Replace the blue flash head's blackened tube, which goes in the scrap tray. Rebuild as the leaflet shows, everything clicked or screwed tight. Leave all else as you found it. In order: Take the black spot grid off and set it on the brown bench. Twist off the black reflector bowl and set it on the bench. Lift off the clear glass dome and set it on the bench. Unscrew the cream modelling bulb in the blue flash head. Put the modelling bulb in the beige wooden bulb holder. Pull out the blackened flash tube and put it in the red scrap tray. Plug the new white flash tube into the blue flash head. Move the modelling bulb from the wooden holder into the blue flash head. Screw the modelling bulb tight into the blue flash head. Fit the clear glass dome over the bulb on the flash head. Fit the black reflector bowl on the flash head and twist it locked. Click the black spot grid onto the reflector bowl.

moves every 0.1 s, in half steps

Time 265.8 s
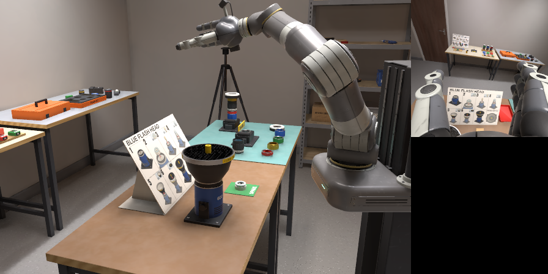C517 R488516590411522539537487592152t500408676i530590678m500590678r470590678e567526469

hold
B495500500
B482500500
B467500500
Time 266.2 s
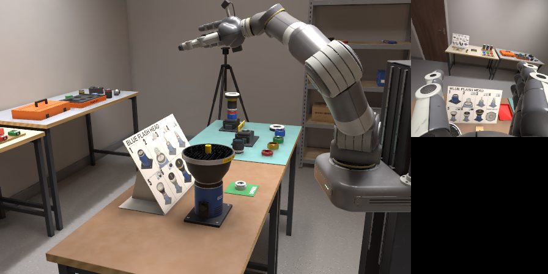C517 R492517590411523539537487592152t500408676i530590678m500590678r470590678e571526469

B455500500
B450500500
B452500500
B461500501
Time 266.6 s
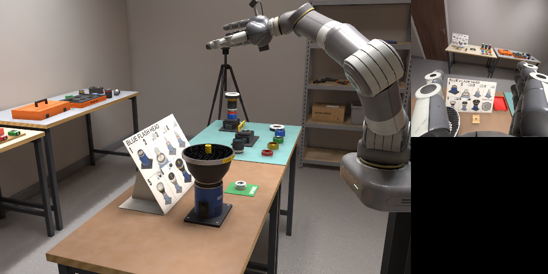C517 R514516589411522539537487592152t500408676i530590678m500590678r470590678e591526468

B475500501
hold
hold
hold
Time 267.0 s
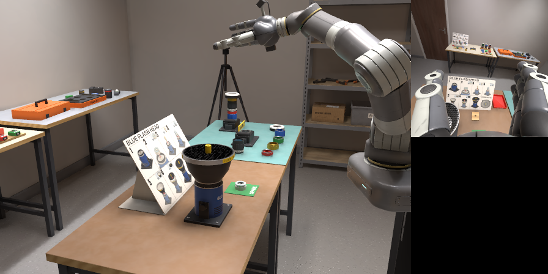C517 R517516589411522539537487592152t500408676i530590678m500590678r470590678e598526468

hold
hold
hold
hold
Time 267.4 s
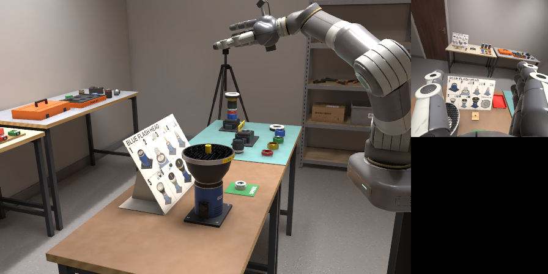C517 R518516589411522539537487592152t500408676i530590678m500590678r470590678e597526468

Ri500504499r500504499
Ri500514494r500514494
Ri500522488r500522488
Ri500520488r500520488
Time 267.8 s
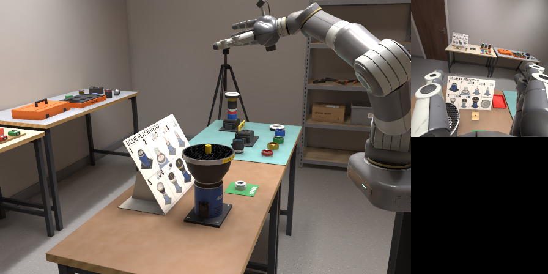C517 R518516589411522539537487592152t500408676i530607670m500590678r470607670e597526468

Ri500516489r500516489
Ri500514489r500514489
hold
hold
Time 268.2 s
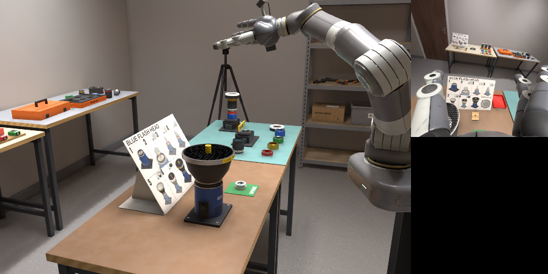C517 R518516589411522539537487592152t500407676i530623658m500590678r470623658e597526468

R509502488499498498500t500502500m500499500
R517508476497498495500t500510500m500490500
R519524462494498492500t500512500i500501499m500488500r500501499
R513546454492496490500t500511499m500489499
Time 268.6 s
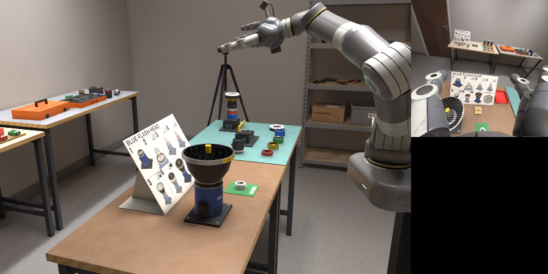C517 R521520583411527537535489593138t500418676i530624657m500579679r470624657e601528465

R509564451493494488500t500509499m500490499
R505576450492492485500t500507500m500489500
R499584450490492483500t500506500m500488500
R491586456490494483500t500507500m500488500
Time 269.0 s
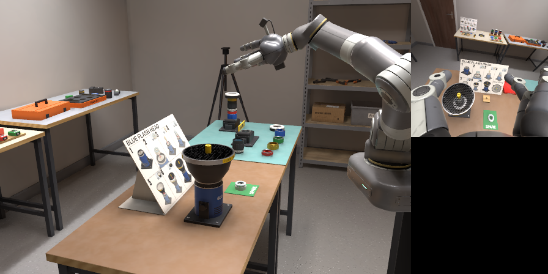C517 R522538572413539531529491595116t500426676i530625657m500565678r470625657e606533458

R485590463492494483500t500507500m500488500
R482590468492492485500t500508500m500488500
R481590472490492485500t500508499m500488500
R478590473490494485500t500509500m500488500
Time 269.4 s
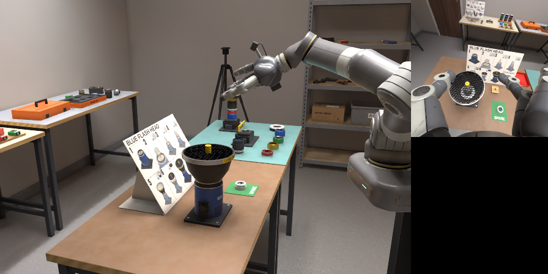C517 R518558565417550523524494597092t500435676i530625657m500551678r470625657e607537456

R476592473490494485500t500509500m500488500
R476590475490494485500t500510500m500495500
R479580480492494485500t500510500m500495500
R479568484493494488500t500510500
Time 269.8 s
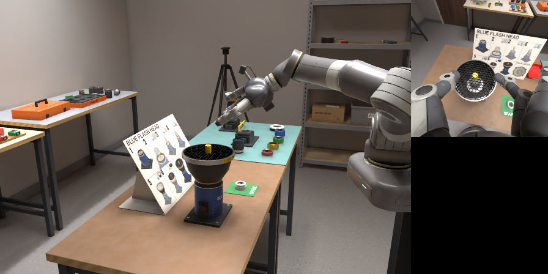C517 R513577559422560516519498598073t500445676i530625657m500542678r470625657e604539456

R484552491494496490500t500511500
R486536498t500501500
R492518500499498498500t500508499i500497503m500486497r500497503
Rt500503500i500500501m500499500r500500501
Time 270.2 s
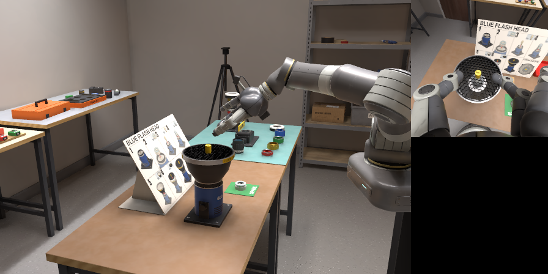C517 R510584558424563514517500598058t500453676i530624658m500534677r470624658e600540457

Rt500505500m500503501
Rt500503500i500501499r500501499
R500502500t500504500m500495500
R492516500t500511500m500488500
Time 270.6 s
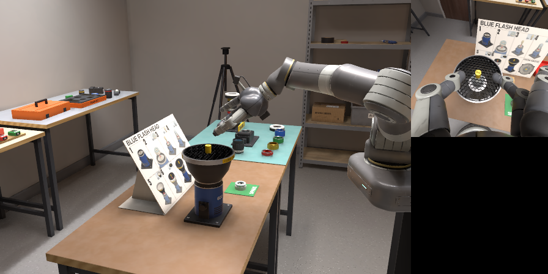C517 R510584558424563513517500598056t500457676i530623658m500536678r470623658e600540458

R482534499t500512500m500488500
R475542499t500512500m500488500
R477544500t500513500m500487500
R479544502t500512500m500489500
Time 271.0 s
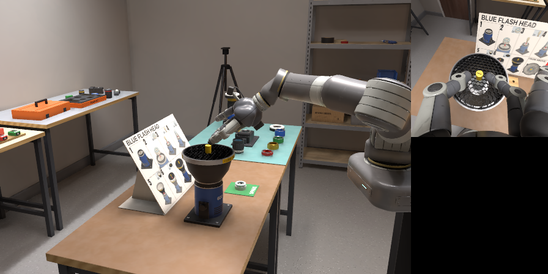C517 R505593558424563513517500598026t500472676i530623658m500521678r470623658e596545458

R478544504t500512500m500494500
R480538505t500504499i500501499m500494498r500501499
R485530502t500512496i500499501m500480492r500499501
R492518500t500510496i500497503m500480492r500497503
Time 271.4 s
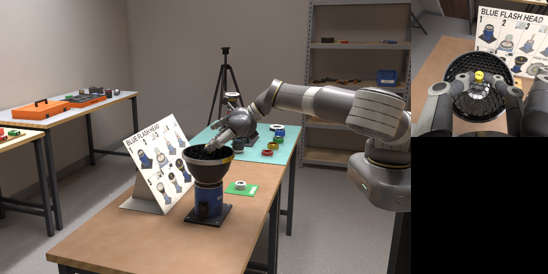C517 R502600559424563514518500598014t500479675i530622659m500517678r470622659e591549458

Rt500510496i500496504r500496504
R496508499499500498500t500511496i500496503m500480492r500496503
Ri500497503m500479492r500497503
Rt500512496m500477491
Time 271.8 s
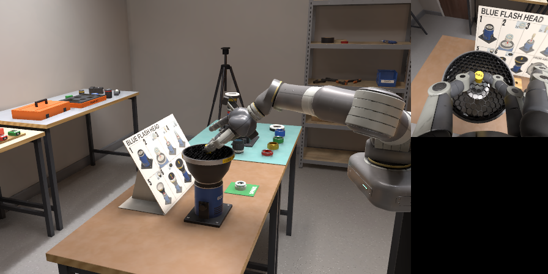C517 R502600559424563514518500598013t500479675i530616664m500516677r470616664e591549458

Rt500513495m500476490
Ri500499500m500475490r500499500
Rt500514494i500498502m500474489r500498502
Ri500508493r500508493
Ri500511491r500511491
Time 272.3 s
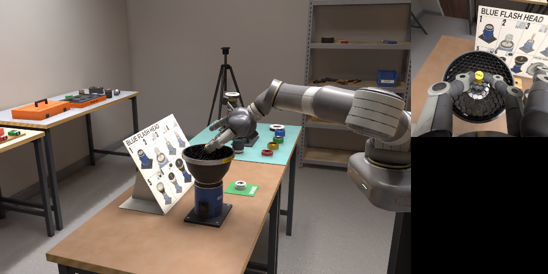C517 R502600559424563514518500598013t500479675i530619662m500516677r470619662e591549458

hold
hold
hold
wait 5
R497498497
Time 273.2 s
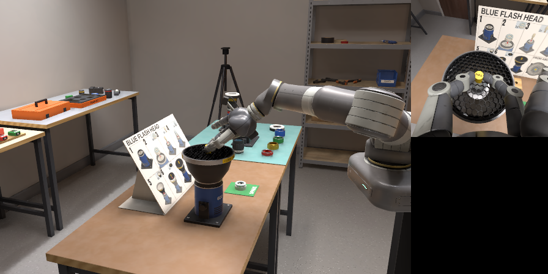C517 R502600559424564514518500598013t500479675i530626656m500516677r470626656e591550458

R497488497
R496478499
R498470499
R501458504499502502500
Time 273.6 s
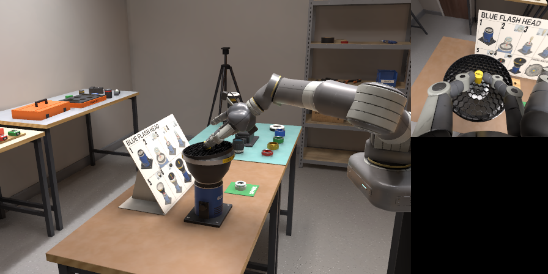C517 R501597559424564514518500598013t500479675i530626656m500515678r470626656e592547459

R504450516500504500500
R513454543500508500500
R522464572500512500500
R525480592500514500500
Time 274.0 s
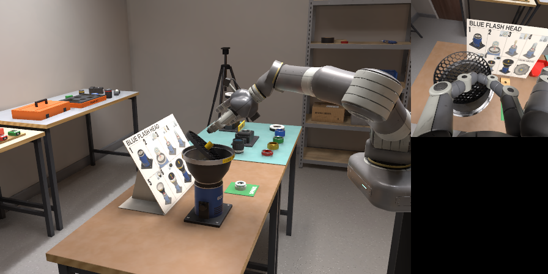C517 R504586571425564519525500597000t500485673i530626656m500503673r470626656e590540463

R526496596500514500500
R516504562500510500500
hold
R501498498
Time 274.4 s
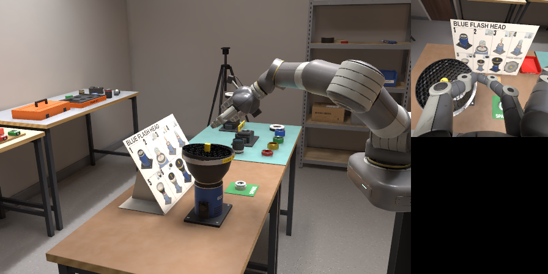C517 R507587582426564523530500595000t500485673i530626656m500503673r470626656e584537471

hold
hold
hold
R507488483499498502500t500499501i500499501m500498499r500499501
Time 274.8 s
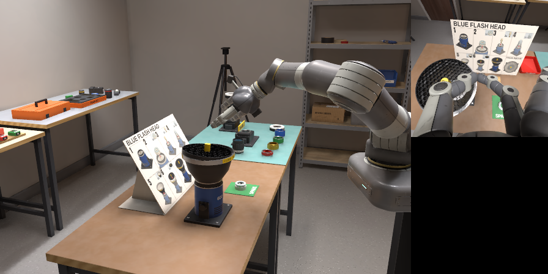C517 R507586581427564523530500595000t500485673i530626656m500503673r470626656e584537470

R513478466498494506500t500486503m500524505
R517478445497490510500t500478503m500533505
R514486427497488510500t500475502m500534504
R505500421495488509500
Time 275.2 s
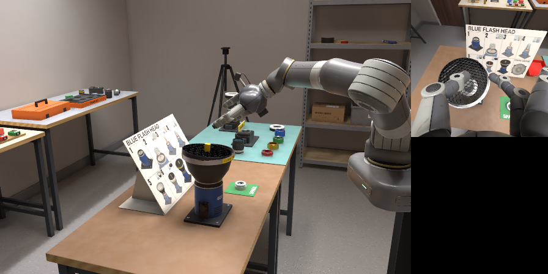C517 R510582568421559516523503597048t500464676i530625656m500535678r470625656e594535464

R495514426495488509500
R489524449498490508500t500496500m500503500
R488524470498494506500
R493514486
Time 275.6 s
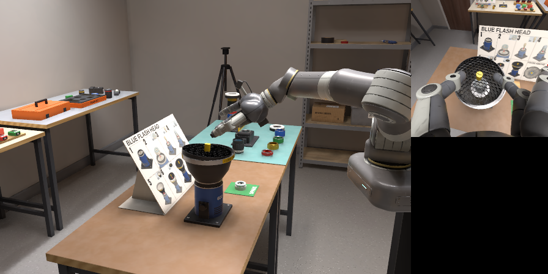C517 R508587558417555511517506598059t500458676i530625657m500540678r470625657e599540458

R499506496
hold
R499500502
hold
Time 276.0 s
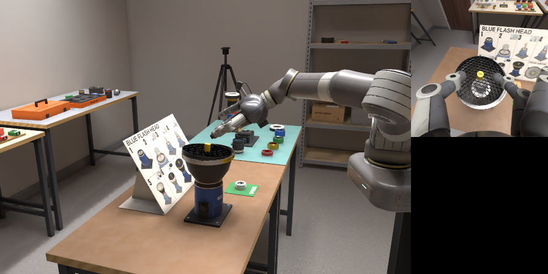C517 R508587557417555511517506598059t500458676i530625657m500540678r470625657e599540458

hold
R489518503t500509500m500491500
R478538504t500512500m500488500
R474546505t500512500m500487500
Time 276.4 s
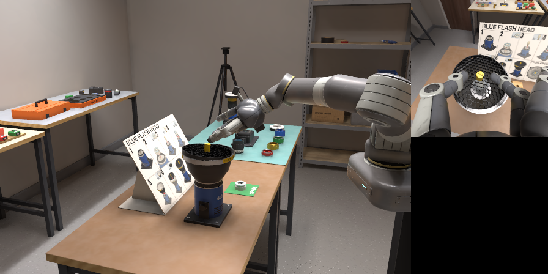C517 R505592558417555510517506598043t500465676i530625657m500532678r470625657e596542458

R476544504499498502500t500513500m500487500
R479538502t500512500m500487500
R481532503t500512500m500493500
R489518501t500509497i500498502m500487495r500498502
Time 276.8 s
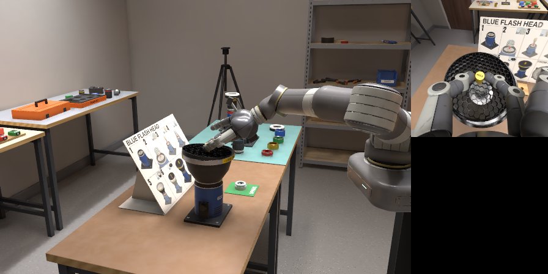C517 R500599559416554509516507599018t500478676i530625657m500520679r470625657e590547460

Rt500518492i500495504m500471486r500495504
Rt500528485i500492507m500456473r500492507
Rt500529484i500492506m500453470r500492506
R502504499501502498500t500529485i500492506m500453471r500492506
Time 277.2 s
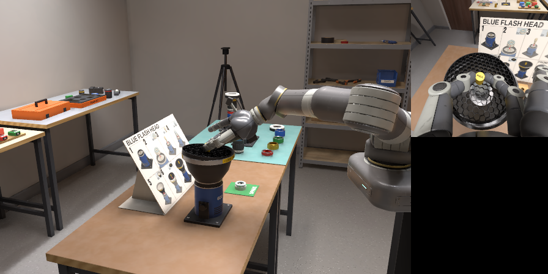C517 R500600559416554509516507599013t500482674i530618663m500518677r470618663e590548460

Ri500492506r500492506
R502504499501500498500i500492505r500492505
Ri500492505r500492505
Ri500492505r500492505
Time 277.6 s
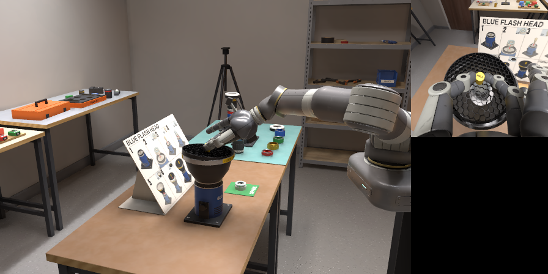C517 R500600559417554509516507598012t500482674i530607670m500518677r470607670e590548460

Ri500492505r500492505
Ri500509494r500508494
Ri500518487r500518487
Rr500518486
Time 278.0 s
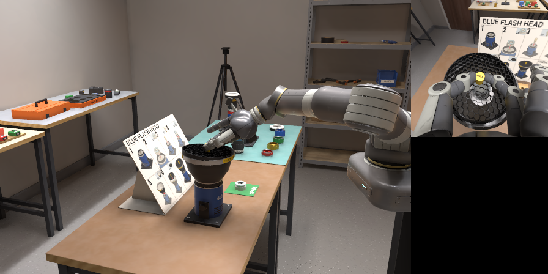C517 R500600559417554510516507598012t500482674i530615665m500518677r470618663e590548460

Ri500514488r500517485
Rr500507493
Rr500506494
Rr500504496
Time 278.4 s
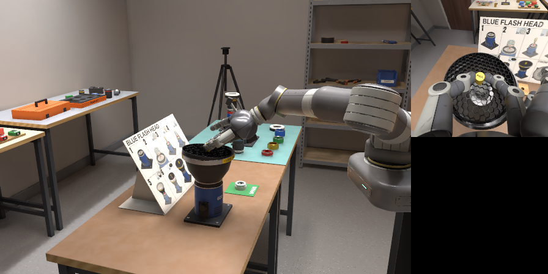C517 R500600559417554509516507598012t500482674i530626655m500518677r470624658e590548460

hold
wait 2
R502494499
R502486499
R502476501
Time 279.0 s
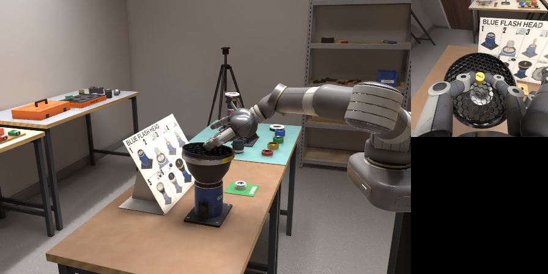C517 R500598559417555510516507598012t500482674i530626655m500517677r470624657e591547460

R501470502
R502460507500502500500
R504452518500504500500
R511458544501508498500
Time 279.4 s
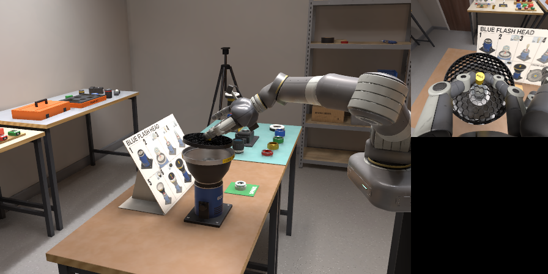C517 R501589561417555511518507598012t500482674i530626655m500517677r470624657e593542461

R517472573501512498500e470478533
R521488591501514498500e454482546
R523502599501514498500e446484554
R524516602501516498500
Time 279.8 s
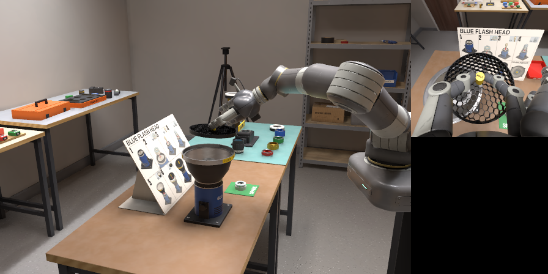C517 R506588582420556520528506596012t500482674i530626655m500517677r470624657e583537471

R527526600501516498500
R526536596501516496500
R524544594501516496500
R523552589501516498500
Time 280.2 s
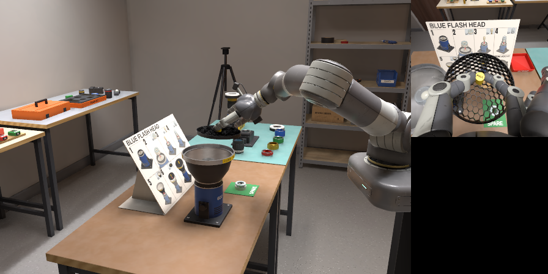C517 R511596603424558529539505592012t500482674i530626655m500517677r470624657e571537485

R523558585501516498500
R523564583501518498500e445546558
R522566580501518496500e448554554
R520568578501516496500e452554555
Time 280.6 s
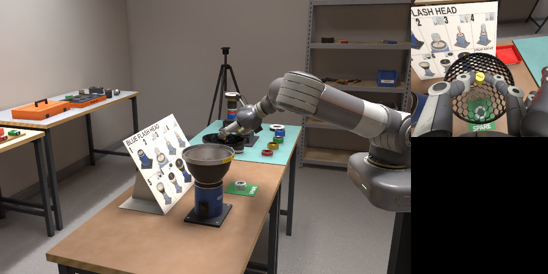C517 R516610622430560538550504586012t500482674i530626655m500517677r470624657e559545498

R521570576501516498500e456556556
R523574575501516498500e460560555
R521574574501516496500e465564553
R519576574501516496500
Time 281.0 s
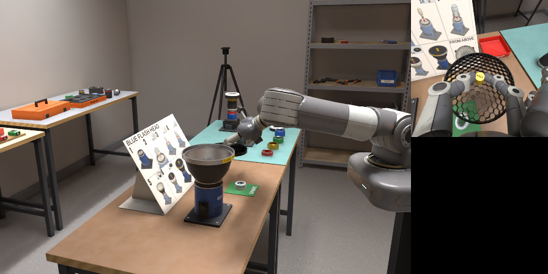C517 R521627639436561546560503580012t500482674i530626655m500517677r470624657e550558511

R518576571501516498500
R518578569501516498500
R517578567501516496500
R515574558501516496500
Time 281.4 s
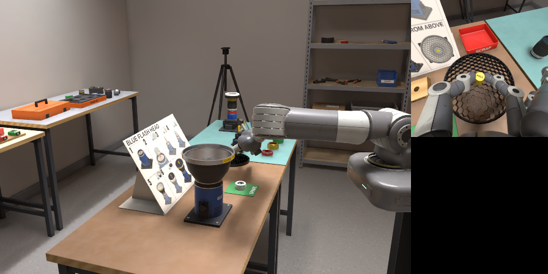C517 R525644655443563553569502572012t500482674i530626655m500517677r470624657e545571524

R512570547502514499500e493560527
R507556527502510499500e494552515
R503542513501506498500
R499528504
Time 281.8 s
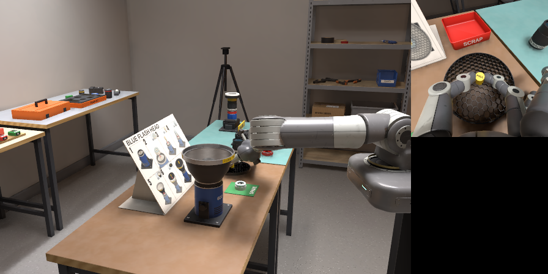C517 R526655660447563557573501568012t500482674i530626655m500517677r470624657e544581529

R500520500
R501512498
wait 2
Rt500524488m500460478r500503497
Rt500512497i500499501m500477491
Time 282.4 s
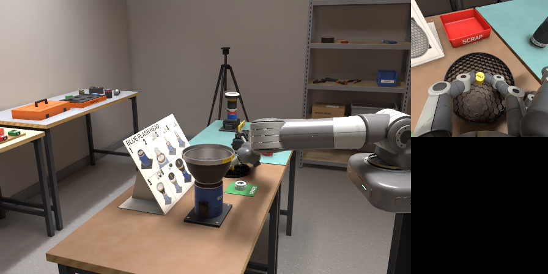C517 R527657660447563557574501568012t500482674i530626655m500517677r470624657e544583529

Rt500472507i500497502m500513503
Rt500426499i500495504m500563502r500500499
Rt500409487i500494504m500590490r500495503
Rt500425480r500495502
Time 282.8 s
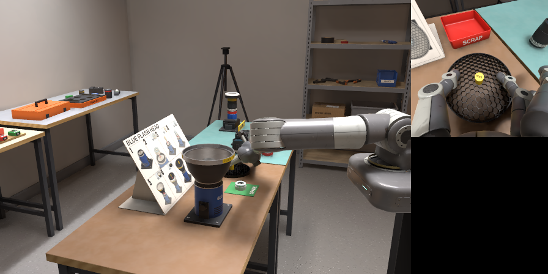C517 R526657660447563557573501568118t500426679i530621659m500568682r470620661e544583529

Rt500459480m500541484r500495502
Rt500479486m500519489r500501497
Rm500514490r500501497
Rm500510493r500503496
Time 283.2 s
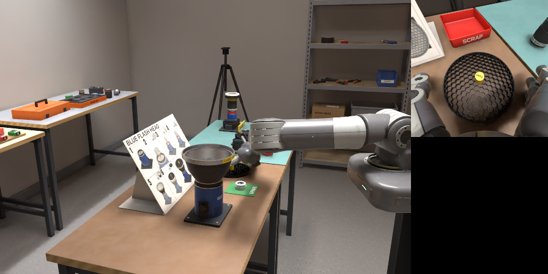C517 R526658660447563557573501568152t500384660i530618660m500613664r470618661e544583529

R503492497t500513510i500483512m500488508r500483511
R508472488t500505504i500491505m500493504r500493504
R509450475497500497500t500497497i500502498m500503498r500503498
R501432459492498490500e508422465
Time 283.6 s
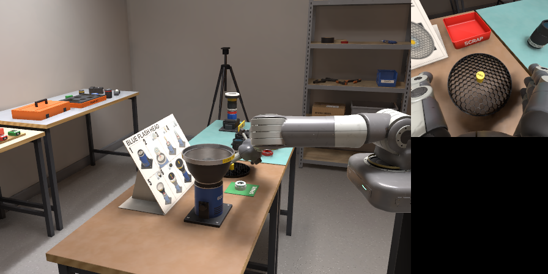C517 R528652657447564556574501568152t500388663i530610666m500610666r470610665e544578527

R488422445488494484500m500507495e515404461
R480420437486494484500
R477422434486494484500
R473422432484494481500
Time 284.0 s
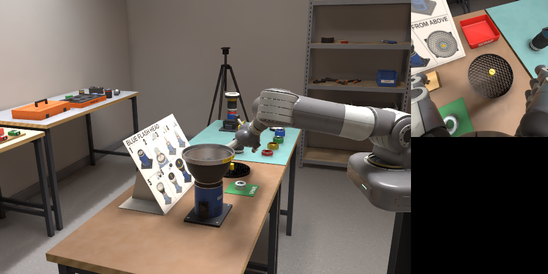C517 R524635644453574548571499571152t500382657i530617661m500617661r470617661e549557516

R471424432484494481500e537420454
R469424430486494482500e537436456
R470426428486494482500e536446458
R470426428484494483500e534454466
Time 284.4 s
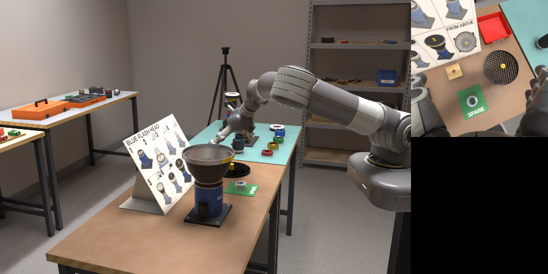C517 R518619628461584538568498574152t500382657i530617661m500617661r470617661e557542506

R470430428484494483500
R470432426484494481500
R470434421486494482500
R471438417486494484500
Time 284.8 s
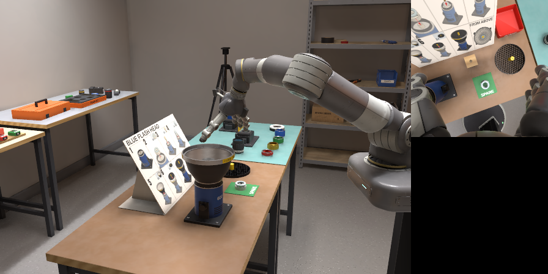C517 R512604612471592527564497577152t500382657i530617661m500617661r470617661e564534499

R472444414484494483500e523476485
R473452410484494481500
R474462406484494481500
R475474402484494483500
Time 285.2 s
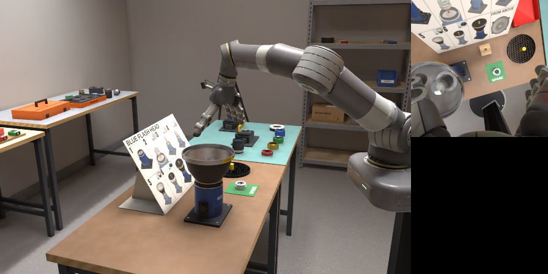C517 R507594592482597516561498579152t500382657i530617661m500617661r470617661e569530495

R475484400484494483500
R474494398484492483500e509496490
R475504402486492484500
R476516413488494484500
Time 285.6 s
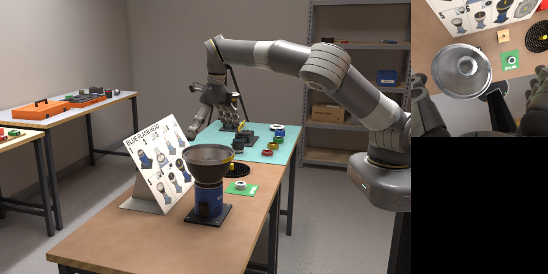C517 R502592570493600506557499582152t500382657i530617661m500617661r470617661e572528492

R480524430489496487500
R487530457492498492500
R494526478
R498514493
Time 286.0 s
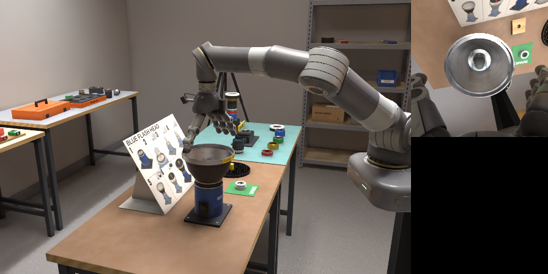C517 R499598559500600501556499583152t500382657i530617661m500617661r470617661e571531491

hold
hold
R500500500
R500508500
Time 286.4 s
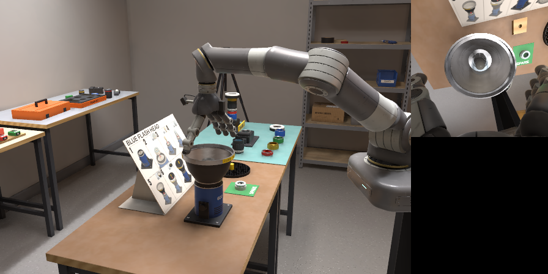C517 R499599559500600500555500583152t500382657i530617661m500617661r470617661e571531491

R500528500
R500544500
R499544498
R501532498
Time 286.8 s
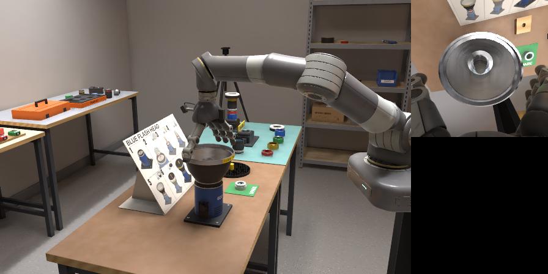C517 R499606559500600500555500583152t500382657i530617661m500617661r470617661e569534490

R502516501
hold
R500500500
hold
Rt500507506i500493504m500492505r500492505
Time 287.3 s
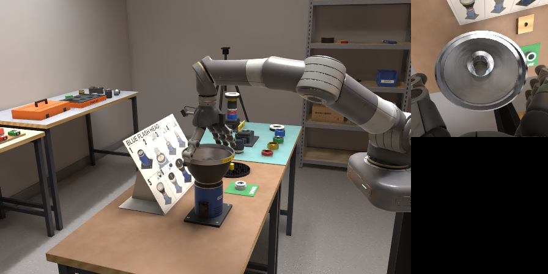C517 R499609559500600500555500583152t500382657i530617661m500617661r470617661e569535489

Rt500512510i500488508m500487509r500487509
Rt500512510i500488508m500488508r500488508
Rt500512509i500490507m500490507r500490507
Rt500512509i500487509m500487509r500487509
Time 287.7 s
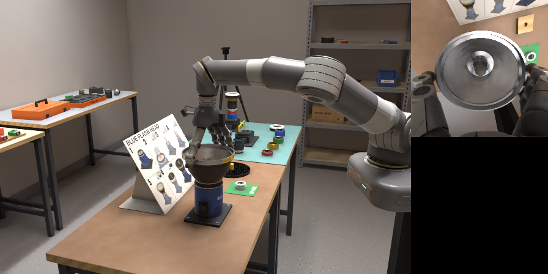C517 R499608559500600500555500583152t500395668i530603670m500604670r470603671e569535489

Rt500512508i500487508m500499500r500488508
Rt500502501i500499500m500497501r500499500
Rt500513506i500497501m500491504r500496501
Rt500526510i500488504m500483508r500488504
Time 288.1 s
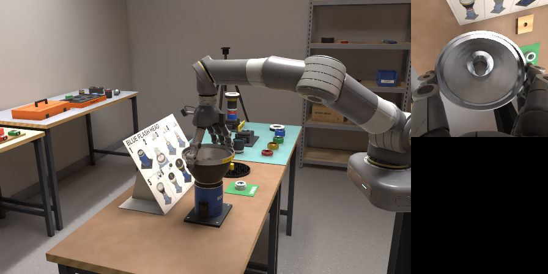C517 R499608559500600500555500583152t500400672i530599673m500603671r470598673e569535489

Rt500536512i500481507m500477510r500481507
Rm500476509
Rt500535511i500482507m500475510r500481507
Rm500475510
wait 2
R500502500498488499500e499498502
R500502500498474499500
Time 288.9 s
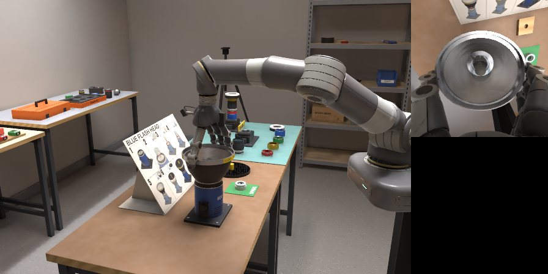C517 R499608559500600500550500586152t500402672i530597673m500602671r470597674e569535489

R501502498500458500500
R501502498499446502500
R501502498498440499500
R501502498500438500500
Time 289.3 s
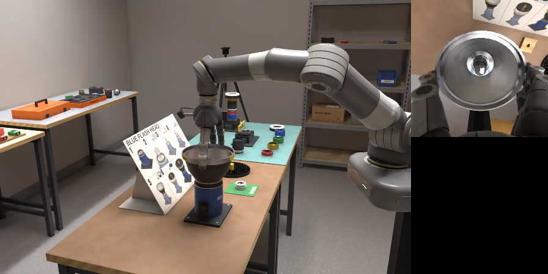C517 R499608559500600500513500599152t500402672i530597673m500602671r470597674e571529492

R501502498500440500500t500534511i500482507m500474510e512472518
R499502498498442499500
R499502498500454500500
R499500498500466500500
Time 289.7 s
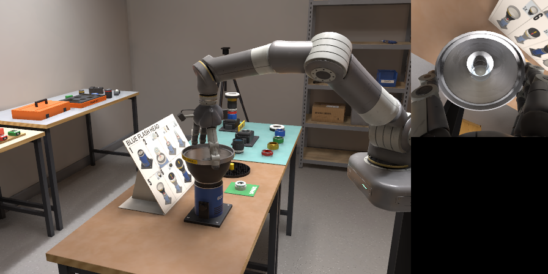C517 R499608559500600500475499597152t500402672i530597674m500602671r470597674e574523496

R499496498498482499500
R498490499
R500490500
R501494498500500500500
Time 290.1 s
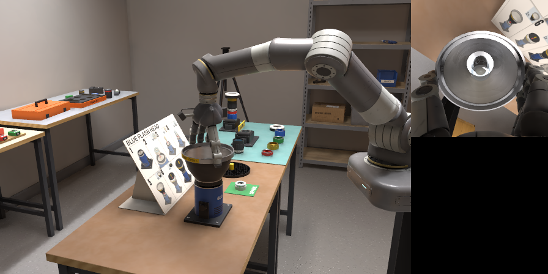C517 R499607559500600500470500595152t500402672i530597674m500602671r470597674e575521498

Rt500533511m500473511
hold
R500492500
R500464500
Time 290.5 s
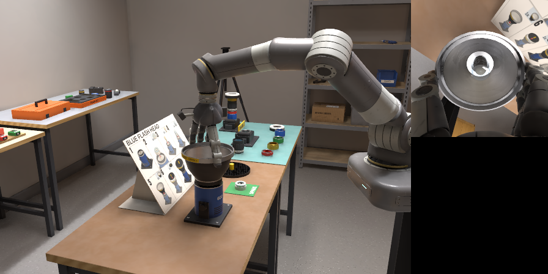C517 R499606559500600500470500595152t500402672i530597674m500602671r470597674e575521497

R502434501e514480510
R502418501e517476513
R501422498e517474515
R502434492500496500500e518476511
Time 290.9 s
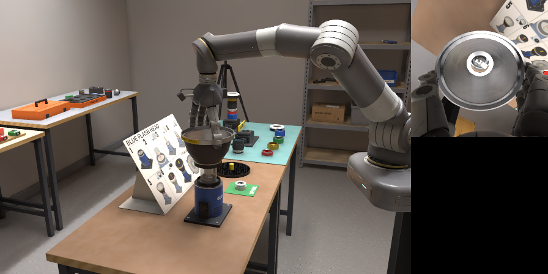C517 R499589558500600500470500595152t500401672i530597674m500602671r470596674e579516500

R504448478500490500500
R505466450498484499500
R508484425501480498500
R510506409501476498500
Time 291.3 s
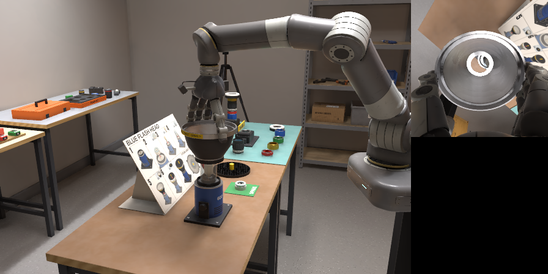C517 R501583546500600500458500591152t500401672i530597674m500602671r470596674e585511497

R513528406500472500500e536496458
R514552419498472499500t500533511m500472511e528504458
R514570431500474500500
R512582439500474500500
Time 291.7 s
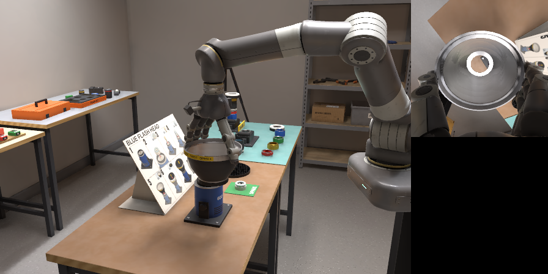C517 R504596528500600500439500580152t500401672i530596674m500601672r470596674e592512488

R514586442500472500500
R515586446500472500500
R514586448500472500500e503520472
R514588450498472499500e500526471
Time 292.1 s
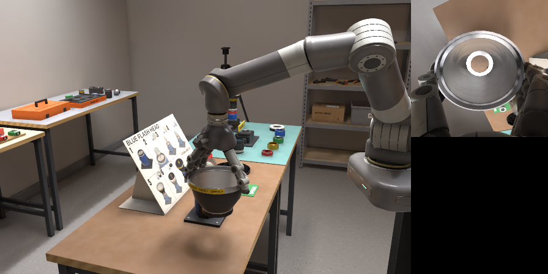C517 R507616516500600500423500564152t500401671i530596674m500601672r470596674e594515482

R513588452498474499500
R509582461499476502500
R508572469499480502500
R505554481500486500500
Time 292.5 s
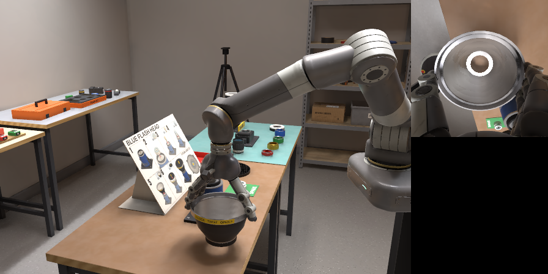C517 R509634508500600500413500550152t500401671i530596674m500601672r470596674e592521477

R502538492500490500500
R501526498
R502518501
R500508500
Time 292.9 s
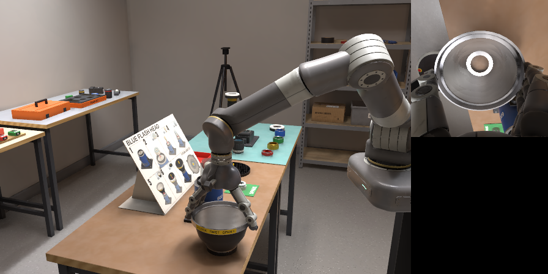C517 R509639508500600500412500547152t500401671i530596674m500601672r470596674e590523477

hold
Rt500533511i500485506m500472510r500484506
R500500500
R500502500t500525510i500489505m500479509r500488505
Rt500508504i500496502m500493503r500496502
R500500500500500500500t500499500i500501500m500501500r500501500
Rt500499499i500502499m500502499r500502499
Rt500498498i500503497m500503497r500503497
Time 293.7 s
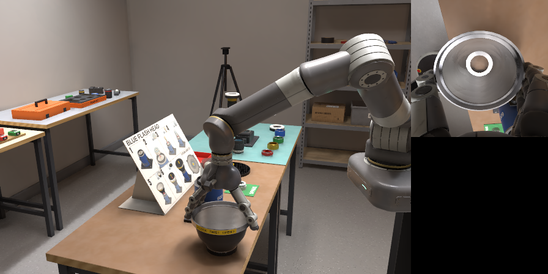C517 R509639508500600500412500547152t500397670i530598674m500603671r470597674e590523476

Rt500498498i500504497m500504497r500504497
R500496500t500488490i500514490m500511491r500514490
R500480500t500486489m500509493
R500464500t500490493r500510493
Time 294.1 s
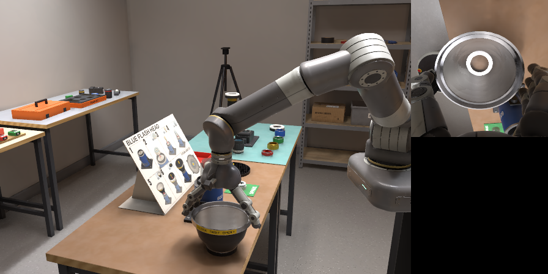C517 R509638507500600500412500548152t500389663i530609666m500611664r470608666e591523477

R500462500t500496497i500504497e512486501
R500470500r500502499e510490501
R500482500e506494502
hold
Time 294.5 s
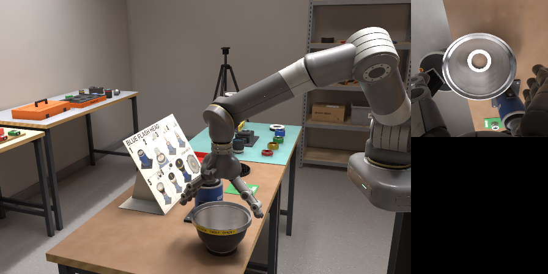C517 R509631507500600500412500548152t500385660i530613663m500612663r470613663e593520477

hold
hold
Rt500501501i500501500m500500501r500501500
Rt500506506i500504499m500495505r500504499
Rt500514511i500504499m500486510r500508496
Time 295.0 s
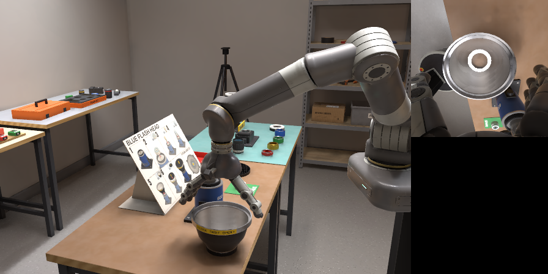C517 R509631507500600500412500547152t500387663i530616662m500610666r470616662e593520477

Rt500519514i500505498m500480513r500508496
Rt500518511i500507496m500483510r500503499
Rt500512507i500506496r500502499
Rr500502498
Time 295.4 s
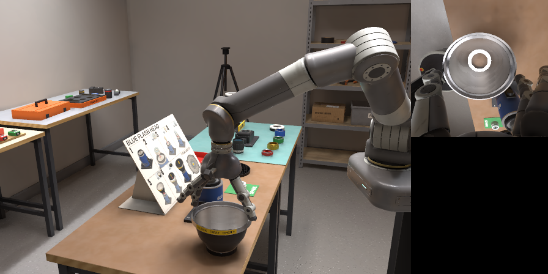C517 R509631507500600500412500547152t500405675i530623658m500592677r470623659e593520477

Ri500502499
hold
R501490504501506504500t500509500m500490500
R504470509501520513500t500512500m500487500
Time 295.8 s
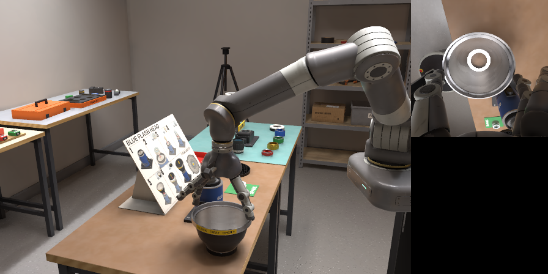C517 R509630508498600500414498551149t500412677i530625657m500584678r470624657e594519477

R506450522500534523500t500511500m500488500
R510440540498544531500t500509499m500488500
R513438553497550534500t500508499m500488500e575472485
R514438562496552536500t500507500m500488500
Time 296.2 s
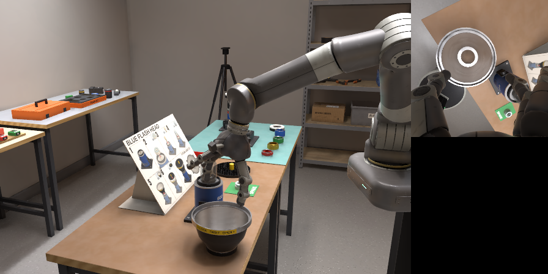C517 R510616518474597503439481577121t500424676i530625657m500569678r470624657e608513475

R516442564494552538500t500507500m500488500
R515444568491552539500t500507500m500490500
R514446572491552539500t500508500m500495500
R512450572490552539500t500508500m500497500e546510475
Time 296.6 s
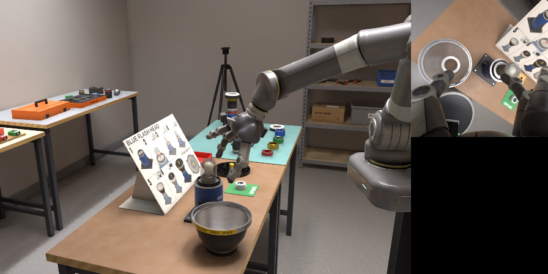C517 R513604533450586512481476595103t500432676i530625657m500558678r470624657e622510473

R507460572487550540500t500509500m500498500e530510481
R500474577485546541500t500501500m500494500r500500501e510504492
R494490575485542539500t500500499m500499500e487514488
R488510561487534534500t500503500e460544464
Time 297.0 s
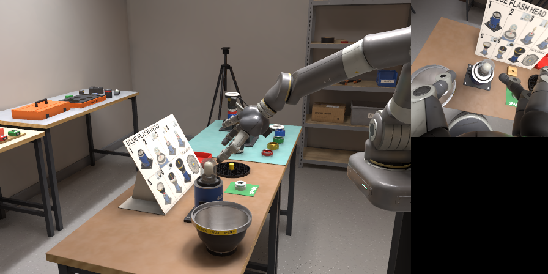C517 R513599549433570522520489597096t500436676i530625657m500555678r470625657e625511470

R484524545490528528500t500505500e445566452
R481528530491522525500t500509500i500498501m500488499r500498501e448570455
R485526519492518521500t500519499i500495504m500470496r500495504e459564462
R492518508495510511500t500501500i500501499m500503500r500501499e476542475
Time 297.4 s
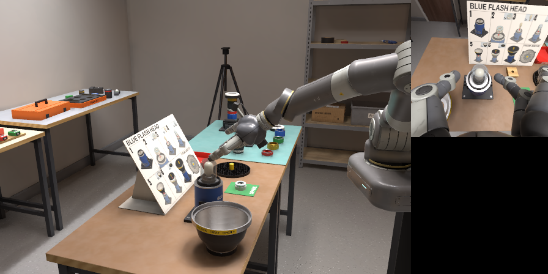C517 R509604555426561529536500593066t500448676i530622659m500538676r470621659e614525461

R498508501499504504500e492518490
hold
hold
R489520503t500503500m500496500
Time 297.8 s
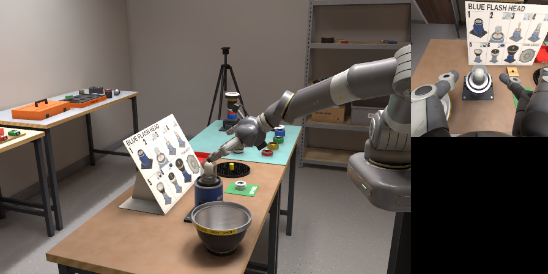C517 R509605556425560530537500593090t500442676i530625657m500556678r470624657e613527460

R477540508t500511500m500488500
R472552511m500488500
R475550510t500511500m500488500
R479544509t500511500m500488500
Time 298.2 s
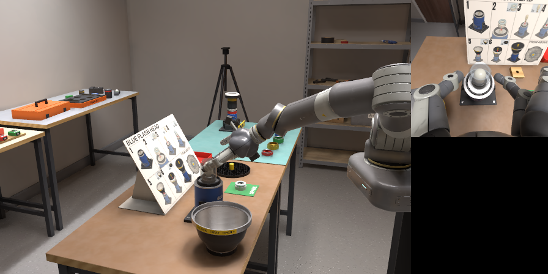C517 R503616558426560530537500593065t500453676i530625657m500542678r470624657e602537458

R481536507t500512500m500489500
R490520506t500510500m500495500
R496506501t500506499i500498502m500489498r500498502
Rt500517495i500493506m500469490r500493506
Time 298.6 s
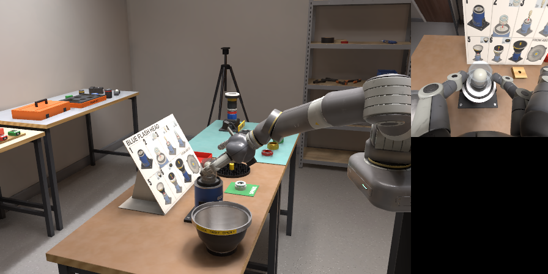C517 R501620559426560530537500593053t500461676i530624658m500537678r470624658e597542458

R498502499t500529489m500451479
Rt500532488i500492506m500449477r500492506
Rt500534487i500492506m500447475r500492506
Rt500534488i500492506r500492506
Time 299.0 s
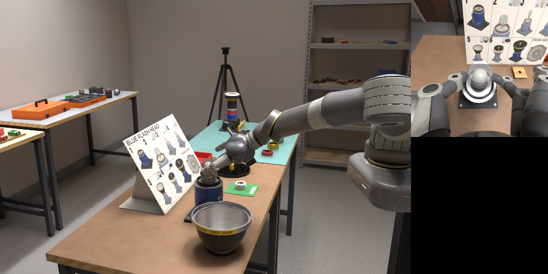C517 R501620559426560530537500593050t500463675i530614666m500536677r470614666e597542458

Ri500492505r500492505
R500498500i500492505r500492505
R500492500t500533488i500492505r500492505
R500482500i500492505r500492505
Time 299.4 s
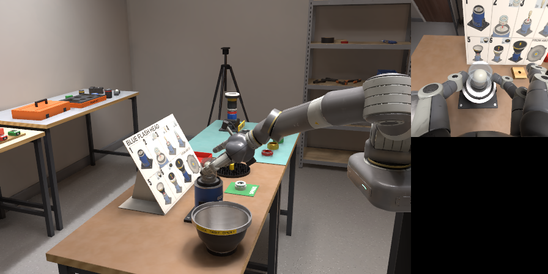C517 R501619559426560530537500593050t500463675i530604672m500536677r470604672e598542458

R502474501i500492504r500493504
R502470501
R500456500
R500440500i500496501
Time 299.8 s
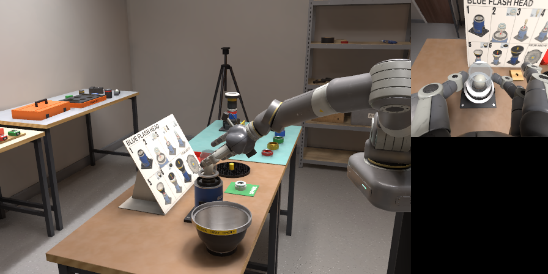C517 R501610558426560530537500593050t500463675i530597675m500536677r470598675e601535460

R500432500
R494436498500498500500e538436529
R476452487500494500500
R457472476500490500500
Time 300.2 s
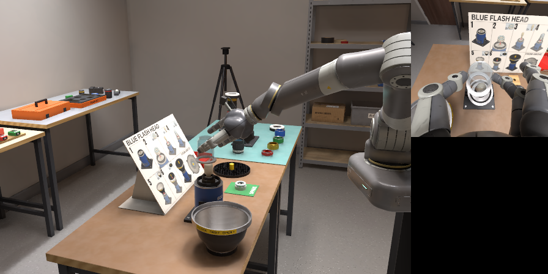C517 R498598556425560527534500594050t500463675i530594676m500536677r470598675e608522466

R436494462500484500500
R419510453500482500500
R412522449500480500500
R413530445499478502500
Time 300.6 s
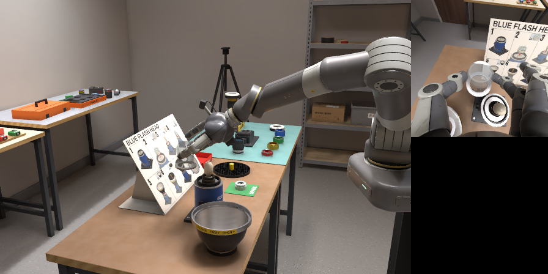C517 R480601546422560516520500598050t500463675i530594676m500536677r470598675e600524468

R417538446499478502500
R419544449499478502500
R419550449500478500500
R422556450500480500500
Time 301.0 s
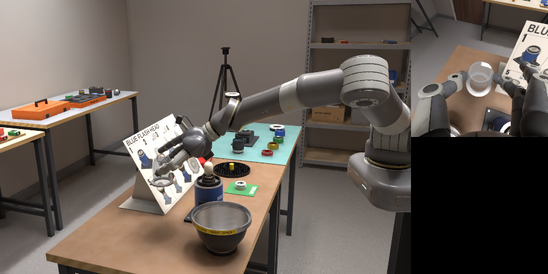C517 R462611534420560504504500600050t500463675i530594676m500536677r470598675e588534470

R426562451499480502500
R428566453499478502500
R430566454500478500500
R432568453500478500500
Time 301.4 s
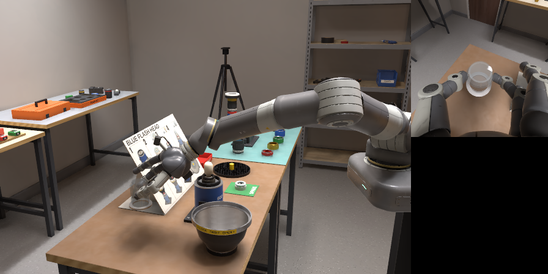C517 R446625523421561491488499599050t500463675i530594676m500536677r470598675e575546473

R434570453499480502500
R437574458499480502500e452572524
R449576467499480502500e456574525
R463574475498482501500e462568527
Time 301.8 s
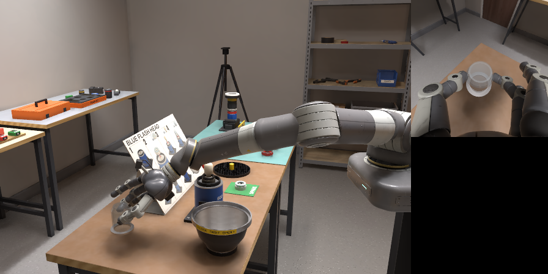C517 R433641514423560479474500596050t500463675i530594676m500536677r470598675e565561478

R481562487498488499500
R493546496500492500500
R500532500
R501522502
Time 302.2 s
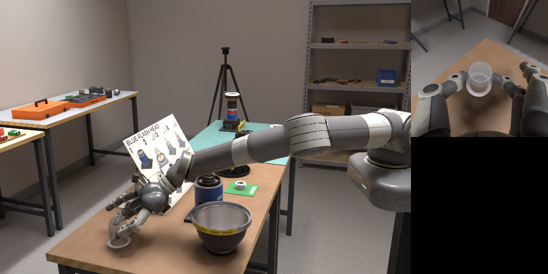C517 R431650513424560475469500595050t500463675i530594676m500536677r470598675e561569482

R502512501
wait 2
R500500500t500517495m500471491
Rt500501500m500499500
Rt500499500m500501500
Rt500498500m500502500
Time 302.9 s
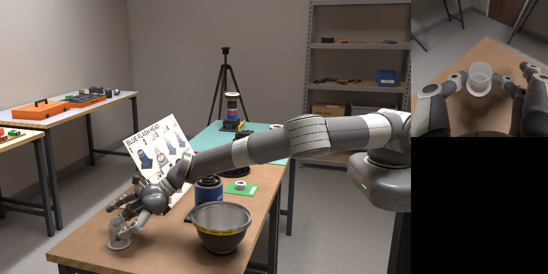C517 R432651513424560475469500595055t500461675i530594676m500539678r470598675e561570482

Rt500497500m500503500
R501496502t500492500i500509496m500507500r500507496
R511478505t500491500i500519490r500515491
R523458508498500499500t500494500i500518490m500504500r500516490
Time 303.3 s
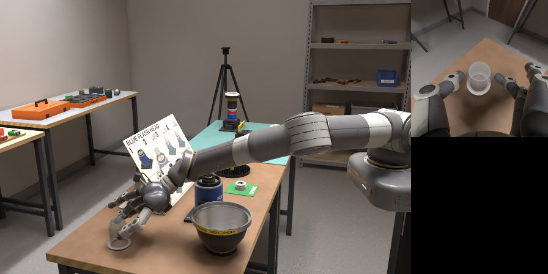C517 R433648514424560475469500595068t500453675i530607670m500545678r470608670e561568481

R534436511493506494500i500516490r500515490
R539426515485516488500i500512491r500512490e525428490
R542432520473530478500i500510492r500509492e525424499
R541446524461542469500e522422512
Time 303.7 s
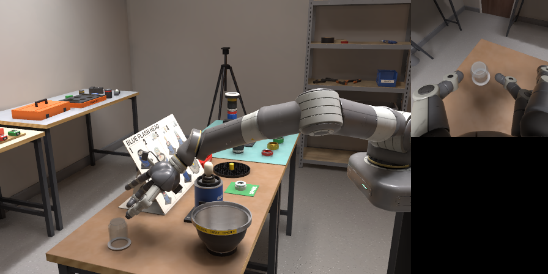C517 R442634517427565478486518597069t500452675i530622659m500545678r470622659e566554480

R540450527458550464500i500504497e520426518
R542454528458552464500r500502499e521436516
R542456528459554466500e517450513
R543458532461556467500e515466506
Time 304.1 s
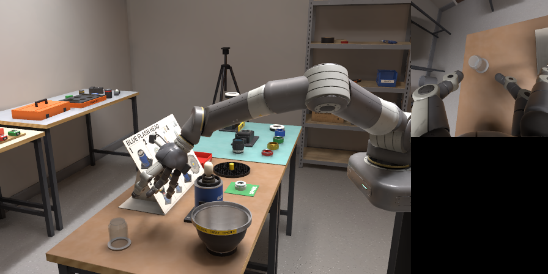C517 R452624524437576482532546583069t500452675i530625657m500545678r470625656e571540483

R542456534464558465500e510500486
R544456535464562465500e502536469
R547458533464568465500e494558467
R552454537464576463500e494538484
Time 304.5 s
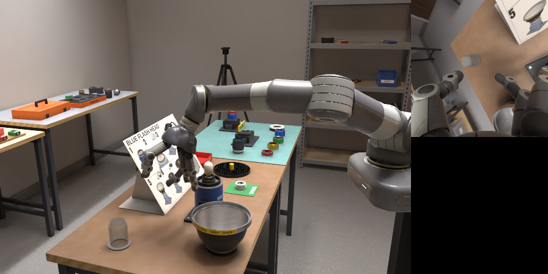C517 R462615532451586488577550541070t500452675i530625657m500545678r470625657e572545478

R559454543464582463500e493508502
R564456548466588464500e492494512
R567464551471594463500e489496516
R571472552475596462500e485504519
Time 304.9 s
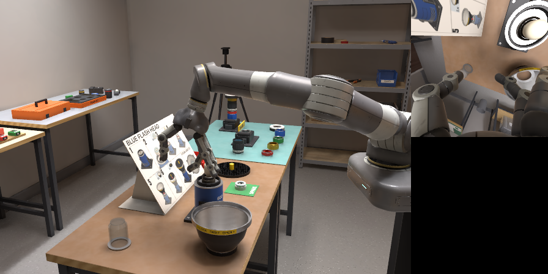C517 R477606542469595493591528470070t500452675i530625657m500545678r470625657e571545479

R572480555481596464500e478512519
R571486559485598465500e476518520
R568496556490596468500e470532521
R563506550495588472500e470542519
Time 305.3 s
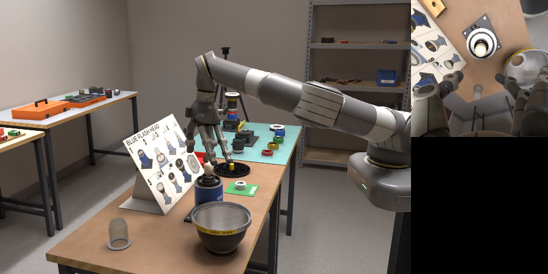C517 R493604554489599498551504414070t500452675i530625657m500545678r470625657e566550482

R549514540498572477500e475538516
R532520527499554481500e477538515
R517518515501534488500e480536511
R505512505e491522504
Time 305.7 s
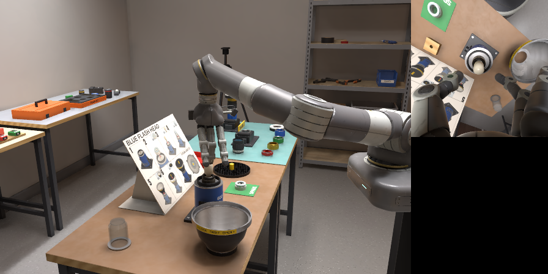C517 R499607559500600500518500402070t500452675i530625657m500545678r470625657e561558485

R502502501501502498500
hold
hold
R499526502t500508500m500492500
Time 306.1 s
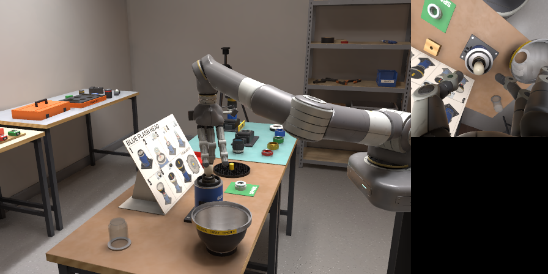C517 R499608559500600500518500402069t500452675i530625657m500545678r470625657e561559485

R499550504t500512500m500488500
R499556504t500512500m500488500
R499544502t500512500m500488500
R502526501t500511500m500489500
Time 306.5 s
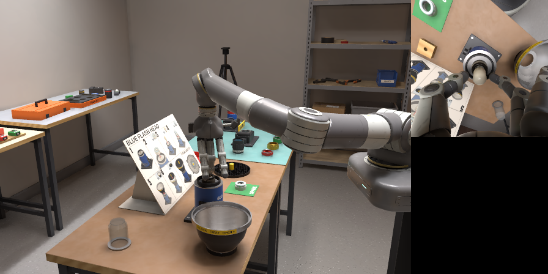C517 R499619560500600500518500402041t500466676i530625657m500530678r470625657e560566484

Rt500511500m500489500
Rt500501500m500499500
Rt500505499i500498501m500492498r500498502
R500500500t500509497i500495505m500485494r500494505
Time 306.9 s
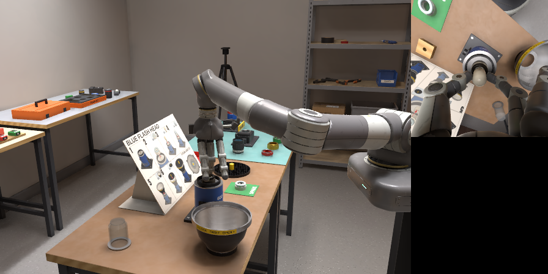C517 R499619559500600500518500402027t500473675i530623659m500524677r470624658e560567484

Rt500514496i500493506m500478492r500492507
Ri500492506r500492506
Rt500512496i500492506m500480493r500492506
Ri500492506r500492506
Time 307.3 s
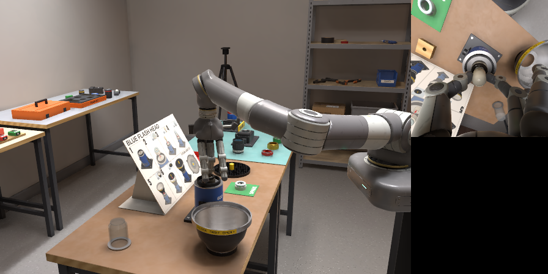C517 R499619559500600500518500402024t500475675i530614666m500522677r470614666e560567483

Ri500492505r500492505
R500498500500496500500i500492505r500492505
R500498500500478500500i500492505r500494504
R500498500500454500500i500492505r500493504
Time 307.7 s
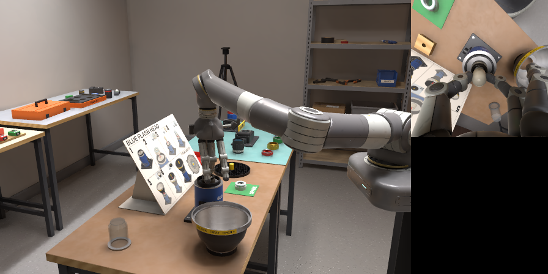C517 R499619559500600500530500405024t500475675i530604672m500522677r470605672e560566483

R500498500500424500500
R499498502500402500500i500497501r500497501
R499498502500394500500i500499500r500498501
R499498502500392500500i500499500r500497501e516440509
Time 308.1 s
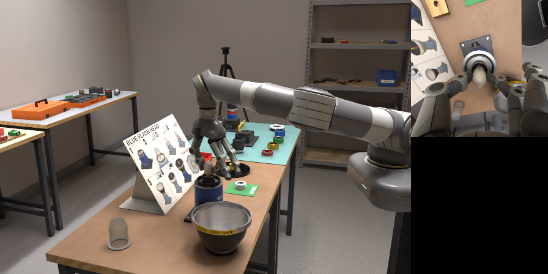C517 R499619559500600500586499449024t500475675i530599675m500522677r470600674e563553485

R502498501499392502500i500497501r500496502
R502498501499392502500
R499498502502394501500i500497501r500497501
R499498502502394501500
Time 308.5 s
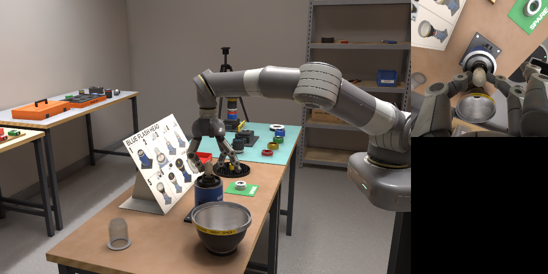C517 R499619559500600500596500529023t500475675i530595676m500522677r470595676e567539489

R499498502500392500500e519446528
R499498502500392500500
R499498502500394500500
R499498502500394500500
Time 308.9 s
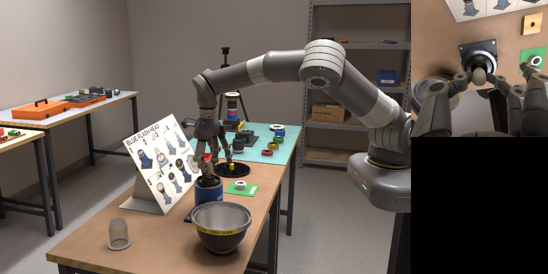C517 R499619560500600500544500590023t500475675i530595676m500522677r470595676e571527496

R499498502500392500500
R500498500499392502500e517458538
R500498500499394502500
R500498500500394500500
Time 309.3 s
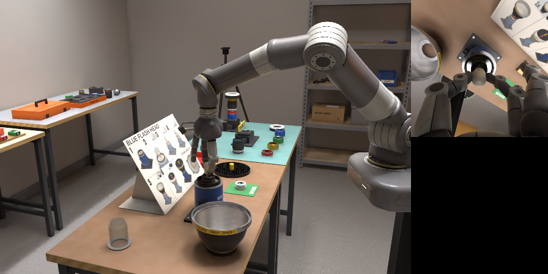C517 R499619560500600500463500593023t500475675i530595676m500522677r470595676e575517505

R500498500500394500500
R500498500500394500500
R500498500500392500500
R500498500500392500500e510482538
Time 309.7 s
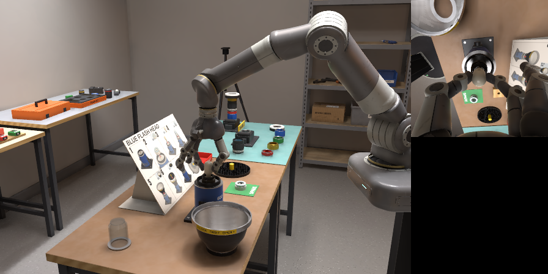C517 R499619560500600500407500536023t500475675i530595676m500521677r470595676e578510515

R500498500500394500500
R500498500500394500500
R500498500500394500500
R500498500500392500500
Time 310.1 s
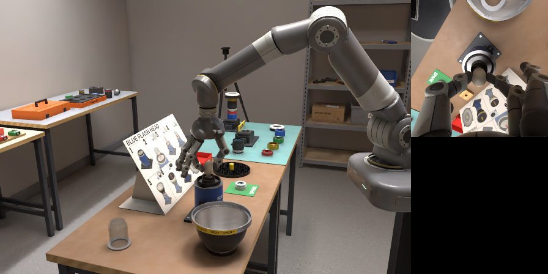C517 R499619559500600500410500456023t500475675i530595676m500521677r470595676e581507524

R500498500500392500500e507490529
R500498500500394500500
R500498500501394498500
R502498501500392500500
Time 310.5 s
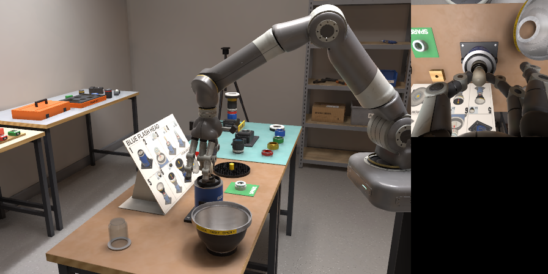C517 R499619559500600500471500404023t500475675i530595676m500522677r470595676e582505530

R502498501500392500500
R502498501500396500500
R499498502500416500500
R499498502500440500500e502498509
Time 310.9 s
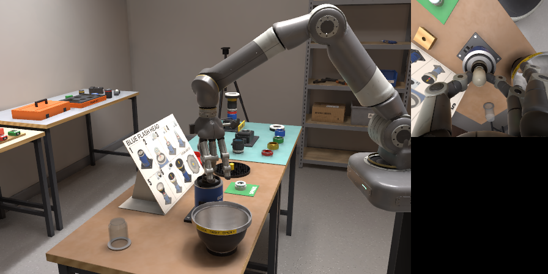C517 R499618559500600500540500408024t500475675i530595676m500522677r470595676e584503537

R499498502500470500500
R499498502500492500500
hold
hold
Rt500506499m500490497
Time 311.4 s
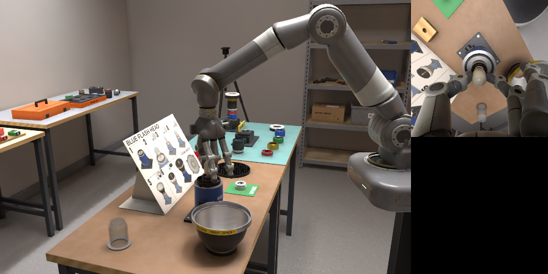C517 R499618559500600500548500412024t500475675i530595676m500522677r470595676e584503537

R499496502502504501500t500499500m500499500
R500498500502522501500t500498500m500501500
R500500500500548500500t500497500m500502500
R500502500500576500500t500497500m500502499
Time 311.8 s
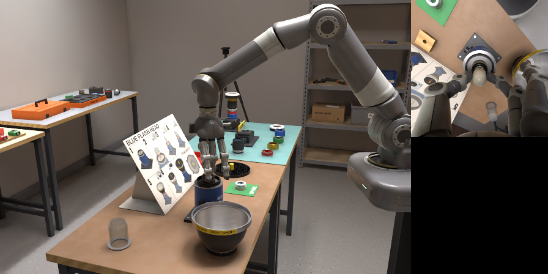C517 R499618560500600500524500403029t500472675i530595676m500525678r470595676e584503536

R500502500500598500500
R501500498500606500500t500500499
R500500500500608500500e492508467
R500500500500608500500t500499500i500513493m500502500r500514493
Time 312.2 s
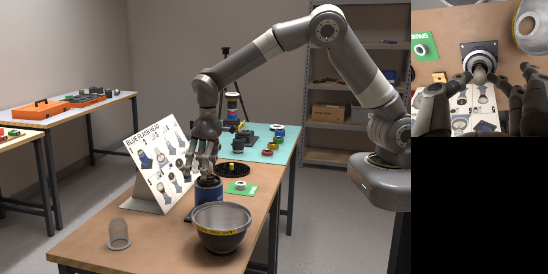C517 R499618560500600500446500416031t500472674i530595676m500526677r470595676e582504530

R501500498500606500500t500498501i500517491m500503501r500519489
R502500501500606500500i500517490r500519489
R502500501500608500500t500498501i500515490r500516489e490512462
R500500500500608500500i500513490r500511491
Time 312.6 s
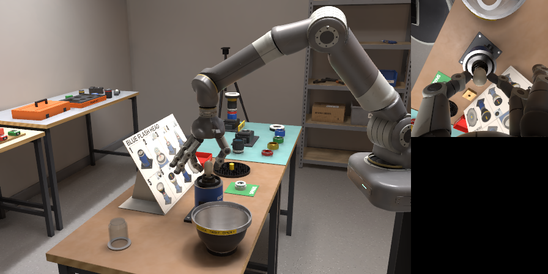C517 R499618560500600500401500483035t500470676i530617663m500528678r470619662e580507523

R499500498500606500500
R500500500500606500500i500505495r500504496e488520459
R500500500500608500500i500503498
R501500498500608500500r500505496
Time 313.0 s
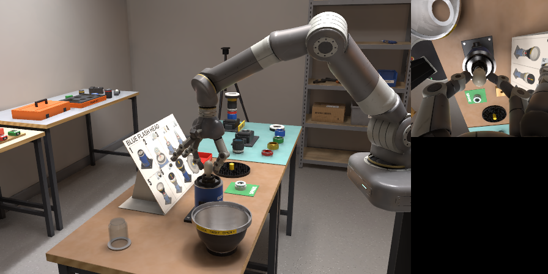C517 R499618559500600500421500561036t500469676i530625657m500528678r470620661e578511514

R500500500500606500500r500505496
R501500502500606500500r500505496e485532455
R500502500500606500500r500502498
R501502498500606500500
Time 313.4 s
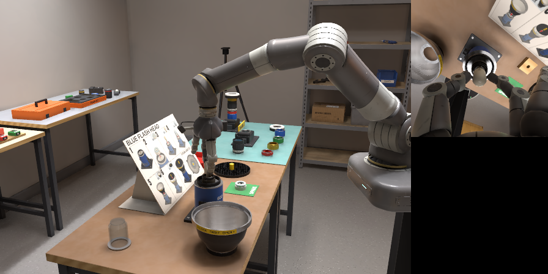C517 R499618559500600500490500600036t500469676i530625657m500528678r470624657e575518504

R500500500500608500500
R499500502500608500500e483546456
R500500500500606500500
R500502500500606500500
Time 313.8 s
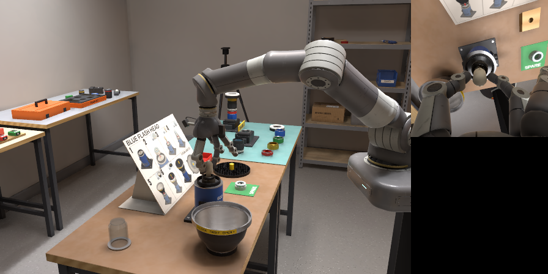C517 R499618559500600500567500575036t500469676i530625657m500529678r470625657e571527495

R500500500500606500500
R500500500500606500500e480562466
R500500500500606500500
R500502500500608500500
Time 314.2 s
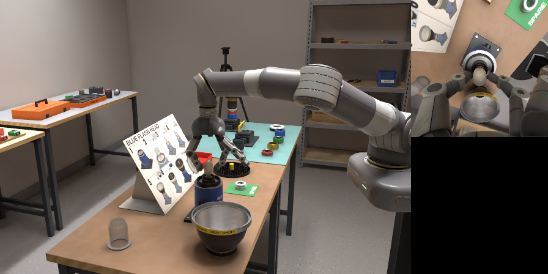C517 R499618559500600500600500502036t500469676i530625657m500529678r470625657e567540488

R500502500500606500500
R499502502498606499500
R499500502498608499500e480568490
R501500502500606500500
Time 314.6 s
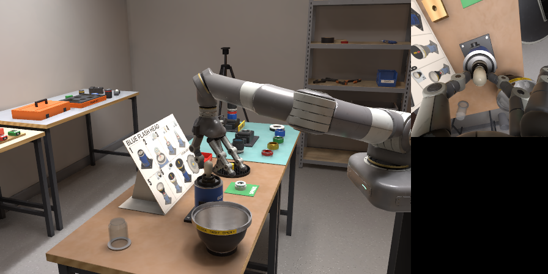C517 R499618560500600500569500427036t500469676i530625657m500529678r470625657e563554484

R500502500500602500500
R500500500498584499500
R501500502498560499500
R502500501500530500500
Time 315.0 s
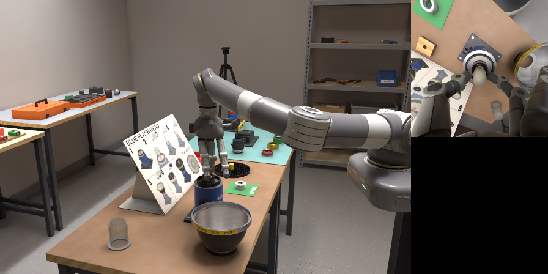C517 R499618560500600500519500402036t500469676i530625657m500529678r470625657e560565484

R501500498500508500500
hold
hold
R499500502500500500500t500504500m500496500
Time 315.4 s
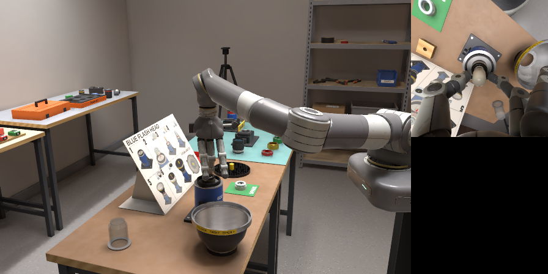C517 R499618559500600500518500402036t500469676i530625657m500528678r470625657e560566484

Rt500505500m500495500
Rm500495500
Rt500505500m500495500
Rt500502500m500497499
Rt500506498i500497503m500489496r500495504
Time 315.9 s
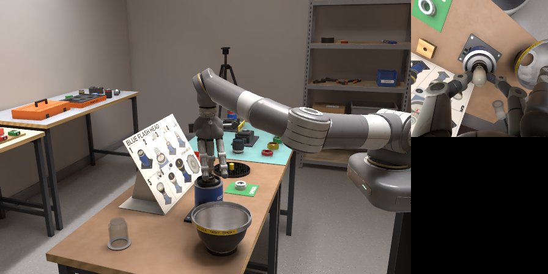C517 R499618559500600500518500402026t500474676i530624657m500524678r470624657e560566484

Rt500511496i500493506m500481493r500493506
Rt500513495i500493506m500479492r500493506
R502500501500496500500t500514495i500492506m500478492r500492506
R502500501500476500500i500492506r500492506
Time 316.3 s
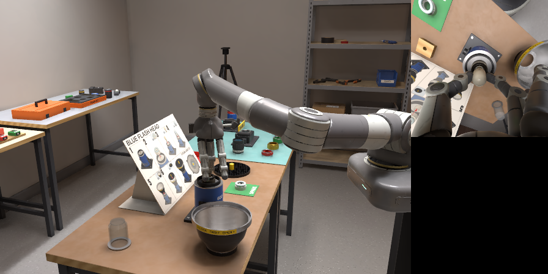C517 R499618559500600500521500402023t500475675i530616665m500522678r470615665e560566484

R502498501500454500500i500492506r500492506
R502498501500426500500i500492505r500492505
R502498501500402500500i500492505r500492505
R501498502500394500500r500493504
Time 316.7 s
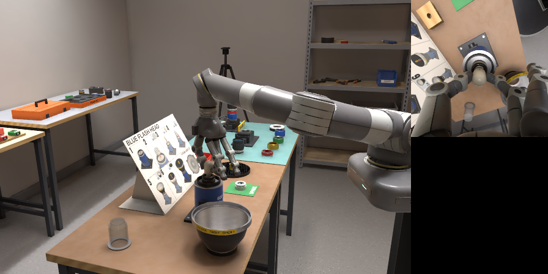C517 R499618559500600499574500433023t500475675i530606671m500522678r470605671e562556484

R501498502502392501500i500494504m500479492r500493504e516440509
R501498502502392501500
R501498502500394500500
R501498502500394500500i500500499r500497501
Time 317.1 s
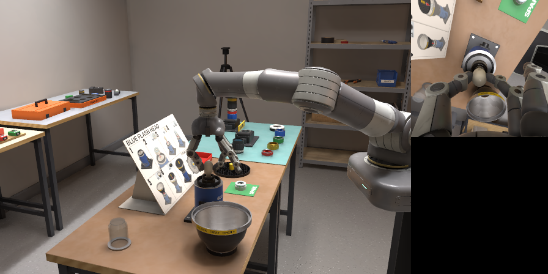C517 R499618559500600500600500508023t500475675i530601674m500522678r470600674e566542488

R501498502500392500500e518444526
R501498504500392500500i500500499r500498501
R499498504500394500500i500496502r500497501
R499498504499394502500i500494503
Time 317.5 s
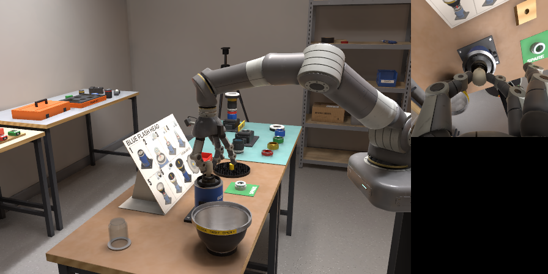C517 R499618560501600500561500579023t500475675i530599674m500522678r470596676e570529494

R499498504499392502500
R499498504500394500500e517456538
R499498502500394500500
R498498501500392500500
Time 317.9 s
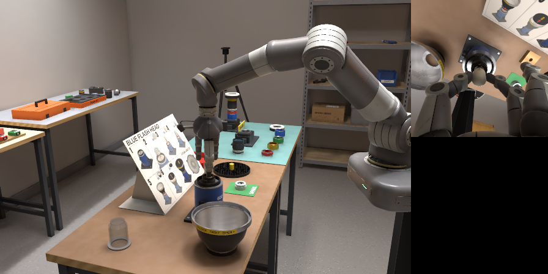C517 R499618560501600500484500599023t500475675i530596676m500522678r470595676e574518503

R498498501499392502500
R498498501499394502500e516470540
R498498501500394500500
R498498501500392500500
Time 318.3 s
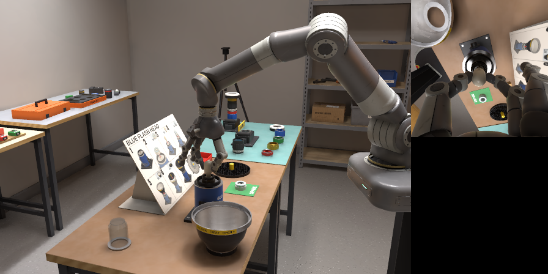C517 R499618560500600500416500555023t500475675i530596676m500521678r470595676e578511513

R499498502500392500500
R500498500500394500500
R500498500500394500500e510486534
R500498500500394500500
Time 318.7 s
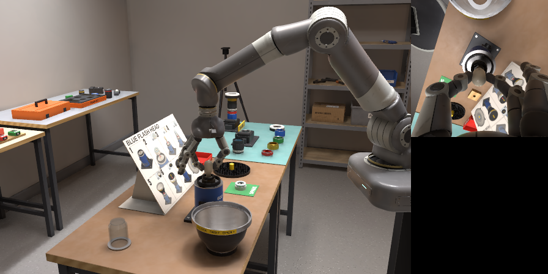C517 R499618560500600500403500476023t500475675i530596676m500521678r470595676e580507522

R500498500500392500500
R500498500500394500500
R500498500500394500500
R502498501500394500500e505494526
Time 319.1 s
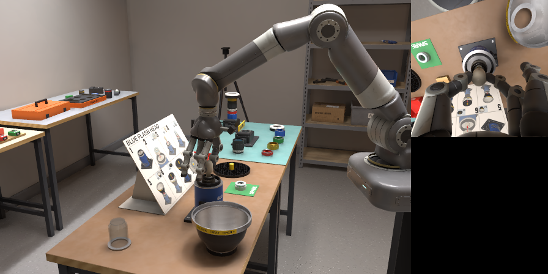C517 R499618559500600500452500412023t500475675i530596676m500522678r470595676e583504530

R502498501501392498500
R502498501501392498500
R501498502500398500500
R501498502500416500500
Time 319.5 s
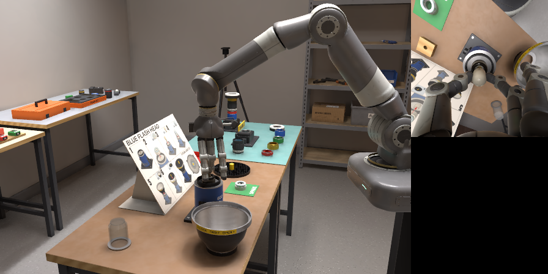C517 R499618559500600500529500404023t500475675i530596676m500522678r470595676e584503536

R502498501500440500500
R500498500500468500500
hold
hold
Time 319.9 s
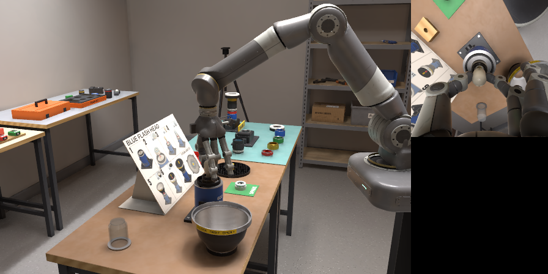C517 R499618559500600500548500412023t500475675i530596676m500522678r470595676e584503538

Rt500511496i500499500m500484494
R501498502500504500500t500504499m500495499
R501498502500524500500t500499500i500501500m500501500
R502500501500548500500t500498500i500501500m500502500
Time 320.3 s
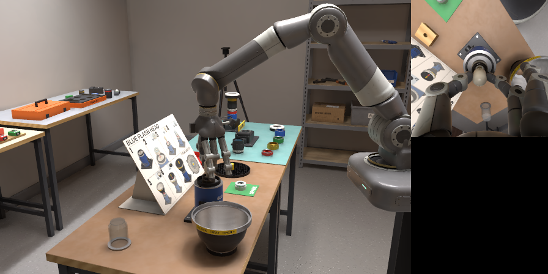C517 R499617560500600500536500407027t500474676i530596676m500524678r470595676e584503538

R500500500500576500500t500496500m500502500e495504474
R500500500500596500500t500495500m500503500
R499500498500606500500t500497500m500502499
R500500500500608500500i500508496m500503500r500509496
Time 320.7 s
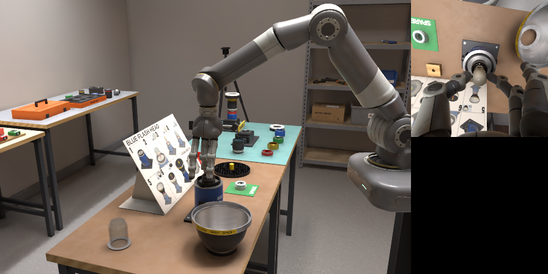C517 R499617559500600500464500407034t500470676i530596676m500527678r470595676e583504532

R500500500500608500500t500499500i500517490m500502500r500517491
R500500500500608500500i500520487r500517490e491510464
R502500501500606500500i500516489r500516489
R500500500500606500500i500512491r500514489
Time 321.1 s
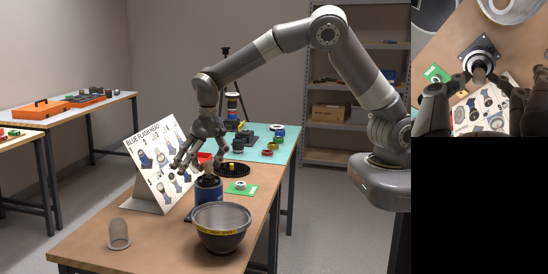C517 R499617560500600500407500463036t500469676i530617663m500528678r470616664e582506525

R502500501500608500500i500508493r500511492
R500500500500608500500i500505496e488516459
R500500500500606500500i500503497r500503498
R501500498500606500500i500502499
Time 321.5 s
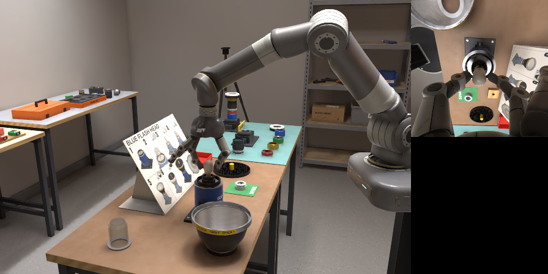C517 R499617560500600500410500543036t500469676i530624657m500528678r470625657e579509517

R500502500500606500500
R500500500500606500500e485528457
R500500500500608500500
R500500500500606500500r500501499
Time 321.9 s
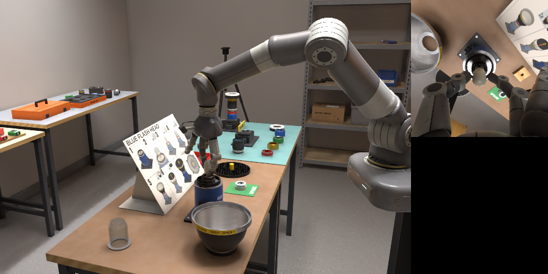C517 R499617559500600500470500596036t500469676i530625657m500528678r470624658e576515508

R500500500500606500500e483538456
R500500500500606500500
R501502498500608500500
R500502500500608500500r500502498e480550459
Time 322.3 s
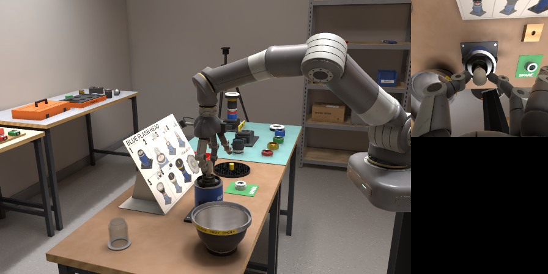C517 R499617559500600500550500587036t500469676i530624657m500529678r470623658e573523498

R499500502500606500500
R500500500500606500500
R502500501500606500500e480560466
R501502502500606500500
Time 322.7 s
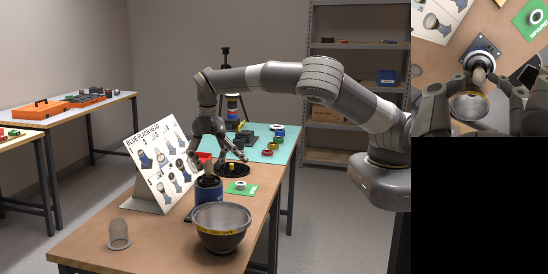C517 R499617560500600500597500522036t500469676i530624657m500529678r470623659e568536490

R500502500500608500500
R500502500500606500500
R500500500500606500500
R499500502498608499500
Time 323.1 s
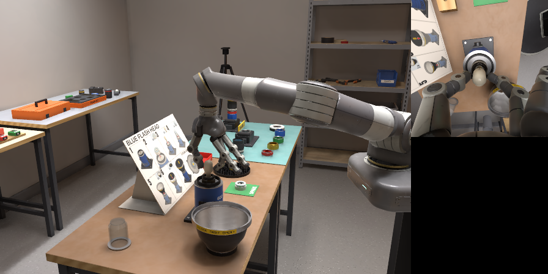C517 R499617559500600500583500444036t500469676i530624657m500529678r470623659e564549485

R499502502498606499500e479568494
R501502502500602500500
R500500500500584500500
R500500500500560500500
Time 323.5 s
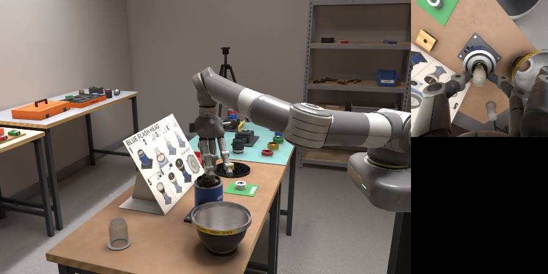C517 R499617559500600500526500404036t500469676i530624657m500529678r470623659e561563483

R500500500500530500500
R500500500498508499500
hold
R501500502500500500500
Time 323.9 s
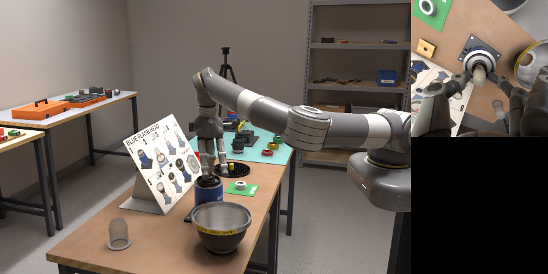C517 R499617560500600500518500402036t500469676i530624657m500529678r470623659e560565484

R500500500
hold
Rt500504500m500496500r500502498
Rm500495500
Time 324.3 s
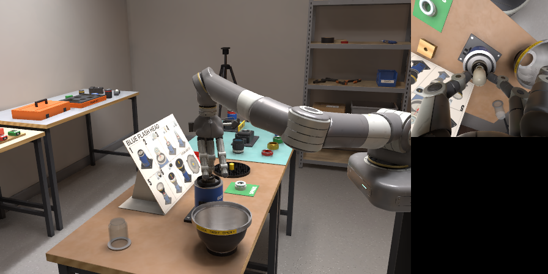C517 R499617559500600500518500402033t500471676i530624657m500527678r470622659e560565484

Rt500505500m500495500
Rt500504500m500495500
Rt500501500m500499500
Rt500504498i500499501m500492497r500501499
Rt500509497i500495504m500484494r500498502
Rt500514495i500491507m500478491r500494505
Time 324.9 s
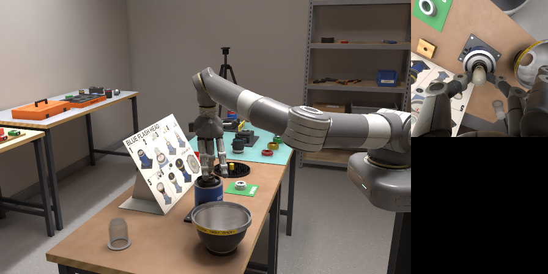C517 R499618559500600500518500402025t500474675i530621660m500523678r470620661e560565484

R500500500500496500500i500492506r500492506
R499498502500476500500i500492506m500479492r500492506
R499498502500450500500i500492505r500494504
R501498502500420500500i500492505r500498501
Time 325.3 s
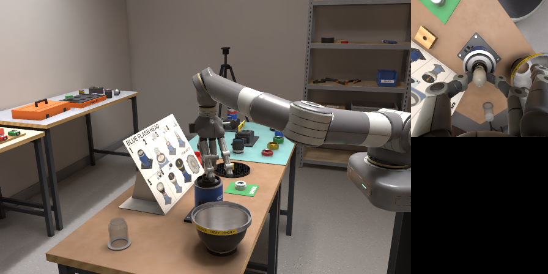C517 R499618559500600500544500410024t500475675i530610668m500523677r470607671e561562484

R502498501500398500500i500492505
R502498501500390500500i500492505r500503498
R501498502500388500500i500492505e520434512
R499498502500386500500i500492504r500504497
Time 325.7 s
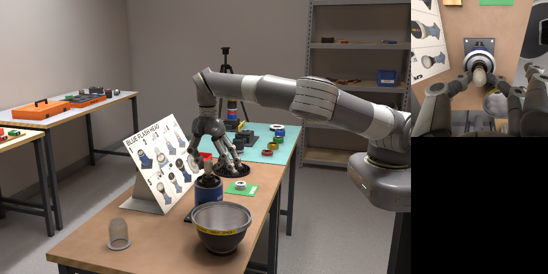C517 R499617559500600500596499473024t500475675i530601674m500522677r470605672e565547486

R499498502500386500500
R501498502499388502500e521440522
R501498502501388502500i500497501
R499498502502388501500
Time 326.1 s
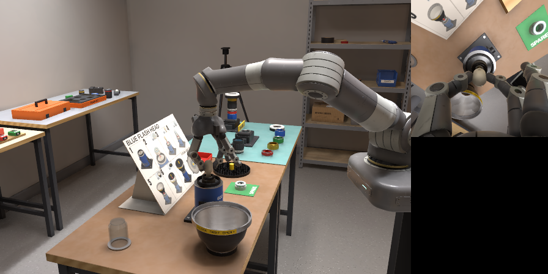C517 R499617560500600500583500556024t500475675i530596676m500522677r470602674e569533491

R499498502500388500500
R499498502500388500500
R499498502500388500500
R499498502500388500500e518458542
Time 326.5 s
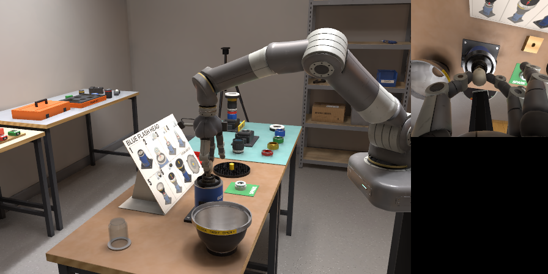C517 R499617560500600500511500599024t500475675i530595676m500522677r470602674e574521501

R499498502500388500500
R499498502500388500500
R499498502500388500500
R500498500500388500500e514472541
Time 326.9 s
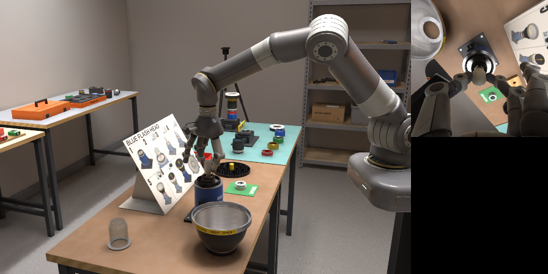C517 R499617560500600500431500573024t500474675i530595676m500522677r470602674e577512511

R500498500500388500500
R500498500500388500500
R500498500498388499500
R500498500498386499500e508484538
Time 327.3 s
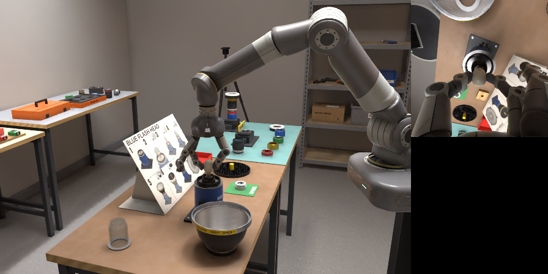C517 R499617560500600500400500495024t500474675i530595676m500522677r470602674e580507520

R500498500500388500500
R500498500500390500500
R502496501500392500500
R501496502500392500500
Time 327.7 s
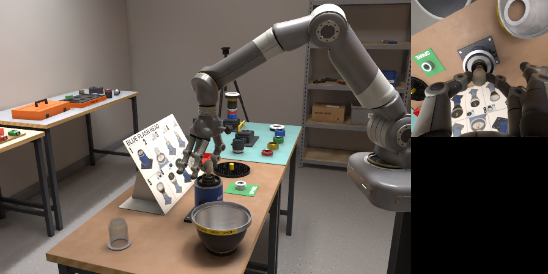C517 R499617559500600500430500429024t500475675i530595676m500522677r470602674e582504528

R502494501500392500500e507494527
R500494500500394500500
R499494502500394500500
R502496501500408500500
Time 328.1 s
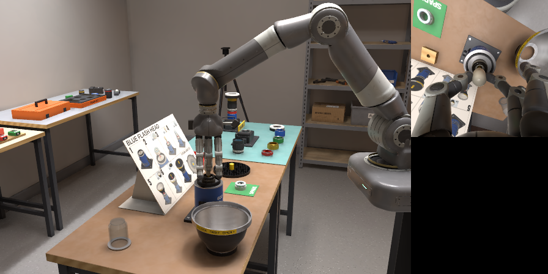C517 R499616560500600500514500401024t500475675i530595676m500522678r470602674e584503535

R500498500500430500500
R501498498500458500500
hold
hold
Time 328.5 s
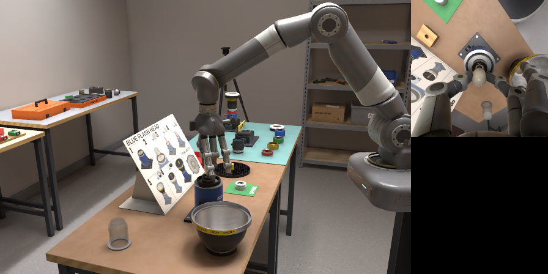C517 R499616560500600500539500408024t500475675i530595676m500522678r470602674e585502537

R500476500
R501454502500508500500
R501444511500540500500
R499448520500574500500e506496485
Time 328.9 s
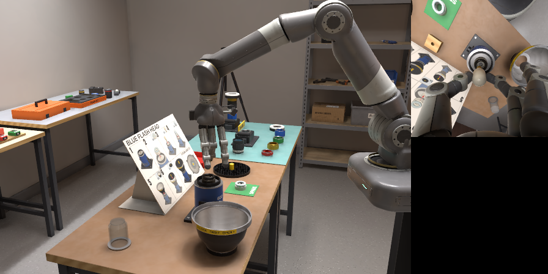C517 R499606561500600500519500402024t500475675i530595676m500522678r470602674e588500537

R496462538498594499500e495502486
R498474553500602500500
R497494564501606498500
R497512565500606500500
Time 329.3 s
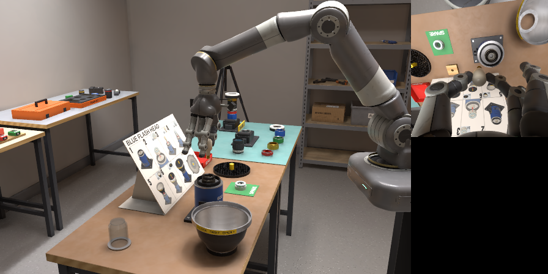C517 R498602573500600500444500417024t500475675i530595676m500522678r470602674e585502535

R493524562500606500500
R496530561500604500500
R497534557500604500500e460534493
R497538555500606500500e459538491
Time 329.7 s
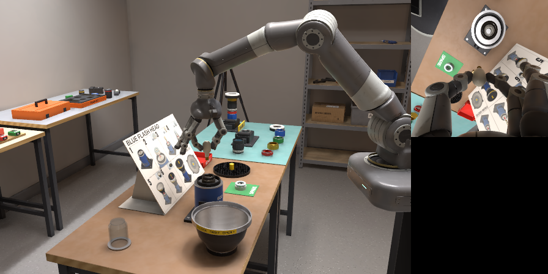C517 R498609586501600500401500484024t500475675i530595676m500522678r470602674e577508535

R495538555502604501500e458540495
R497540557502604501500e459542499
R497540555499606502500e458546501
R496540553499606502500
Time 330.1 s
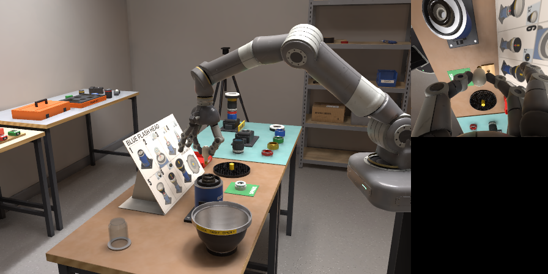C517 R497618598500600499421501561024t500475675i530595676m500522678r470602674e567518535

R496542553502604501500
R496542553502604501500
R498544551500604500500
R499546549499604502500e461564506
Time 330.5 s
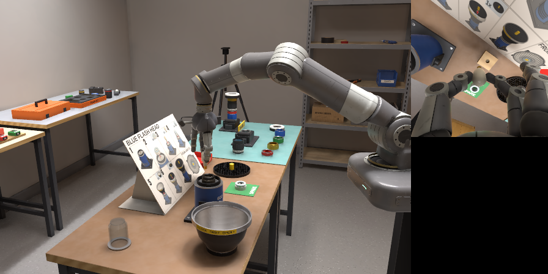C517 R496628610501600499488501599024t500475675i530595676m500522678r470602674e558531537

R498546539501594502500
R497542526502580501500
R500534516502562501500
R500524508502542501500
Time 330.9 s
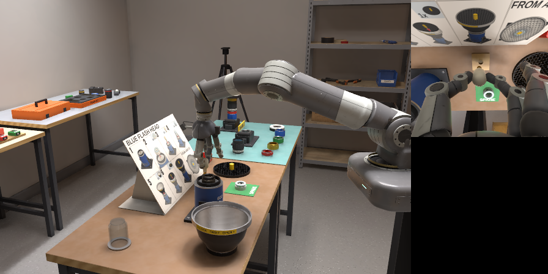C517 R496636616500600500543500590024t500475675i530595676m500522678r470602674e552543538

R501512502502520501500
R500504500499506502500
hold
R500498500
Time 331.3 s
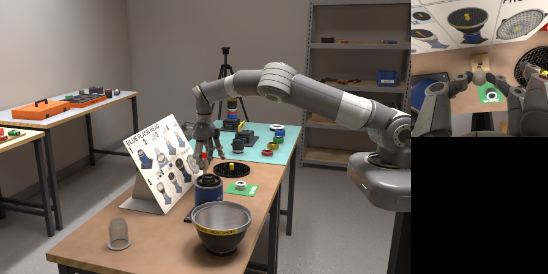C517 R496637616500600500548500588024t500475675i530595676m500522678r470602674e551545537

hold
hold
R499520504
R498538508
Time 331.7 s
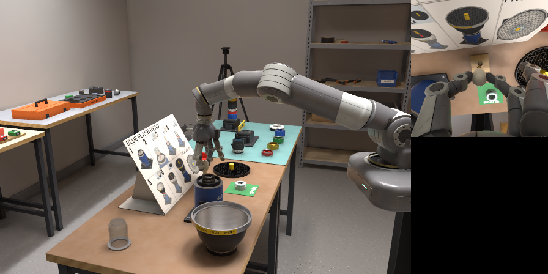C517 R495640616500600500548500588024t500475675i530595676m500522678r470602674e551545538

R498540506
R501530502
R502522501
R500522500
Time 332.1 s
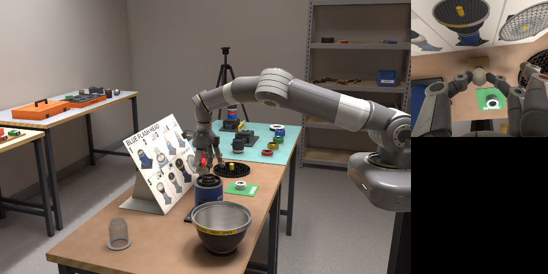C517 R495646617500600500548500588024t500475675i530595676m500522678r470602674e550549539

R500520500
R500516500
R501508498
hold
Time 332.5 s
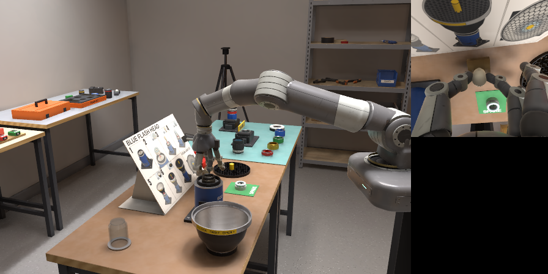C517 R495649617500600500548500588024t500475675i530595676m500522678r470602674e549551539

hold
hold
Rt500510498i500502499m500483495r500503498
Rt500495504i500509496m500504503r500514491
Rt500463508i500517491m500529506r500513491
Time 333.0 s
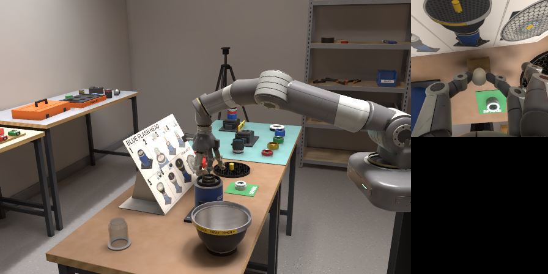C517 R495649616500600500548500588029t500472678i530600674m500525680r470606671e549550539

R500502500t500446505i500523485m500558503r500519486
Rt500443497i500521485m500550500r500513490
Rt500461492m500535495
Rm500520494r500505496
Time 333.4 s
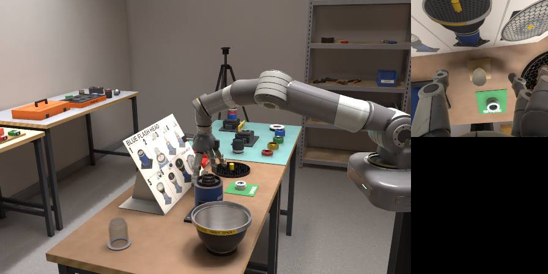C517 R495649616500600500548500588144t500413678i530623658m500581681r470620661e549551539

Rm500512496r500505496
Rr500504496
Rt500499499m500500499
R500484500t500508500m500490500e501498496
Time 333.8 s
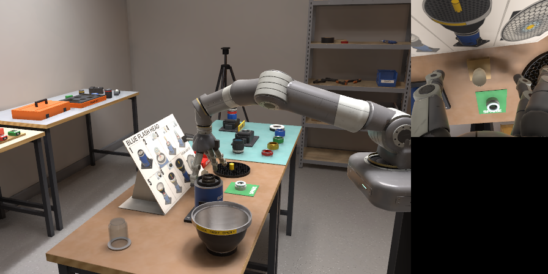C517 R495649616500600500548500588152t500410676i530624657m500588678r470621660e549551539

R500460500t500511500m500488500e504488493
R501436496501496504500t500511500m500489500e514462487
R505422491503490511500t500509499m500489500
R507422473505486518500t500507499m500489500
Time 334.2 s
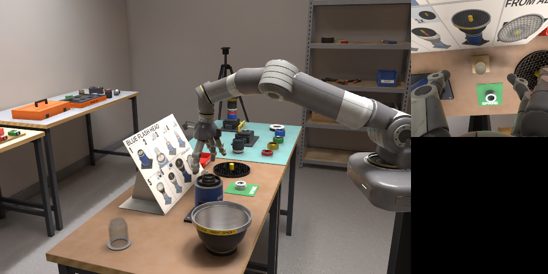C517 R496635615493600501543502590126t500423676i530624657m500572678r470621661e552543536

R511426453506482524500t500506499m500489500
R513434437507480527500t500506500m500489500
R517442428507482527500t500507500m500489500
R518452420505482526500t500508500m500489500e575420437
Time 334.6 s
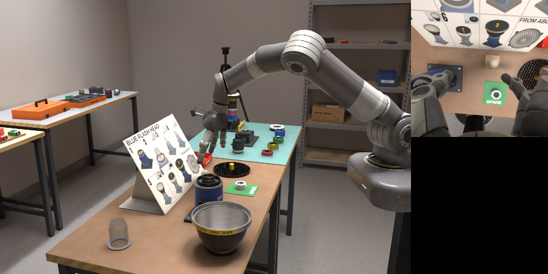C517 R498621601472596504529504595105t500430676i530624657m500558678r470621661e565522522

R516462417505480526500t500509500m500488500e579426447
R515476415505480526500t500509500m500488498e581432460
R514488411505480526500t500509500m500488493e584436473
R511498408505480526500t500509499m500488486e580444487
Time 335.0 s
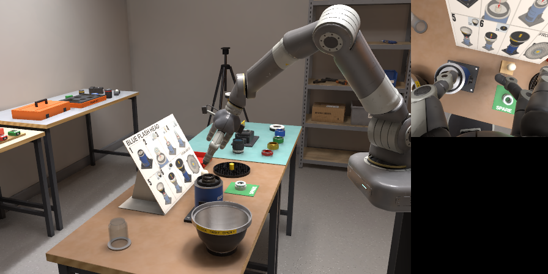C517 R501616581452588502513504599079t500440676i530624657m500542673r470621661e584507512

R508506409505480526500t500510500m500495493e571452497
R507516415505482526500t500510500m500497493e553464502
R506520425504484524500t500511495m500497495e533480501
R501522444504488518500t500512490m500497495e510496494
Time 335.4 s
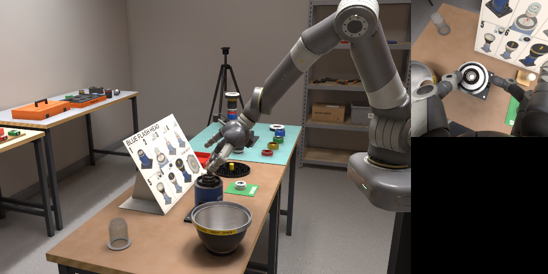C517 R502619564437578499499501600060t500452674i530624657m500536663r470621661e596499512

R495522464503490513500t500512485e491508487
R496516482502494509500t500511493i500499501m500494497r500503497
Rt500497502i500501500m500500499r500504496
Rt500499500
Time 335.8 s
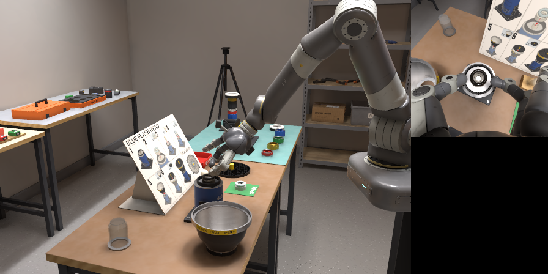C517 R502622560433574498496500600049t500461666i530625657m500533661r470620661e594500510

R500498500t500500495m500503501
R498500499t500502495
R494514500
R488532499t500500498
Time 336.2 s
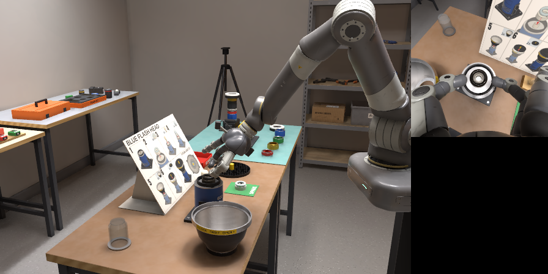C517 R501624560433574497496500600049t500462661i530624658m500535661r470620661e593501509

R484538500t500500499
R485534500
R492520500
R496508499
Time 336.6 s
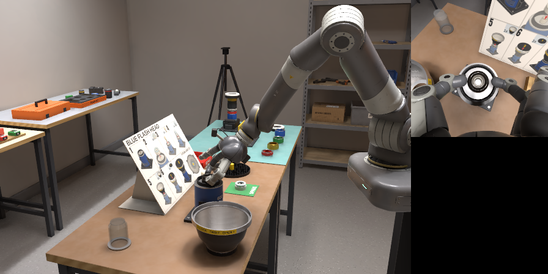C517 R498629560433574498496500600048t500463659i530624658m500534661r470620661e585507507

hold
hold
Rt500504499m500496500
hold
hold
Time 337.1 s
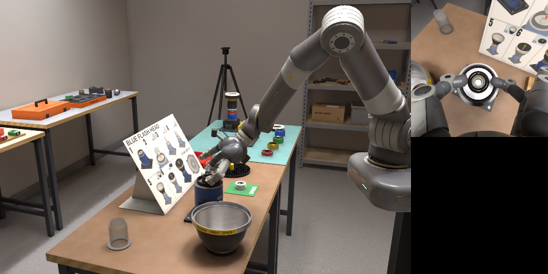C517 R498630560433574498496499600044t500465659i530624658m500532660r470620661e585507506

Rt500498500m500495500
Rm500498500
Rt500508498i500499500m500491496r500504497
Rt500518494i500497503m500479490r500501500
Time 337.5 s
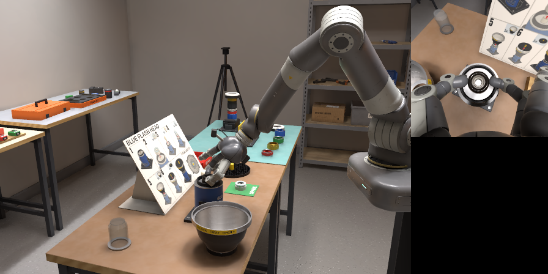C517 R498630560433574497496500600040t500465658i530623659m500529660r470620661e585507507

Rt500524490i500494505m500469482r500496503
R502500501t500523489i500493506m500468481r500491507
R502492501i500492506m500467481r500492506
R501484502i500493505r500495503
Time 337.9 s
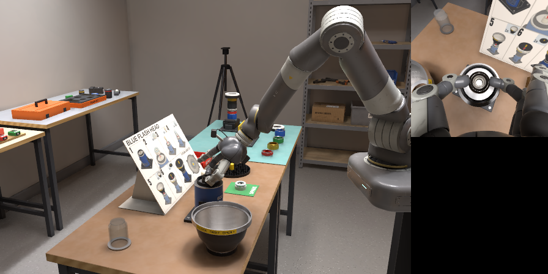C517 R498630559433575497496500600037t500469658i530614666m500529660r470611669e585507507

R501478502i500495503r500498501
R502480501t500520491i500498501m500469483
R502480501t500521490m500468482r500503498
R502476501t500517492i500502499m500473486r500503498
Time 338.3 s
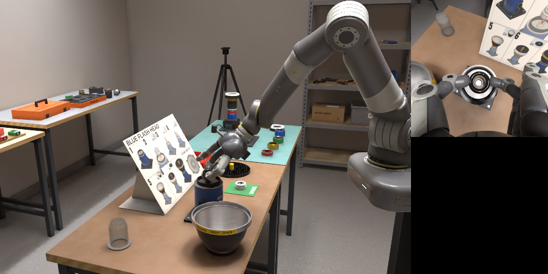C517 R498625560433574497496500600037t500469658i530603673m500530660r470604673e589504508

R500470500t500514494i500501499m500478490r500501499
R498472499t500510496i500502499m500483493
R500484500i500502498r500503498
R500494500i500500499r500506496
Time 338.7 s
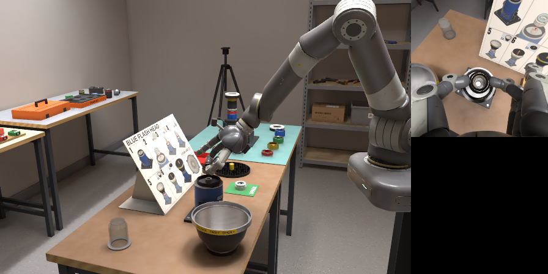C517 R498620560433574497496500600037t500469658i530605672m500530660r470600675e594501510

hold
Ri500496502r500507496
R499496504i500494503
R497482518
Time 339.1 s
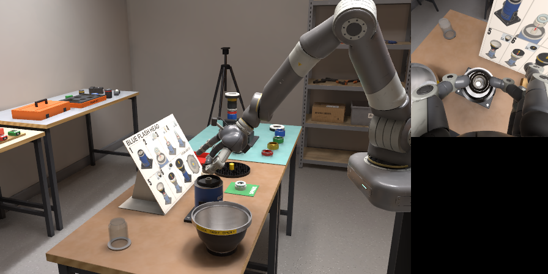C517 R498620560433574497496500600037t500469658i530601674m500530660r470604673e594500510

R496470538i500495502
R493472564502498499500t500511495i500496502m500482492
R490482584503498497500t500510496m500483493
R488492596503500497500
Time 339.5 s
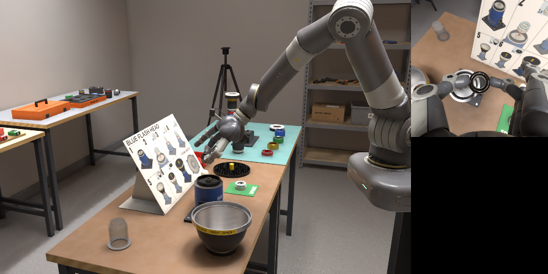C517 R496614573434575498495498600037t500469658i530596676m500530660r470606671e592500517

R491498603504500499500
R491502603504500499500
R491506603504500499500t500511496e445536541
R491510601504500499500
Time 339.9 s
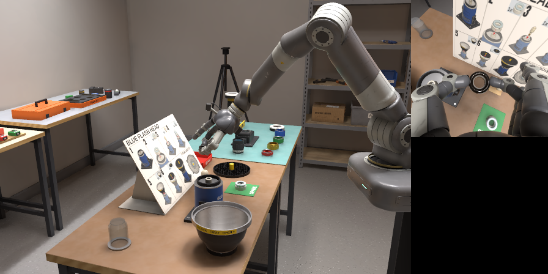C517 R494615596435576500495496600037t500469658i530595677m500530660r470606671e581506526

R491512601504500499500
R493512604504500499500m500482492
R493514602505500497500
R493516602505500497500t500513495m500479491
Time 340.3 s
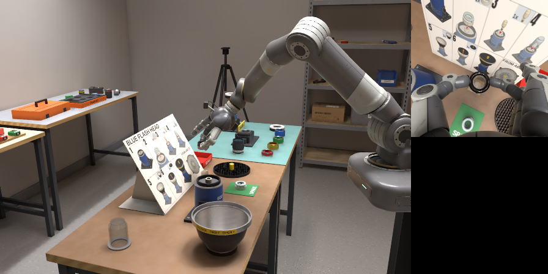C517 R492618618437577502494493600037t500469658i530595677m500530660r470606671e571515539

R492516599504500499500t500515493m500476488e464548563
R493518602504500499500t500518492m500473486e468550566
R491518601504500499500t500520491m500469484e473552569
R489520601506500500500t500522490m500466481e479554571
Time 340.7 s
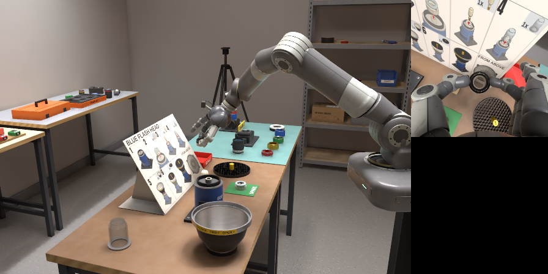C517 R490622641438578503493491599037t500469658i530595677m500530660r470606671e563526554

R490522599t500522489m500466480e485558571
R488522598504500499500
R486524598504500499500t500521489
R482526597506500500500
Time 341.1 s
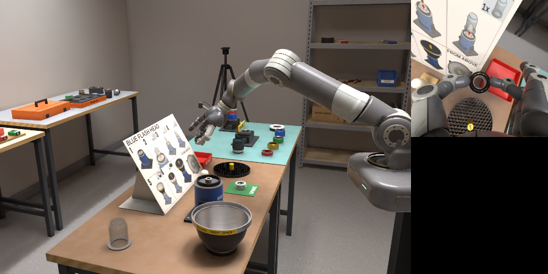C517 R488627662439579505492488599037t500469658i530595677m500530660r470606671e561540571

R479530594
R474536588506500502500
R474544580506500500500
R477552562
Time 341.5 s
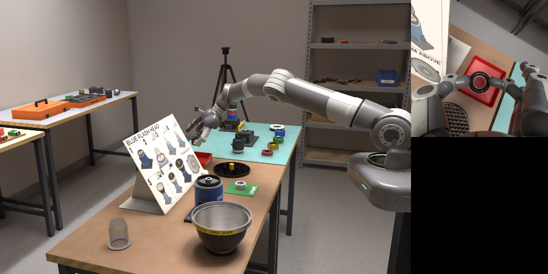C517 R483636682441580506491485598037t500469658i530595677m500530660r470606671e564559590

R480554544504502501500
R487546525
R494534509503500503500
R496516501
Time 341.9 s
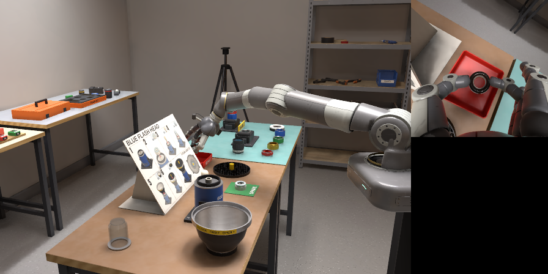C517 R480646689441580508491484598037t500469658i530595677m500530660r470606671e568571598

Rt500518492i500498500m500471485
Rt500514494i500495502m500476489r500498501
Rt500511495i500495502m500482492
Rt500510496i500498501m500483493r500500499
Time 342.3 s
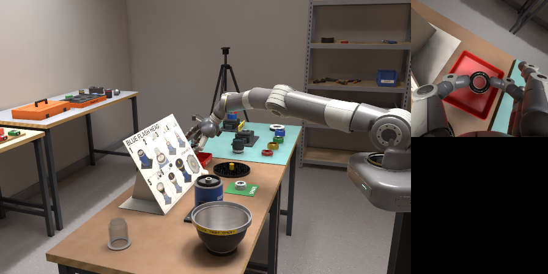C517 R480647689440580508491483598037t500469658i530591678m500530660r470602674e567571598

Ri500501499r500504497
R503512503
R508532508i500503499r500507496
R508544508501502498500
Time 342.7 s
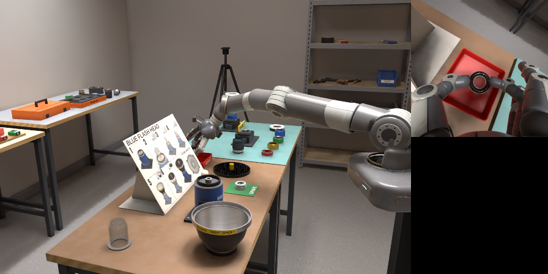C517 R481650689440580508491483598037t500469658i530592677m500530660r470601675e568573599

R503540505e501528504
R498530499t500511495i500501499m500481491e500524500
R500522500t500510496m500483493e500516500
R502514501r500501499
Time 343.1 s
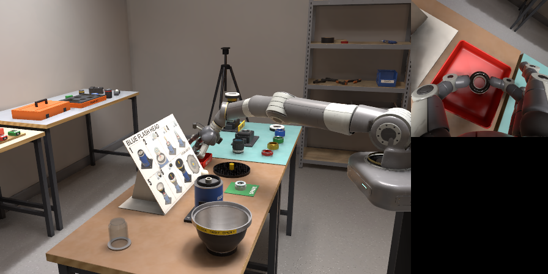C517 R481657690441580509492483598037t500469658i530594676m500530660r470607671e568579600

hold
hold
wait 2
Rt500507497m500488495r500503498
R500498500t500502499m500496499r500501499
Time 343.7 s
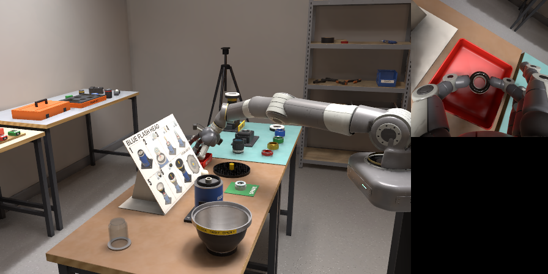C517 R481658690441580509492483598037t500469658i530594676m500530660r470603673e568579600

Rt500499500m500501500r500501500
R500494500t500498500m500502500
R501476498t500496500m500502500
R501458496t500495501i500502499m500503500r500503498
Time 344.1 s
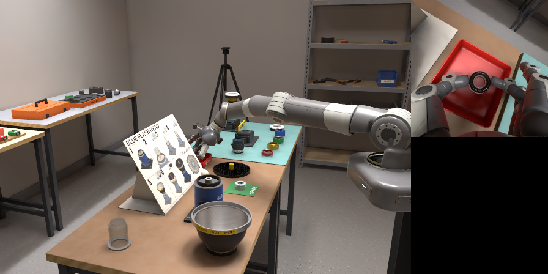C517 R481656690441580509492483598043t500467658i530594676m500533661r470603673e568577599

R508452486t500494504i500514493m500506504r500512492
R520460472i500517491m500504504r500513491
R531468455i500520488r500511492
R540474445i500517488r500509492
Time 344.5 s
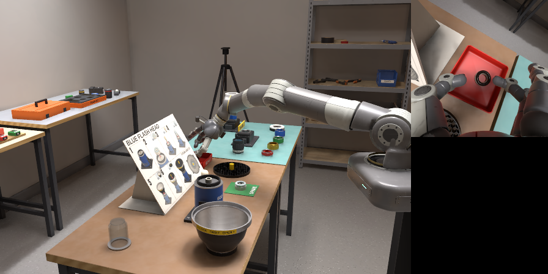C517 R485647684440580509492482598053t500461661i530611667m500538665r470615665e563563591

R546478436498502499500i500512491r500509492e480422430
R550482431498508499500i500507494
R551484425496516499500i500504497
R556486418494526498500
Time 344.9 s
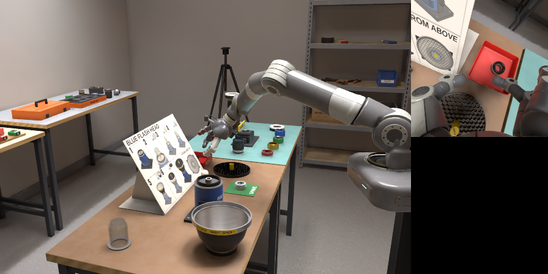C517 R496643669440579513499483599053t500461662i530624658m500538665r470623658e560545574

R560488415494532498500r500501499
R561492411494534500500t500500501e500436401
R560498410493536502500e504448402
R555506411493536502500e507456405
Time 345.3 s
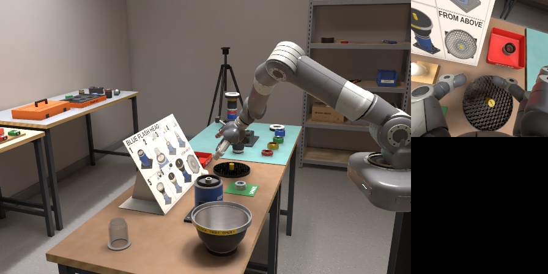C517 R509641650444579524525488596053t500461663i530625657m500538665r470624657e561530553

R553512411495536503500
R552516408496536505500
R552518408496534507500
R554518409496534507500
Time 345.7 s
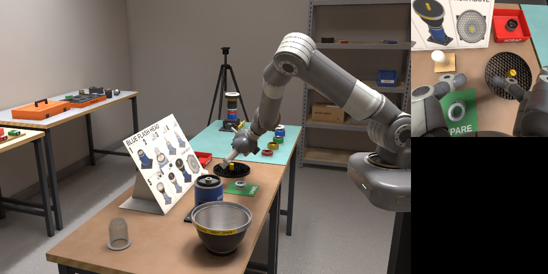C517 R521644630448577536550493586053t500461663i530625657m500538665r470624657e563524532

R551518412496534507500
R546520421498530508500
R538522436498526508500
R524524457498520506500
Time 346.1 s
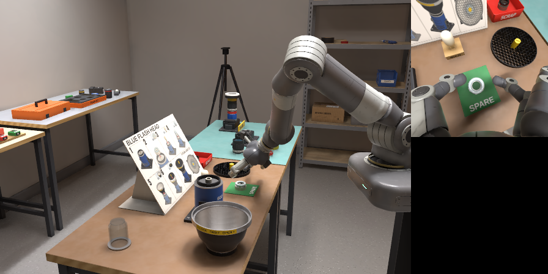C517 R531648613453575546569499573053t500461663i530625657m500538665r470624657e565526512

R513522476499514504500
R505514489
hold
R500500500
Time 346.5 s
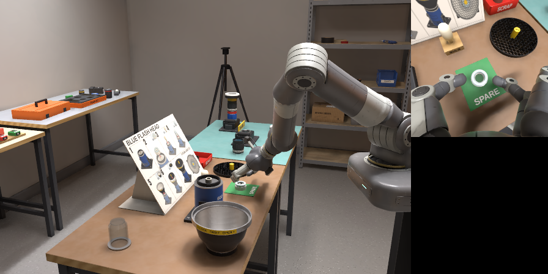C517 R533651610454575549573500568053t500461663i530625657m500538665r470624657e564530506

hold
R497506503
R494524509
R490538514
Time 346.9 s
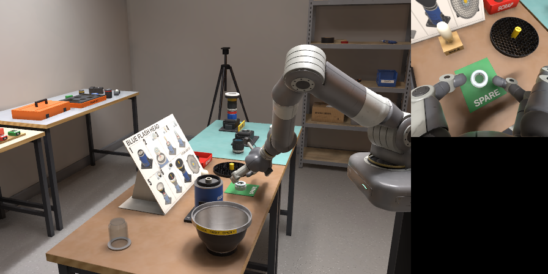C517 R533653611454575548573500568053t500461663i530625657m500538665r470624657e562532507

R490540514
R491532510
R496516505
hold
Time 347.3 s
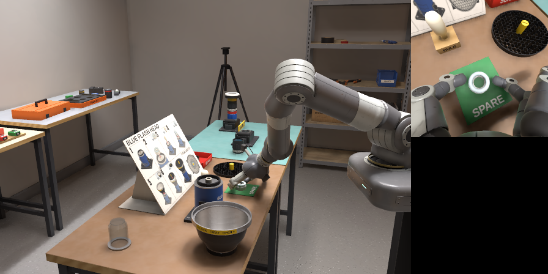C517 R531660613455575549573500568053t500461663i530625657m500538665r470624657e557540508

hold
Rt500506495m500494495
Rt500510496m500494498
Rt500507497i500498502m500489497r500497503
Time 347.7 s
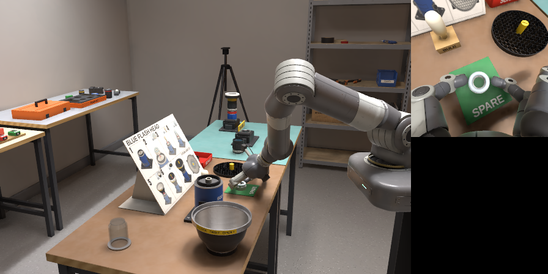C517 R531660613455575549573500568045t500465660i530625657m500533662r470624657e557540508

Rt500512495i500495504m500479492r500495504
Rt500518492i500492507m500469484r500493506
Ri500492506m500470484r500492506
Rt500525488i500492506m500465479r500492506
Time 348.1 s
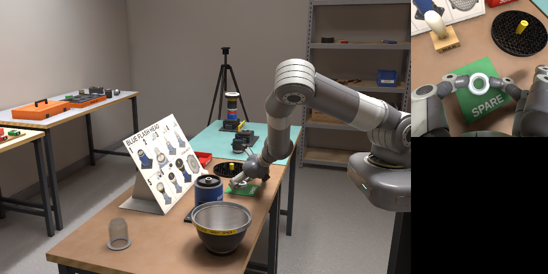C517 R531660613455575549573499568036t500468658i530617663m500528660r470621659e557540508

Rt500523490i500492506m500470484r500492506
Rt500521491i500492505m500471486r500492506
Rt500520491i500492505m500472486
Ri500494504r500492506
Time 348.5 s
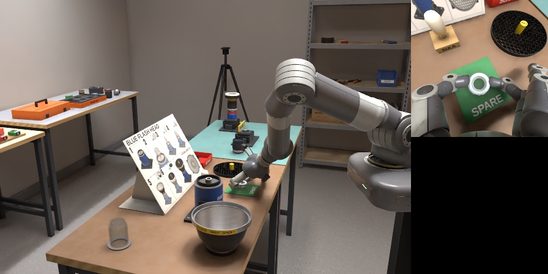C517 R531660613455575549573499568036t500469658i530607670m500528660r470619662e558540508

R496496499t500519492i500493504m500473487
R496478499499496504500i500495503r500492506
R497458497499490504500i500497501r500492505
R495440488499484502500i500498501m500474488r500492505
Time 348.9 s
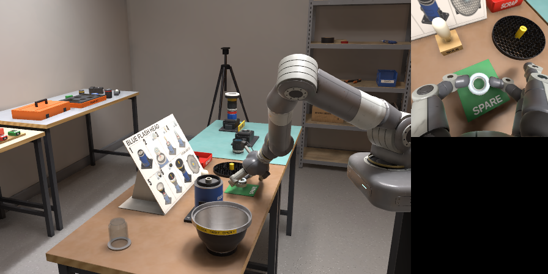C517 R530655613453574547571500571036t500469658i530601674m500528660r470611667e560535509

R486430475500476500500i500498501r500492505e550418514
R474426460500472500500i500497501r500492505
R469430448498470499500r500492504
R463436438498468499500t500518492i500498501r500491504
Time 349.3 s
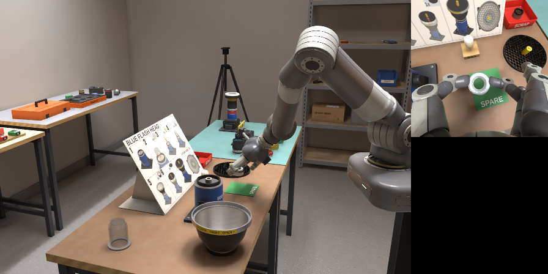C517 R525639604444574537555500583036t500469658i530598675m500528660r470601673e573517510

R458442433500468500500i500497501r500493503
R455450430500468500500m500475488
R452458425499468502500
R452462425498468501500
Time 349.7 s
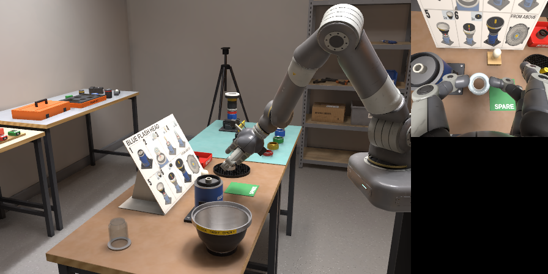C517 R515628588437574523533500594036t500469658i530594676m500528660r470595676e586505510

R453466423498468499500
R451470422500468500500
R451476422500470500500
R454482432498474499500
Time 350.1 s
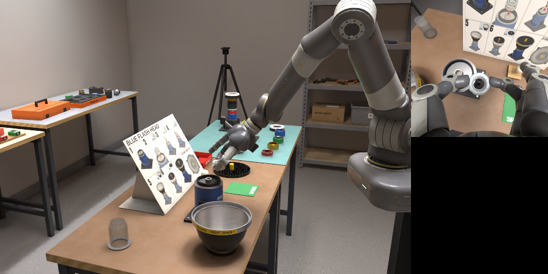C517 R505621571434574507510499599036t500469658i530594676m500529660r470595676e594500511

R462492442498476499500
R472502457499482502500
R483508472499488502500
R493506488
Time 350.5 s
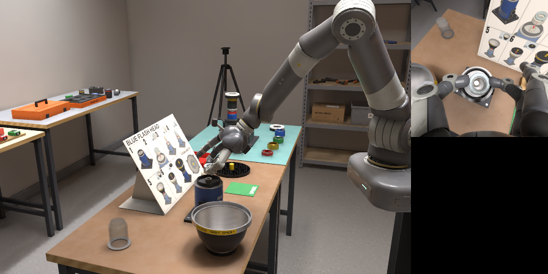C517 R498621561433574498497500600036t500469658i530594676m500529660r470595676e593501511

hold
hold
R497514497
R493530496
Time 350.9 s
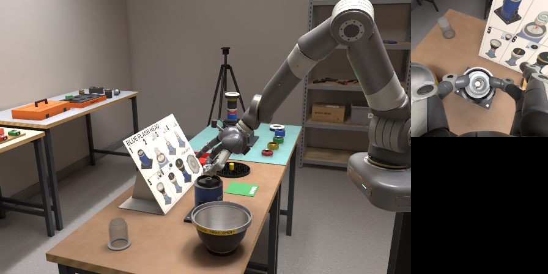C517 R498623560433574497496500600036t500469658i530594676m500529660r470595676e592502510

R495530496
R498522499
R502518501
R500518500
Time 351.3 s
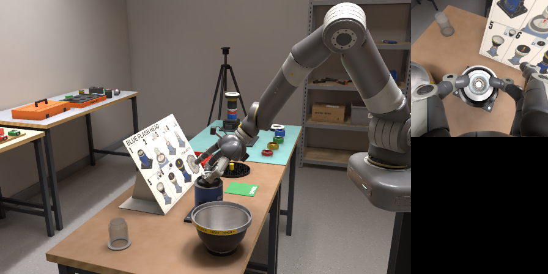C517 R497628560433574497496500600036t500469658i530594676m500529660r470595676e587506508

R500516500
R502512501
R502516501
R502520501t500520491m500473487
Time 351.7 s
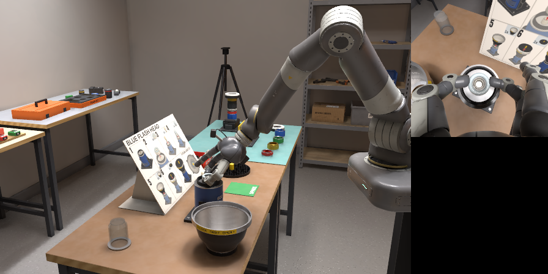C517 R497630559433574497496500600036t500469658i530594676m500529659r470595676e585508507

Rt500521491m500470485
Rt500523490m500467483
R502510501t500524489m500466481
R502502501
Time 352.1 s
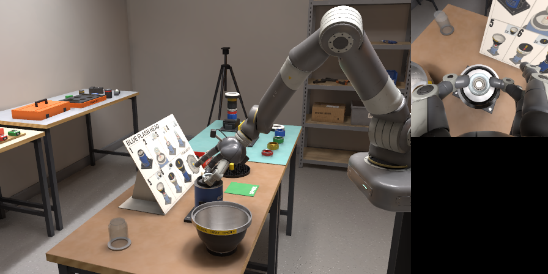C517 R497630559433574497496501600036t500469658i530594676m500529659r470595676e585507508

R502498501
R502496501
Rt500523489m500467482
hold
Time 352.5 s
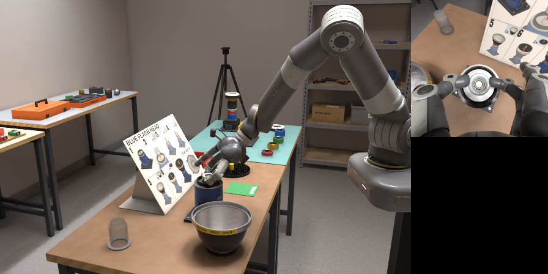C517 R497630559433574497496500600036t500469658i530594676m500529659r470595676e586507508

Rt500522490m500468484
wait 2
R500504500t500521490m500469484
R500510500
R502514501m500470485
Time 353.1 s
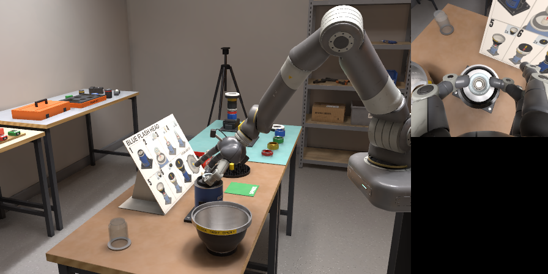C517 R497630559433574497496500600036t500469658i530594676m500529659r470595676e585507507

R502518501
R502524501t500522490m500468484
R502528501t500523490m500467483
R502528501t500524489m500466481
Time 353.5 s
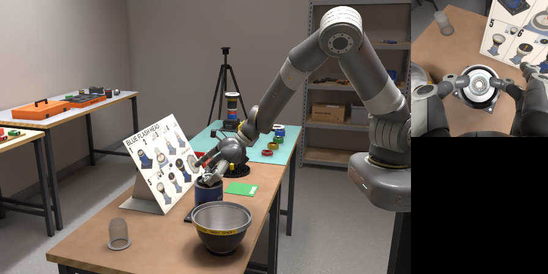C517 R497630559432574496496501600036t500469658i530594676m500529659r470595676e584508508

R502526501
R502516501
R502504501
R502500501
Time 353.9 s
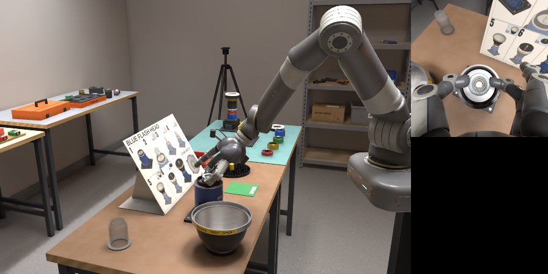C517 R497630559433574496496501600036t500469658i530594676m500529659r470595676e585507508

R502498501t500523489m500467482
R502498501
Rt500522489m500468483
hold
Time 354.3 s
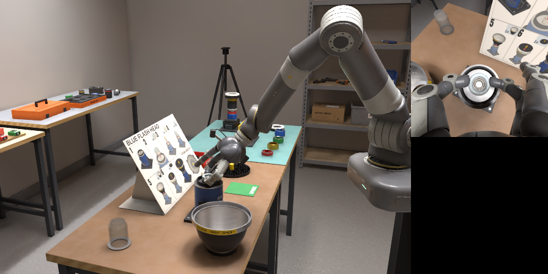C517 R497630559433574497496500600036t500469658i530594676m500528659r470595676e585507508

hold
R502496501t500511496m500483494
R502492501t500501500m500499500
R502478501t500499500m500501500
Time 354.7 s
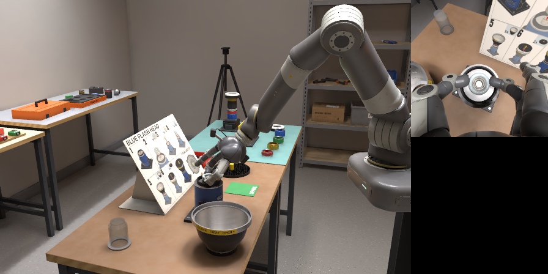C517 R497629559433574498496500600039t500468659i530594676m500530661r470595676e586507508

R499462502t500498499m500501499
R501460502t500496499m500502499
R501470498t500494502i500513494m500506503r500512494
R499484498i500520489r500520489
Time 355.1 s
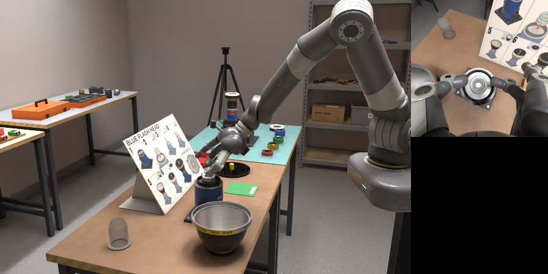C517 R497622559433574497496500600046t500464659i530602673m500534661r470601673e592502510

R500494500i500522486m500504503
Rt500498501i500514490r500514490
Ri500511491r500511492
Rt500499501r500509493
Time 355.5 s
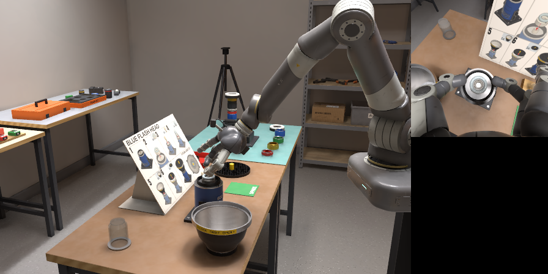C517 R497621560433574497496500600051t500461661i530621660m500536663r470620660e593501511

Rt500493507m500507506
Rt500477515i500502498m500524514
Rt500463516i500502499m500536515r500502499
Rt500456508m500539509
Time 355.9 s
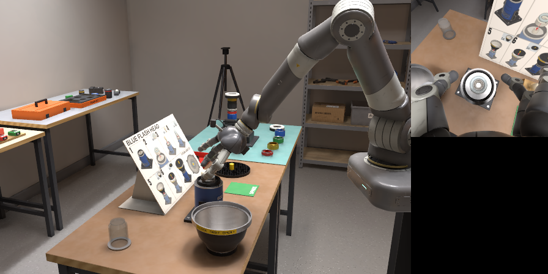C517 R497621560433574497496500600110t500433678i530625657m500567679r470624657e593501511

Rr500501499
Rt500482497m500517498
Rt500493498
Rm500505499
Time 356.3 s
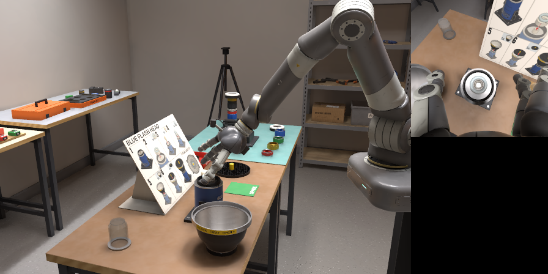C517 R497621560433574497496500600152t500408676i530625657m500589678r470625657e593501511

R501498502t500502500m500496500
R502490515498504493500t500511500m500488500
R504480530497508487500t500511500m500488500
R503476551496512482500t500510499m500490499
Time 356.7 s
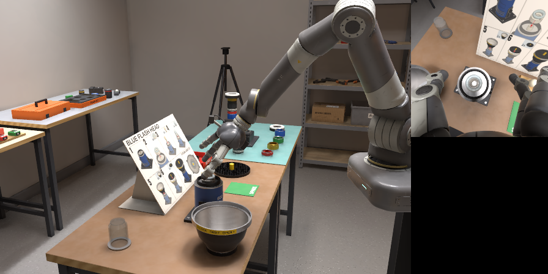C517 R498618564438578499500502600136t500418677i530625657m500578678r470625657e594499513

R500478568496516478500t500508499m500489499e477512502
R496484582493518473500t500507500m500489500e453532491
R496490590493520471500t500507500m500488500e435544497
R497498596494522469500t500507500m500487500e425554509
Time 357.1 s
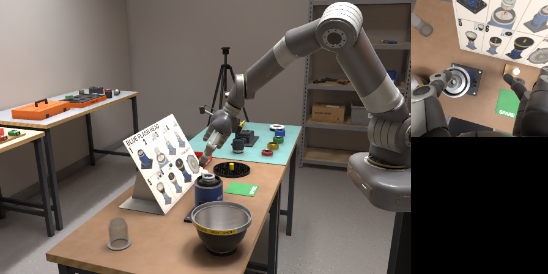C517 R498615583455589503515505599113t500427676i530625657m500563678r470625657e586505513

R497508596494522469500t500508499m500488500e417562523
R493522594493520471500t500508499m500488500e415570537
R492532591493520471500t500508499m500488500
R491544585493520471500t500509500m500495500
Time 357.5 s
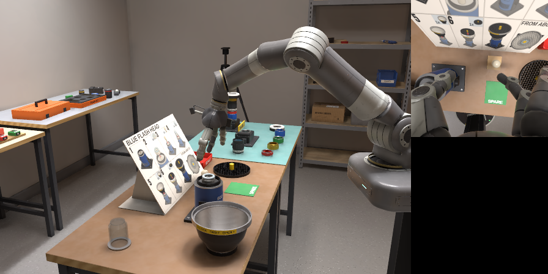C517 R497621603477597503532505594089t500436676i530625657m500549678r470625657e567520522

R489552578495520472500t500510500m500495500
R491556564495518474500t500510500
R494558546496516478500t500510500
R495550526496512484500t500504500m500499500
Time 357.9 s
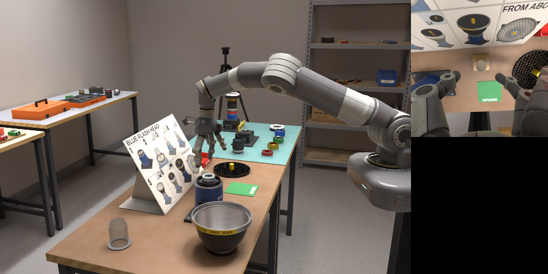C517 R495634616496600500545501589076t500447676i530625657m500546678r470625657e554538536

R497538510499508489500i500499501m500494499r500498502
R499520502500504494500t500502500i500500499m500499500r500500501
Rt500503500i500499500m500497500
Rt500510500i500497503m500490499r500496503
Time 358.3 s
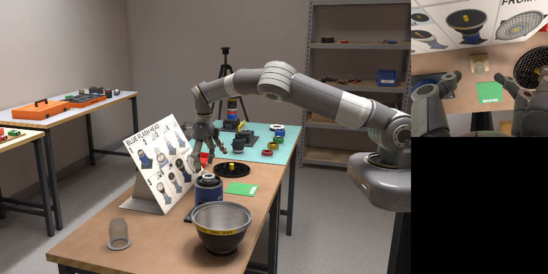C517 R495637616501600500548500588070t500449676i530623658m500543678r470624658e552544539

Rt500504500i500501499m500502500r500500499
Rr500503497
Rm500507501r500503497
R500510500t500507500m500492500r500505495
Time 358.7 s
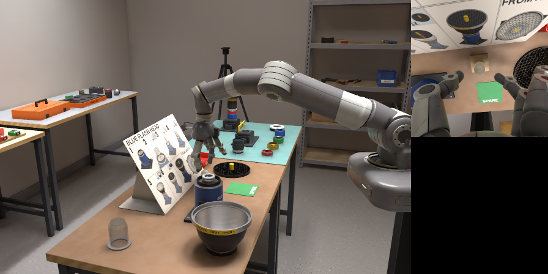C517 R495637616500600500548500588068t500453676i530620661m500544678r470619662e552544539

R500534500t500512500m500488500
R500552500t500512500m500488500
R499554502t500512500m500488500
R500542500t500512500m500488500e490526497
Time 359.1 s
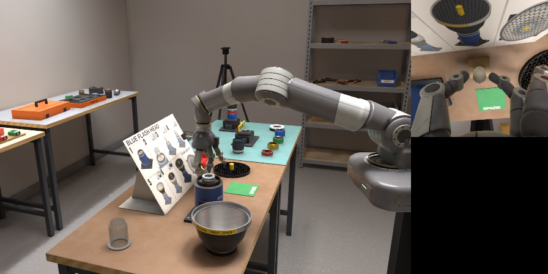C517 R495648616501600500548500588039t500466676i530619662m500529678r470619662e550548540

R500520500t500512500m500490500
Rt500505500m500495500
Rm500499500
Rt500504498i500505496m500492497r500505496
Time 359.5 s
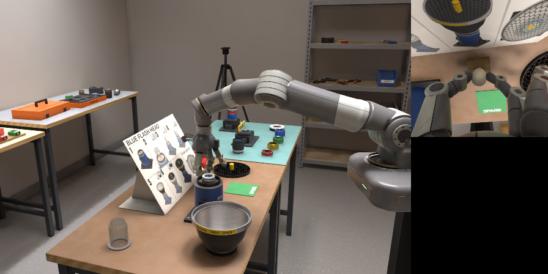C517 R495649616500600500548500588028t500473676i530619662m500524678r470619662e549550540

Rt500510497i500501499m500484494r500501499
Rt500514495i500496503m500477491r500496503
Ri500493506m500479492r500493506
R500500500t500514495i500494505m500479492r500494505
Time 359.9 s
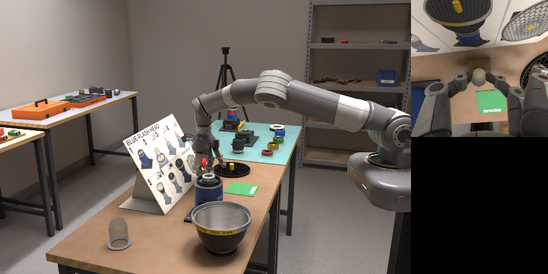C517 R495649616500600500548500588024t500474675i530613667m500522677r470613667e549550539

R500492500i500496503r500496503
R500474500i500496503r500496503
R501458498500486500500
R501452490500456500500
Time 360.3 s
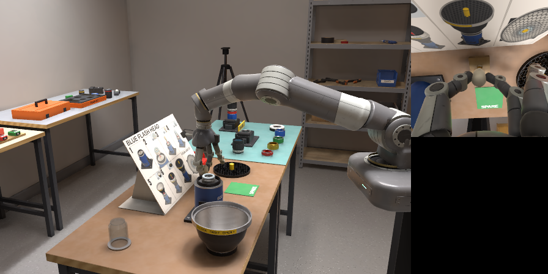C517 R495643616500600500540500592024t500474675i530609669m500522677r470609669e550547539

R501450480500426500500
R503446468500406500500
R503442457500396500500e534434490
R502444453500392500500
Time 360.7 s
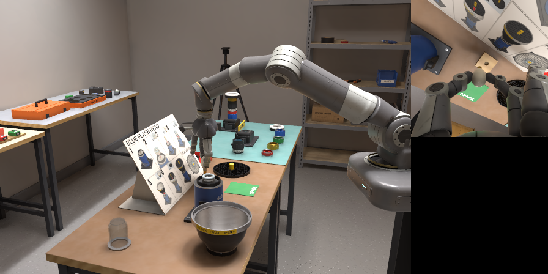C517 R496631608499600500469500595024t500474675i530609670m500522677r470609670e557533538

R503448449501392498500
R503448449501392498500
R503450449499392498500
R504450447499392498500e541450501
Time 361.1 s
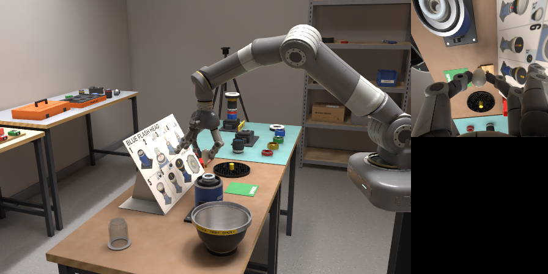C517 R496620597500600500409500541024t500474675i530609670m500522677r470609670e567519537

R504452447498392499500e542454497
R505452445498392499500
R505454445501392498500
R503454445501392498500
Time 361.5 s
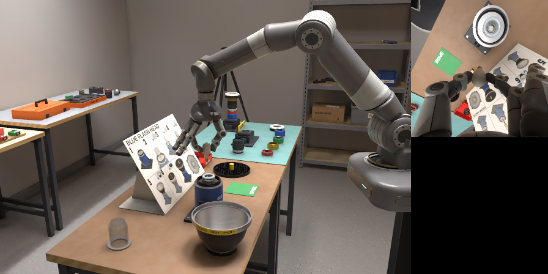C517 R497609585500600500409500459024t500474675i530609670m500522677r470609670e577509537

R504458441500392500500
R505464437498392499500
R505474435499392498500
R504488433501392498500e524484494
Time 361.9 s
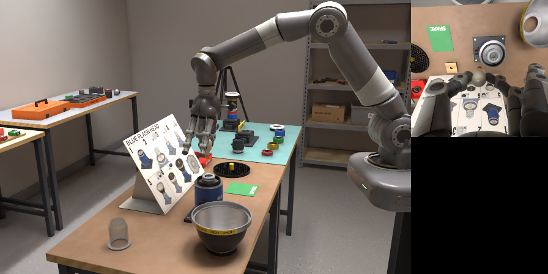C517 R498602571500600500469500405024t500474675i530609670m500522677r470609670e585502538

R503506435500396500500e517488492
R505522445500404500500
R504534462498418499500
R502534478498440499500
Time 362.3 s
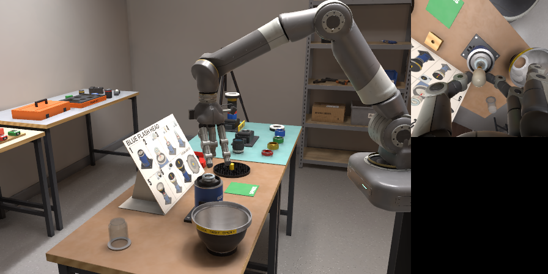C517 R499608560500600500536500407024t500474675i530609670m500522677r470609670e588500538

R500524492500462500500
R499510496500482500500
R500502500
hold
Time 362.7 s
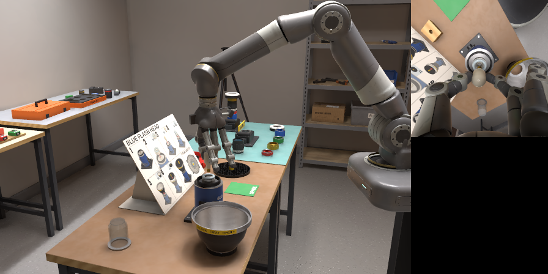C517 R499610559500600500547500412024t500474675i530609670m500522677r470609670e587501539

R502500501500500500500
R502504501
R502516501
R501524502
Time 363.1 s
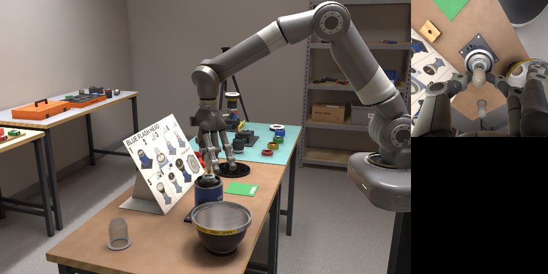C517 R500612560500600500547500412024t500474675i530609670m500522677r470609670e587501539

R499520502
R500514500
R500512500
R500512500
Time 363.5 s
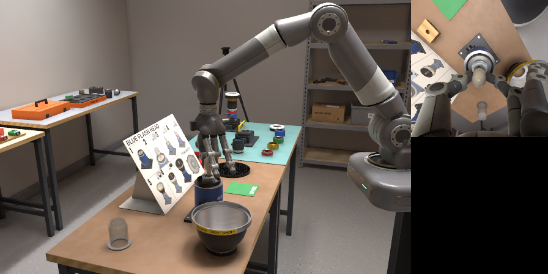C517 R499616560500600500547500412024t500474675i530609670m500522677r470609670e585502539

R500510500
R501508498
hold
R502502501
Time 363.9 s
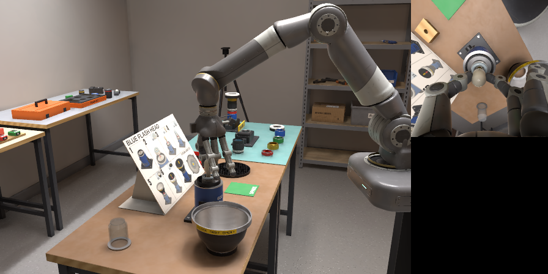C517 R499617559500600500547500412024t500474675i530609670m500522678r470609670e585503539

hold
hold
R501500502500522500500
R501500502500550500500
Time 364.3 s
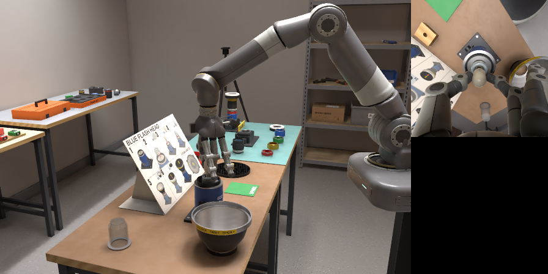C517 R499617559500600500537500407024t500475675i530609670m500522678r470609670e585503539

R501500502500578500500
R502500501500598500500e494504469
R502500501500606500500
R502500501500608500500
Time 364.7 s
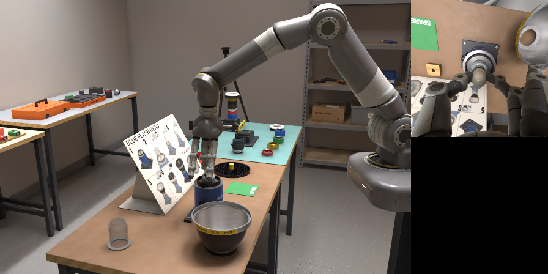C517 R499617559500600500465500406024t500475675i530609670m500522678r470609670e583503533

R502500501500608500500
R502500501500610500500
R502500501500610500500e489512464
R500500500500608500500i500499501m500477491r500499501
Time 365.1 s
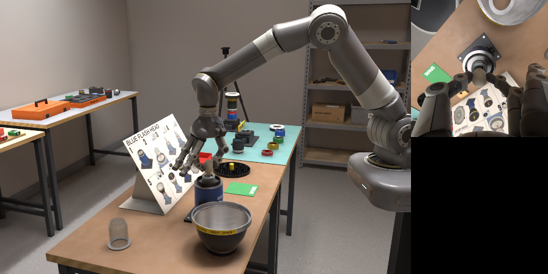C517 R499618559500600500407500462024t500475675i530609670m500522678r470609670e582505526

R500500500500608500500
R500500500500608500500
R500500500500608500500e488518461
R500500500500608500500
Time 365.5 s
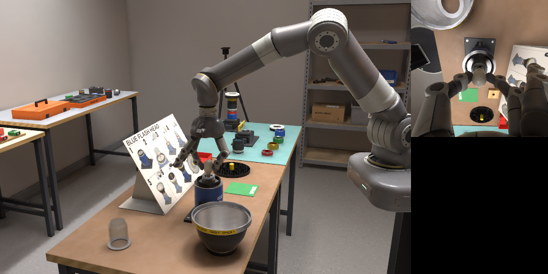C517 R499618559500600500410500543024t500475675i530608670m500522678r470608670e580508519

R500500500500606500500
R499500502500606500500e484526458
R499500502500606500500
R499500502500606500500
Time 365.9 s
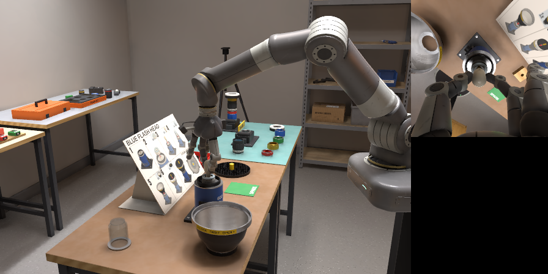C517 R499618560500600500470500595024t500475675i530608670m500522678r470608670e577514510

R499500502500608500500
R499500502500608500500e482540454
R499500502500606500500
R499500502500606500500
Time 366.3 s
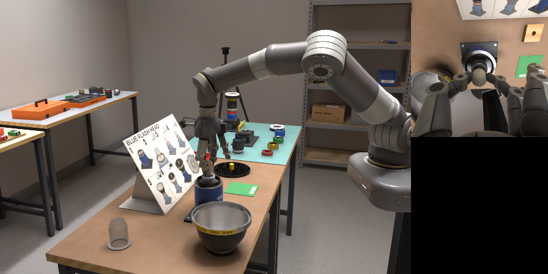C517 R499618560500600500549500587024t500474675i530608670m500522678r470608670e573522500

R499500502500608500500
R499500502501608498500e480556459
R499500502501608498500
R499500502500606500500
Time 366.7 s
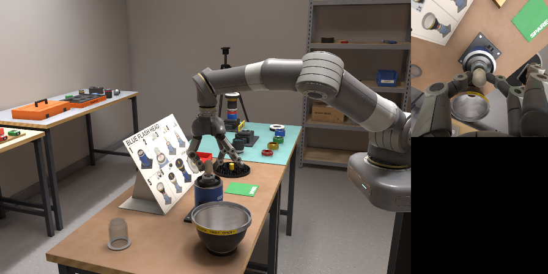C517 R499618560500600500597500522024t500475675i530608670m500522678r470608670e569533491

R501500502500606500500
R501500502500608500500
R501500502500608500500e479568478
R501500502500606500500
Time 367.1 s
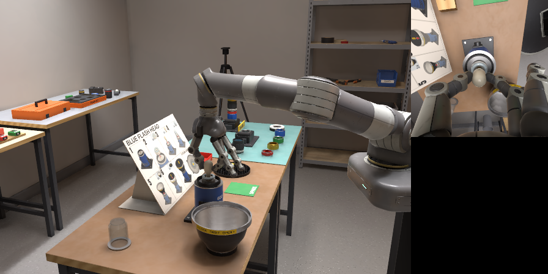C517 R499618559500600500583500444024t500475675i530608670m500522678r470608670e565547485

R501500502500608500500
R501500502500604500500
R501500502498584499500
R501500502498560499500
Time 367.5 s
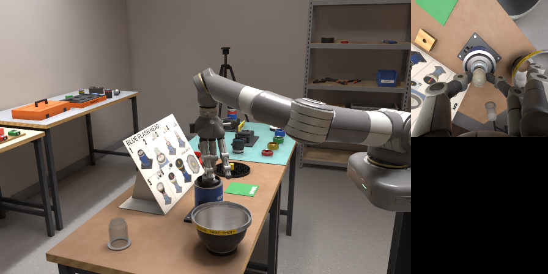C517 R499618559500600500527500404024t500475675i530608670m500522678r470608670e562560483

R501500502500532500500
R501500502501510498500
hold
hold
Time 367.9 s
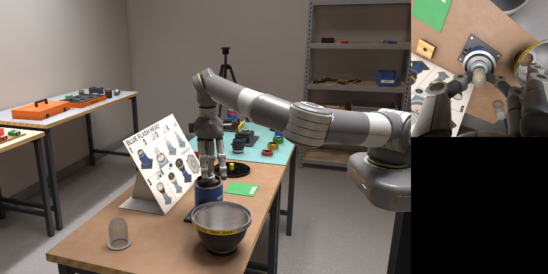C517 R499618559500600500518500402024t500475675i530608670m500522678r470608670e561562484

R501498502500500500500t500509497m500483493
R501498502500496500500t500503499m500494498
R501498502500478500500t500499500m500501500
R502500501500452500500t500498500m500502500
R502500501500424500500t500496500m500502500
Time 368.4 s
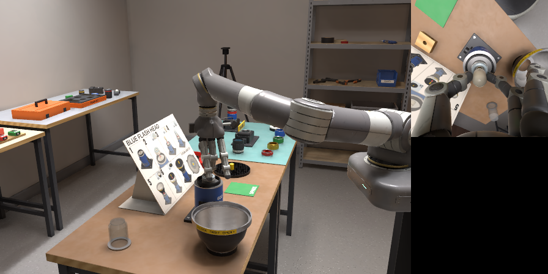C517 R499618560500600500535500406028t500473675i530608670m500525678r470608670e562559484

R500498500500402500500t500496500m500503500
R498498499500394500500t500498500i500501499m500503500r500501499e516442511
R498498499500394500500t500499500i500509494m500503500r500509494
R500498500500394500500t500499501i500513490r500513490
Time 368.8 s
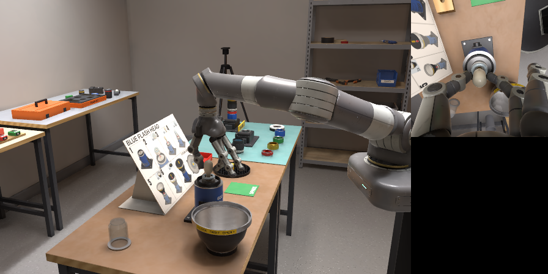C517 R499618560501600500591499458034t500470675i530610669m500528678r470610669e565546486

R500498500499392502500
R501500498499392502500i500509493r500509493
R501500498500394500500t500499500i500506495r500506495
R500498500500394500500e519450530
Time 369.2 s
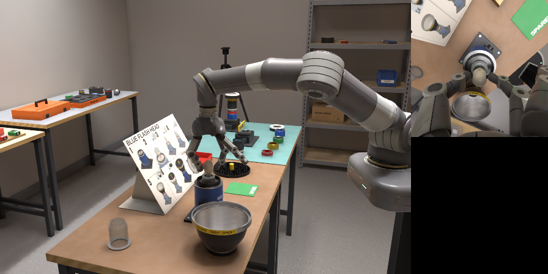C517 R499618559500600500592500539036t500469676i530623659m500529678r470623659e569531493

R499498502500394500500
R500500500500394500500
R500498500499394502500
R500498500499392502500
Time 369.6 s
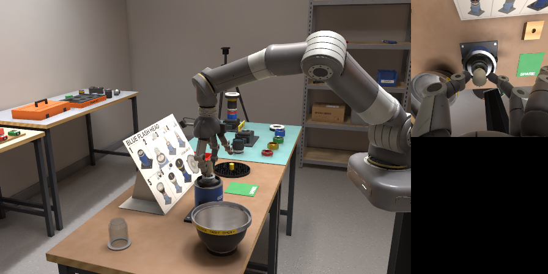C517 R499618559500600500534500594037t500469676i530625657m500529678r470625657e574521501

R502498501500394500500e517462538
R500500500500394500500
R501500498500394500500
R500500500500394500500
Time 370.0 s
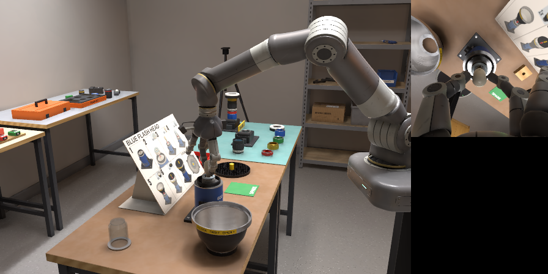C517 R499618559500600500455500589037t500469676i530625657m500529678r470625657e577513511

R502500501500392500500
R500500500500392500500e513480537
R500498500500394500500
R500498500500394500500
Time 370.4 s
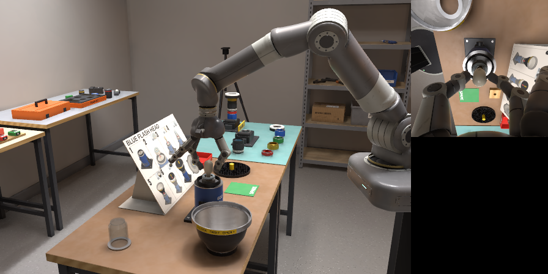C517 R499618559500600500404500527037t500469676i530625657m500529678r470625657e580508519

R499500502500394500500
R499500502500394500500e508490531
R500500500500394500500
R501500498500392500500
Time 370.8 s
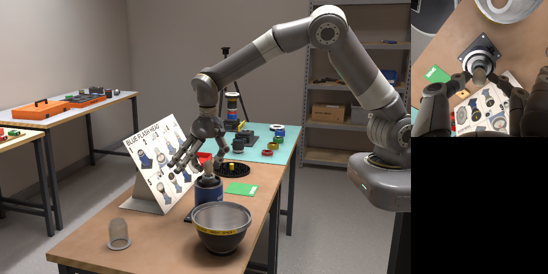C517 R499618559500600500415500448037t500469676i530625657m500529678r470625657e582505527

R502500501498392499500
R501500502498394499500
R500500500500394500500e504494524
R498500499500394500500
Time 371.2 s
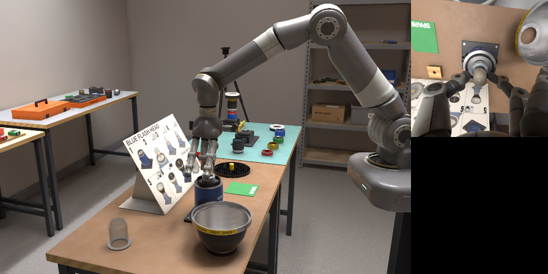C517 R499618560500600500481500402037t500469676i530625657m500529678r470624657e583503534

R501500498500396500500
R499500502500416500500
R500498500500440500500
R501500498500468500500
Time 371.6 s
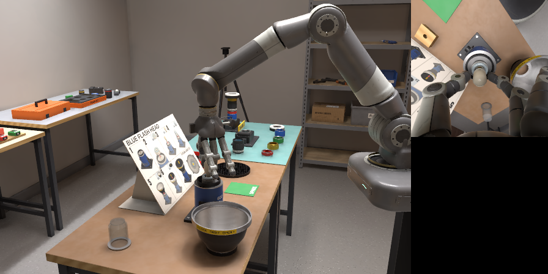C517 R499618560500600500544500410037t500469676i530625657m500529678r470624657e584503539

R500500500
hold
hold
Rt500504500m500495500
Rt500505500
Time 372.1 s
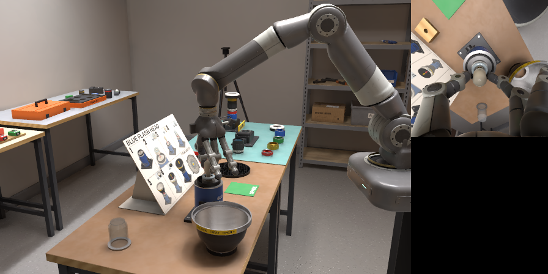C517 R499618560500600500548500412035t500469676i530625657m500528678r470624657e584503539

Rt500505500m500495500
Rt500505500m500495500
Rt500501499m500497499
Rt500505498i500498502m500490496r500498502
Rt500511496i500494505m500482493r500494505
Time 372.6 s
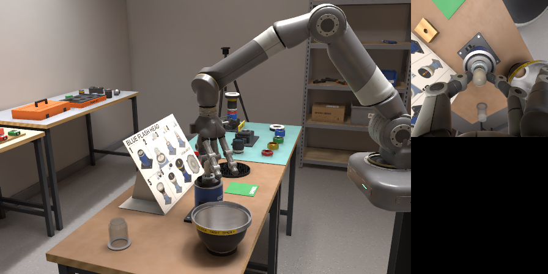C517 R499618559500600500547500412026t500474676i530624658m500523678r470624658e584503539

Rt500514495i500491508m500478491r500491508
R500498500500504500500i500492507m500479492r500492507
R500498500500522500500i500492506m500479492r500492506
R500498500500546500500i500492505r500493505
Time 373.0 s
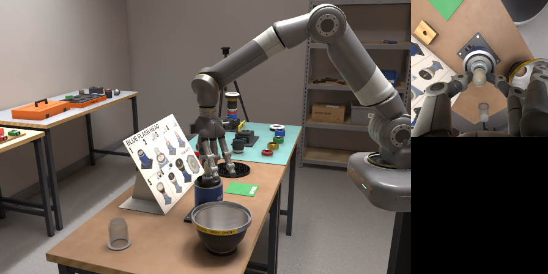C517 R499618559500600500541500409024t500475675i530614666m500522677r470614666e584503539

R500498500500576500500r500495504e496504476
R499498502500598500500i500499500
R499498502500606500500
R499498502500608500500
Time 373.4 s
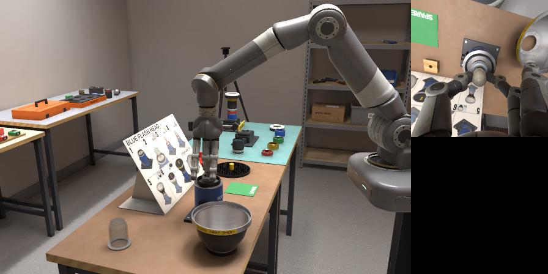C517 R499618559500600500484500401024t500475675i530603673m500522678r470608670e583504534

R499498502502608501500r500499500
R499500502502606501500e492508462
R499500502500606500500r500497502
R499498502500608500500r500494503
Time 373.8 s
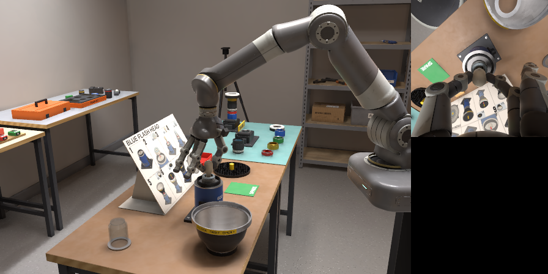C517 R499618559500600500412500453023t500475675i530602674m500522677r470607671e581505527

R499498502500608500500
R499500502500606500500r500497501
R499500502500608500500r500496502e488518459
R501500502500608500500r500495502
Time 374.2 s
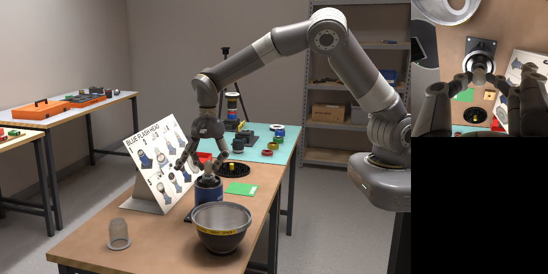C517 R499618560500600500406500534023t500475675i530602674m500522677r470601674e579508519

R501500502500606500500
R501500502500608500500
R501500502501608498500i500506496r500498501e483528454
R501500502501608498500
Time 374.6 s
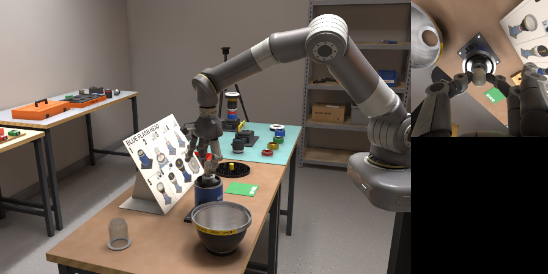C517 R499618560500600500461500592023t500475675i530602674m500522677r470596676e577513510

R502500501500606500500
R502500501500606500500
R502500501500608500500e482546454
R502500501500608500500
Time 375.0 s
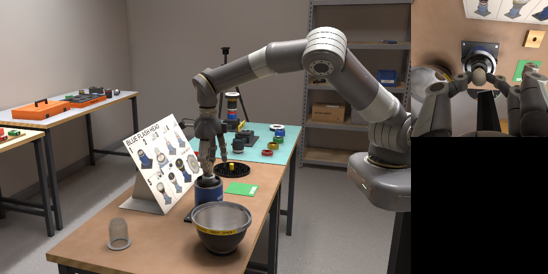C517 R499618560500600500541500591023t500475675i530603673m500522677r470595676e573521500

R502500501500606500500
R500500500501606498500
R500500500501608498500
R500500500500608500500e480562466
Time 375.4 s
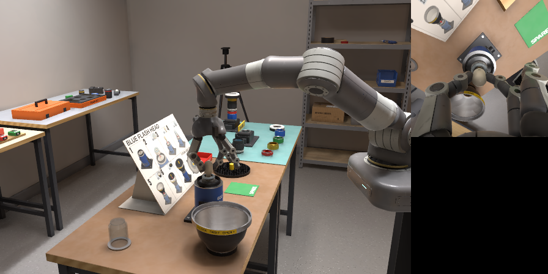C517 R499618560500600500595500532023t500475675i530603673m500522677r470595676e569533492

R500500500500606500500
R500500500500606500500
R500500500500608500500
R500500500500608500500
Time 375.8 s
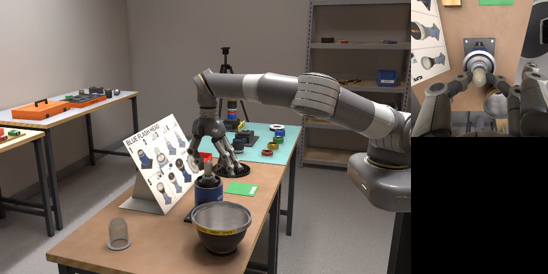C517 R499618559500600500588500452023t500475675i530603673m500522677r470595676e565547486

R499500502500606500500
R499500502500602500500e481566493
R499500502500584500500
R499500502500560500500e485548502
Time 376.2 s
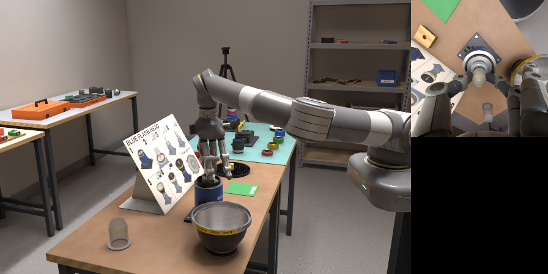C517 R499619559500600501532500405023t500475675i530603673m500522677r470595676e562560483

R499498502498532499500
R499498502500510500500
hold
hold
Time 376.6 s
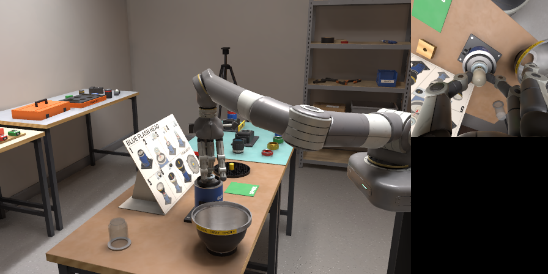C517 R499619559500600500517500402023t500475675i530603673m500522678r470595676e561564483

Rt500507498i500503499m500489497
R500498500500496500500t500501500i500501500m500499500
R500498500500476500500t500498500m500501500
R500500500500452500500t500497500m500502500
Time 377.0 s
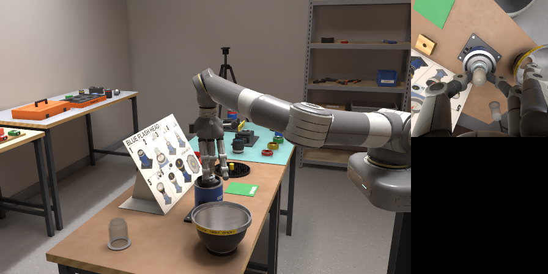C517 R499618559500600500530500404027t500473676i530603673m500524678r470595676e561563483

R500500500500424500500t500496500m500503500
R502500501500402500500i500502499m500504500r500502499
R502500501500394500500i500506496r500507497e514442510
R500500500500392500500i500513491r500517491
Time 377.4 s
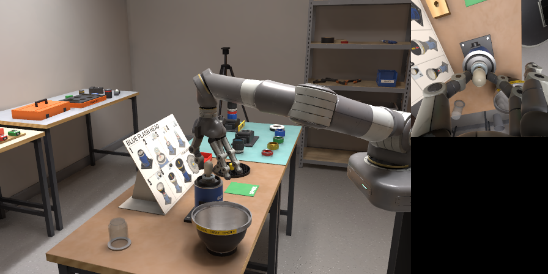C517 R499619559500600500586500449034t500470676i530606672m500528678r470599674e564551485

R500500500500392500500t500499500i500510493m500501500r500519489
R500498500500392500500i500510493m500501500r500519487
R501498502500394500500i500509492
R500498500500394500500i500508494r500508493
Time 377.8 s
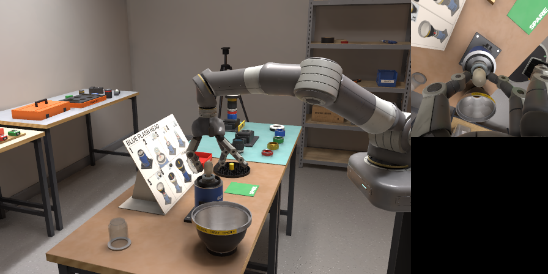C517 R499619560501600500596500529036t500469676i530617663m500529678r470620661e568537490

R500500500500392500500r500505496e519448528
R500500500499392502500i500505496
R500498500499394502500i500504496r500502498
R500498500500394500500
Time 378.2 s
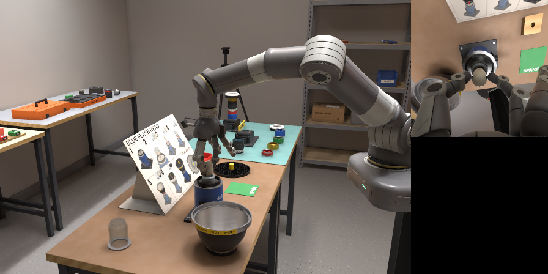C517 R499618560500600500543500590036t500469676i530623658m500529678r470624658e572525498

R500500500500394500500
R500500500500394500500e517462536
R502498501500394500500
R502498501500394500500
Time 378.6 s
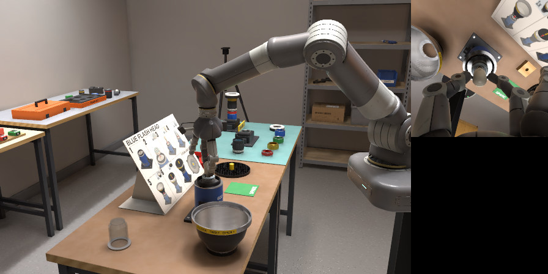C517 R499619559501600500464500593036t500469676i530624657m500529678r470624657e575516507

R499500502499392502500
R500500500499394502500e514474539
R500498500500394500500
R500498500500394500500
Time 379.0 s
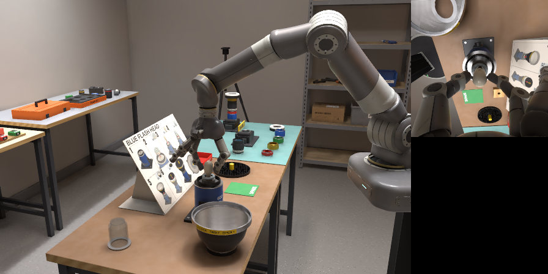C517 R499618559500600500407500536036t500469676i530624657m500529678r470624657e579510516

R499500502500394500500
R502500501500394500500
R501500498500394500500e509488529
R500500500500392500500
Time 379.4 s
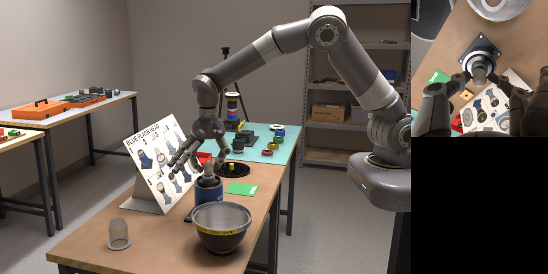C517 R499619559500600500410500456036t500469676i530624657m500529678r470624657e581506525

R499500502500392500500
R499500502500394500500
R500500500500394500500
R500498500500394500500e506494524
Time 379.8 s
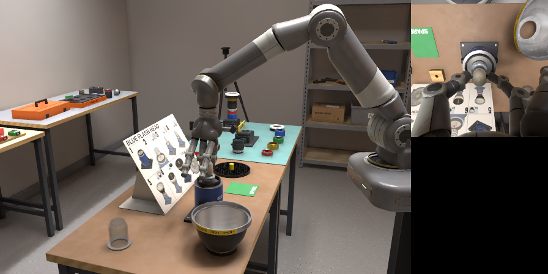C517 R499618560500600500471500404036t500469676i530624657m500529678r470624657e583504532

R502500501500394500500
R500500500500398500500
R500500500500416500500
R500498500500440500500
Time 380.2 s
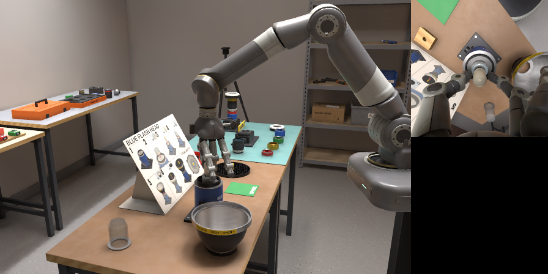C517 R499618560500600500540500408036t500469676i530624657m500529678r470624657e584503538

R500500500500468500500
hold
hold
hold
Rt500504500m500495500
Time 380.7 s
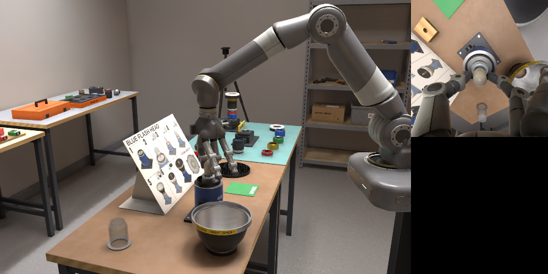C517 R499619560500600500548500412036t500469676i530624657m500529678r470624657e584503539

Rt500505500m500494500
hold
Rt500504500m500495500
Rt500501500m500496499
Rt500506498i500496504m500488496r500496504
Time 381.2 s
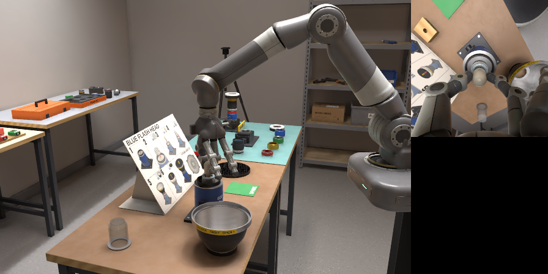C517 R499618559500600500548500412027t500474676i530624657m500524679r470624657e584503539

Rt500512496i500493506m500480492r500493506
Rt500514495i500493506m500478491r500493506
R500498500500504500500t500514495i500492506m500478491r500492506
R500498500500524500500i500492506r500492506
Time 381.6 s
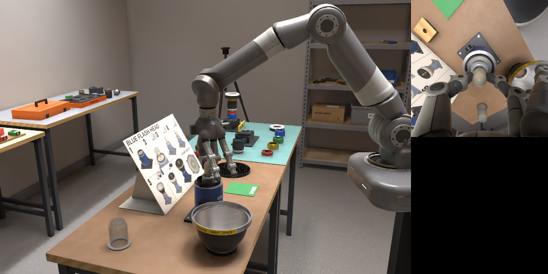C517 R499619559500600500547500411024t500475675i530617663m500522678r470617663e584503539

R500498500500548500500i500492506r500492506
R500498500500576500500i500492505r500492505
R500498500500596500500i500492505r500492505e494506469
R500498500500604500500i500492505r500493504
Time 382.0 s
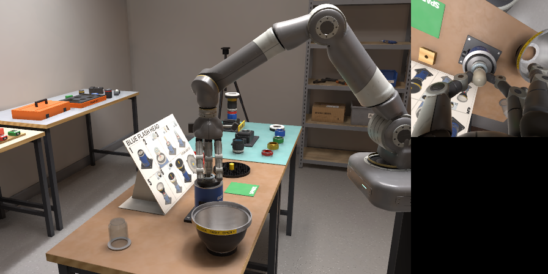C517 R499619559500600500494500400023t500475675i530607670m500522678r470607670e583504535

R500498500500608500500i500492505r500493504
R499500502500610500500
R500500500500610500500r500495502
R500498500500612500500e490510462
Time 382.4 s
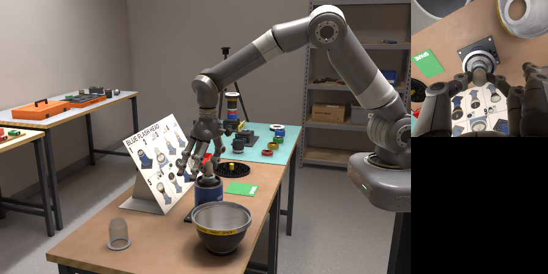C517 R499619559500600500422500437023t500475675i530599675m500522678r470600674e582505528

R499498502500612500500r500497501
R499500502500612500500r500496501
R499500502500612500500
R499500502501612498500e487520457
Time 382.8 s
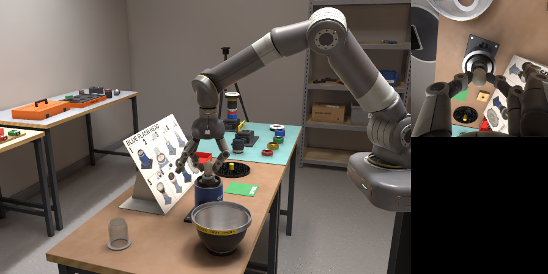C517 R499619560500600500402500518023t500475675i530599675m500522678r470594676e579508520

R499498502500612500500
R499500502500610500500
R501500502500612500500e485530455
R499500502501612498500
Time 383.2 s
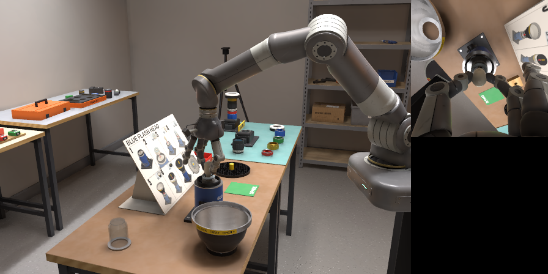C517 R499619560500600499449500586023t500475675i530599675m500522678r470594676e576513510

R500500500501612498500
R502500501500612500500
R502500501502612501500e482544452
R499500502500612500500
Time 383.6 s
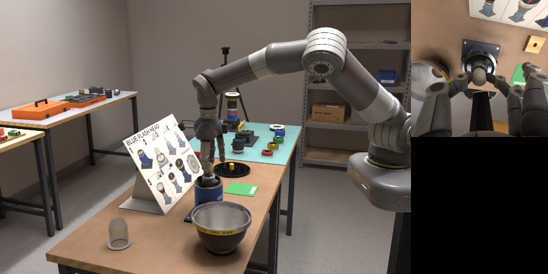C517 R499619560500600500532500595023t500475675i530599675m500522678r470594676e573522500

R499500502500610500500
R501500502500612500500e480556459
R500500500500612500500
R500500500501612498500
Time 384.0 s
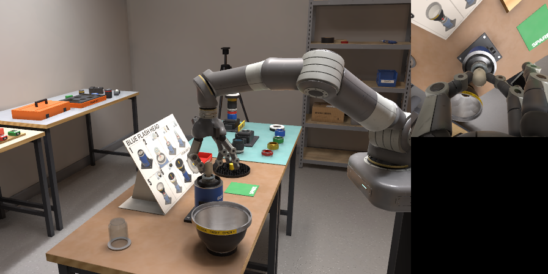C517 R499619559500600500593500537023t500475675i530599675m500522678r470594676e569534491

R501500502500612500500
R499500502500610500500e480568474
R500500500500610500500
R499500502498612499500
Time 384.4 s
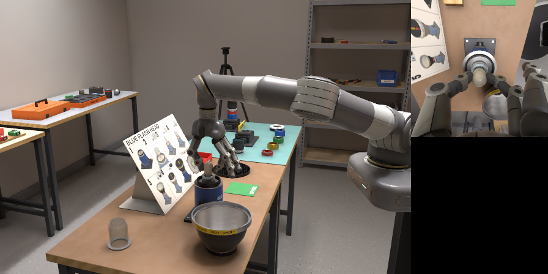C517 R499619559500600500589500455023t500475675i530599675m500522678r470594676e565549485

R501500502498612499500
R501500502500594500500
R498500499500570500500
R498500499500540500500
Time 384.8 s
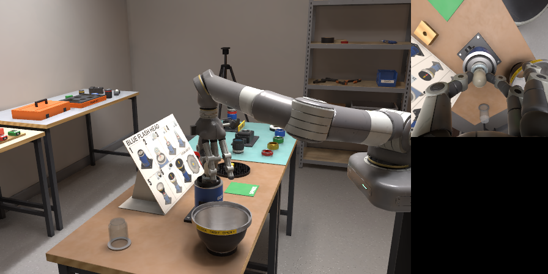C517 R500619560500600501539500408023t500475675i530599675m500522678r470594676e562560483

hold
R498500499498502499500
hold
R498500499500500500500t500511496m500481493
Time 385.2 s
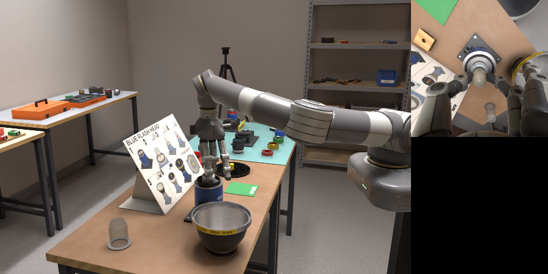C517 R499619560500600500533500406023t500475675i530599675m500522678r470594676e561561484

Rt500505499m500492498
R498500499500498500500t500499500m500501500
R498500499500480500500t500498500m500502500
R500500500500456500500t500497500m500503500
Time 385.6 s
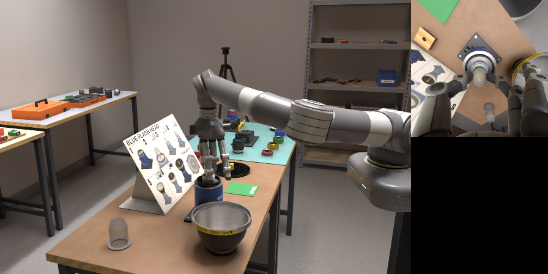C517 R499619560500600500538500408027t500474676i530599675m500525678r470594676e562560483

R500500500500426500500t500496500m500503500e509458506
R502500501500402500500i500503498m500503500r500504498
R502498501500390500500i500512493r500513494
R502498501500388500500i500518488m500502500r500520489
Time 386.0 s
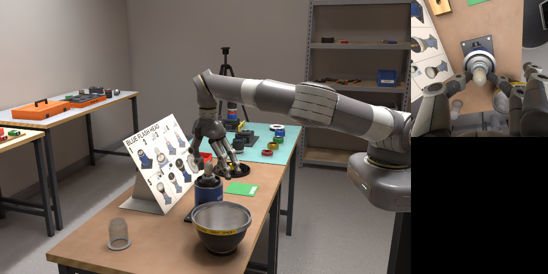C517 R499619559500600500588500453034t500470676i530603673m500528678r470599674e565548485

R500498500500388500500t500499500i500518487r500521487
R500498500500388500500i500512491r500516489e518442524
R500498500500390500500i500508493r500510492
R500500500500390500500i500505496r500506495
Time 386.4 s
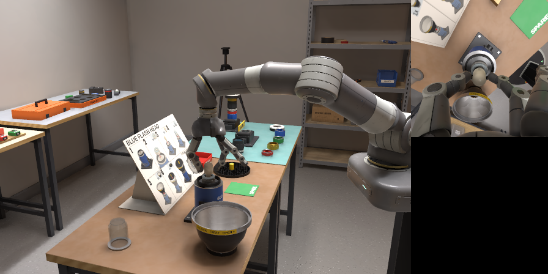C517 R499619559500600500593500536036t500469676i530621660m500529678r470621660e569534491

R499500502500388500500
R500498500500388500500i500502498
R500498500500388500500r500501499
R500498500499390502500e519456538
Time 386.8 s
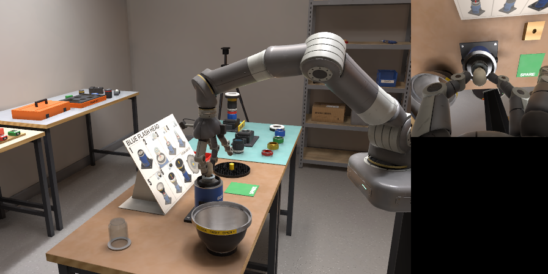C517 R499619559501600500533500594036t500469676i530624657m500529678r470624657e573522501

R502500501499390502500
R502500499500388500500
R500498500500388500500
R499498502500390500500
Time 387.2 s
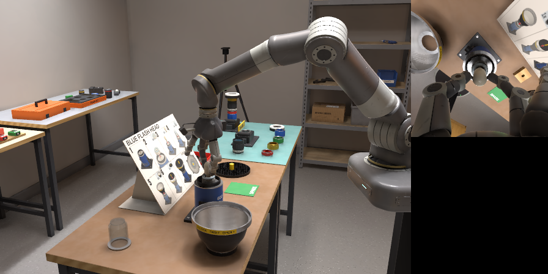C517 R499619559500600500450500587036t500469676i530625657m500529678r470624657e577513511

R500500500500390500500e513476537
R500500500500388500500
R500500500500388500500
R501500502500390500500
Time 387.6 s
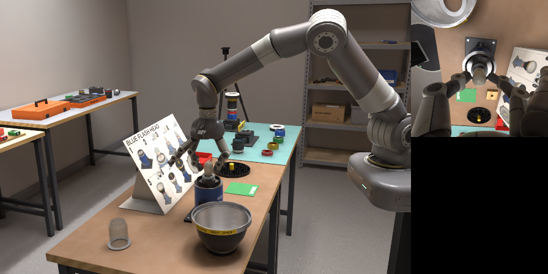C517 R499619559500600500402500519036t500469676i530625657m500529678r470625657e579508520

R502500501500390500500
R501500498500390500500e508488531
R500500500500390500500
R499500502500392500500
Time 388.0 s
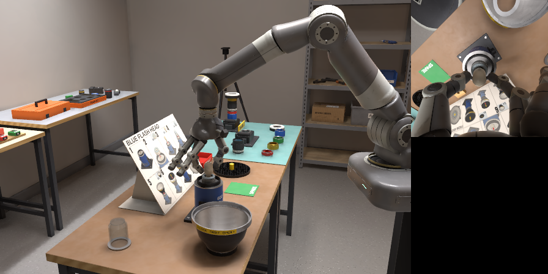C517 R499619559500600500421500438036t500469676i530625657m500529678r470625657e581505528

R499498502500394500500
R500498500500394500500e507496527
R500500500500394500500
R501502498498396499500
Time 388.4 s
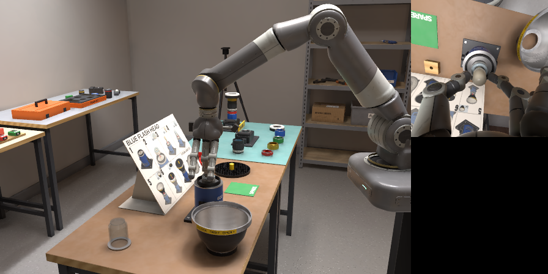C517 R499619559500600500491500400036t500469676i530625657m500529678r470625657e583504534

R500500500498408499500
R500498500500426500500
R500498500500452500500
R500500500500480500500
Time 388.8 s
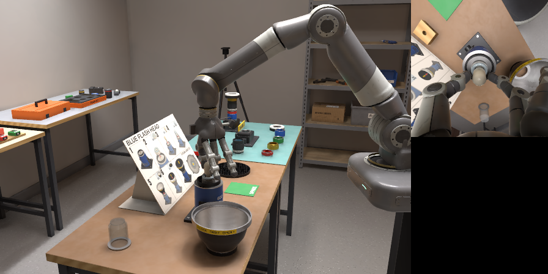C517 R499619559500600500546500411036t500469676i530625657m500529678r470625657e584503539

hold
hold
hold
Rt500505500m500494500
hold
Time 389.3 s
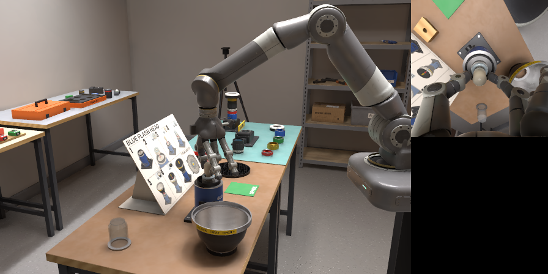C517 R499619560500600500548500412034t500470676i530625657m500528678r470625657e584503539

Rm500494500
Rt500504500m500499499
Rt500502499i500499501m500495498r500499501
Rt500507497i500495504m500486495r500495504
Rt500512495i500493506m500478492r500493506
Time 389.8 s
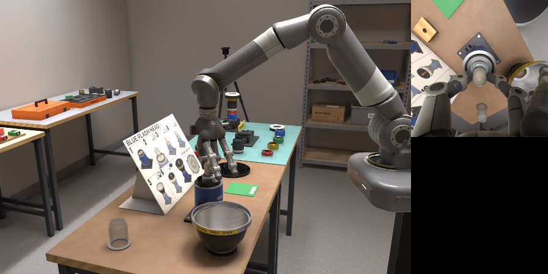C517 R499619559500600500548500412025t500475675i530622659m500523678r470622659e584503539

Rt500513496i500492506m500478492r500492506
R500498500500512500500t500513496i500492506r500492506
R500498500500534500500i500492506r500492506
R500500500500562500500i500492505r500492505e496502478
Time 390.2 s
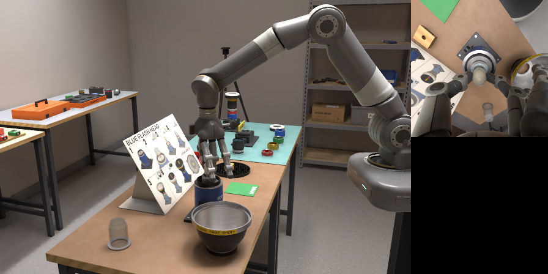C517 R499619559500600500531500405024t500475675i530612666m500522678r470612667e584503539

R501500502500588500500i500492505r500492505
R500500500500604500500i500492505r500492505
R496500501500610500500i500492505r500492505
R499500502500594500500i500492504r500492504
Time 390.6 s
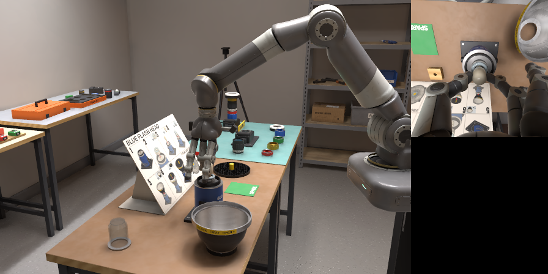C517 R498619560500600500457500410023t500475675i530602672m500522678r470602673e583504533

R504500499500564500500i500491504r500491504
R502500499500542500500e495504480
R500500500501536498500
R500500500500492500500
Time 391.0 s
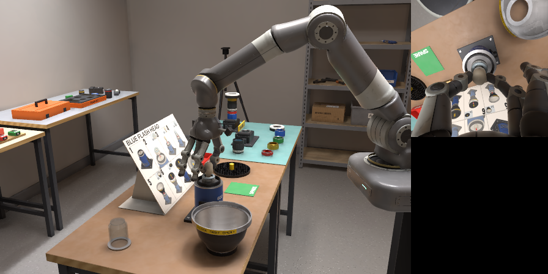C517 R499619560500600500433500426023t500475675i530595675m500522677r470595676e581505529

R502500499
hold
hold
R502500499500498500500
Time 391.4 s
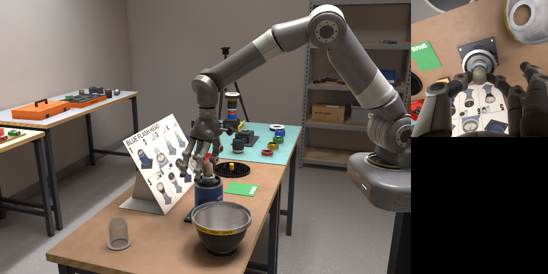C517 R499619560499600500439499420023t500475675i530595676m500522678r470595676e582505530

R502500499500504500500
R502500499500524500500
R505500497500548500500
R505500497500574500500
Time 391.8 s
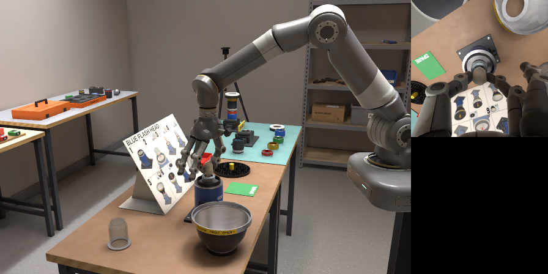C517 R499619560499600500421499439023t500475675i530595676m500522678r470595676e582505528

R503500497500588500500
R502500501500578500500
R499500504500554500500
R498500506500528500500
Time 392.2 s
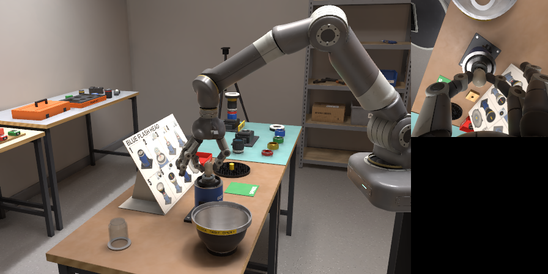C517 R499619559499600500401499484023t500475675i530595676m500522678r470595676e581506524

hold
hold
hold
R501500504e497506489
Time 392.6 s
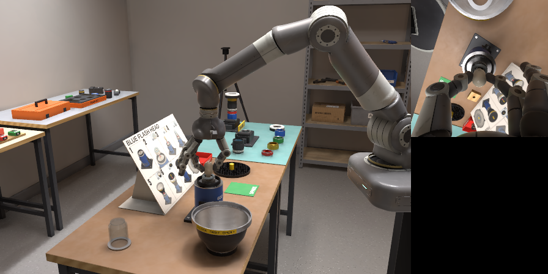C517 R499619559499600500401499485023t500475675i530595676m500522678r470595676e581506524

Re492512475
Re489516466
Re487518463
Re487520463
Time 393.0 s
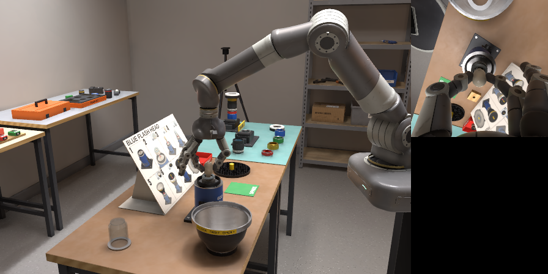C517 R499619559499600500401499485023t500475675i530595676m500522678r470595676e579509517

Re486522461
Re486526461
Re486528461
hold
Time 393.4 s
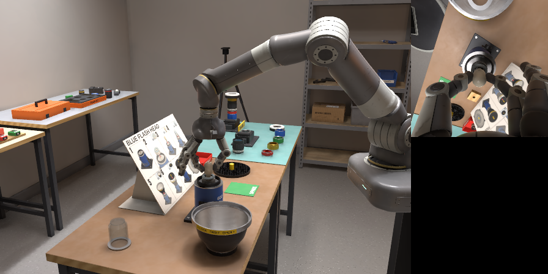C517 R499619559499600500401499485023t500475675i530595676m500522678r470595676e577514509

hold
hold
R501498504t500507498m500489497
Rt500499500m500499500
Rt500498500m500501500
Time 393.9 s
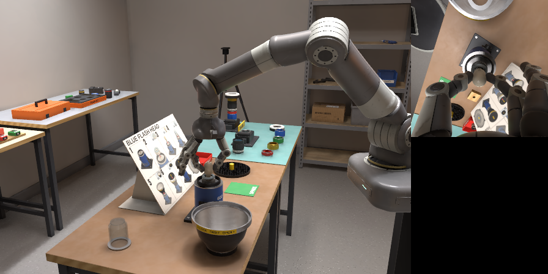C517 R499619559499600500401499485025t500475676i530595676m500523678r470595676e577514508

R499494504t500497500m500502500
R499476502t500496500m500503500e503498497
R500456500t500492500i500508496m500508499r500508496
R496450493499506502500t500485500i500515492m500516499r500516492
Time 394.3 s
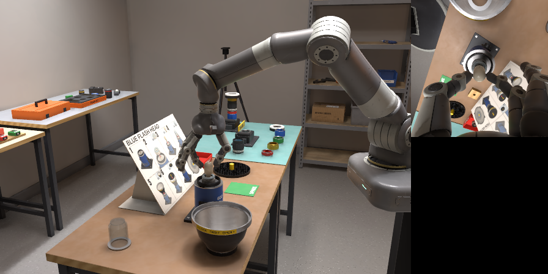C517 R499613559499600500401499486034t500470676i530596675m500527678r470596675e578513507

R485456488498514508500t500478500i500522487m500522500r500522487
R464470472496524515500t500475500m500524500r500519488
R448484455494536523500t500482500i500511492r500513490
R433496440490544528500i500508493m500509500r500507494e507512458
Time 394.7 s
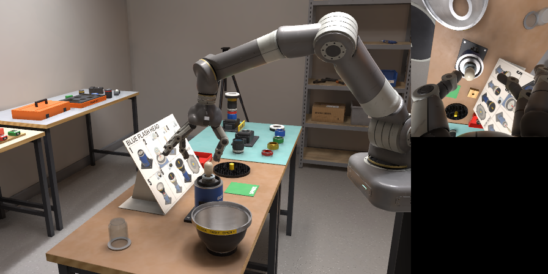C517 R492606553488599498401488504084t500446676i530618662m500553678r470620661e581511505

R424504436485548531500i500507495r500504496e502518455
R422512435481548532500e499522458
R422518435477548531500
R422526437471548529500
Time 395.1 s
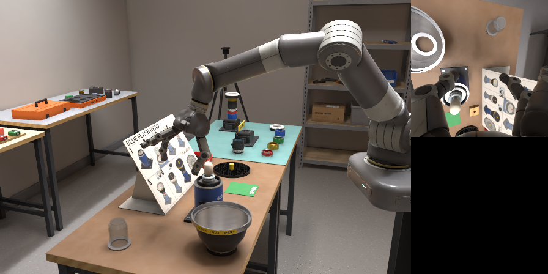C517 R475608539465593494414470542091t500442676i530625657m500556678r470624657e581517495

R423536440467544530500r500501500
R426546445465542530500
R427554447461542529500e476540483
R429562450458538526500e468546489
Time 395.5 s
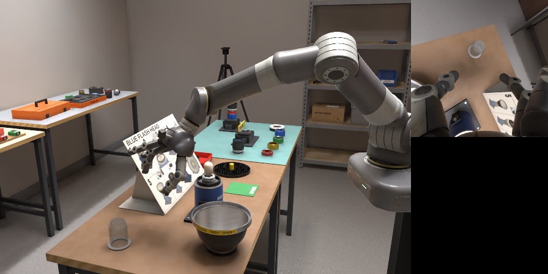C517 R457617526444581486440471575091t500442676i530625657m500556678r470625657e576524491

R432566453456536525500e462550496
R440562461457532521500e461552500
R450558470460526518500
R462548479467518514500
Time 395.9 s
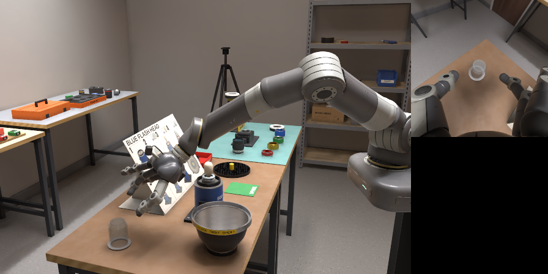C517 R444630516429566478463491592091t500442676i530625657m500556678r470625657e568536490

R476538489477510510500
R490520497488506507500
R498508501
hold
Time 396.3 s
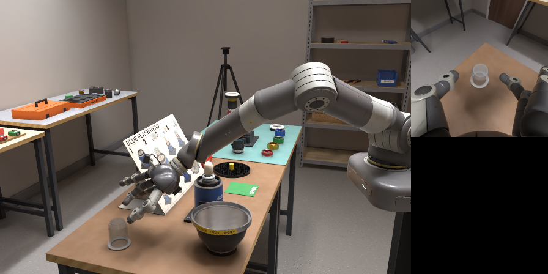C517 R440635515424560475468500595091t500442676i530625657m500556678r470625657e565540491

hold
R488520499t500504500m500496500
R474540497t500512500m500488500
R468552495m500488500
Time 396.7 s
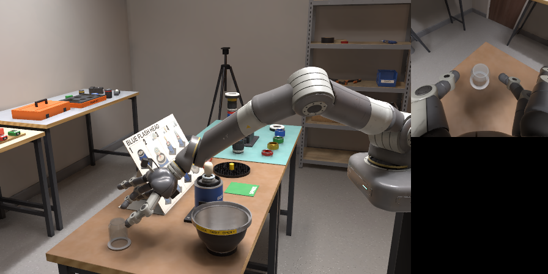C517 R438640514424560475468500595083t500445676i530625657m500552678r470625657e563545491

R472552497500502500500t500511500m500488500
R477546494t500511500m500488500
R481538495t500512500m500489500
R490522497t500503499m500495499
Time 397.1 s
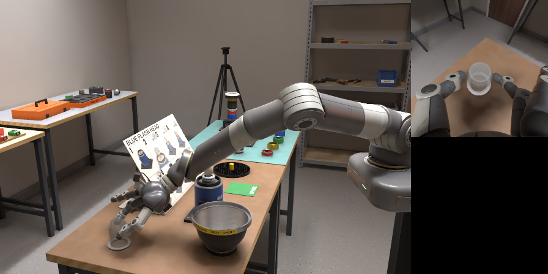C517 R432650513424560475469500595055t500459676i530625657m500537678r470625657e558554493

Rt500512497i500497503m500480495r500497503
Rt500524493i500494505m500462486r500494505
Rt500534488i500493506m500451477r500492506
R500500500i500492506m500452478r500492506
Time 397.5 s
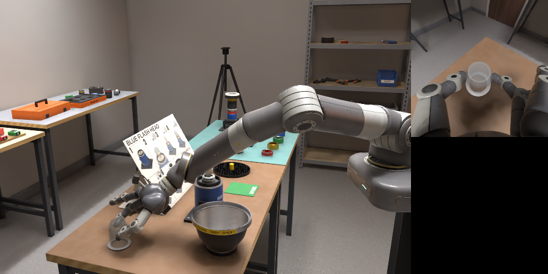C517 R432651513424560475469500595050t500461675i530620661m500535677r470619662e558555493

Rt500536488i500492506m500449477r500492506
Rt500535488i500492506m500449476r500492505
Ri500492505r500492505
R500496500i500492505r500492505
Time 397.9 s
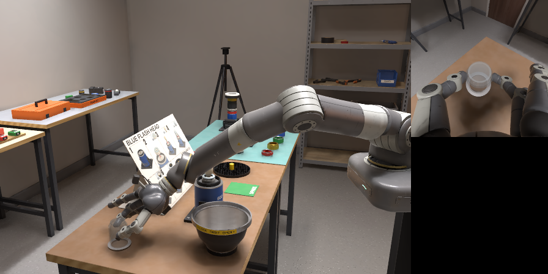C517 R432651513424560475469500595050t500461675i530610669m500535677r470609669e558555493

R501478502i500493504r500492505
R503456503500502500500i500492504r500492505
R516436509500504500500r500492504e523454490
R531426517500506500500i500494503
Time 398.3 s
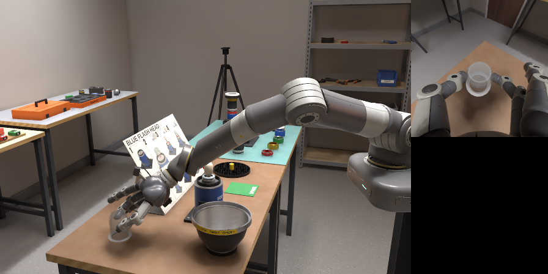C517 R433642514424560477470500596050t500461675i530600674m500535677r470599674e561549492

R547426527500508500500i500494503r500496502
R558428537500508500500
R564430540500508500500
R565432543500508500500
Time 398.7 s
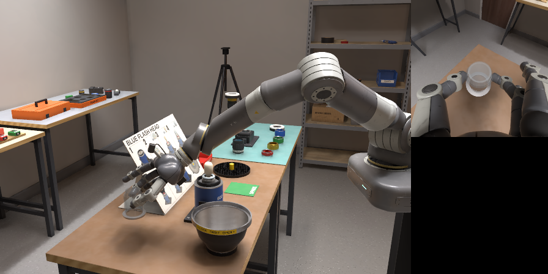C517 R445626522422560481477500597050t500461675i530595676m500535677r470596676e570532491

R567436543500506500500
R568438546501506498500
R570442548501508498500
R572446549500508500500
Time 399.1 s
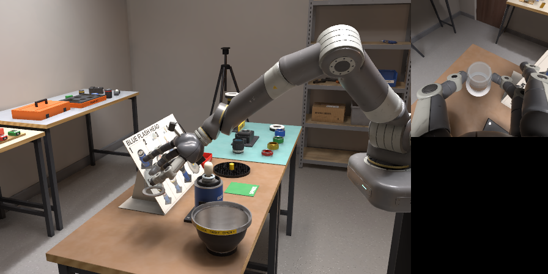C517 R460613531421560486482499598050t500461675i530595676m500535677r470596676e582517493

R576450550498508499500e556442522
R578454550501506498500
R577460552501506498500
R578464554500508500500
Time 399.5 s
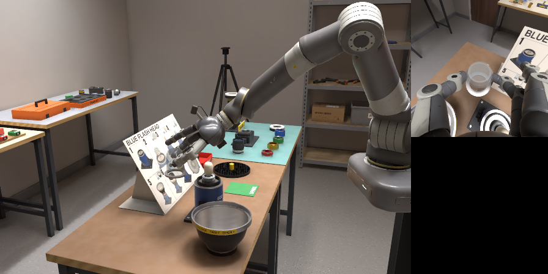C517 R477603542420560490487500599050t500461675i530595677m500535677r470596676e595504499

R580468557500508500500
R580472555501508498500
R575482551501508498500
R567492545500506500500
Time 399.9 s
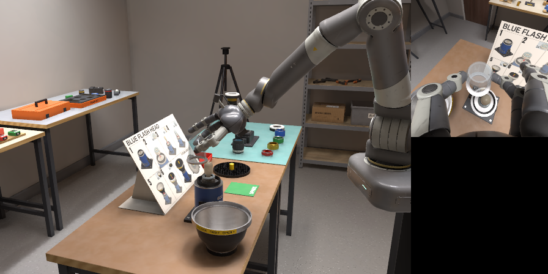C517 R494597554420560495494500600050t500461675i530595677m500535677r470596676e609494509

R547506533500504500500
R528514520
R512512509501502498500
hold
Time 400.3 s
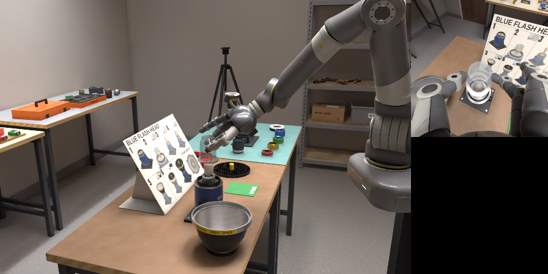C517 R501599559420560497496500600050t500461675i530595677m500535677r470596676e612492512

hold
hold
R499524504
R501550504
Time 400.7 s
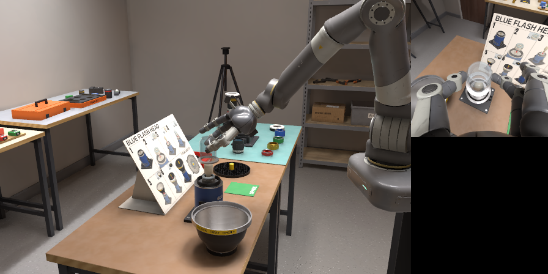C517 R501601560420560497496500600050t500461675i530595677m500535677r470596676e610493511

R499564502
R499560502
R502548501
R502538501
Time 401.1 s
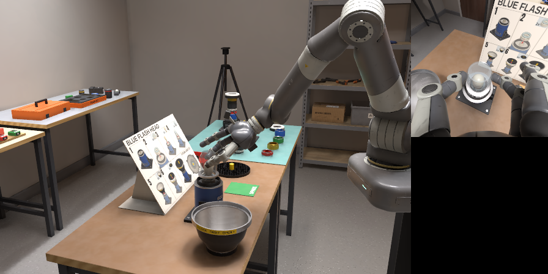C517 R501613560420560497496500600050t500461675i530595677m500535677r470596676e595502504

R500528500
R500522500
R500518500
R502516501
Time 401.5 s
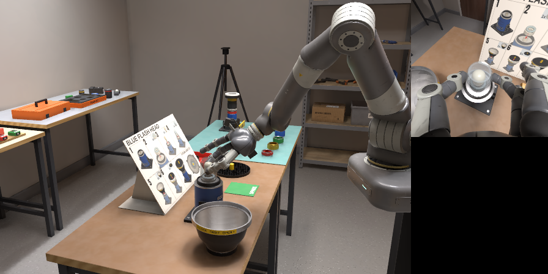C517 R501619560420560497496500600050t500461675i530595677m500535677r470596676e590506502

R500514500
R500518500
R502524501
R502528501
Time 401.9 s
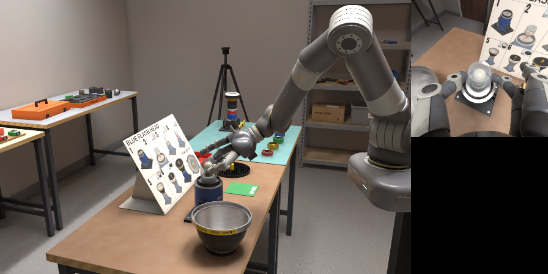C517 R501620560419559497496500600050t500461675i530595677m500535677r470596676e588507502

hold
hold
R501514502
R501504502
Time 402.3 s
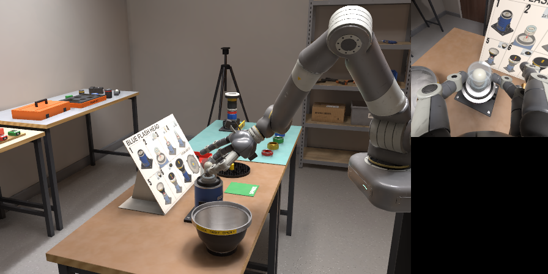C517 R501620560419559497496500600050t500461675i530595677m500535677r470596676e588507502

R501500502
R499500502
R499500502
hold
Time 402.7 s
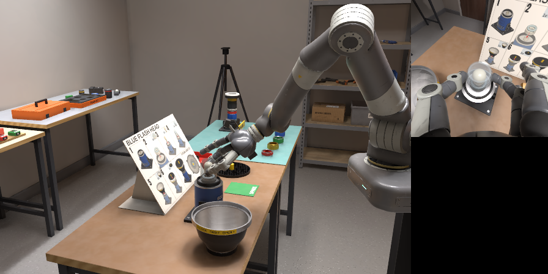C517 R501619560420560497496500600050t500461675i530595677m500535677r470596676e590507502

R501500502
hold
Rt500530491m500457483r500499500
Rt500517498i500504498m500474494r500503498
Rt500486505i500512493m500508504r500511493
Rt500445497i500519487m500546500r500513492
Rt500427484i500515490m500577486r500517489
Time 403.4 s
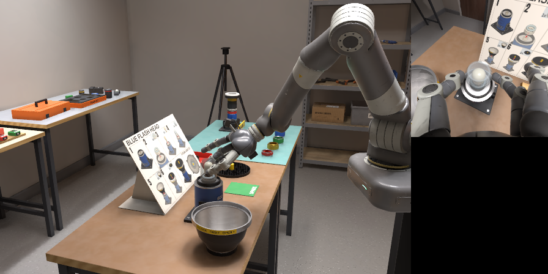C517 R502619560420560497496500600078t500446679i530605670m500547681r470604671e590506502

Rt500439480i500512491m500569480r500513490
Rt500462481i500508494r500510492
Rt500482488m500517489
Rm500507495
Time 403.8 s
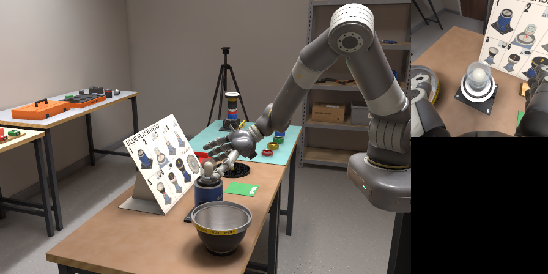C517 R501619560420560497496500600152t500385660i530618661m500615662r470617661e589506502

hold
R502496501t500508507i500488507m500488507r500488507
R510478501t500501501i500497501m500497501r500497501
R523458500t500498499i500502499m500502499r500502499
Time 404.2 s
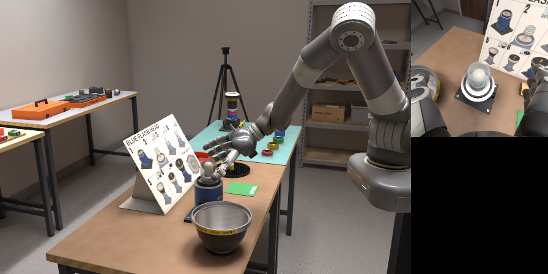C517 R502617560420560497496500600152t500386661i530611665m500611664r470611664e592504503

R533444501i500506496r500506496
R534440499501498498500t500497497
R527448493504490493500
R523460485508482486500
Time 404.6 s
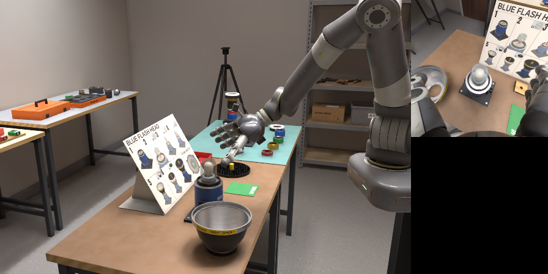C517 R509605559421562495493499600152t500382657i530617661m500618661r470616661e611493512

R515470475511478484500
R511474466511478484500e564474553
R508482456511476482500e545484531
R505488450512474480500e521498491
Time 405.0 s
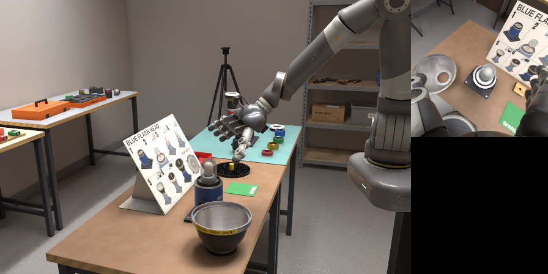C517 R512600552431571488475492597152t500382657i530617661m500618661r470616661e625487523

R503498445512474480500e498508454
R502504440514474479500e484514438
R500512440514474479500e476518435
R497518441514474479500
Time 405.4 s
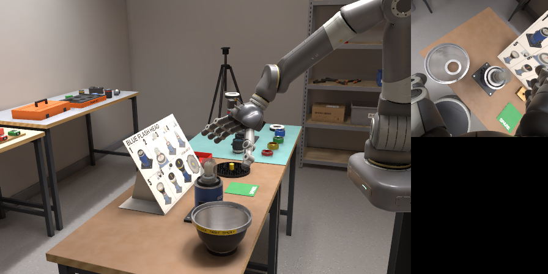C517 R513601539445582484456488589152t500382657i530617661m500618661r470616661e623489511

R496524445514474479500
R494530445514474479500
R494534447514476479500
R493536448514476479500
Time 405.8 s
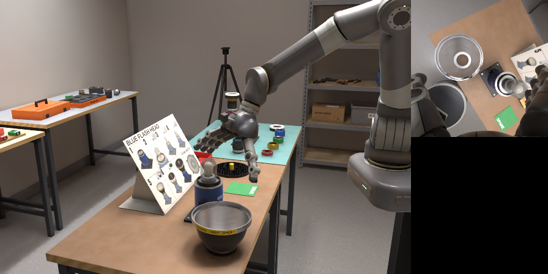C517 R512607527462591485438487577152t500382657i530617661m500618661r470616661e615495499

R493540448515476477500
R493542450515476477500
R492546452514476479500
R494548455514476479500
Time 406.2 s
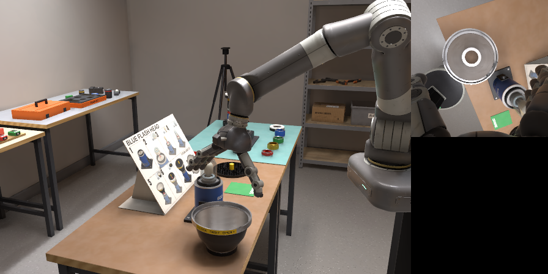C517 R511617516481598490423491563152t500382657i530617661m500618661r470616661e605504488

R495548459512478478500
R493546465512480480500e459550462
R495540474511484484500
R498534485508488488500
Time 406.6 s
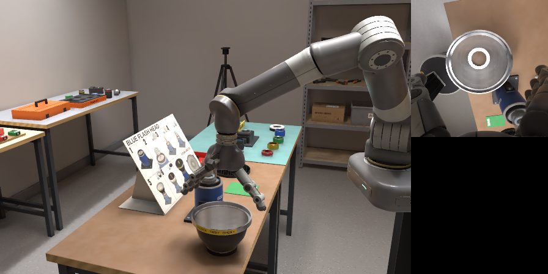C517 R510627509497600498413498550152t500382657i530617661m500618661r470616661e596515480

R500520494504494493500
R500508500
hold
hold
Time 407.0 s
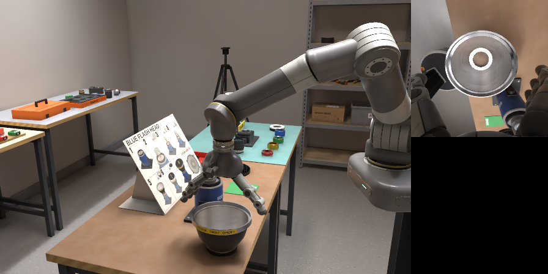C517 R510630508500600500412500548152t500382657i530617661m500618661r470616661e594517479

hold
hold
R498498499
hold
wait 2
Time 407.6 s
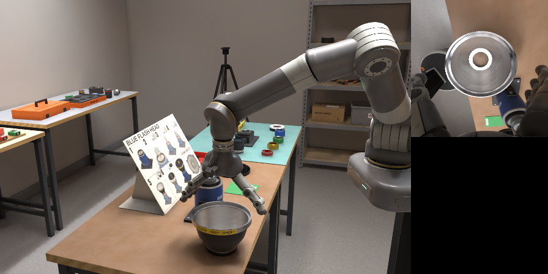C517 R510630508500600500412500548152t500382657i530617661m500618661r470616661e594517479

R498520499
R497540497
R497546497
R498536499
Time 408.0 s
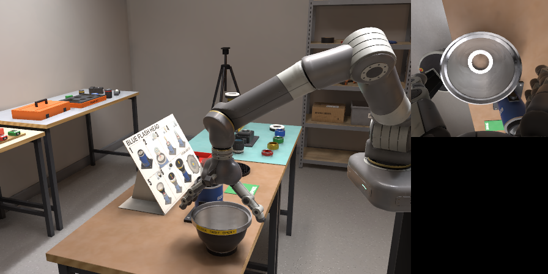C517 R509636507501600500412500548152t500382657i530617661m500618661r470616661e591521478

R499520502
hold
hold
R502500501
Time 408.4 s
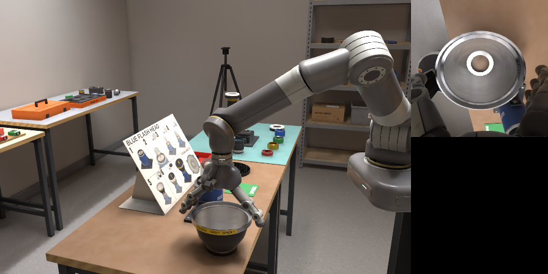C517 R509639507500600500412500548152t500382657i530617661m500618661r470616661e590522478

Rt500504504i500495503m500496502r500495503
R500500500t500512510i500487508m500488508r500487509
Rt500512510i500488508m500488508
Rt500513510i500490507m500490507r500490507
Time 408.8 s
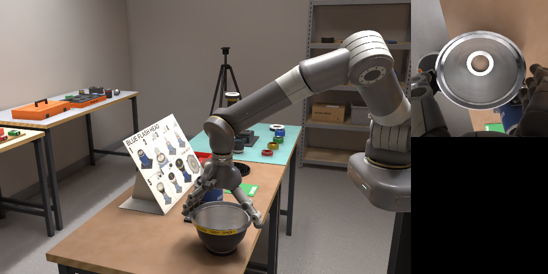C517 R509639507500600500412500548152t500389664i530608667m500609667r470606668e590522478

Rt500512509i500488509m500488508r500487509
Rt500512508i500488508m500487509r500488508
Rt500506504i500495503m500498501r500496502
Rt500509504m500494502r500498500
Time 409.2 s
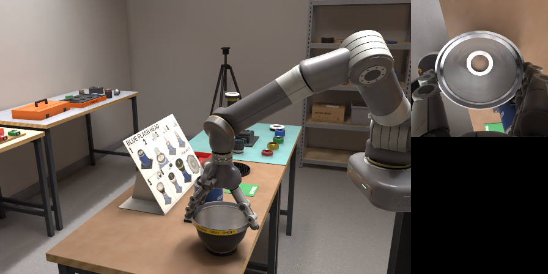C517 R509639507500600500412500548152t500398671i530598674m500603672r470598675e590522478

Rt500523509i500492502m500487505r500491503
Rt500537512i500483506m500479508r500482506
Rt500536511i500482506m500478508r500482506
Rt500536511i500482507m500476509r500481507
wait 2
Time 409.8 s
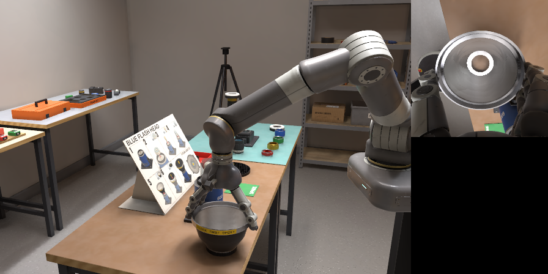C517 R509639507500600500412500548152t500402672i530597674m500601671r470596674e590522478

R499478502500504500500
R498454506500508500500
R495430517499516502500e519480505
R494418531502524501500
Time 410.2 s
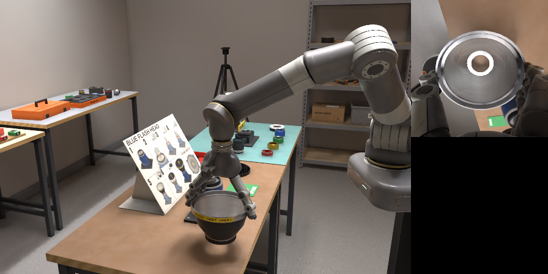C517 R509628510500600500417500556152t500402672i530597674m500601671r470596674e593519479

R491410541500528500500
R487408548500530500500
R486406552500532500500
R488410553501532498500
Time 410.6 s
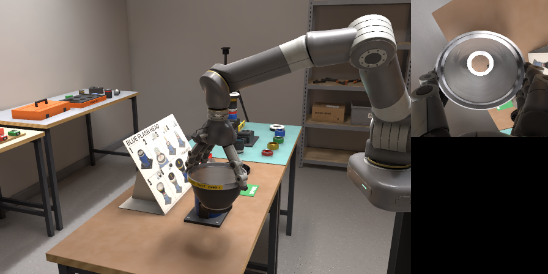C517 R506608520499600500432500574152t500402672i530597674m500601671r470596674e595513484

R487410555501530498500t500535511m500476510e491488525
R487410556500530500500e487492524
R486416560500530500500
R486424567500530500500
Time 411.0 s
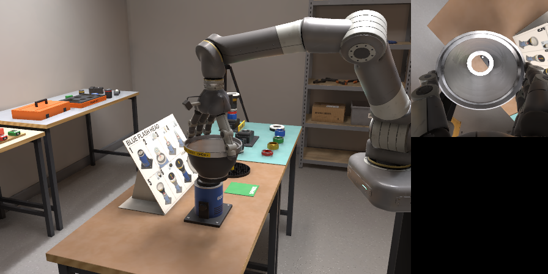C517 R503589533500600500451500587152t500402672i530597674m500601671r470596674e593511490

R486438581500530500500
R487454592500530500500
R488478590500528500500
R488500582500524500500
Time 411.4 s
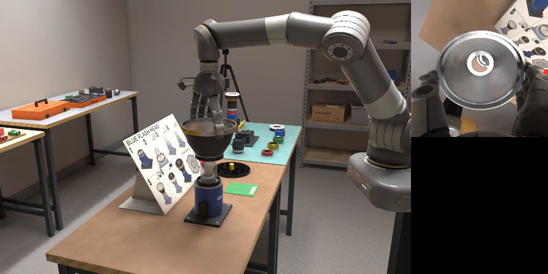C517 R500581552500600500472500596152t500402672i530597674m500601672r470596674e585511499

R493516558500518500500t500534511m500475510r500481507e464522517
R497520534502512501500e474520503
R499514512502506501500
hold
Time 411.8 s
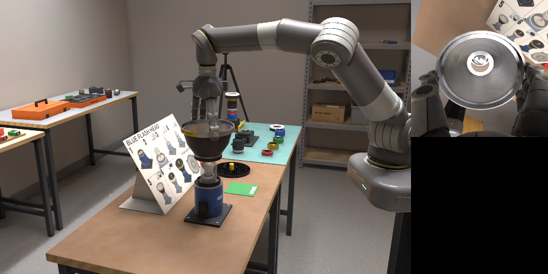C517 R499585559500600500480500598152t500402672i530597674m500601672r470596674e580514502

hold
R500498500
R500500500
R500510500
R501524498
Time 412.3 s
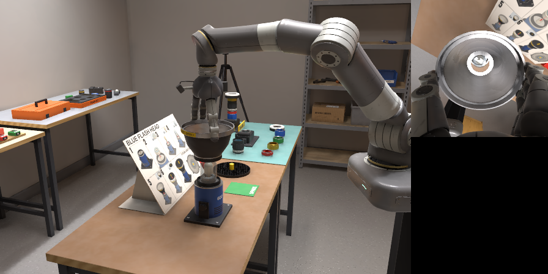C517 R499586559500600500480500598152t500402672i530596674m500601672r470596674e579515501

R501536498
R502546501
R502552501
R500556500t500533511m500474510
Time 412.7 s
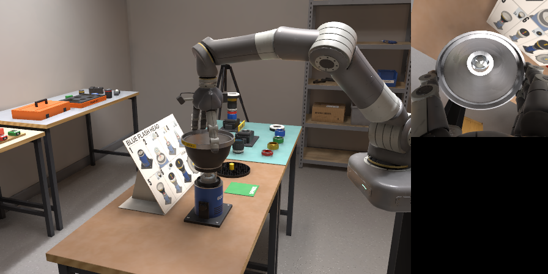C517 R499596559500600500480500598152t500402672i530596674m500601672r470596674e578517499

R500546500499500502500
R502536501
R502524501
R500520500
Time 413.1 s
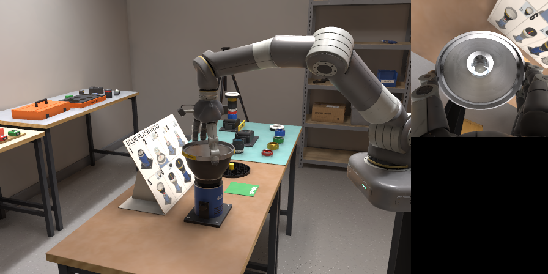C517 R499605559499600500480500598152t500401672i530596674m500601672r470595675e576520498

R500516500e492512492
R500514500e492512492
R500508500e497506497
Re500502500
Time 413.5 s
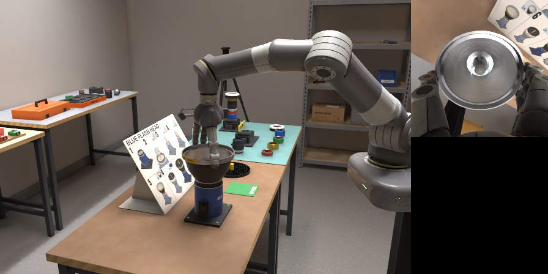C517 R500607559499600500480500598152t500401672i530596674m500601672r470595675e575522497

hold
hold
R498504499500512500500
R498504499500526500500
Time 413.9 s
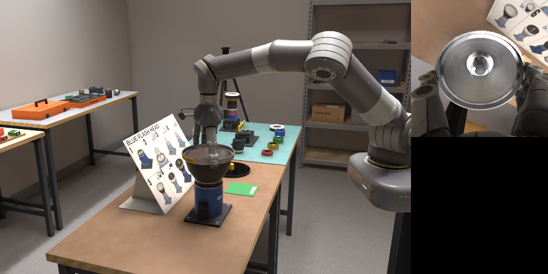C517 R499607559499600500486500599152t500401672i530596674m500601672r470595675e575522497

R498504499500540500500
R496502499500550500500
R496502499500554500500
R496502499500554500500
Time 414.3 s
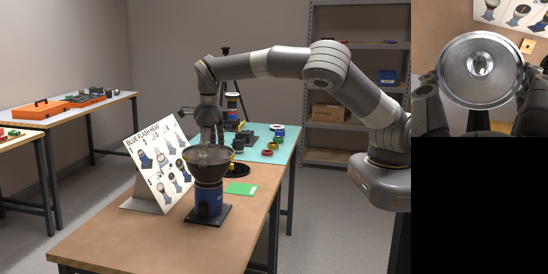C517 R499608559499600500523500597152t500401672i530596674m500601672r470595675e573527493

R496502499500550500500
R496502501500544500500
R496502501500536500500e486528490
R496502501500528500500
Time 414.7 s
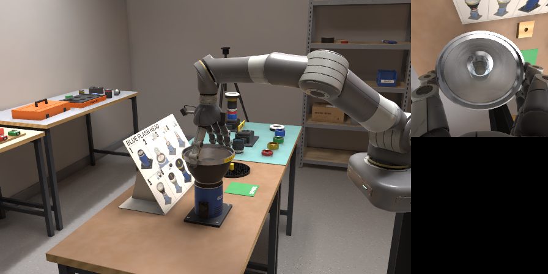C517 R499608559499600501550500586152t500401672i530596674m500601672r470595675e570532490

R496502501500522500500
R496502501500518500500
R496502501500512500500
Rt500532511i500484506m500473510
hold
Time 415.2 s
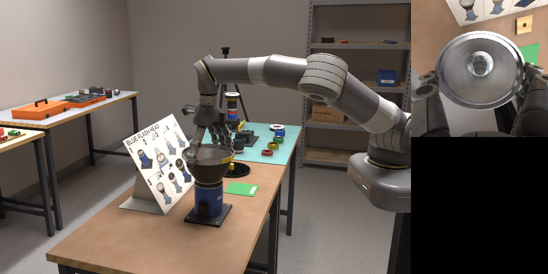C517 R499608559499600501556500583152t500401672i530596674m500601672r470595675e570534489

hold
R498502501499508498500t500516507i500492503m500487506r500491504
R498500501t500501500i500500501m500500501r500500501
Rt500499499i500502499m500501499r500501499
Rt500498498i500502498m500502498r500502498
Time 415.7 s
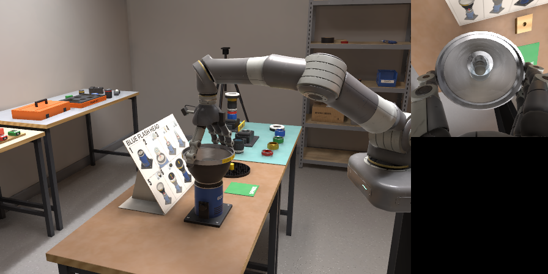C517 R499608559500600500557500582152t500399671i530598674m500603671r470598674e569534490

R498500499t500497497i500503497m500502497r500502497
R498496499t500491494i500509494m500507494r500508494
R500482500t500486490i500514491m500512491r500516489
R502466501t500489492m500509494r500513492
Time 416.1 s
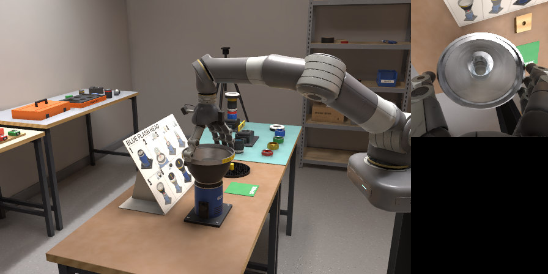C517 R499606559500600500559500581152t500392665i530606668m500609665r470606668e569534490

R502462501m500504497
R500468500i500503498r500502499
R498482499
R500494500m500501500
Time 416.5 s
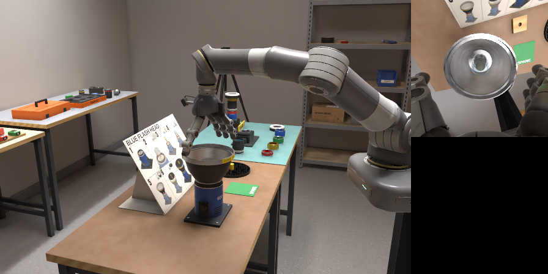C517 R499599559500600500559500581152t500386660i530613663m500612663r470613663e571531492

hold
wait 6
Rt500500501i500501499m500499501r500501500
Rt500506505i500504498m500493505r500504498
Rt500514511i500506498m500485510r500506498
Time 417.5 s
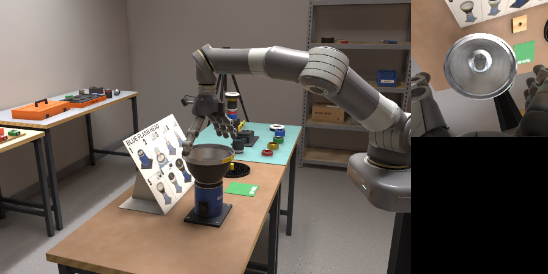C517 R499600559500600500559500581152t500388663i530616662m500610666r470616662e571530492

Rt500519514i500506498m500481513r500505498
Rt500517511i500507496m500483510r500507496
Rt500512507
hold
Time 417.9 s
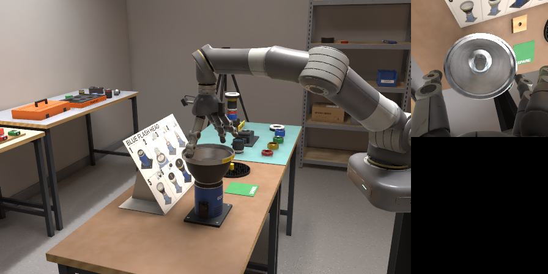C517 R499600559500600500559500581152t500405675i530624657m500591677r470625657e571530492

Ri500501499
hold
R504490507501502502500t500509500m500490500
R509472519505502505500t500512500m500487500
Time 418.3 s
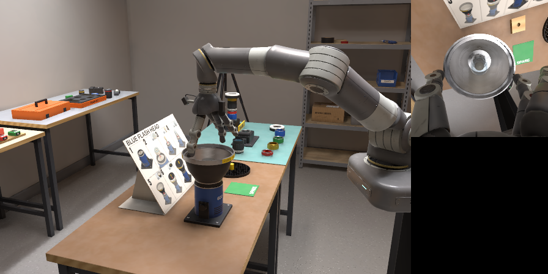C517 R499598560499600501560500580148t500412677i530624657m500584678r470625657e571530491

R518462542509502511500t500511500m500488500
R525466567513504514500t500509499m500488500e510490494
R531478585513504514500t500508499m500488500e504496499
R534488594514504516500t500507500m500488500e501496504
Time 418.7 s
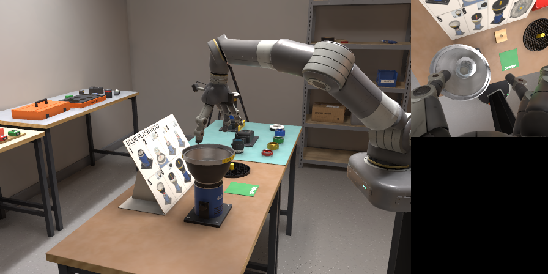C517 R505592576489599510561499579121t500424676i530625657m500568678r470625657e574527491

R536500597514506516500t500507500m500488500
R536512595516506517500t500507500m500488500
R534524594516504517500t500508500m500488500
R535534592517504515500t500509500m500488500
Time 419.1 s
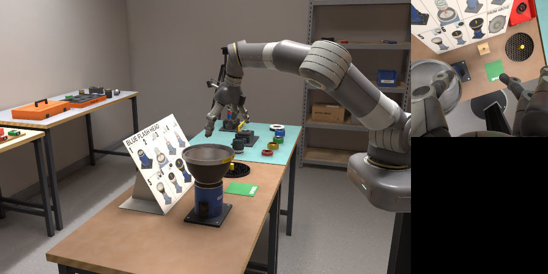C517 R512595597477595521564499577099t500432676i530625657m500554678r470625657e572527494

R534542590517506515500t500509500m500488500e477522510
R533552586516506517500t500510500m500489500e474524514
R534558582516506517500t500510500m500495500e474522518
R534560580516506517500t500510500m500496500e475520524
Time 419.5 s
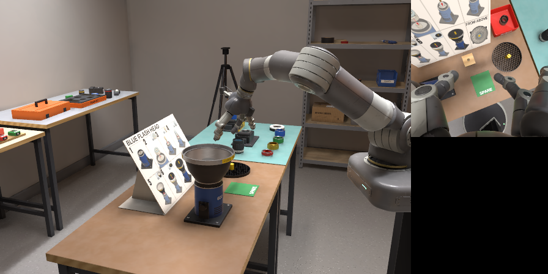C517 R519606616467589532567498574077t500442676i530625657m500543678r470625657e567531498

R533564577516504517500t500510500e471522531
R531566577516504517500t500510500e467528539
R530568574516506517500t500506500e463536544
R530570574516506517500t500507499i500497502m500486498r500498501e458548547
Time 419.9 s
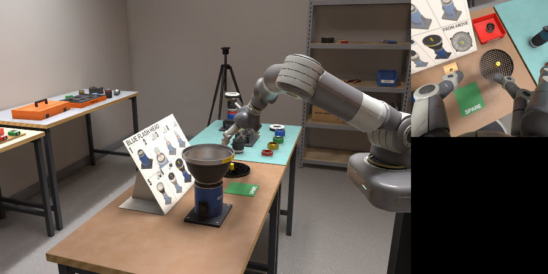C517 R526620633458580543570499572065t500452676i530624657m500541678r470624657e560536507

R528572572516506517500t500503500i500501500m500499500r500500499e453562551
R526574571516506517500t500505499i500501500m500496499r500501499e451580551
R523572568516504517500t500503500i500502499m500506501
R519568561514504516500
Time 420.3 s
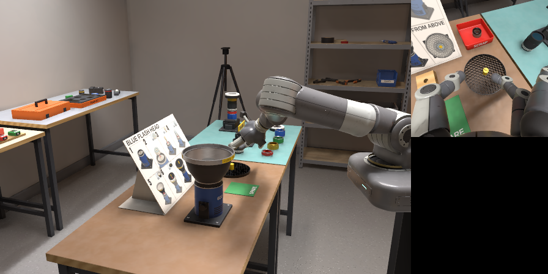C517 R531635649451569553572499569058t500456676i530625657m500538678r470625657e550552519

R512560547511504513500
R502548530508502508500
R498530516505502505500
R498514506
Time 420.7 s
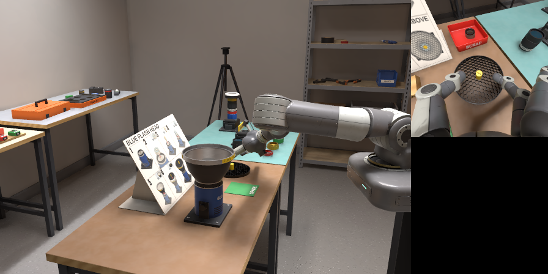C517 R532644655448563557574500568059t500457676i530625657m500540678r470625657e546565526

hold
hold
hold
R492518508t500508500m500492500
R485536517t500512500m500488500
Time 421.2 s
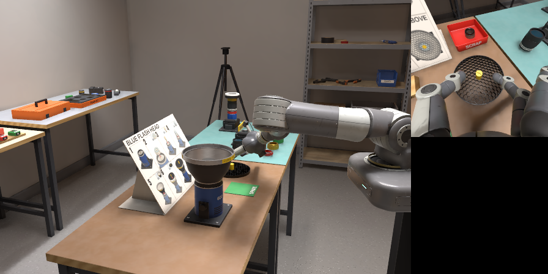C517 R531645655448563557574500568057t500458676i530625657m500539678r470625657e545567526

R484546521t500512500m500488500
R485546517t500512500m500488500
R486540515t500512500m500488500
R488534513t500512500m500489500
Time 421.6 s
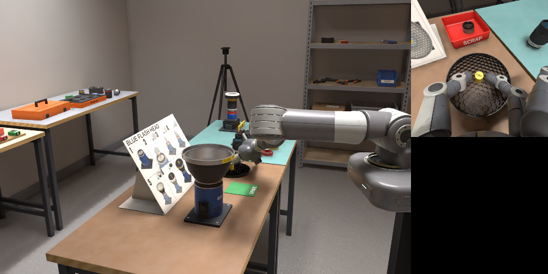C517 R527655660448563557574500568027t500473676i530625657m500523678r470625657e544574531

R494518507t500505500m500494500
Rt500505500m500496500
Rt500506498i500499500m500490496r500499501
R500504500t500518492i500496503m500471486r500495505
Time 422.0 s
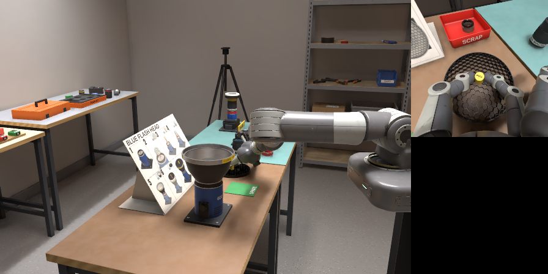C517 R527657660447563557574501567016t500478676i530624658m500518679r470625657e544576531

Rt500529485i500493506m500457474r500493506
Ri500492506m500458475r500492507
Rt500528486i500492506m500457474r500491507
Rt500529485i500492506m500455472r500493505
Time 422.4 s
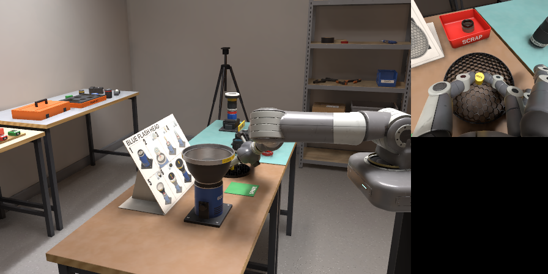C517 R526657661447563557574500567012t500481675i530615664m500516677r470616665e544576532

Rt500530485i500492505m500454471r500493505
Ri500492505
Ri500509493r500507495
Ri500516488r500517485
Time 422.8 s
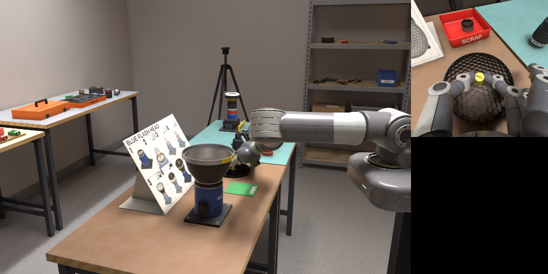C517 R527657661448563557574500567012t500481675i530609668m500516677r470614666e544576531

hold
Ri500509492r500512488
Ri500505496r500501499
Rr500497503
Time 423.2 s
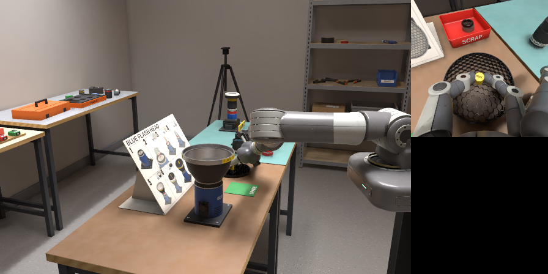C517 R527657661447563557574500567012t500481675i530625656m500516677r470628654e544576532

Rr500497503
hold
hold
hold
R499480496501496498500
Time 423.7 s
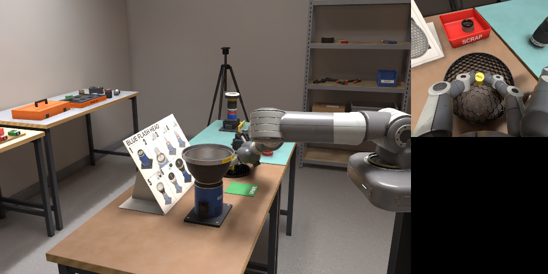C517 R527657660447563557574500568012t500481675i530627655m500516677r470625656e544576532

R499454487501494498500
R493432471500492500500
R488424453500488500500e510444461
R485420440500486500500e516440450
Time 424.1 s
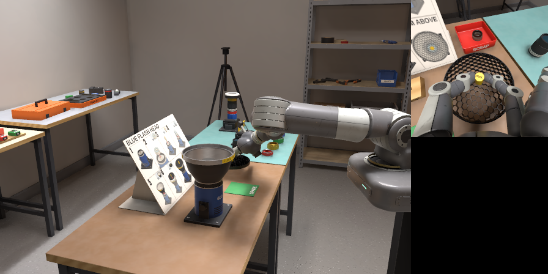C517 R525643653444563553568500573012t500481675i530627655m500516677r470625656e545567526

R485418432500484500500
R484418429500484500500
R482420429500484500500
R481424426498484499500
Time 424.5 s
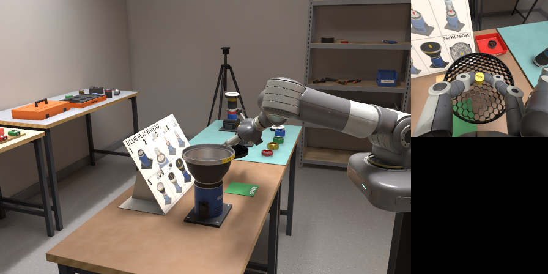C517 R521625637438563547559499580012t500481675i530627655m500516677r470625656e551551514

R479424424498484499500
R479424424500484500500e547440440
R480426422500484500500e550448439
R478428420498484499500
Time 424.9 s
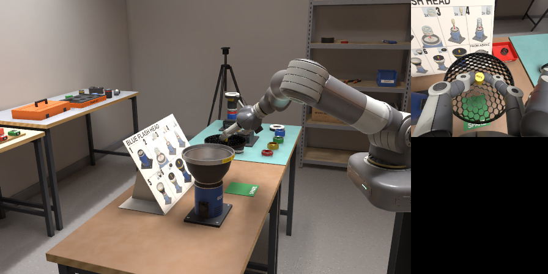C517 R517609620433563539550499587012t500481675i530627655m500516677r470625656e562538500

R478428420498484501500
R479432418499484502500
R477436415500484500500
R474442412500484500500
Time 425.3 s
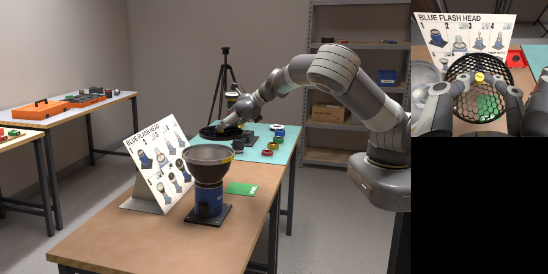C517 R512596604429563532541500591012t500481675i530626655m500516677r470625656e575529487

R475448410500484500500
R474458406500484500500
R473468400500484500500e556504445
R474486398500484500500e550514445
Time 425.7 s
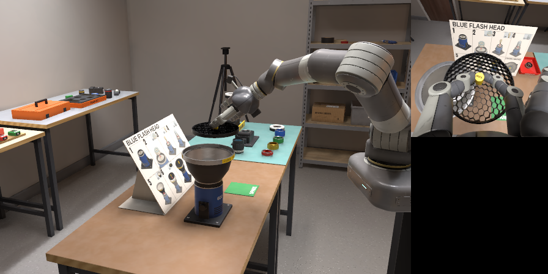C517 R506586580426563523529499596012t500481675i530627655m500516677r470625656e589527474

R476500398498484499500e545518450
R479518411498484501500
R483532427499486502500
R490538454500490500500
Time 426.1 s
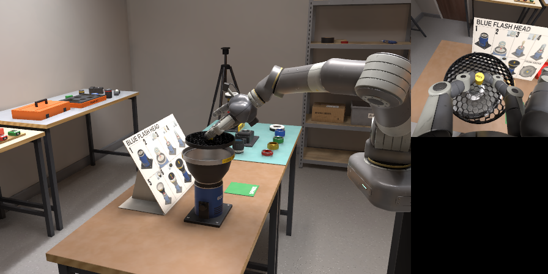C517 R502591561424563515518500598012t500481675i530626655m500516677r470625656e597532464

R496534476
R500520492
hold
hold
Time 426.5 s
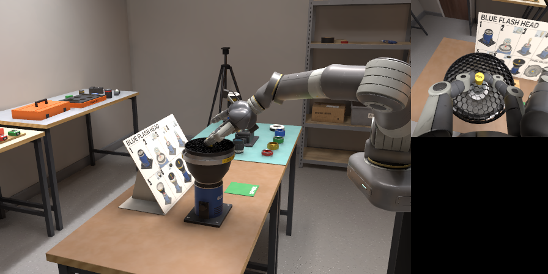C517 R502595559424563514517500598012t500481675i530626655m500516677r470625656e597535462

hold
R498506501498498493500
R496512501497498487500
R497514503497500487500
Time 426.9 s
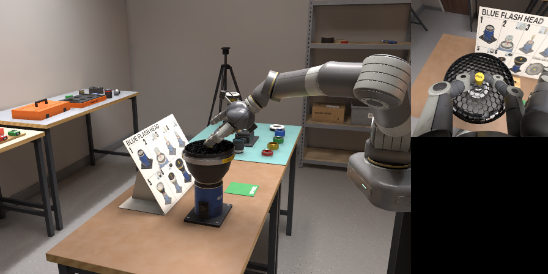C517 R501597560428568512517500599012t500481675i530626655m500516677r470625656e596533464

R499514502
R496508499
R494506500501500498500
R491504502500500500500
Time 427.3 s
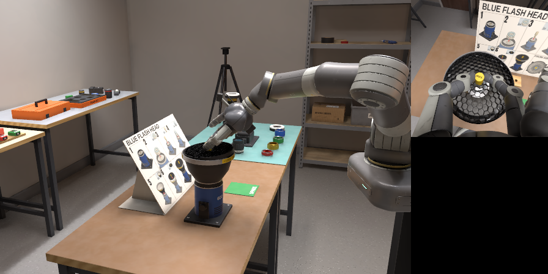C517 R500599560429570512517500599012t500481675i530626655m500516677r470625656e594533465

R493504502501500504500
R496506501502500509500
R498508501503500511500
R502508501501500511500
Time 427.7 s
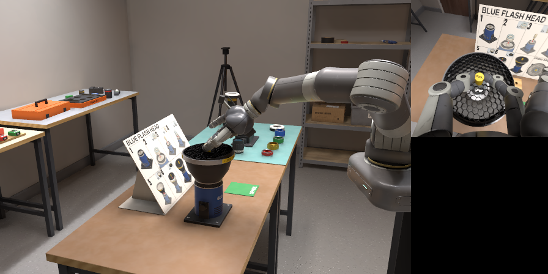C517 R500600560425565513517500599012t500481675i530626655m500516677r470625656e594536464

R504508501500500506500
R502510501
R499512502
R499516502500500500500
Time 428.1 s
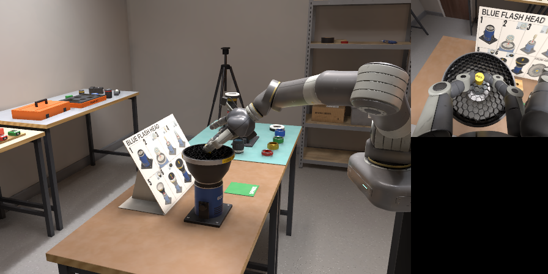C517 R500601559423563513517501599012t500481675i530626655m500516677r470625656e593537463

R499522502
R499526502
R499532502
hold
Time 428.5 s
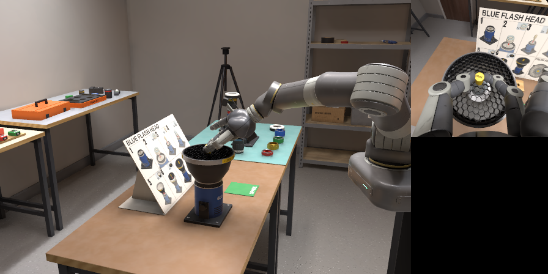C517 R500601559422561512517501599012t500481674i530626655m500516677r470625656e593537463

R499528504
R499518504
R499506504
R499502502
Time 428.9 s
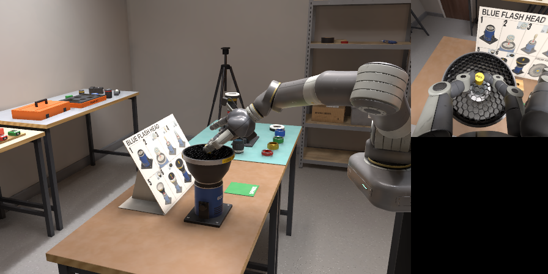C517 R500601559423563512517501599012t500481674i530626655m500516677r470625656e593537463

R499500502
hold
hold
R499498502t500516494m500475489
Rt500501500m500499500
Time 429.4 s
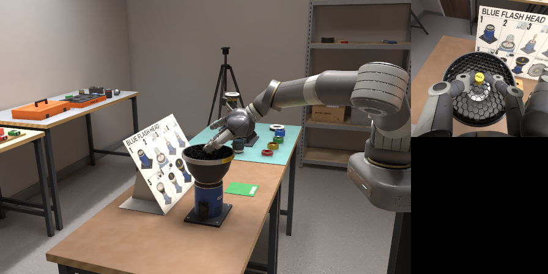C517 R500601559424563513517500599012t500481675i530626655m500516677r470625656e594537463

Rt500499500m500501500
R501496502t500498500m500502500
R512480501t500497499m500503499
R526460497t500492500m500509500
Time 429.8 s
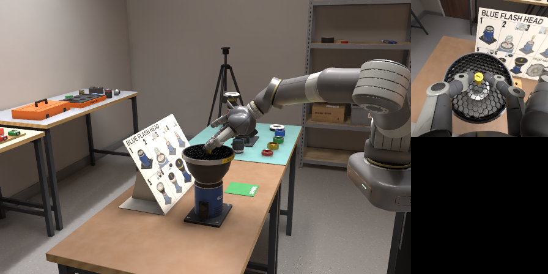C517 R502598559424563513517500599020t500476675i530626655m500520677r470625656e595535463

R543442493t500481500i500499501m500517500
R550432491t500475500m500523500
R546430492t500482500m500518500
R537434493t500490500i500499501m500511500
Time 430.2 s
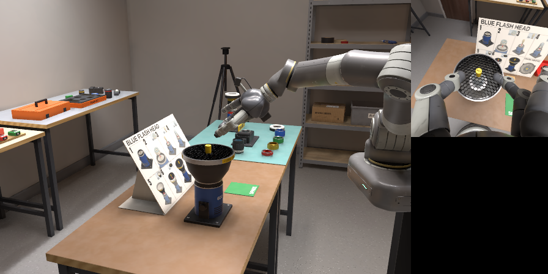C517 R512583558424563513517500599064t500455675i530626656m500542678r470625656e608528461

R526450495
R518466496
R509482498
R502494501
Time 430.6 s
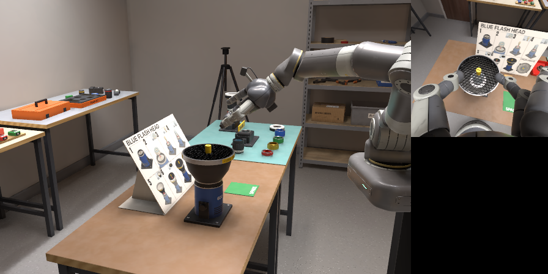C517 R516577557424563513517500599069t500453676i530625657m500545678r470625656e613525461

hold
hold
hold
hold
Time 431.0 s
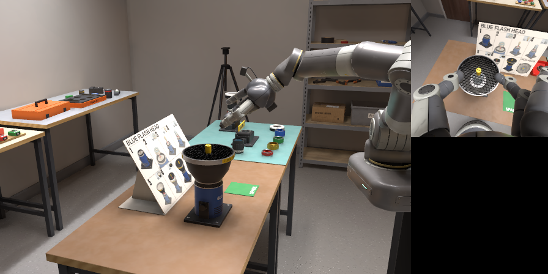C517 R516577557424563513517500599069t500453676i530625657m500545678r470625656e613525461

hold
hold
hold
hold
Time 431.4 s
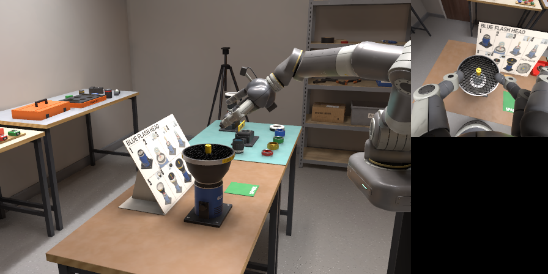C517 R515577557424563513517500599069t500453676i530625657m500545678r470625656e613525461

done
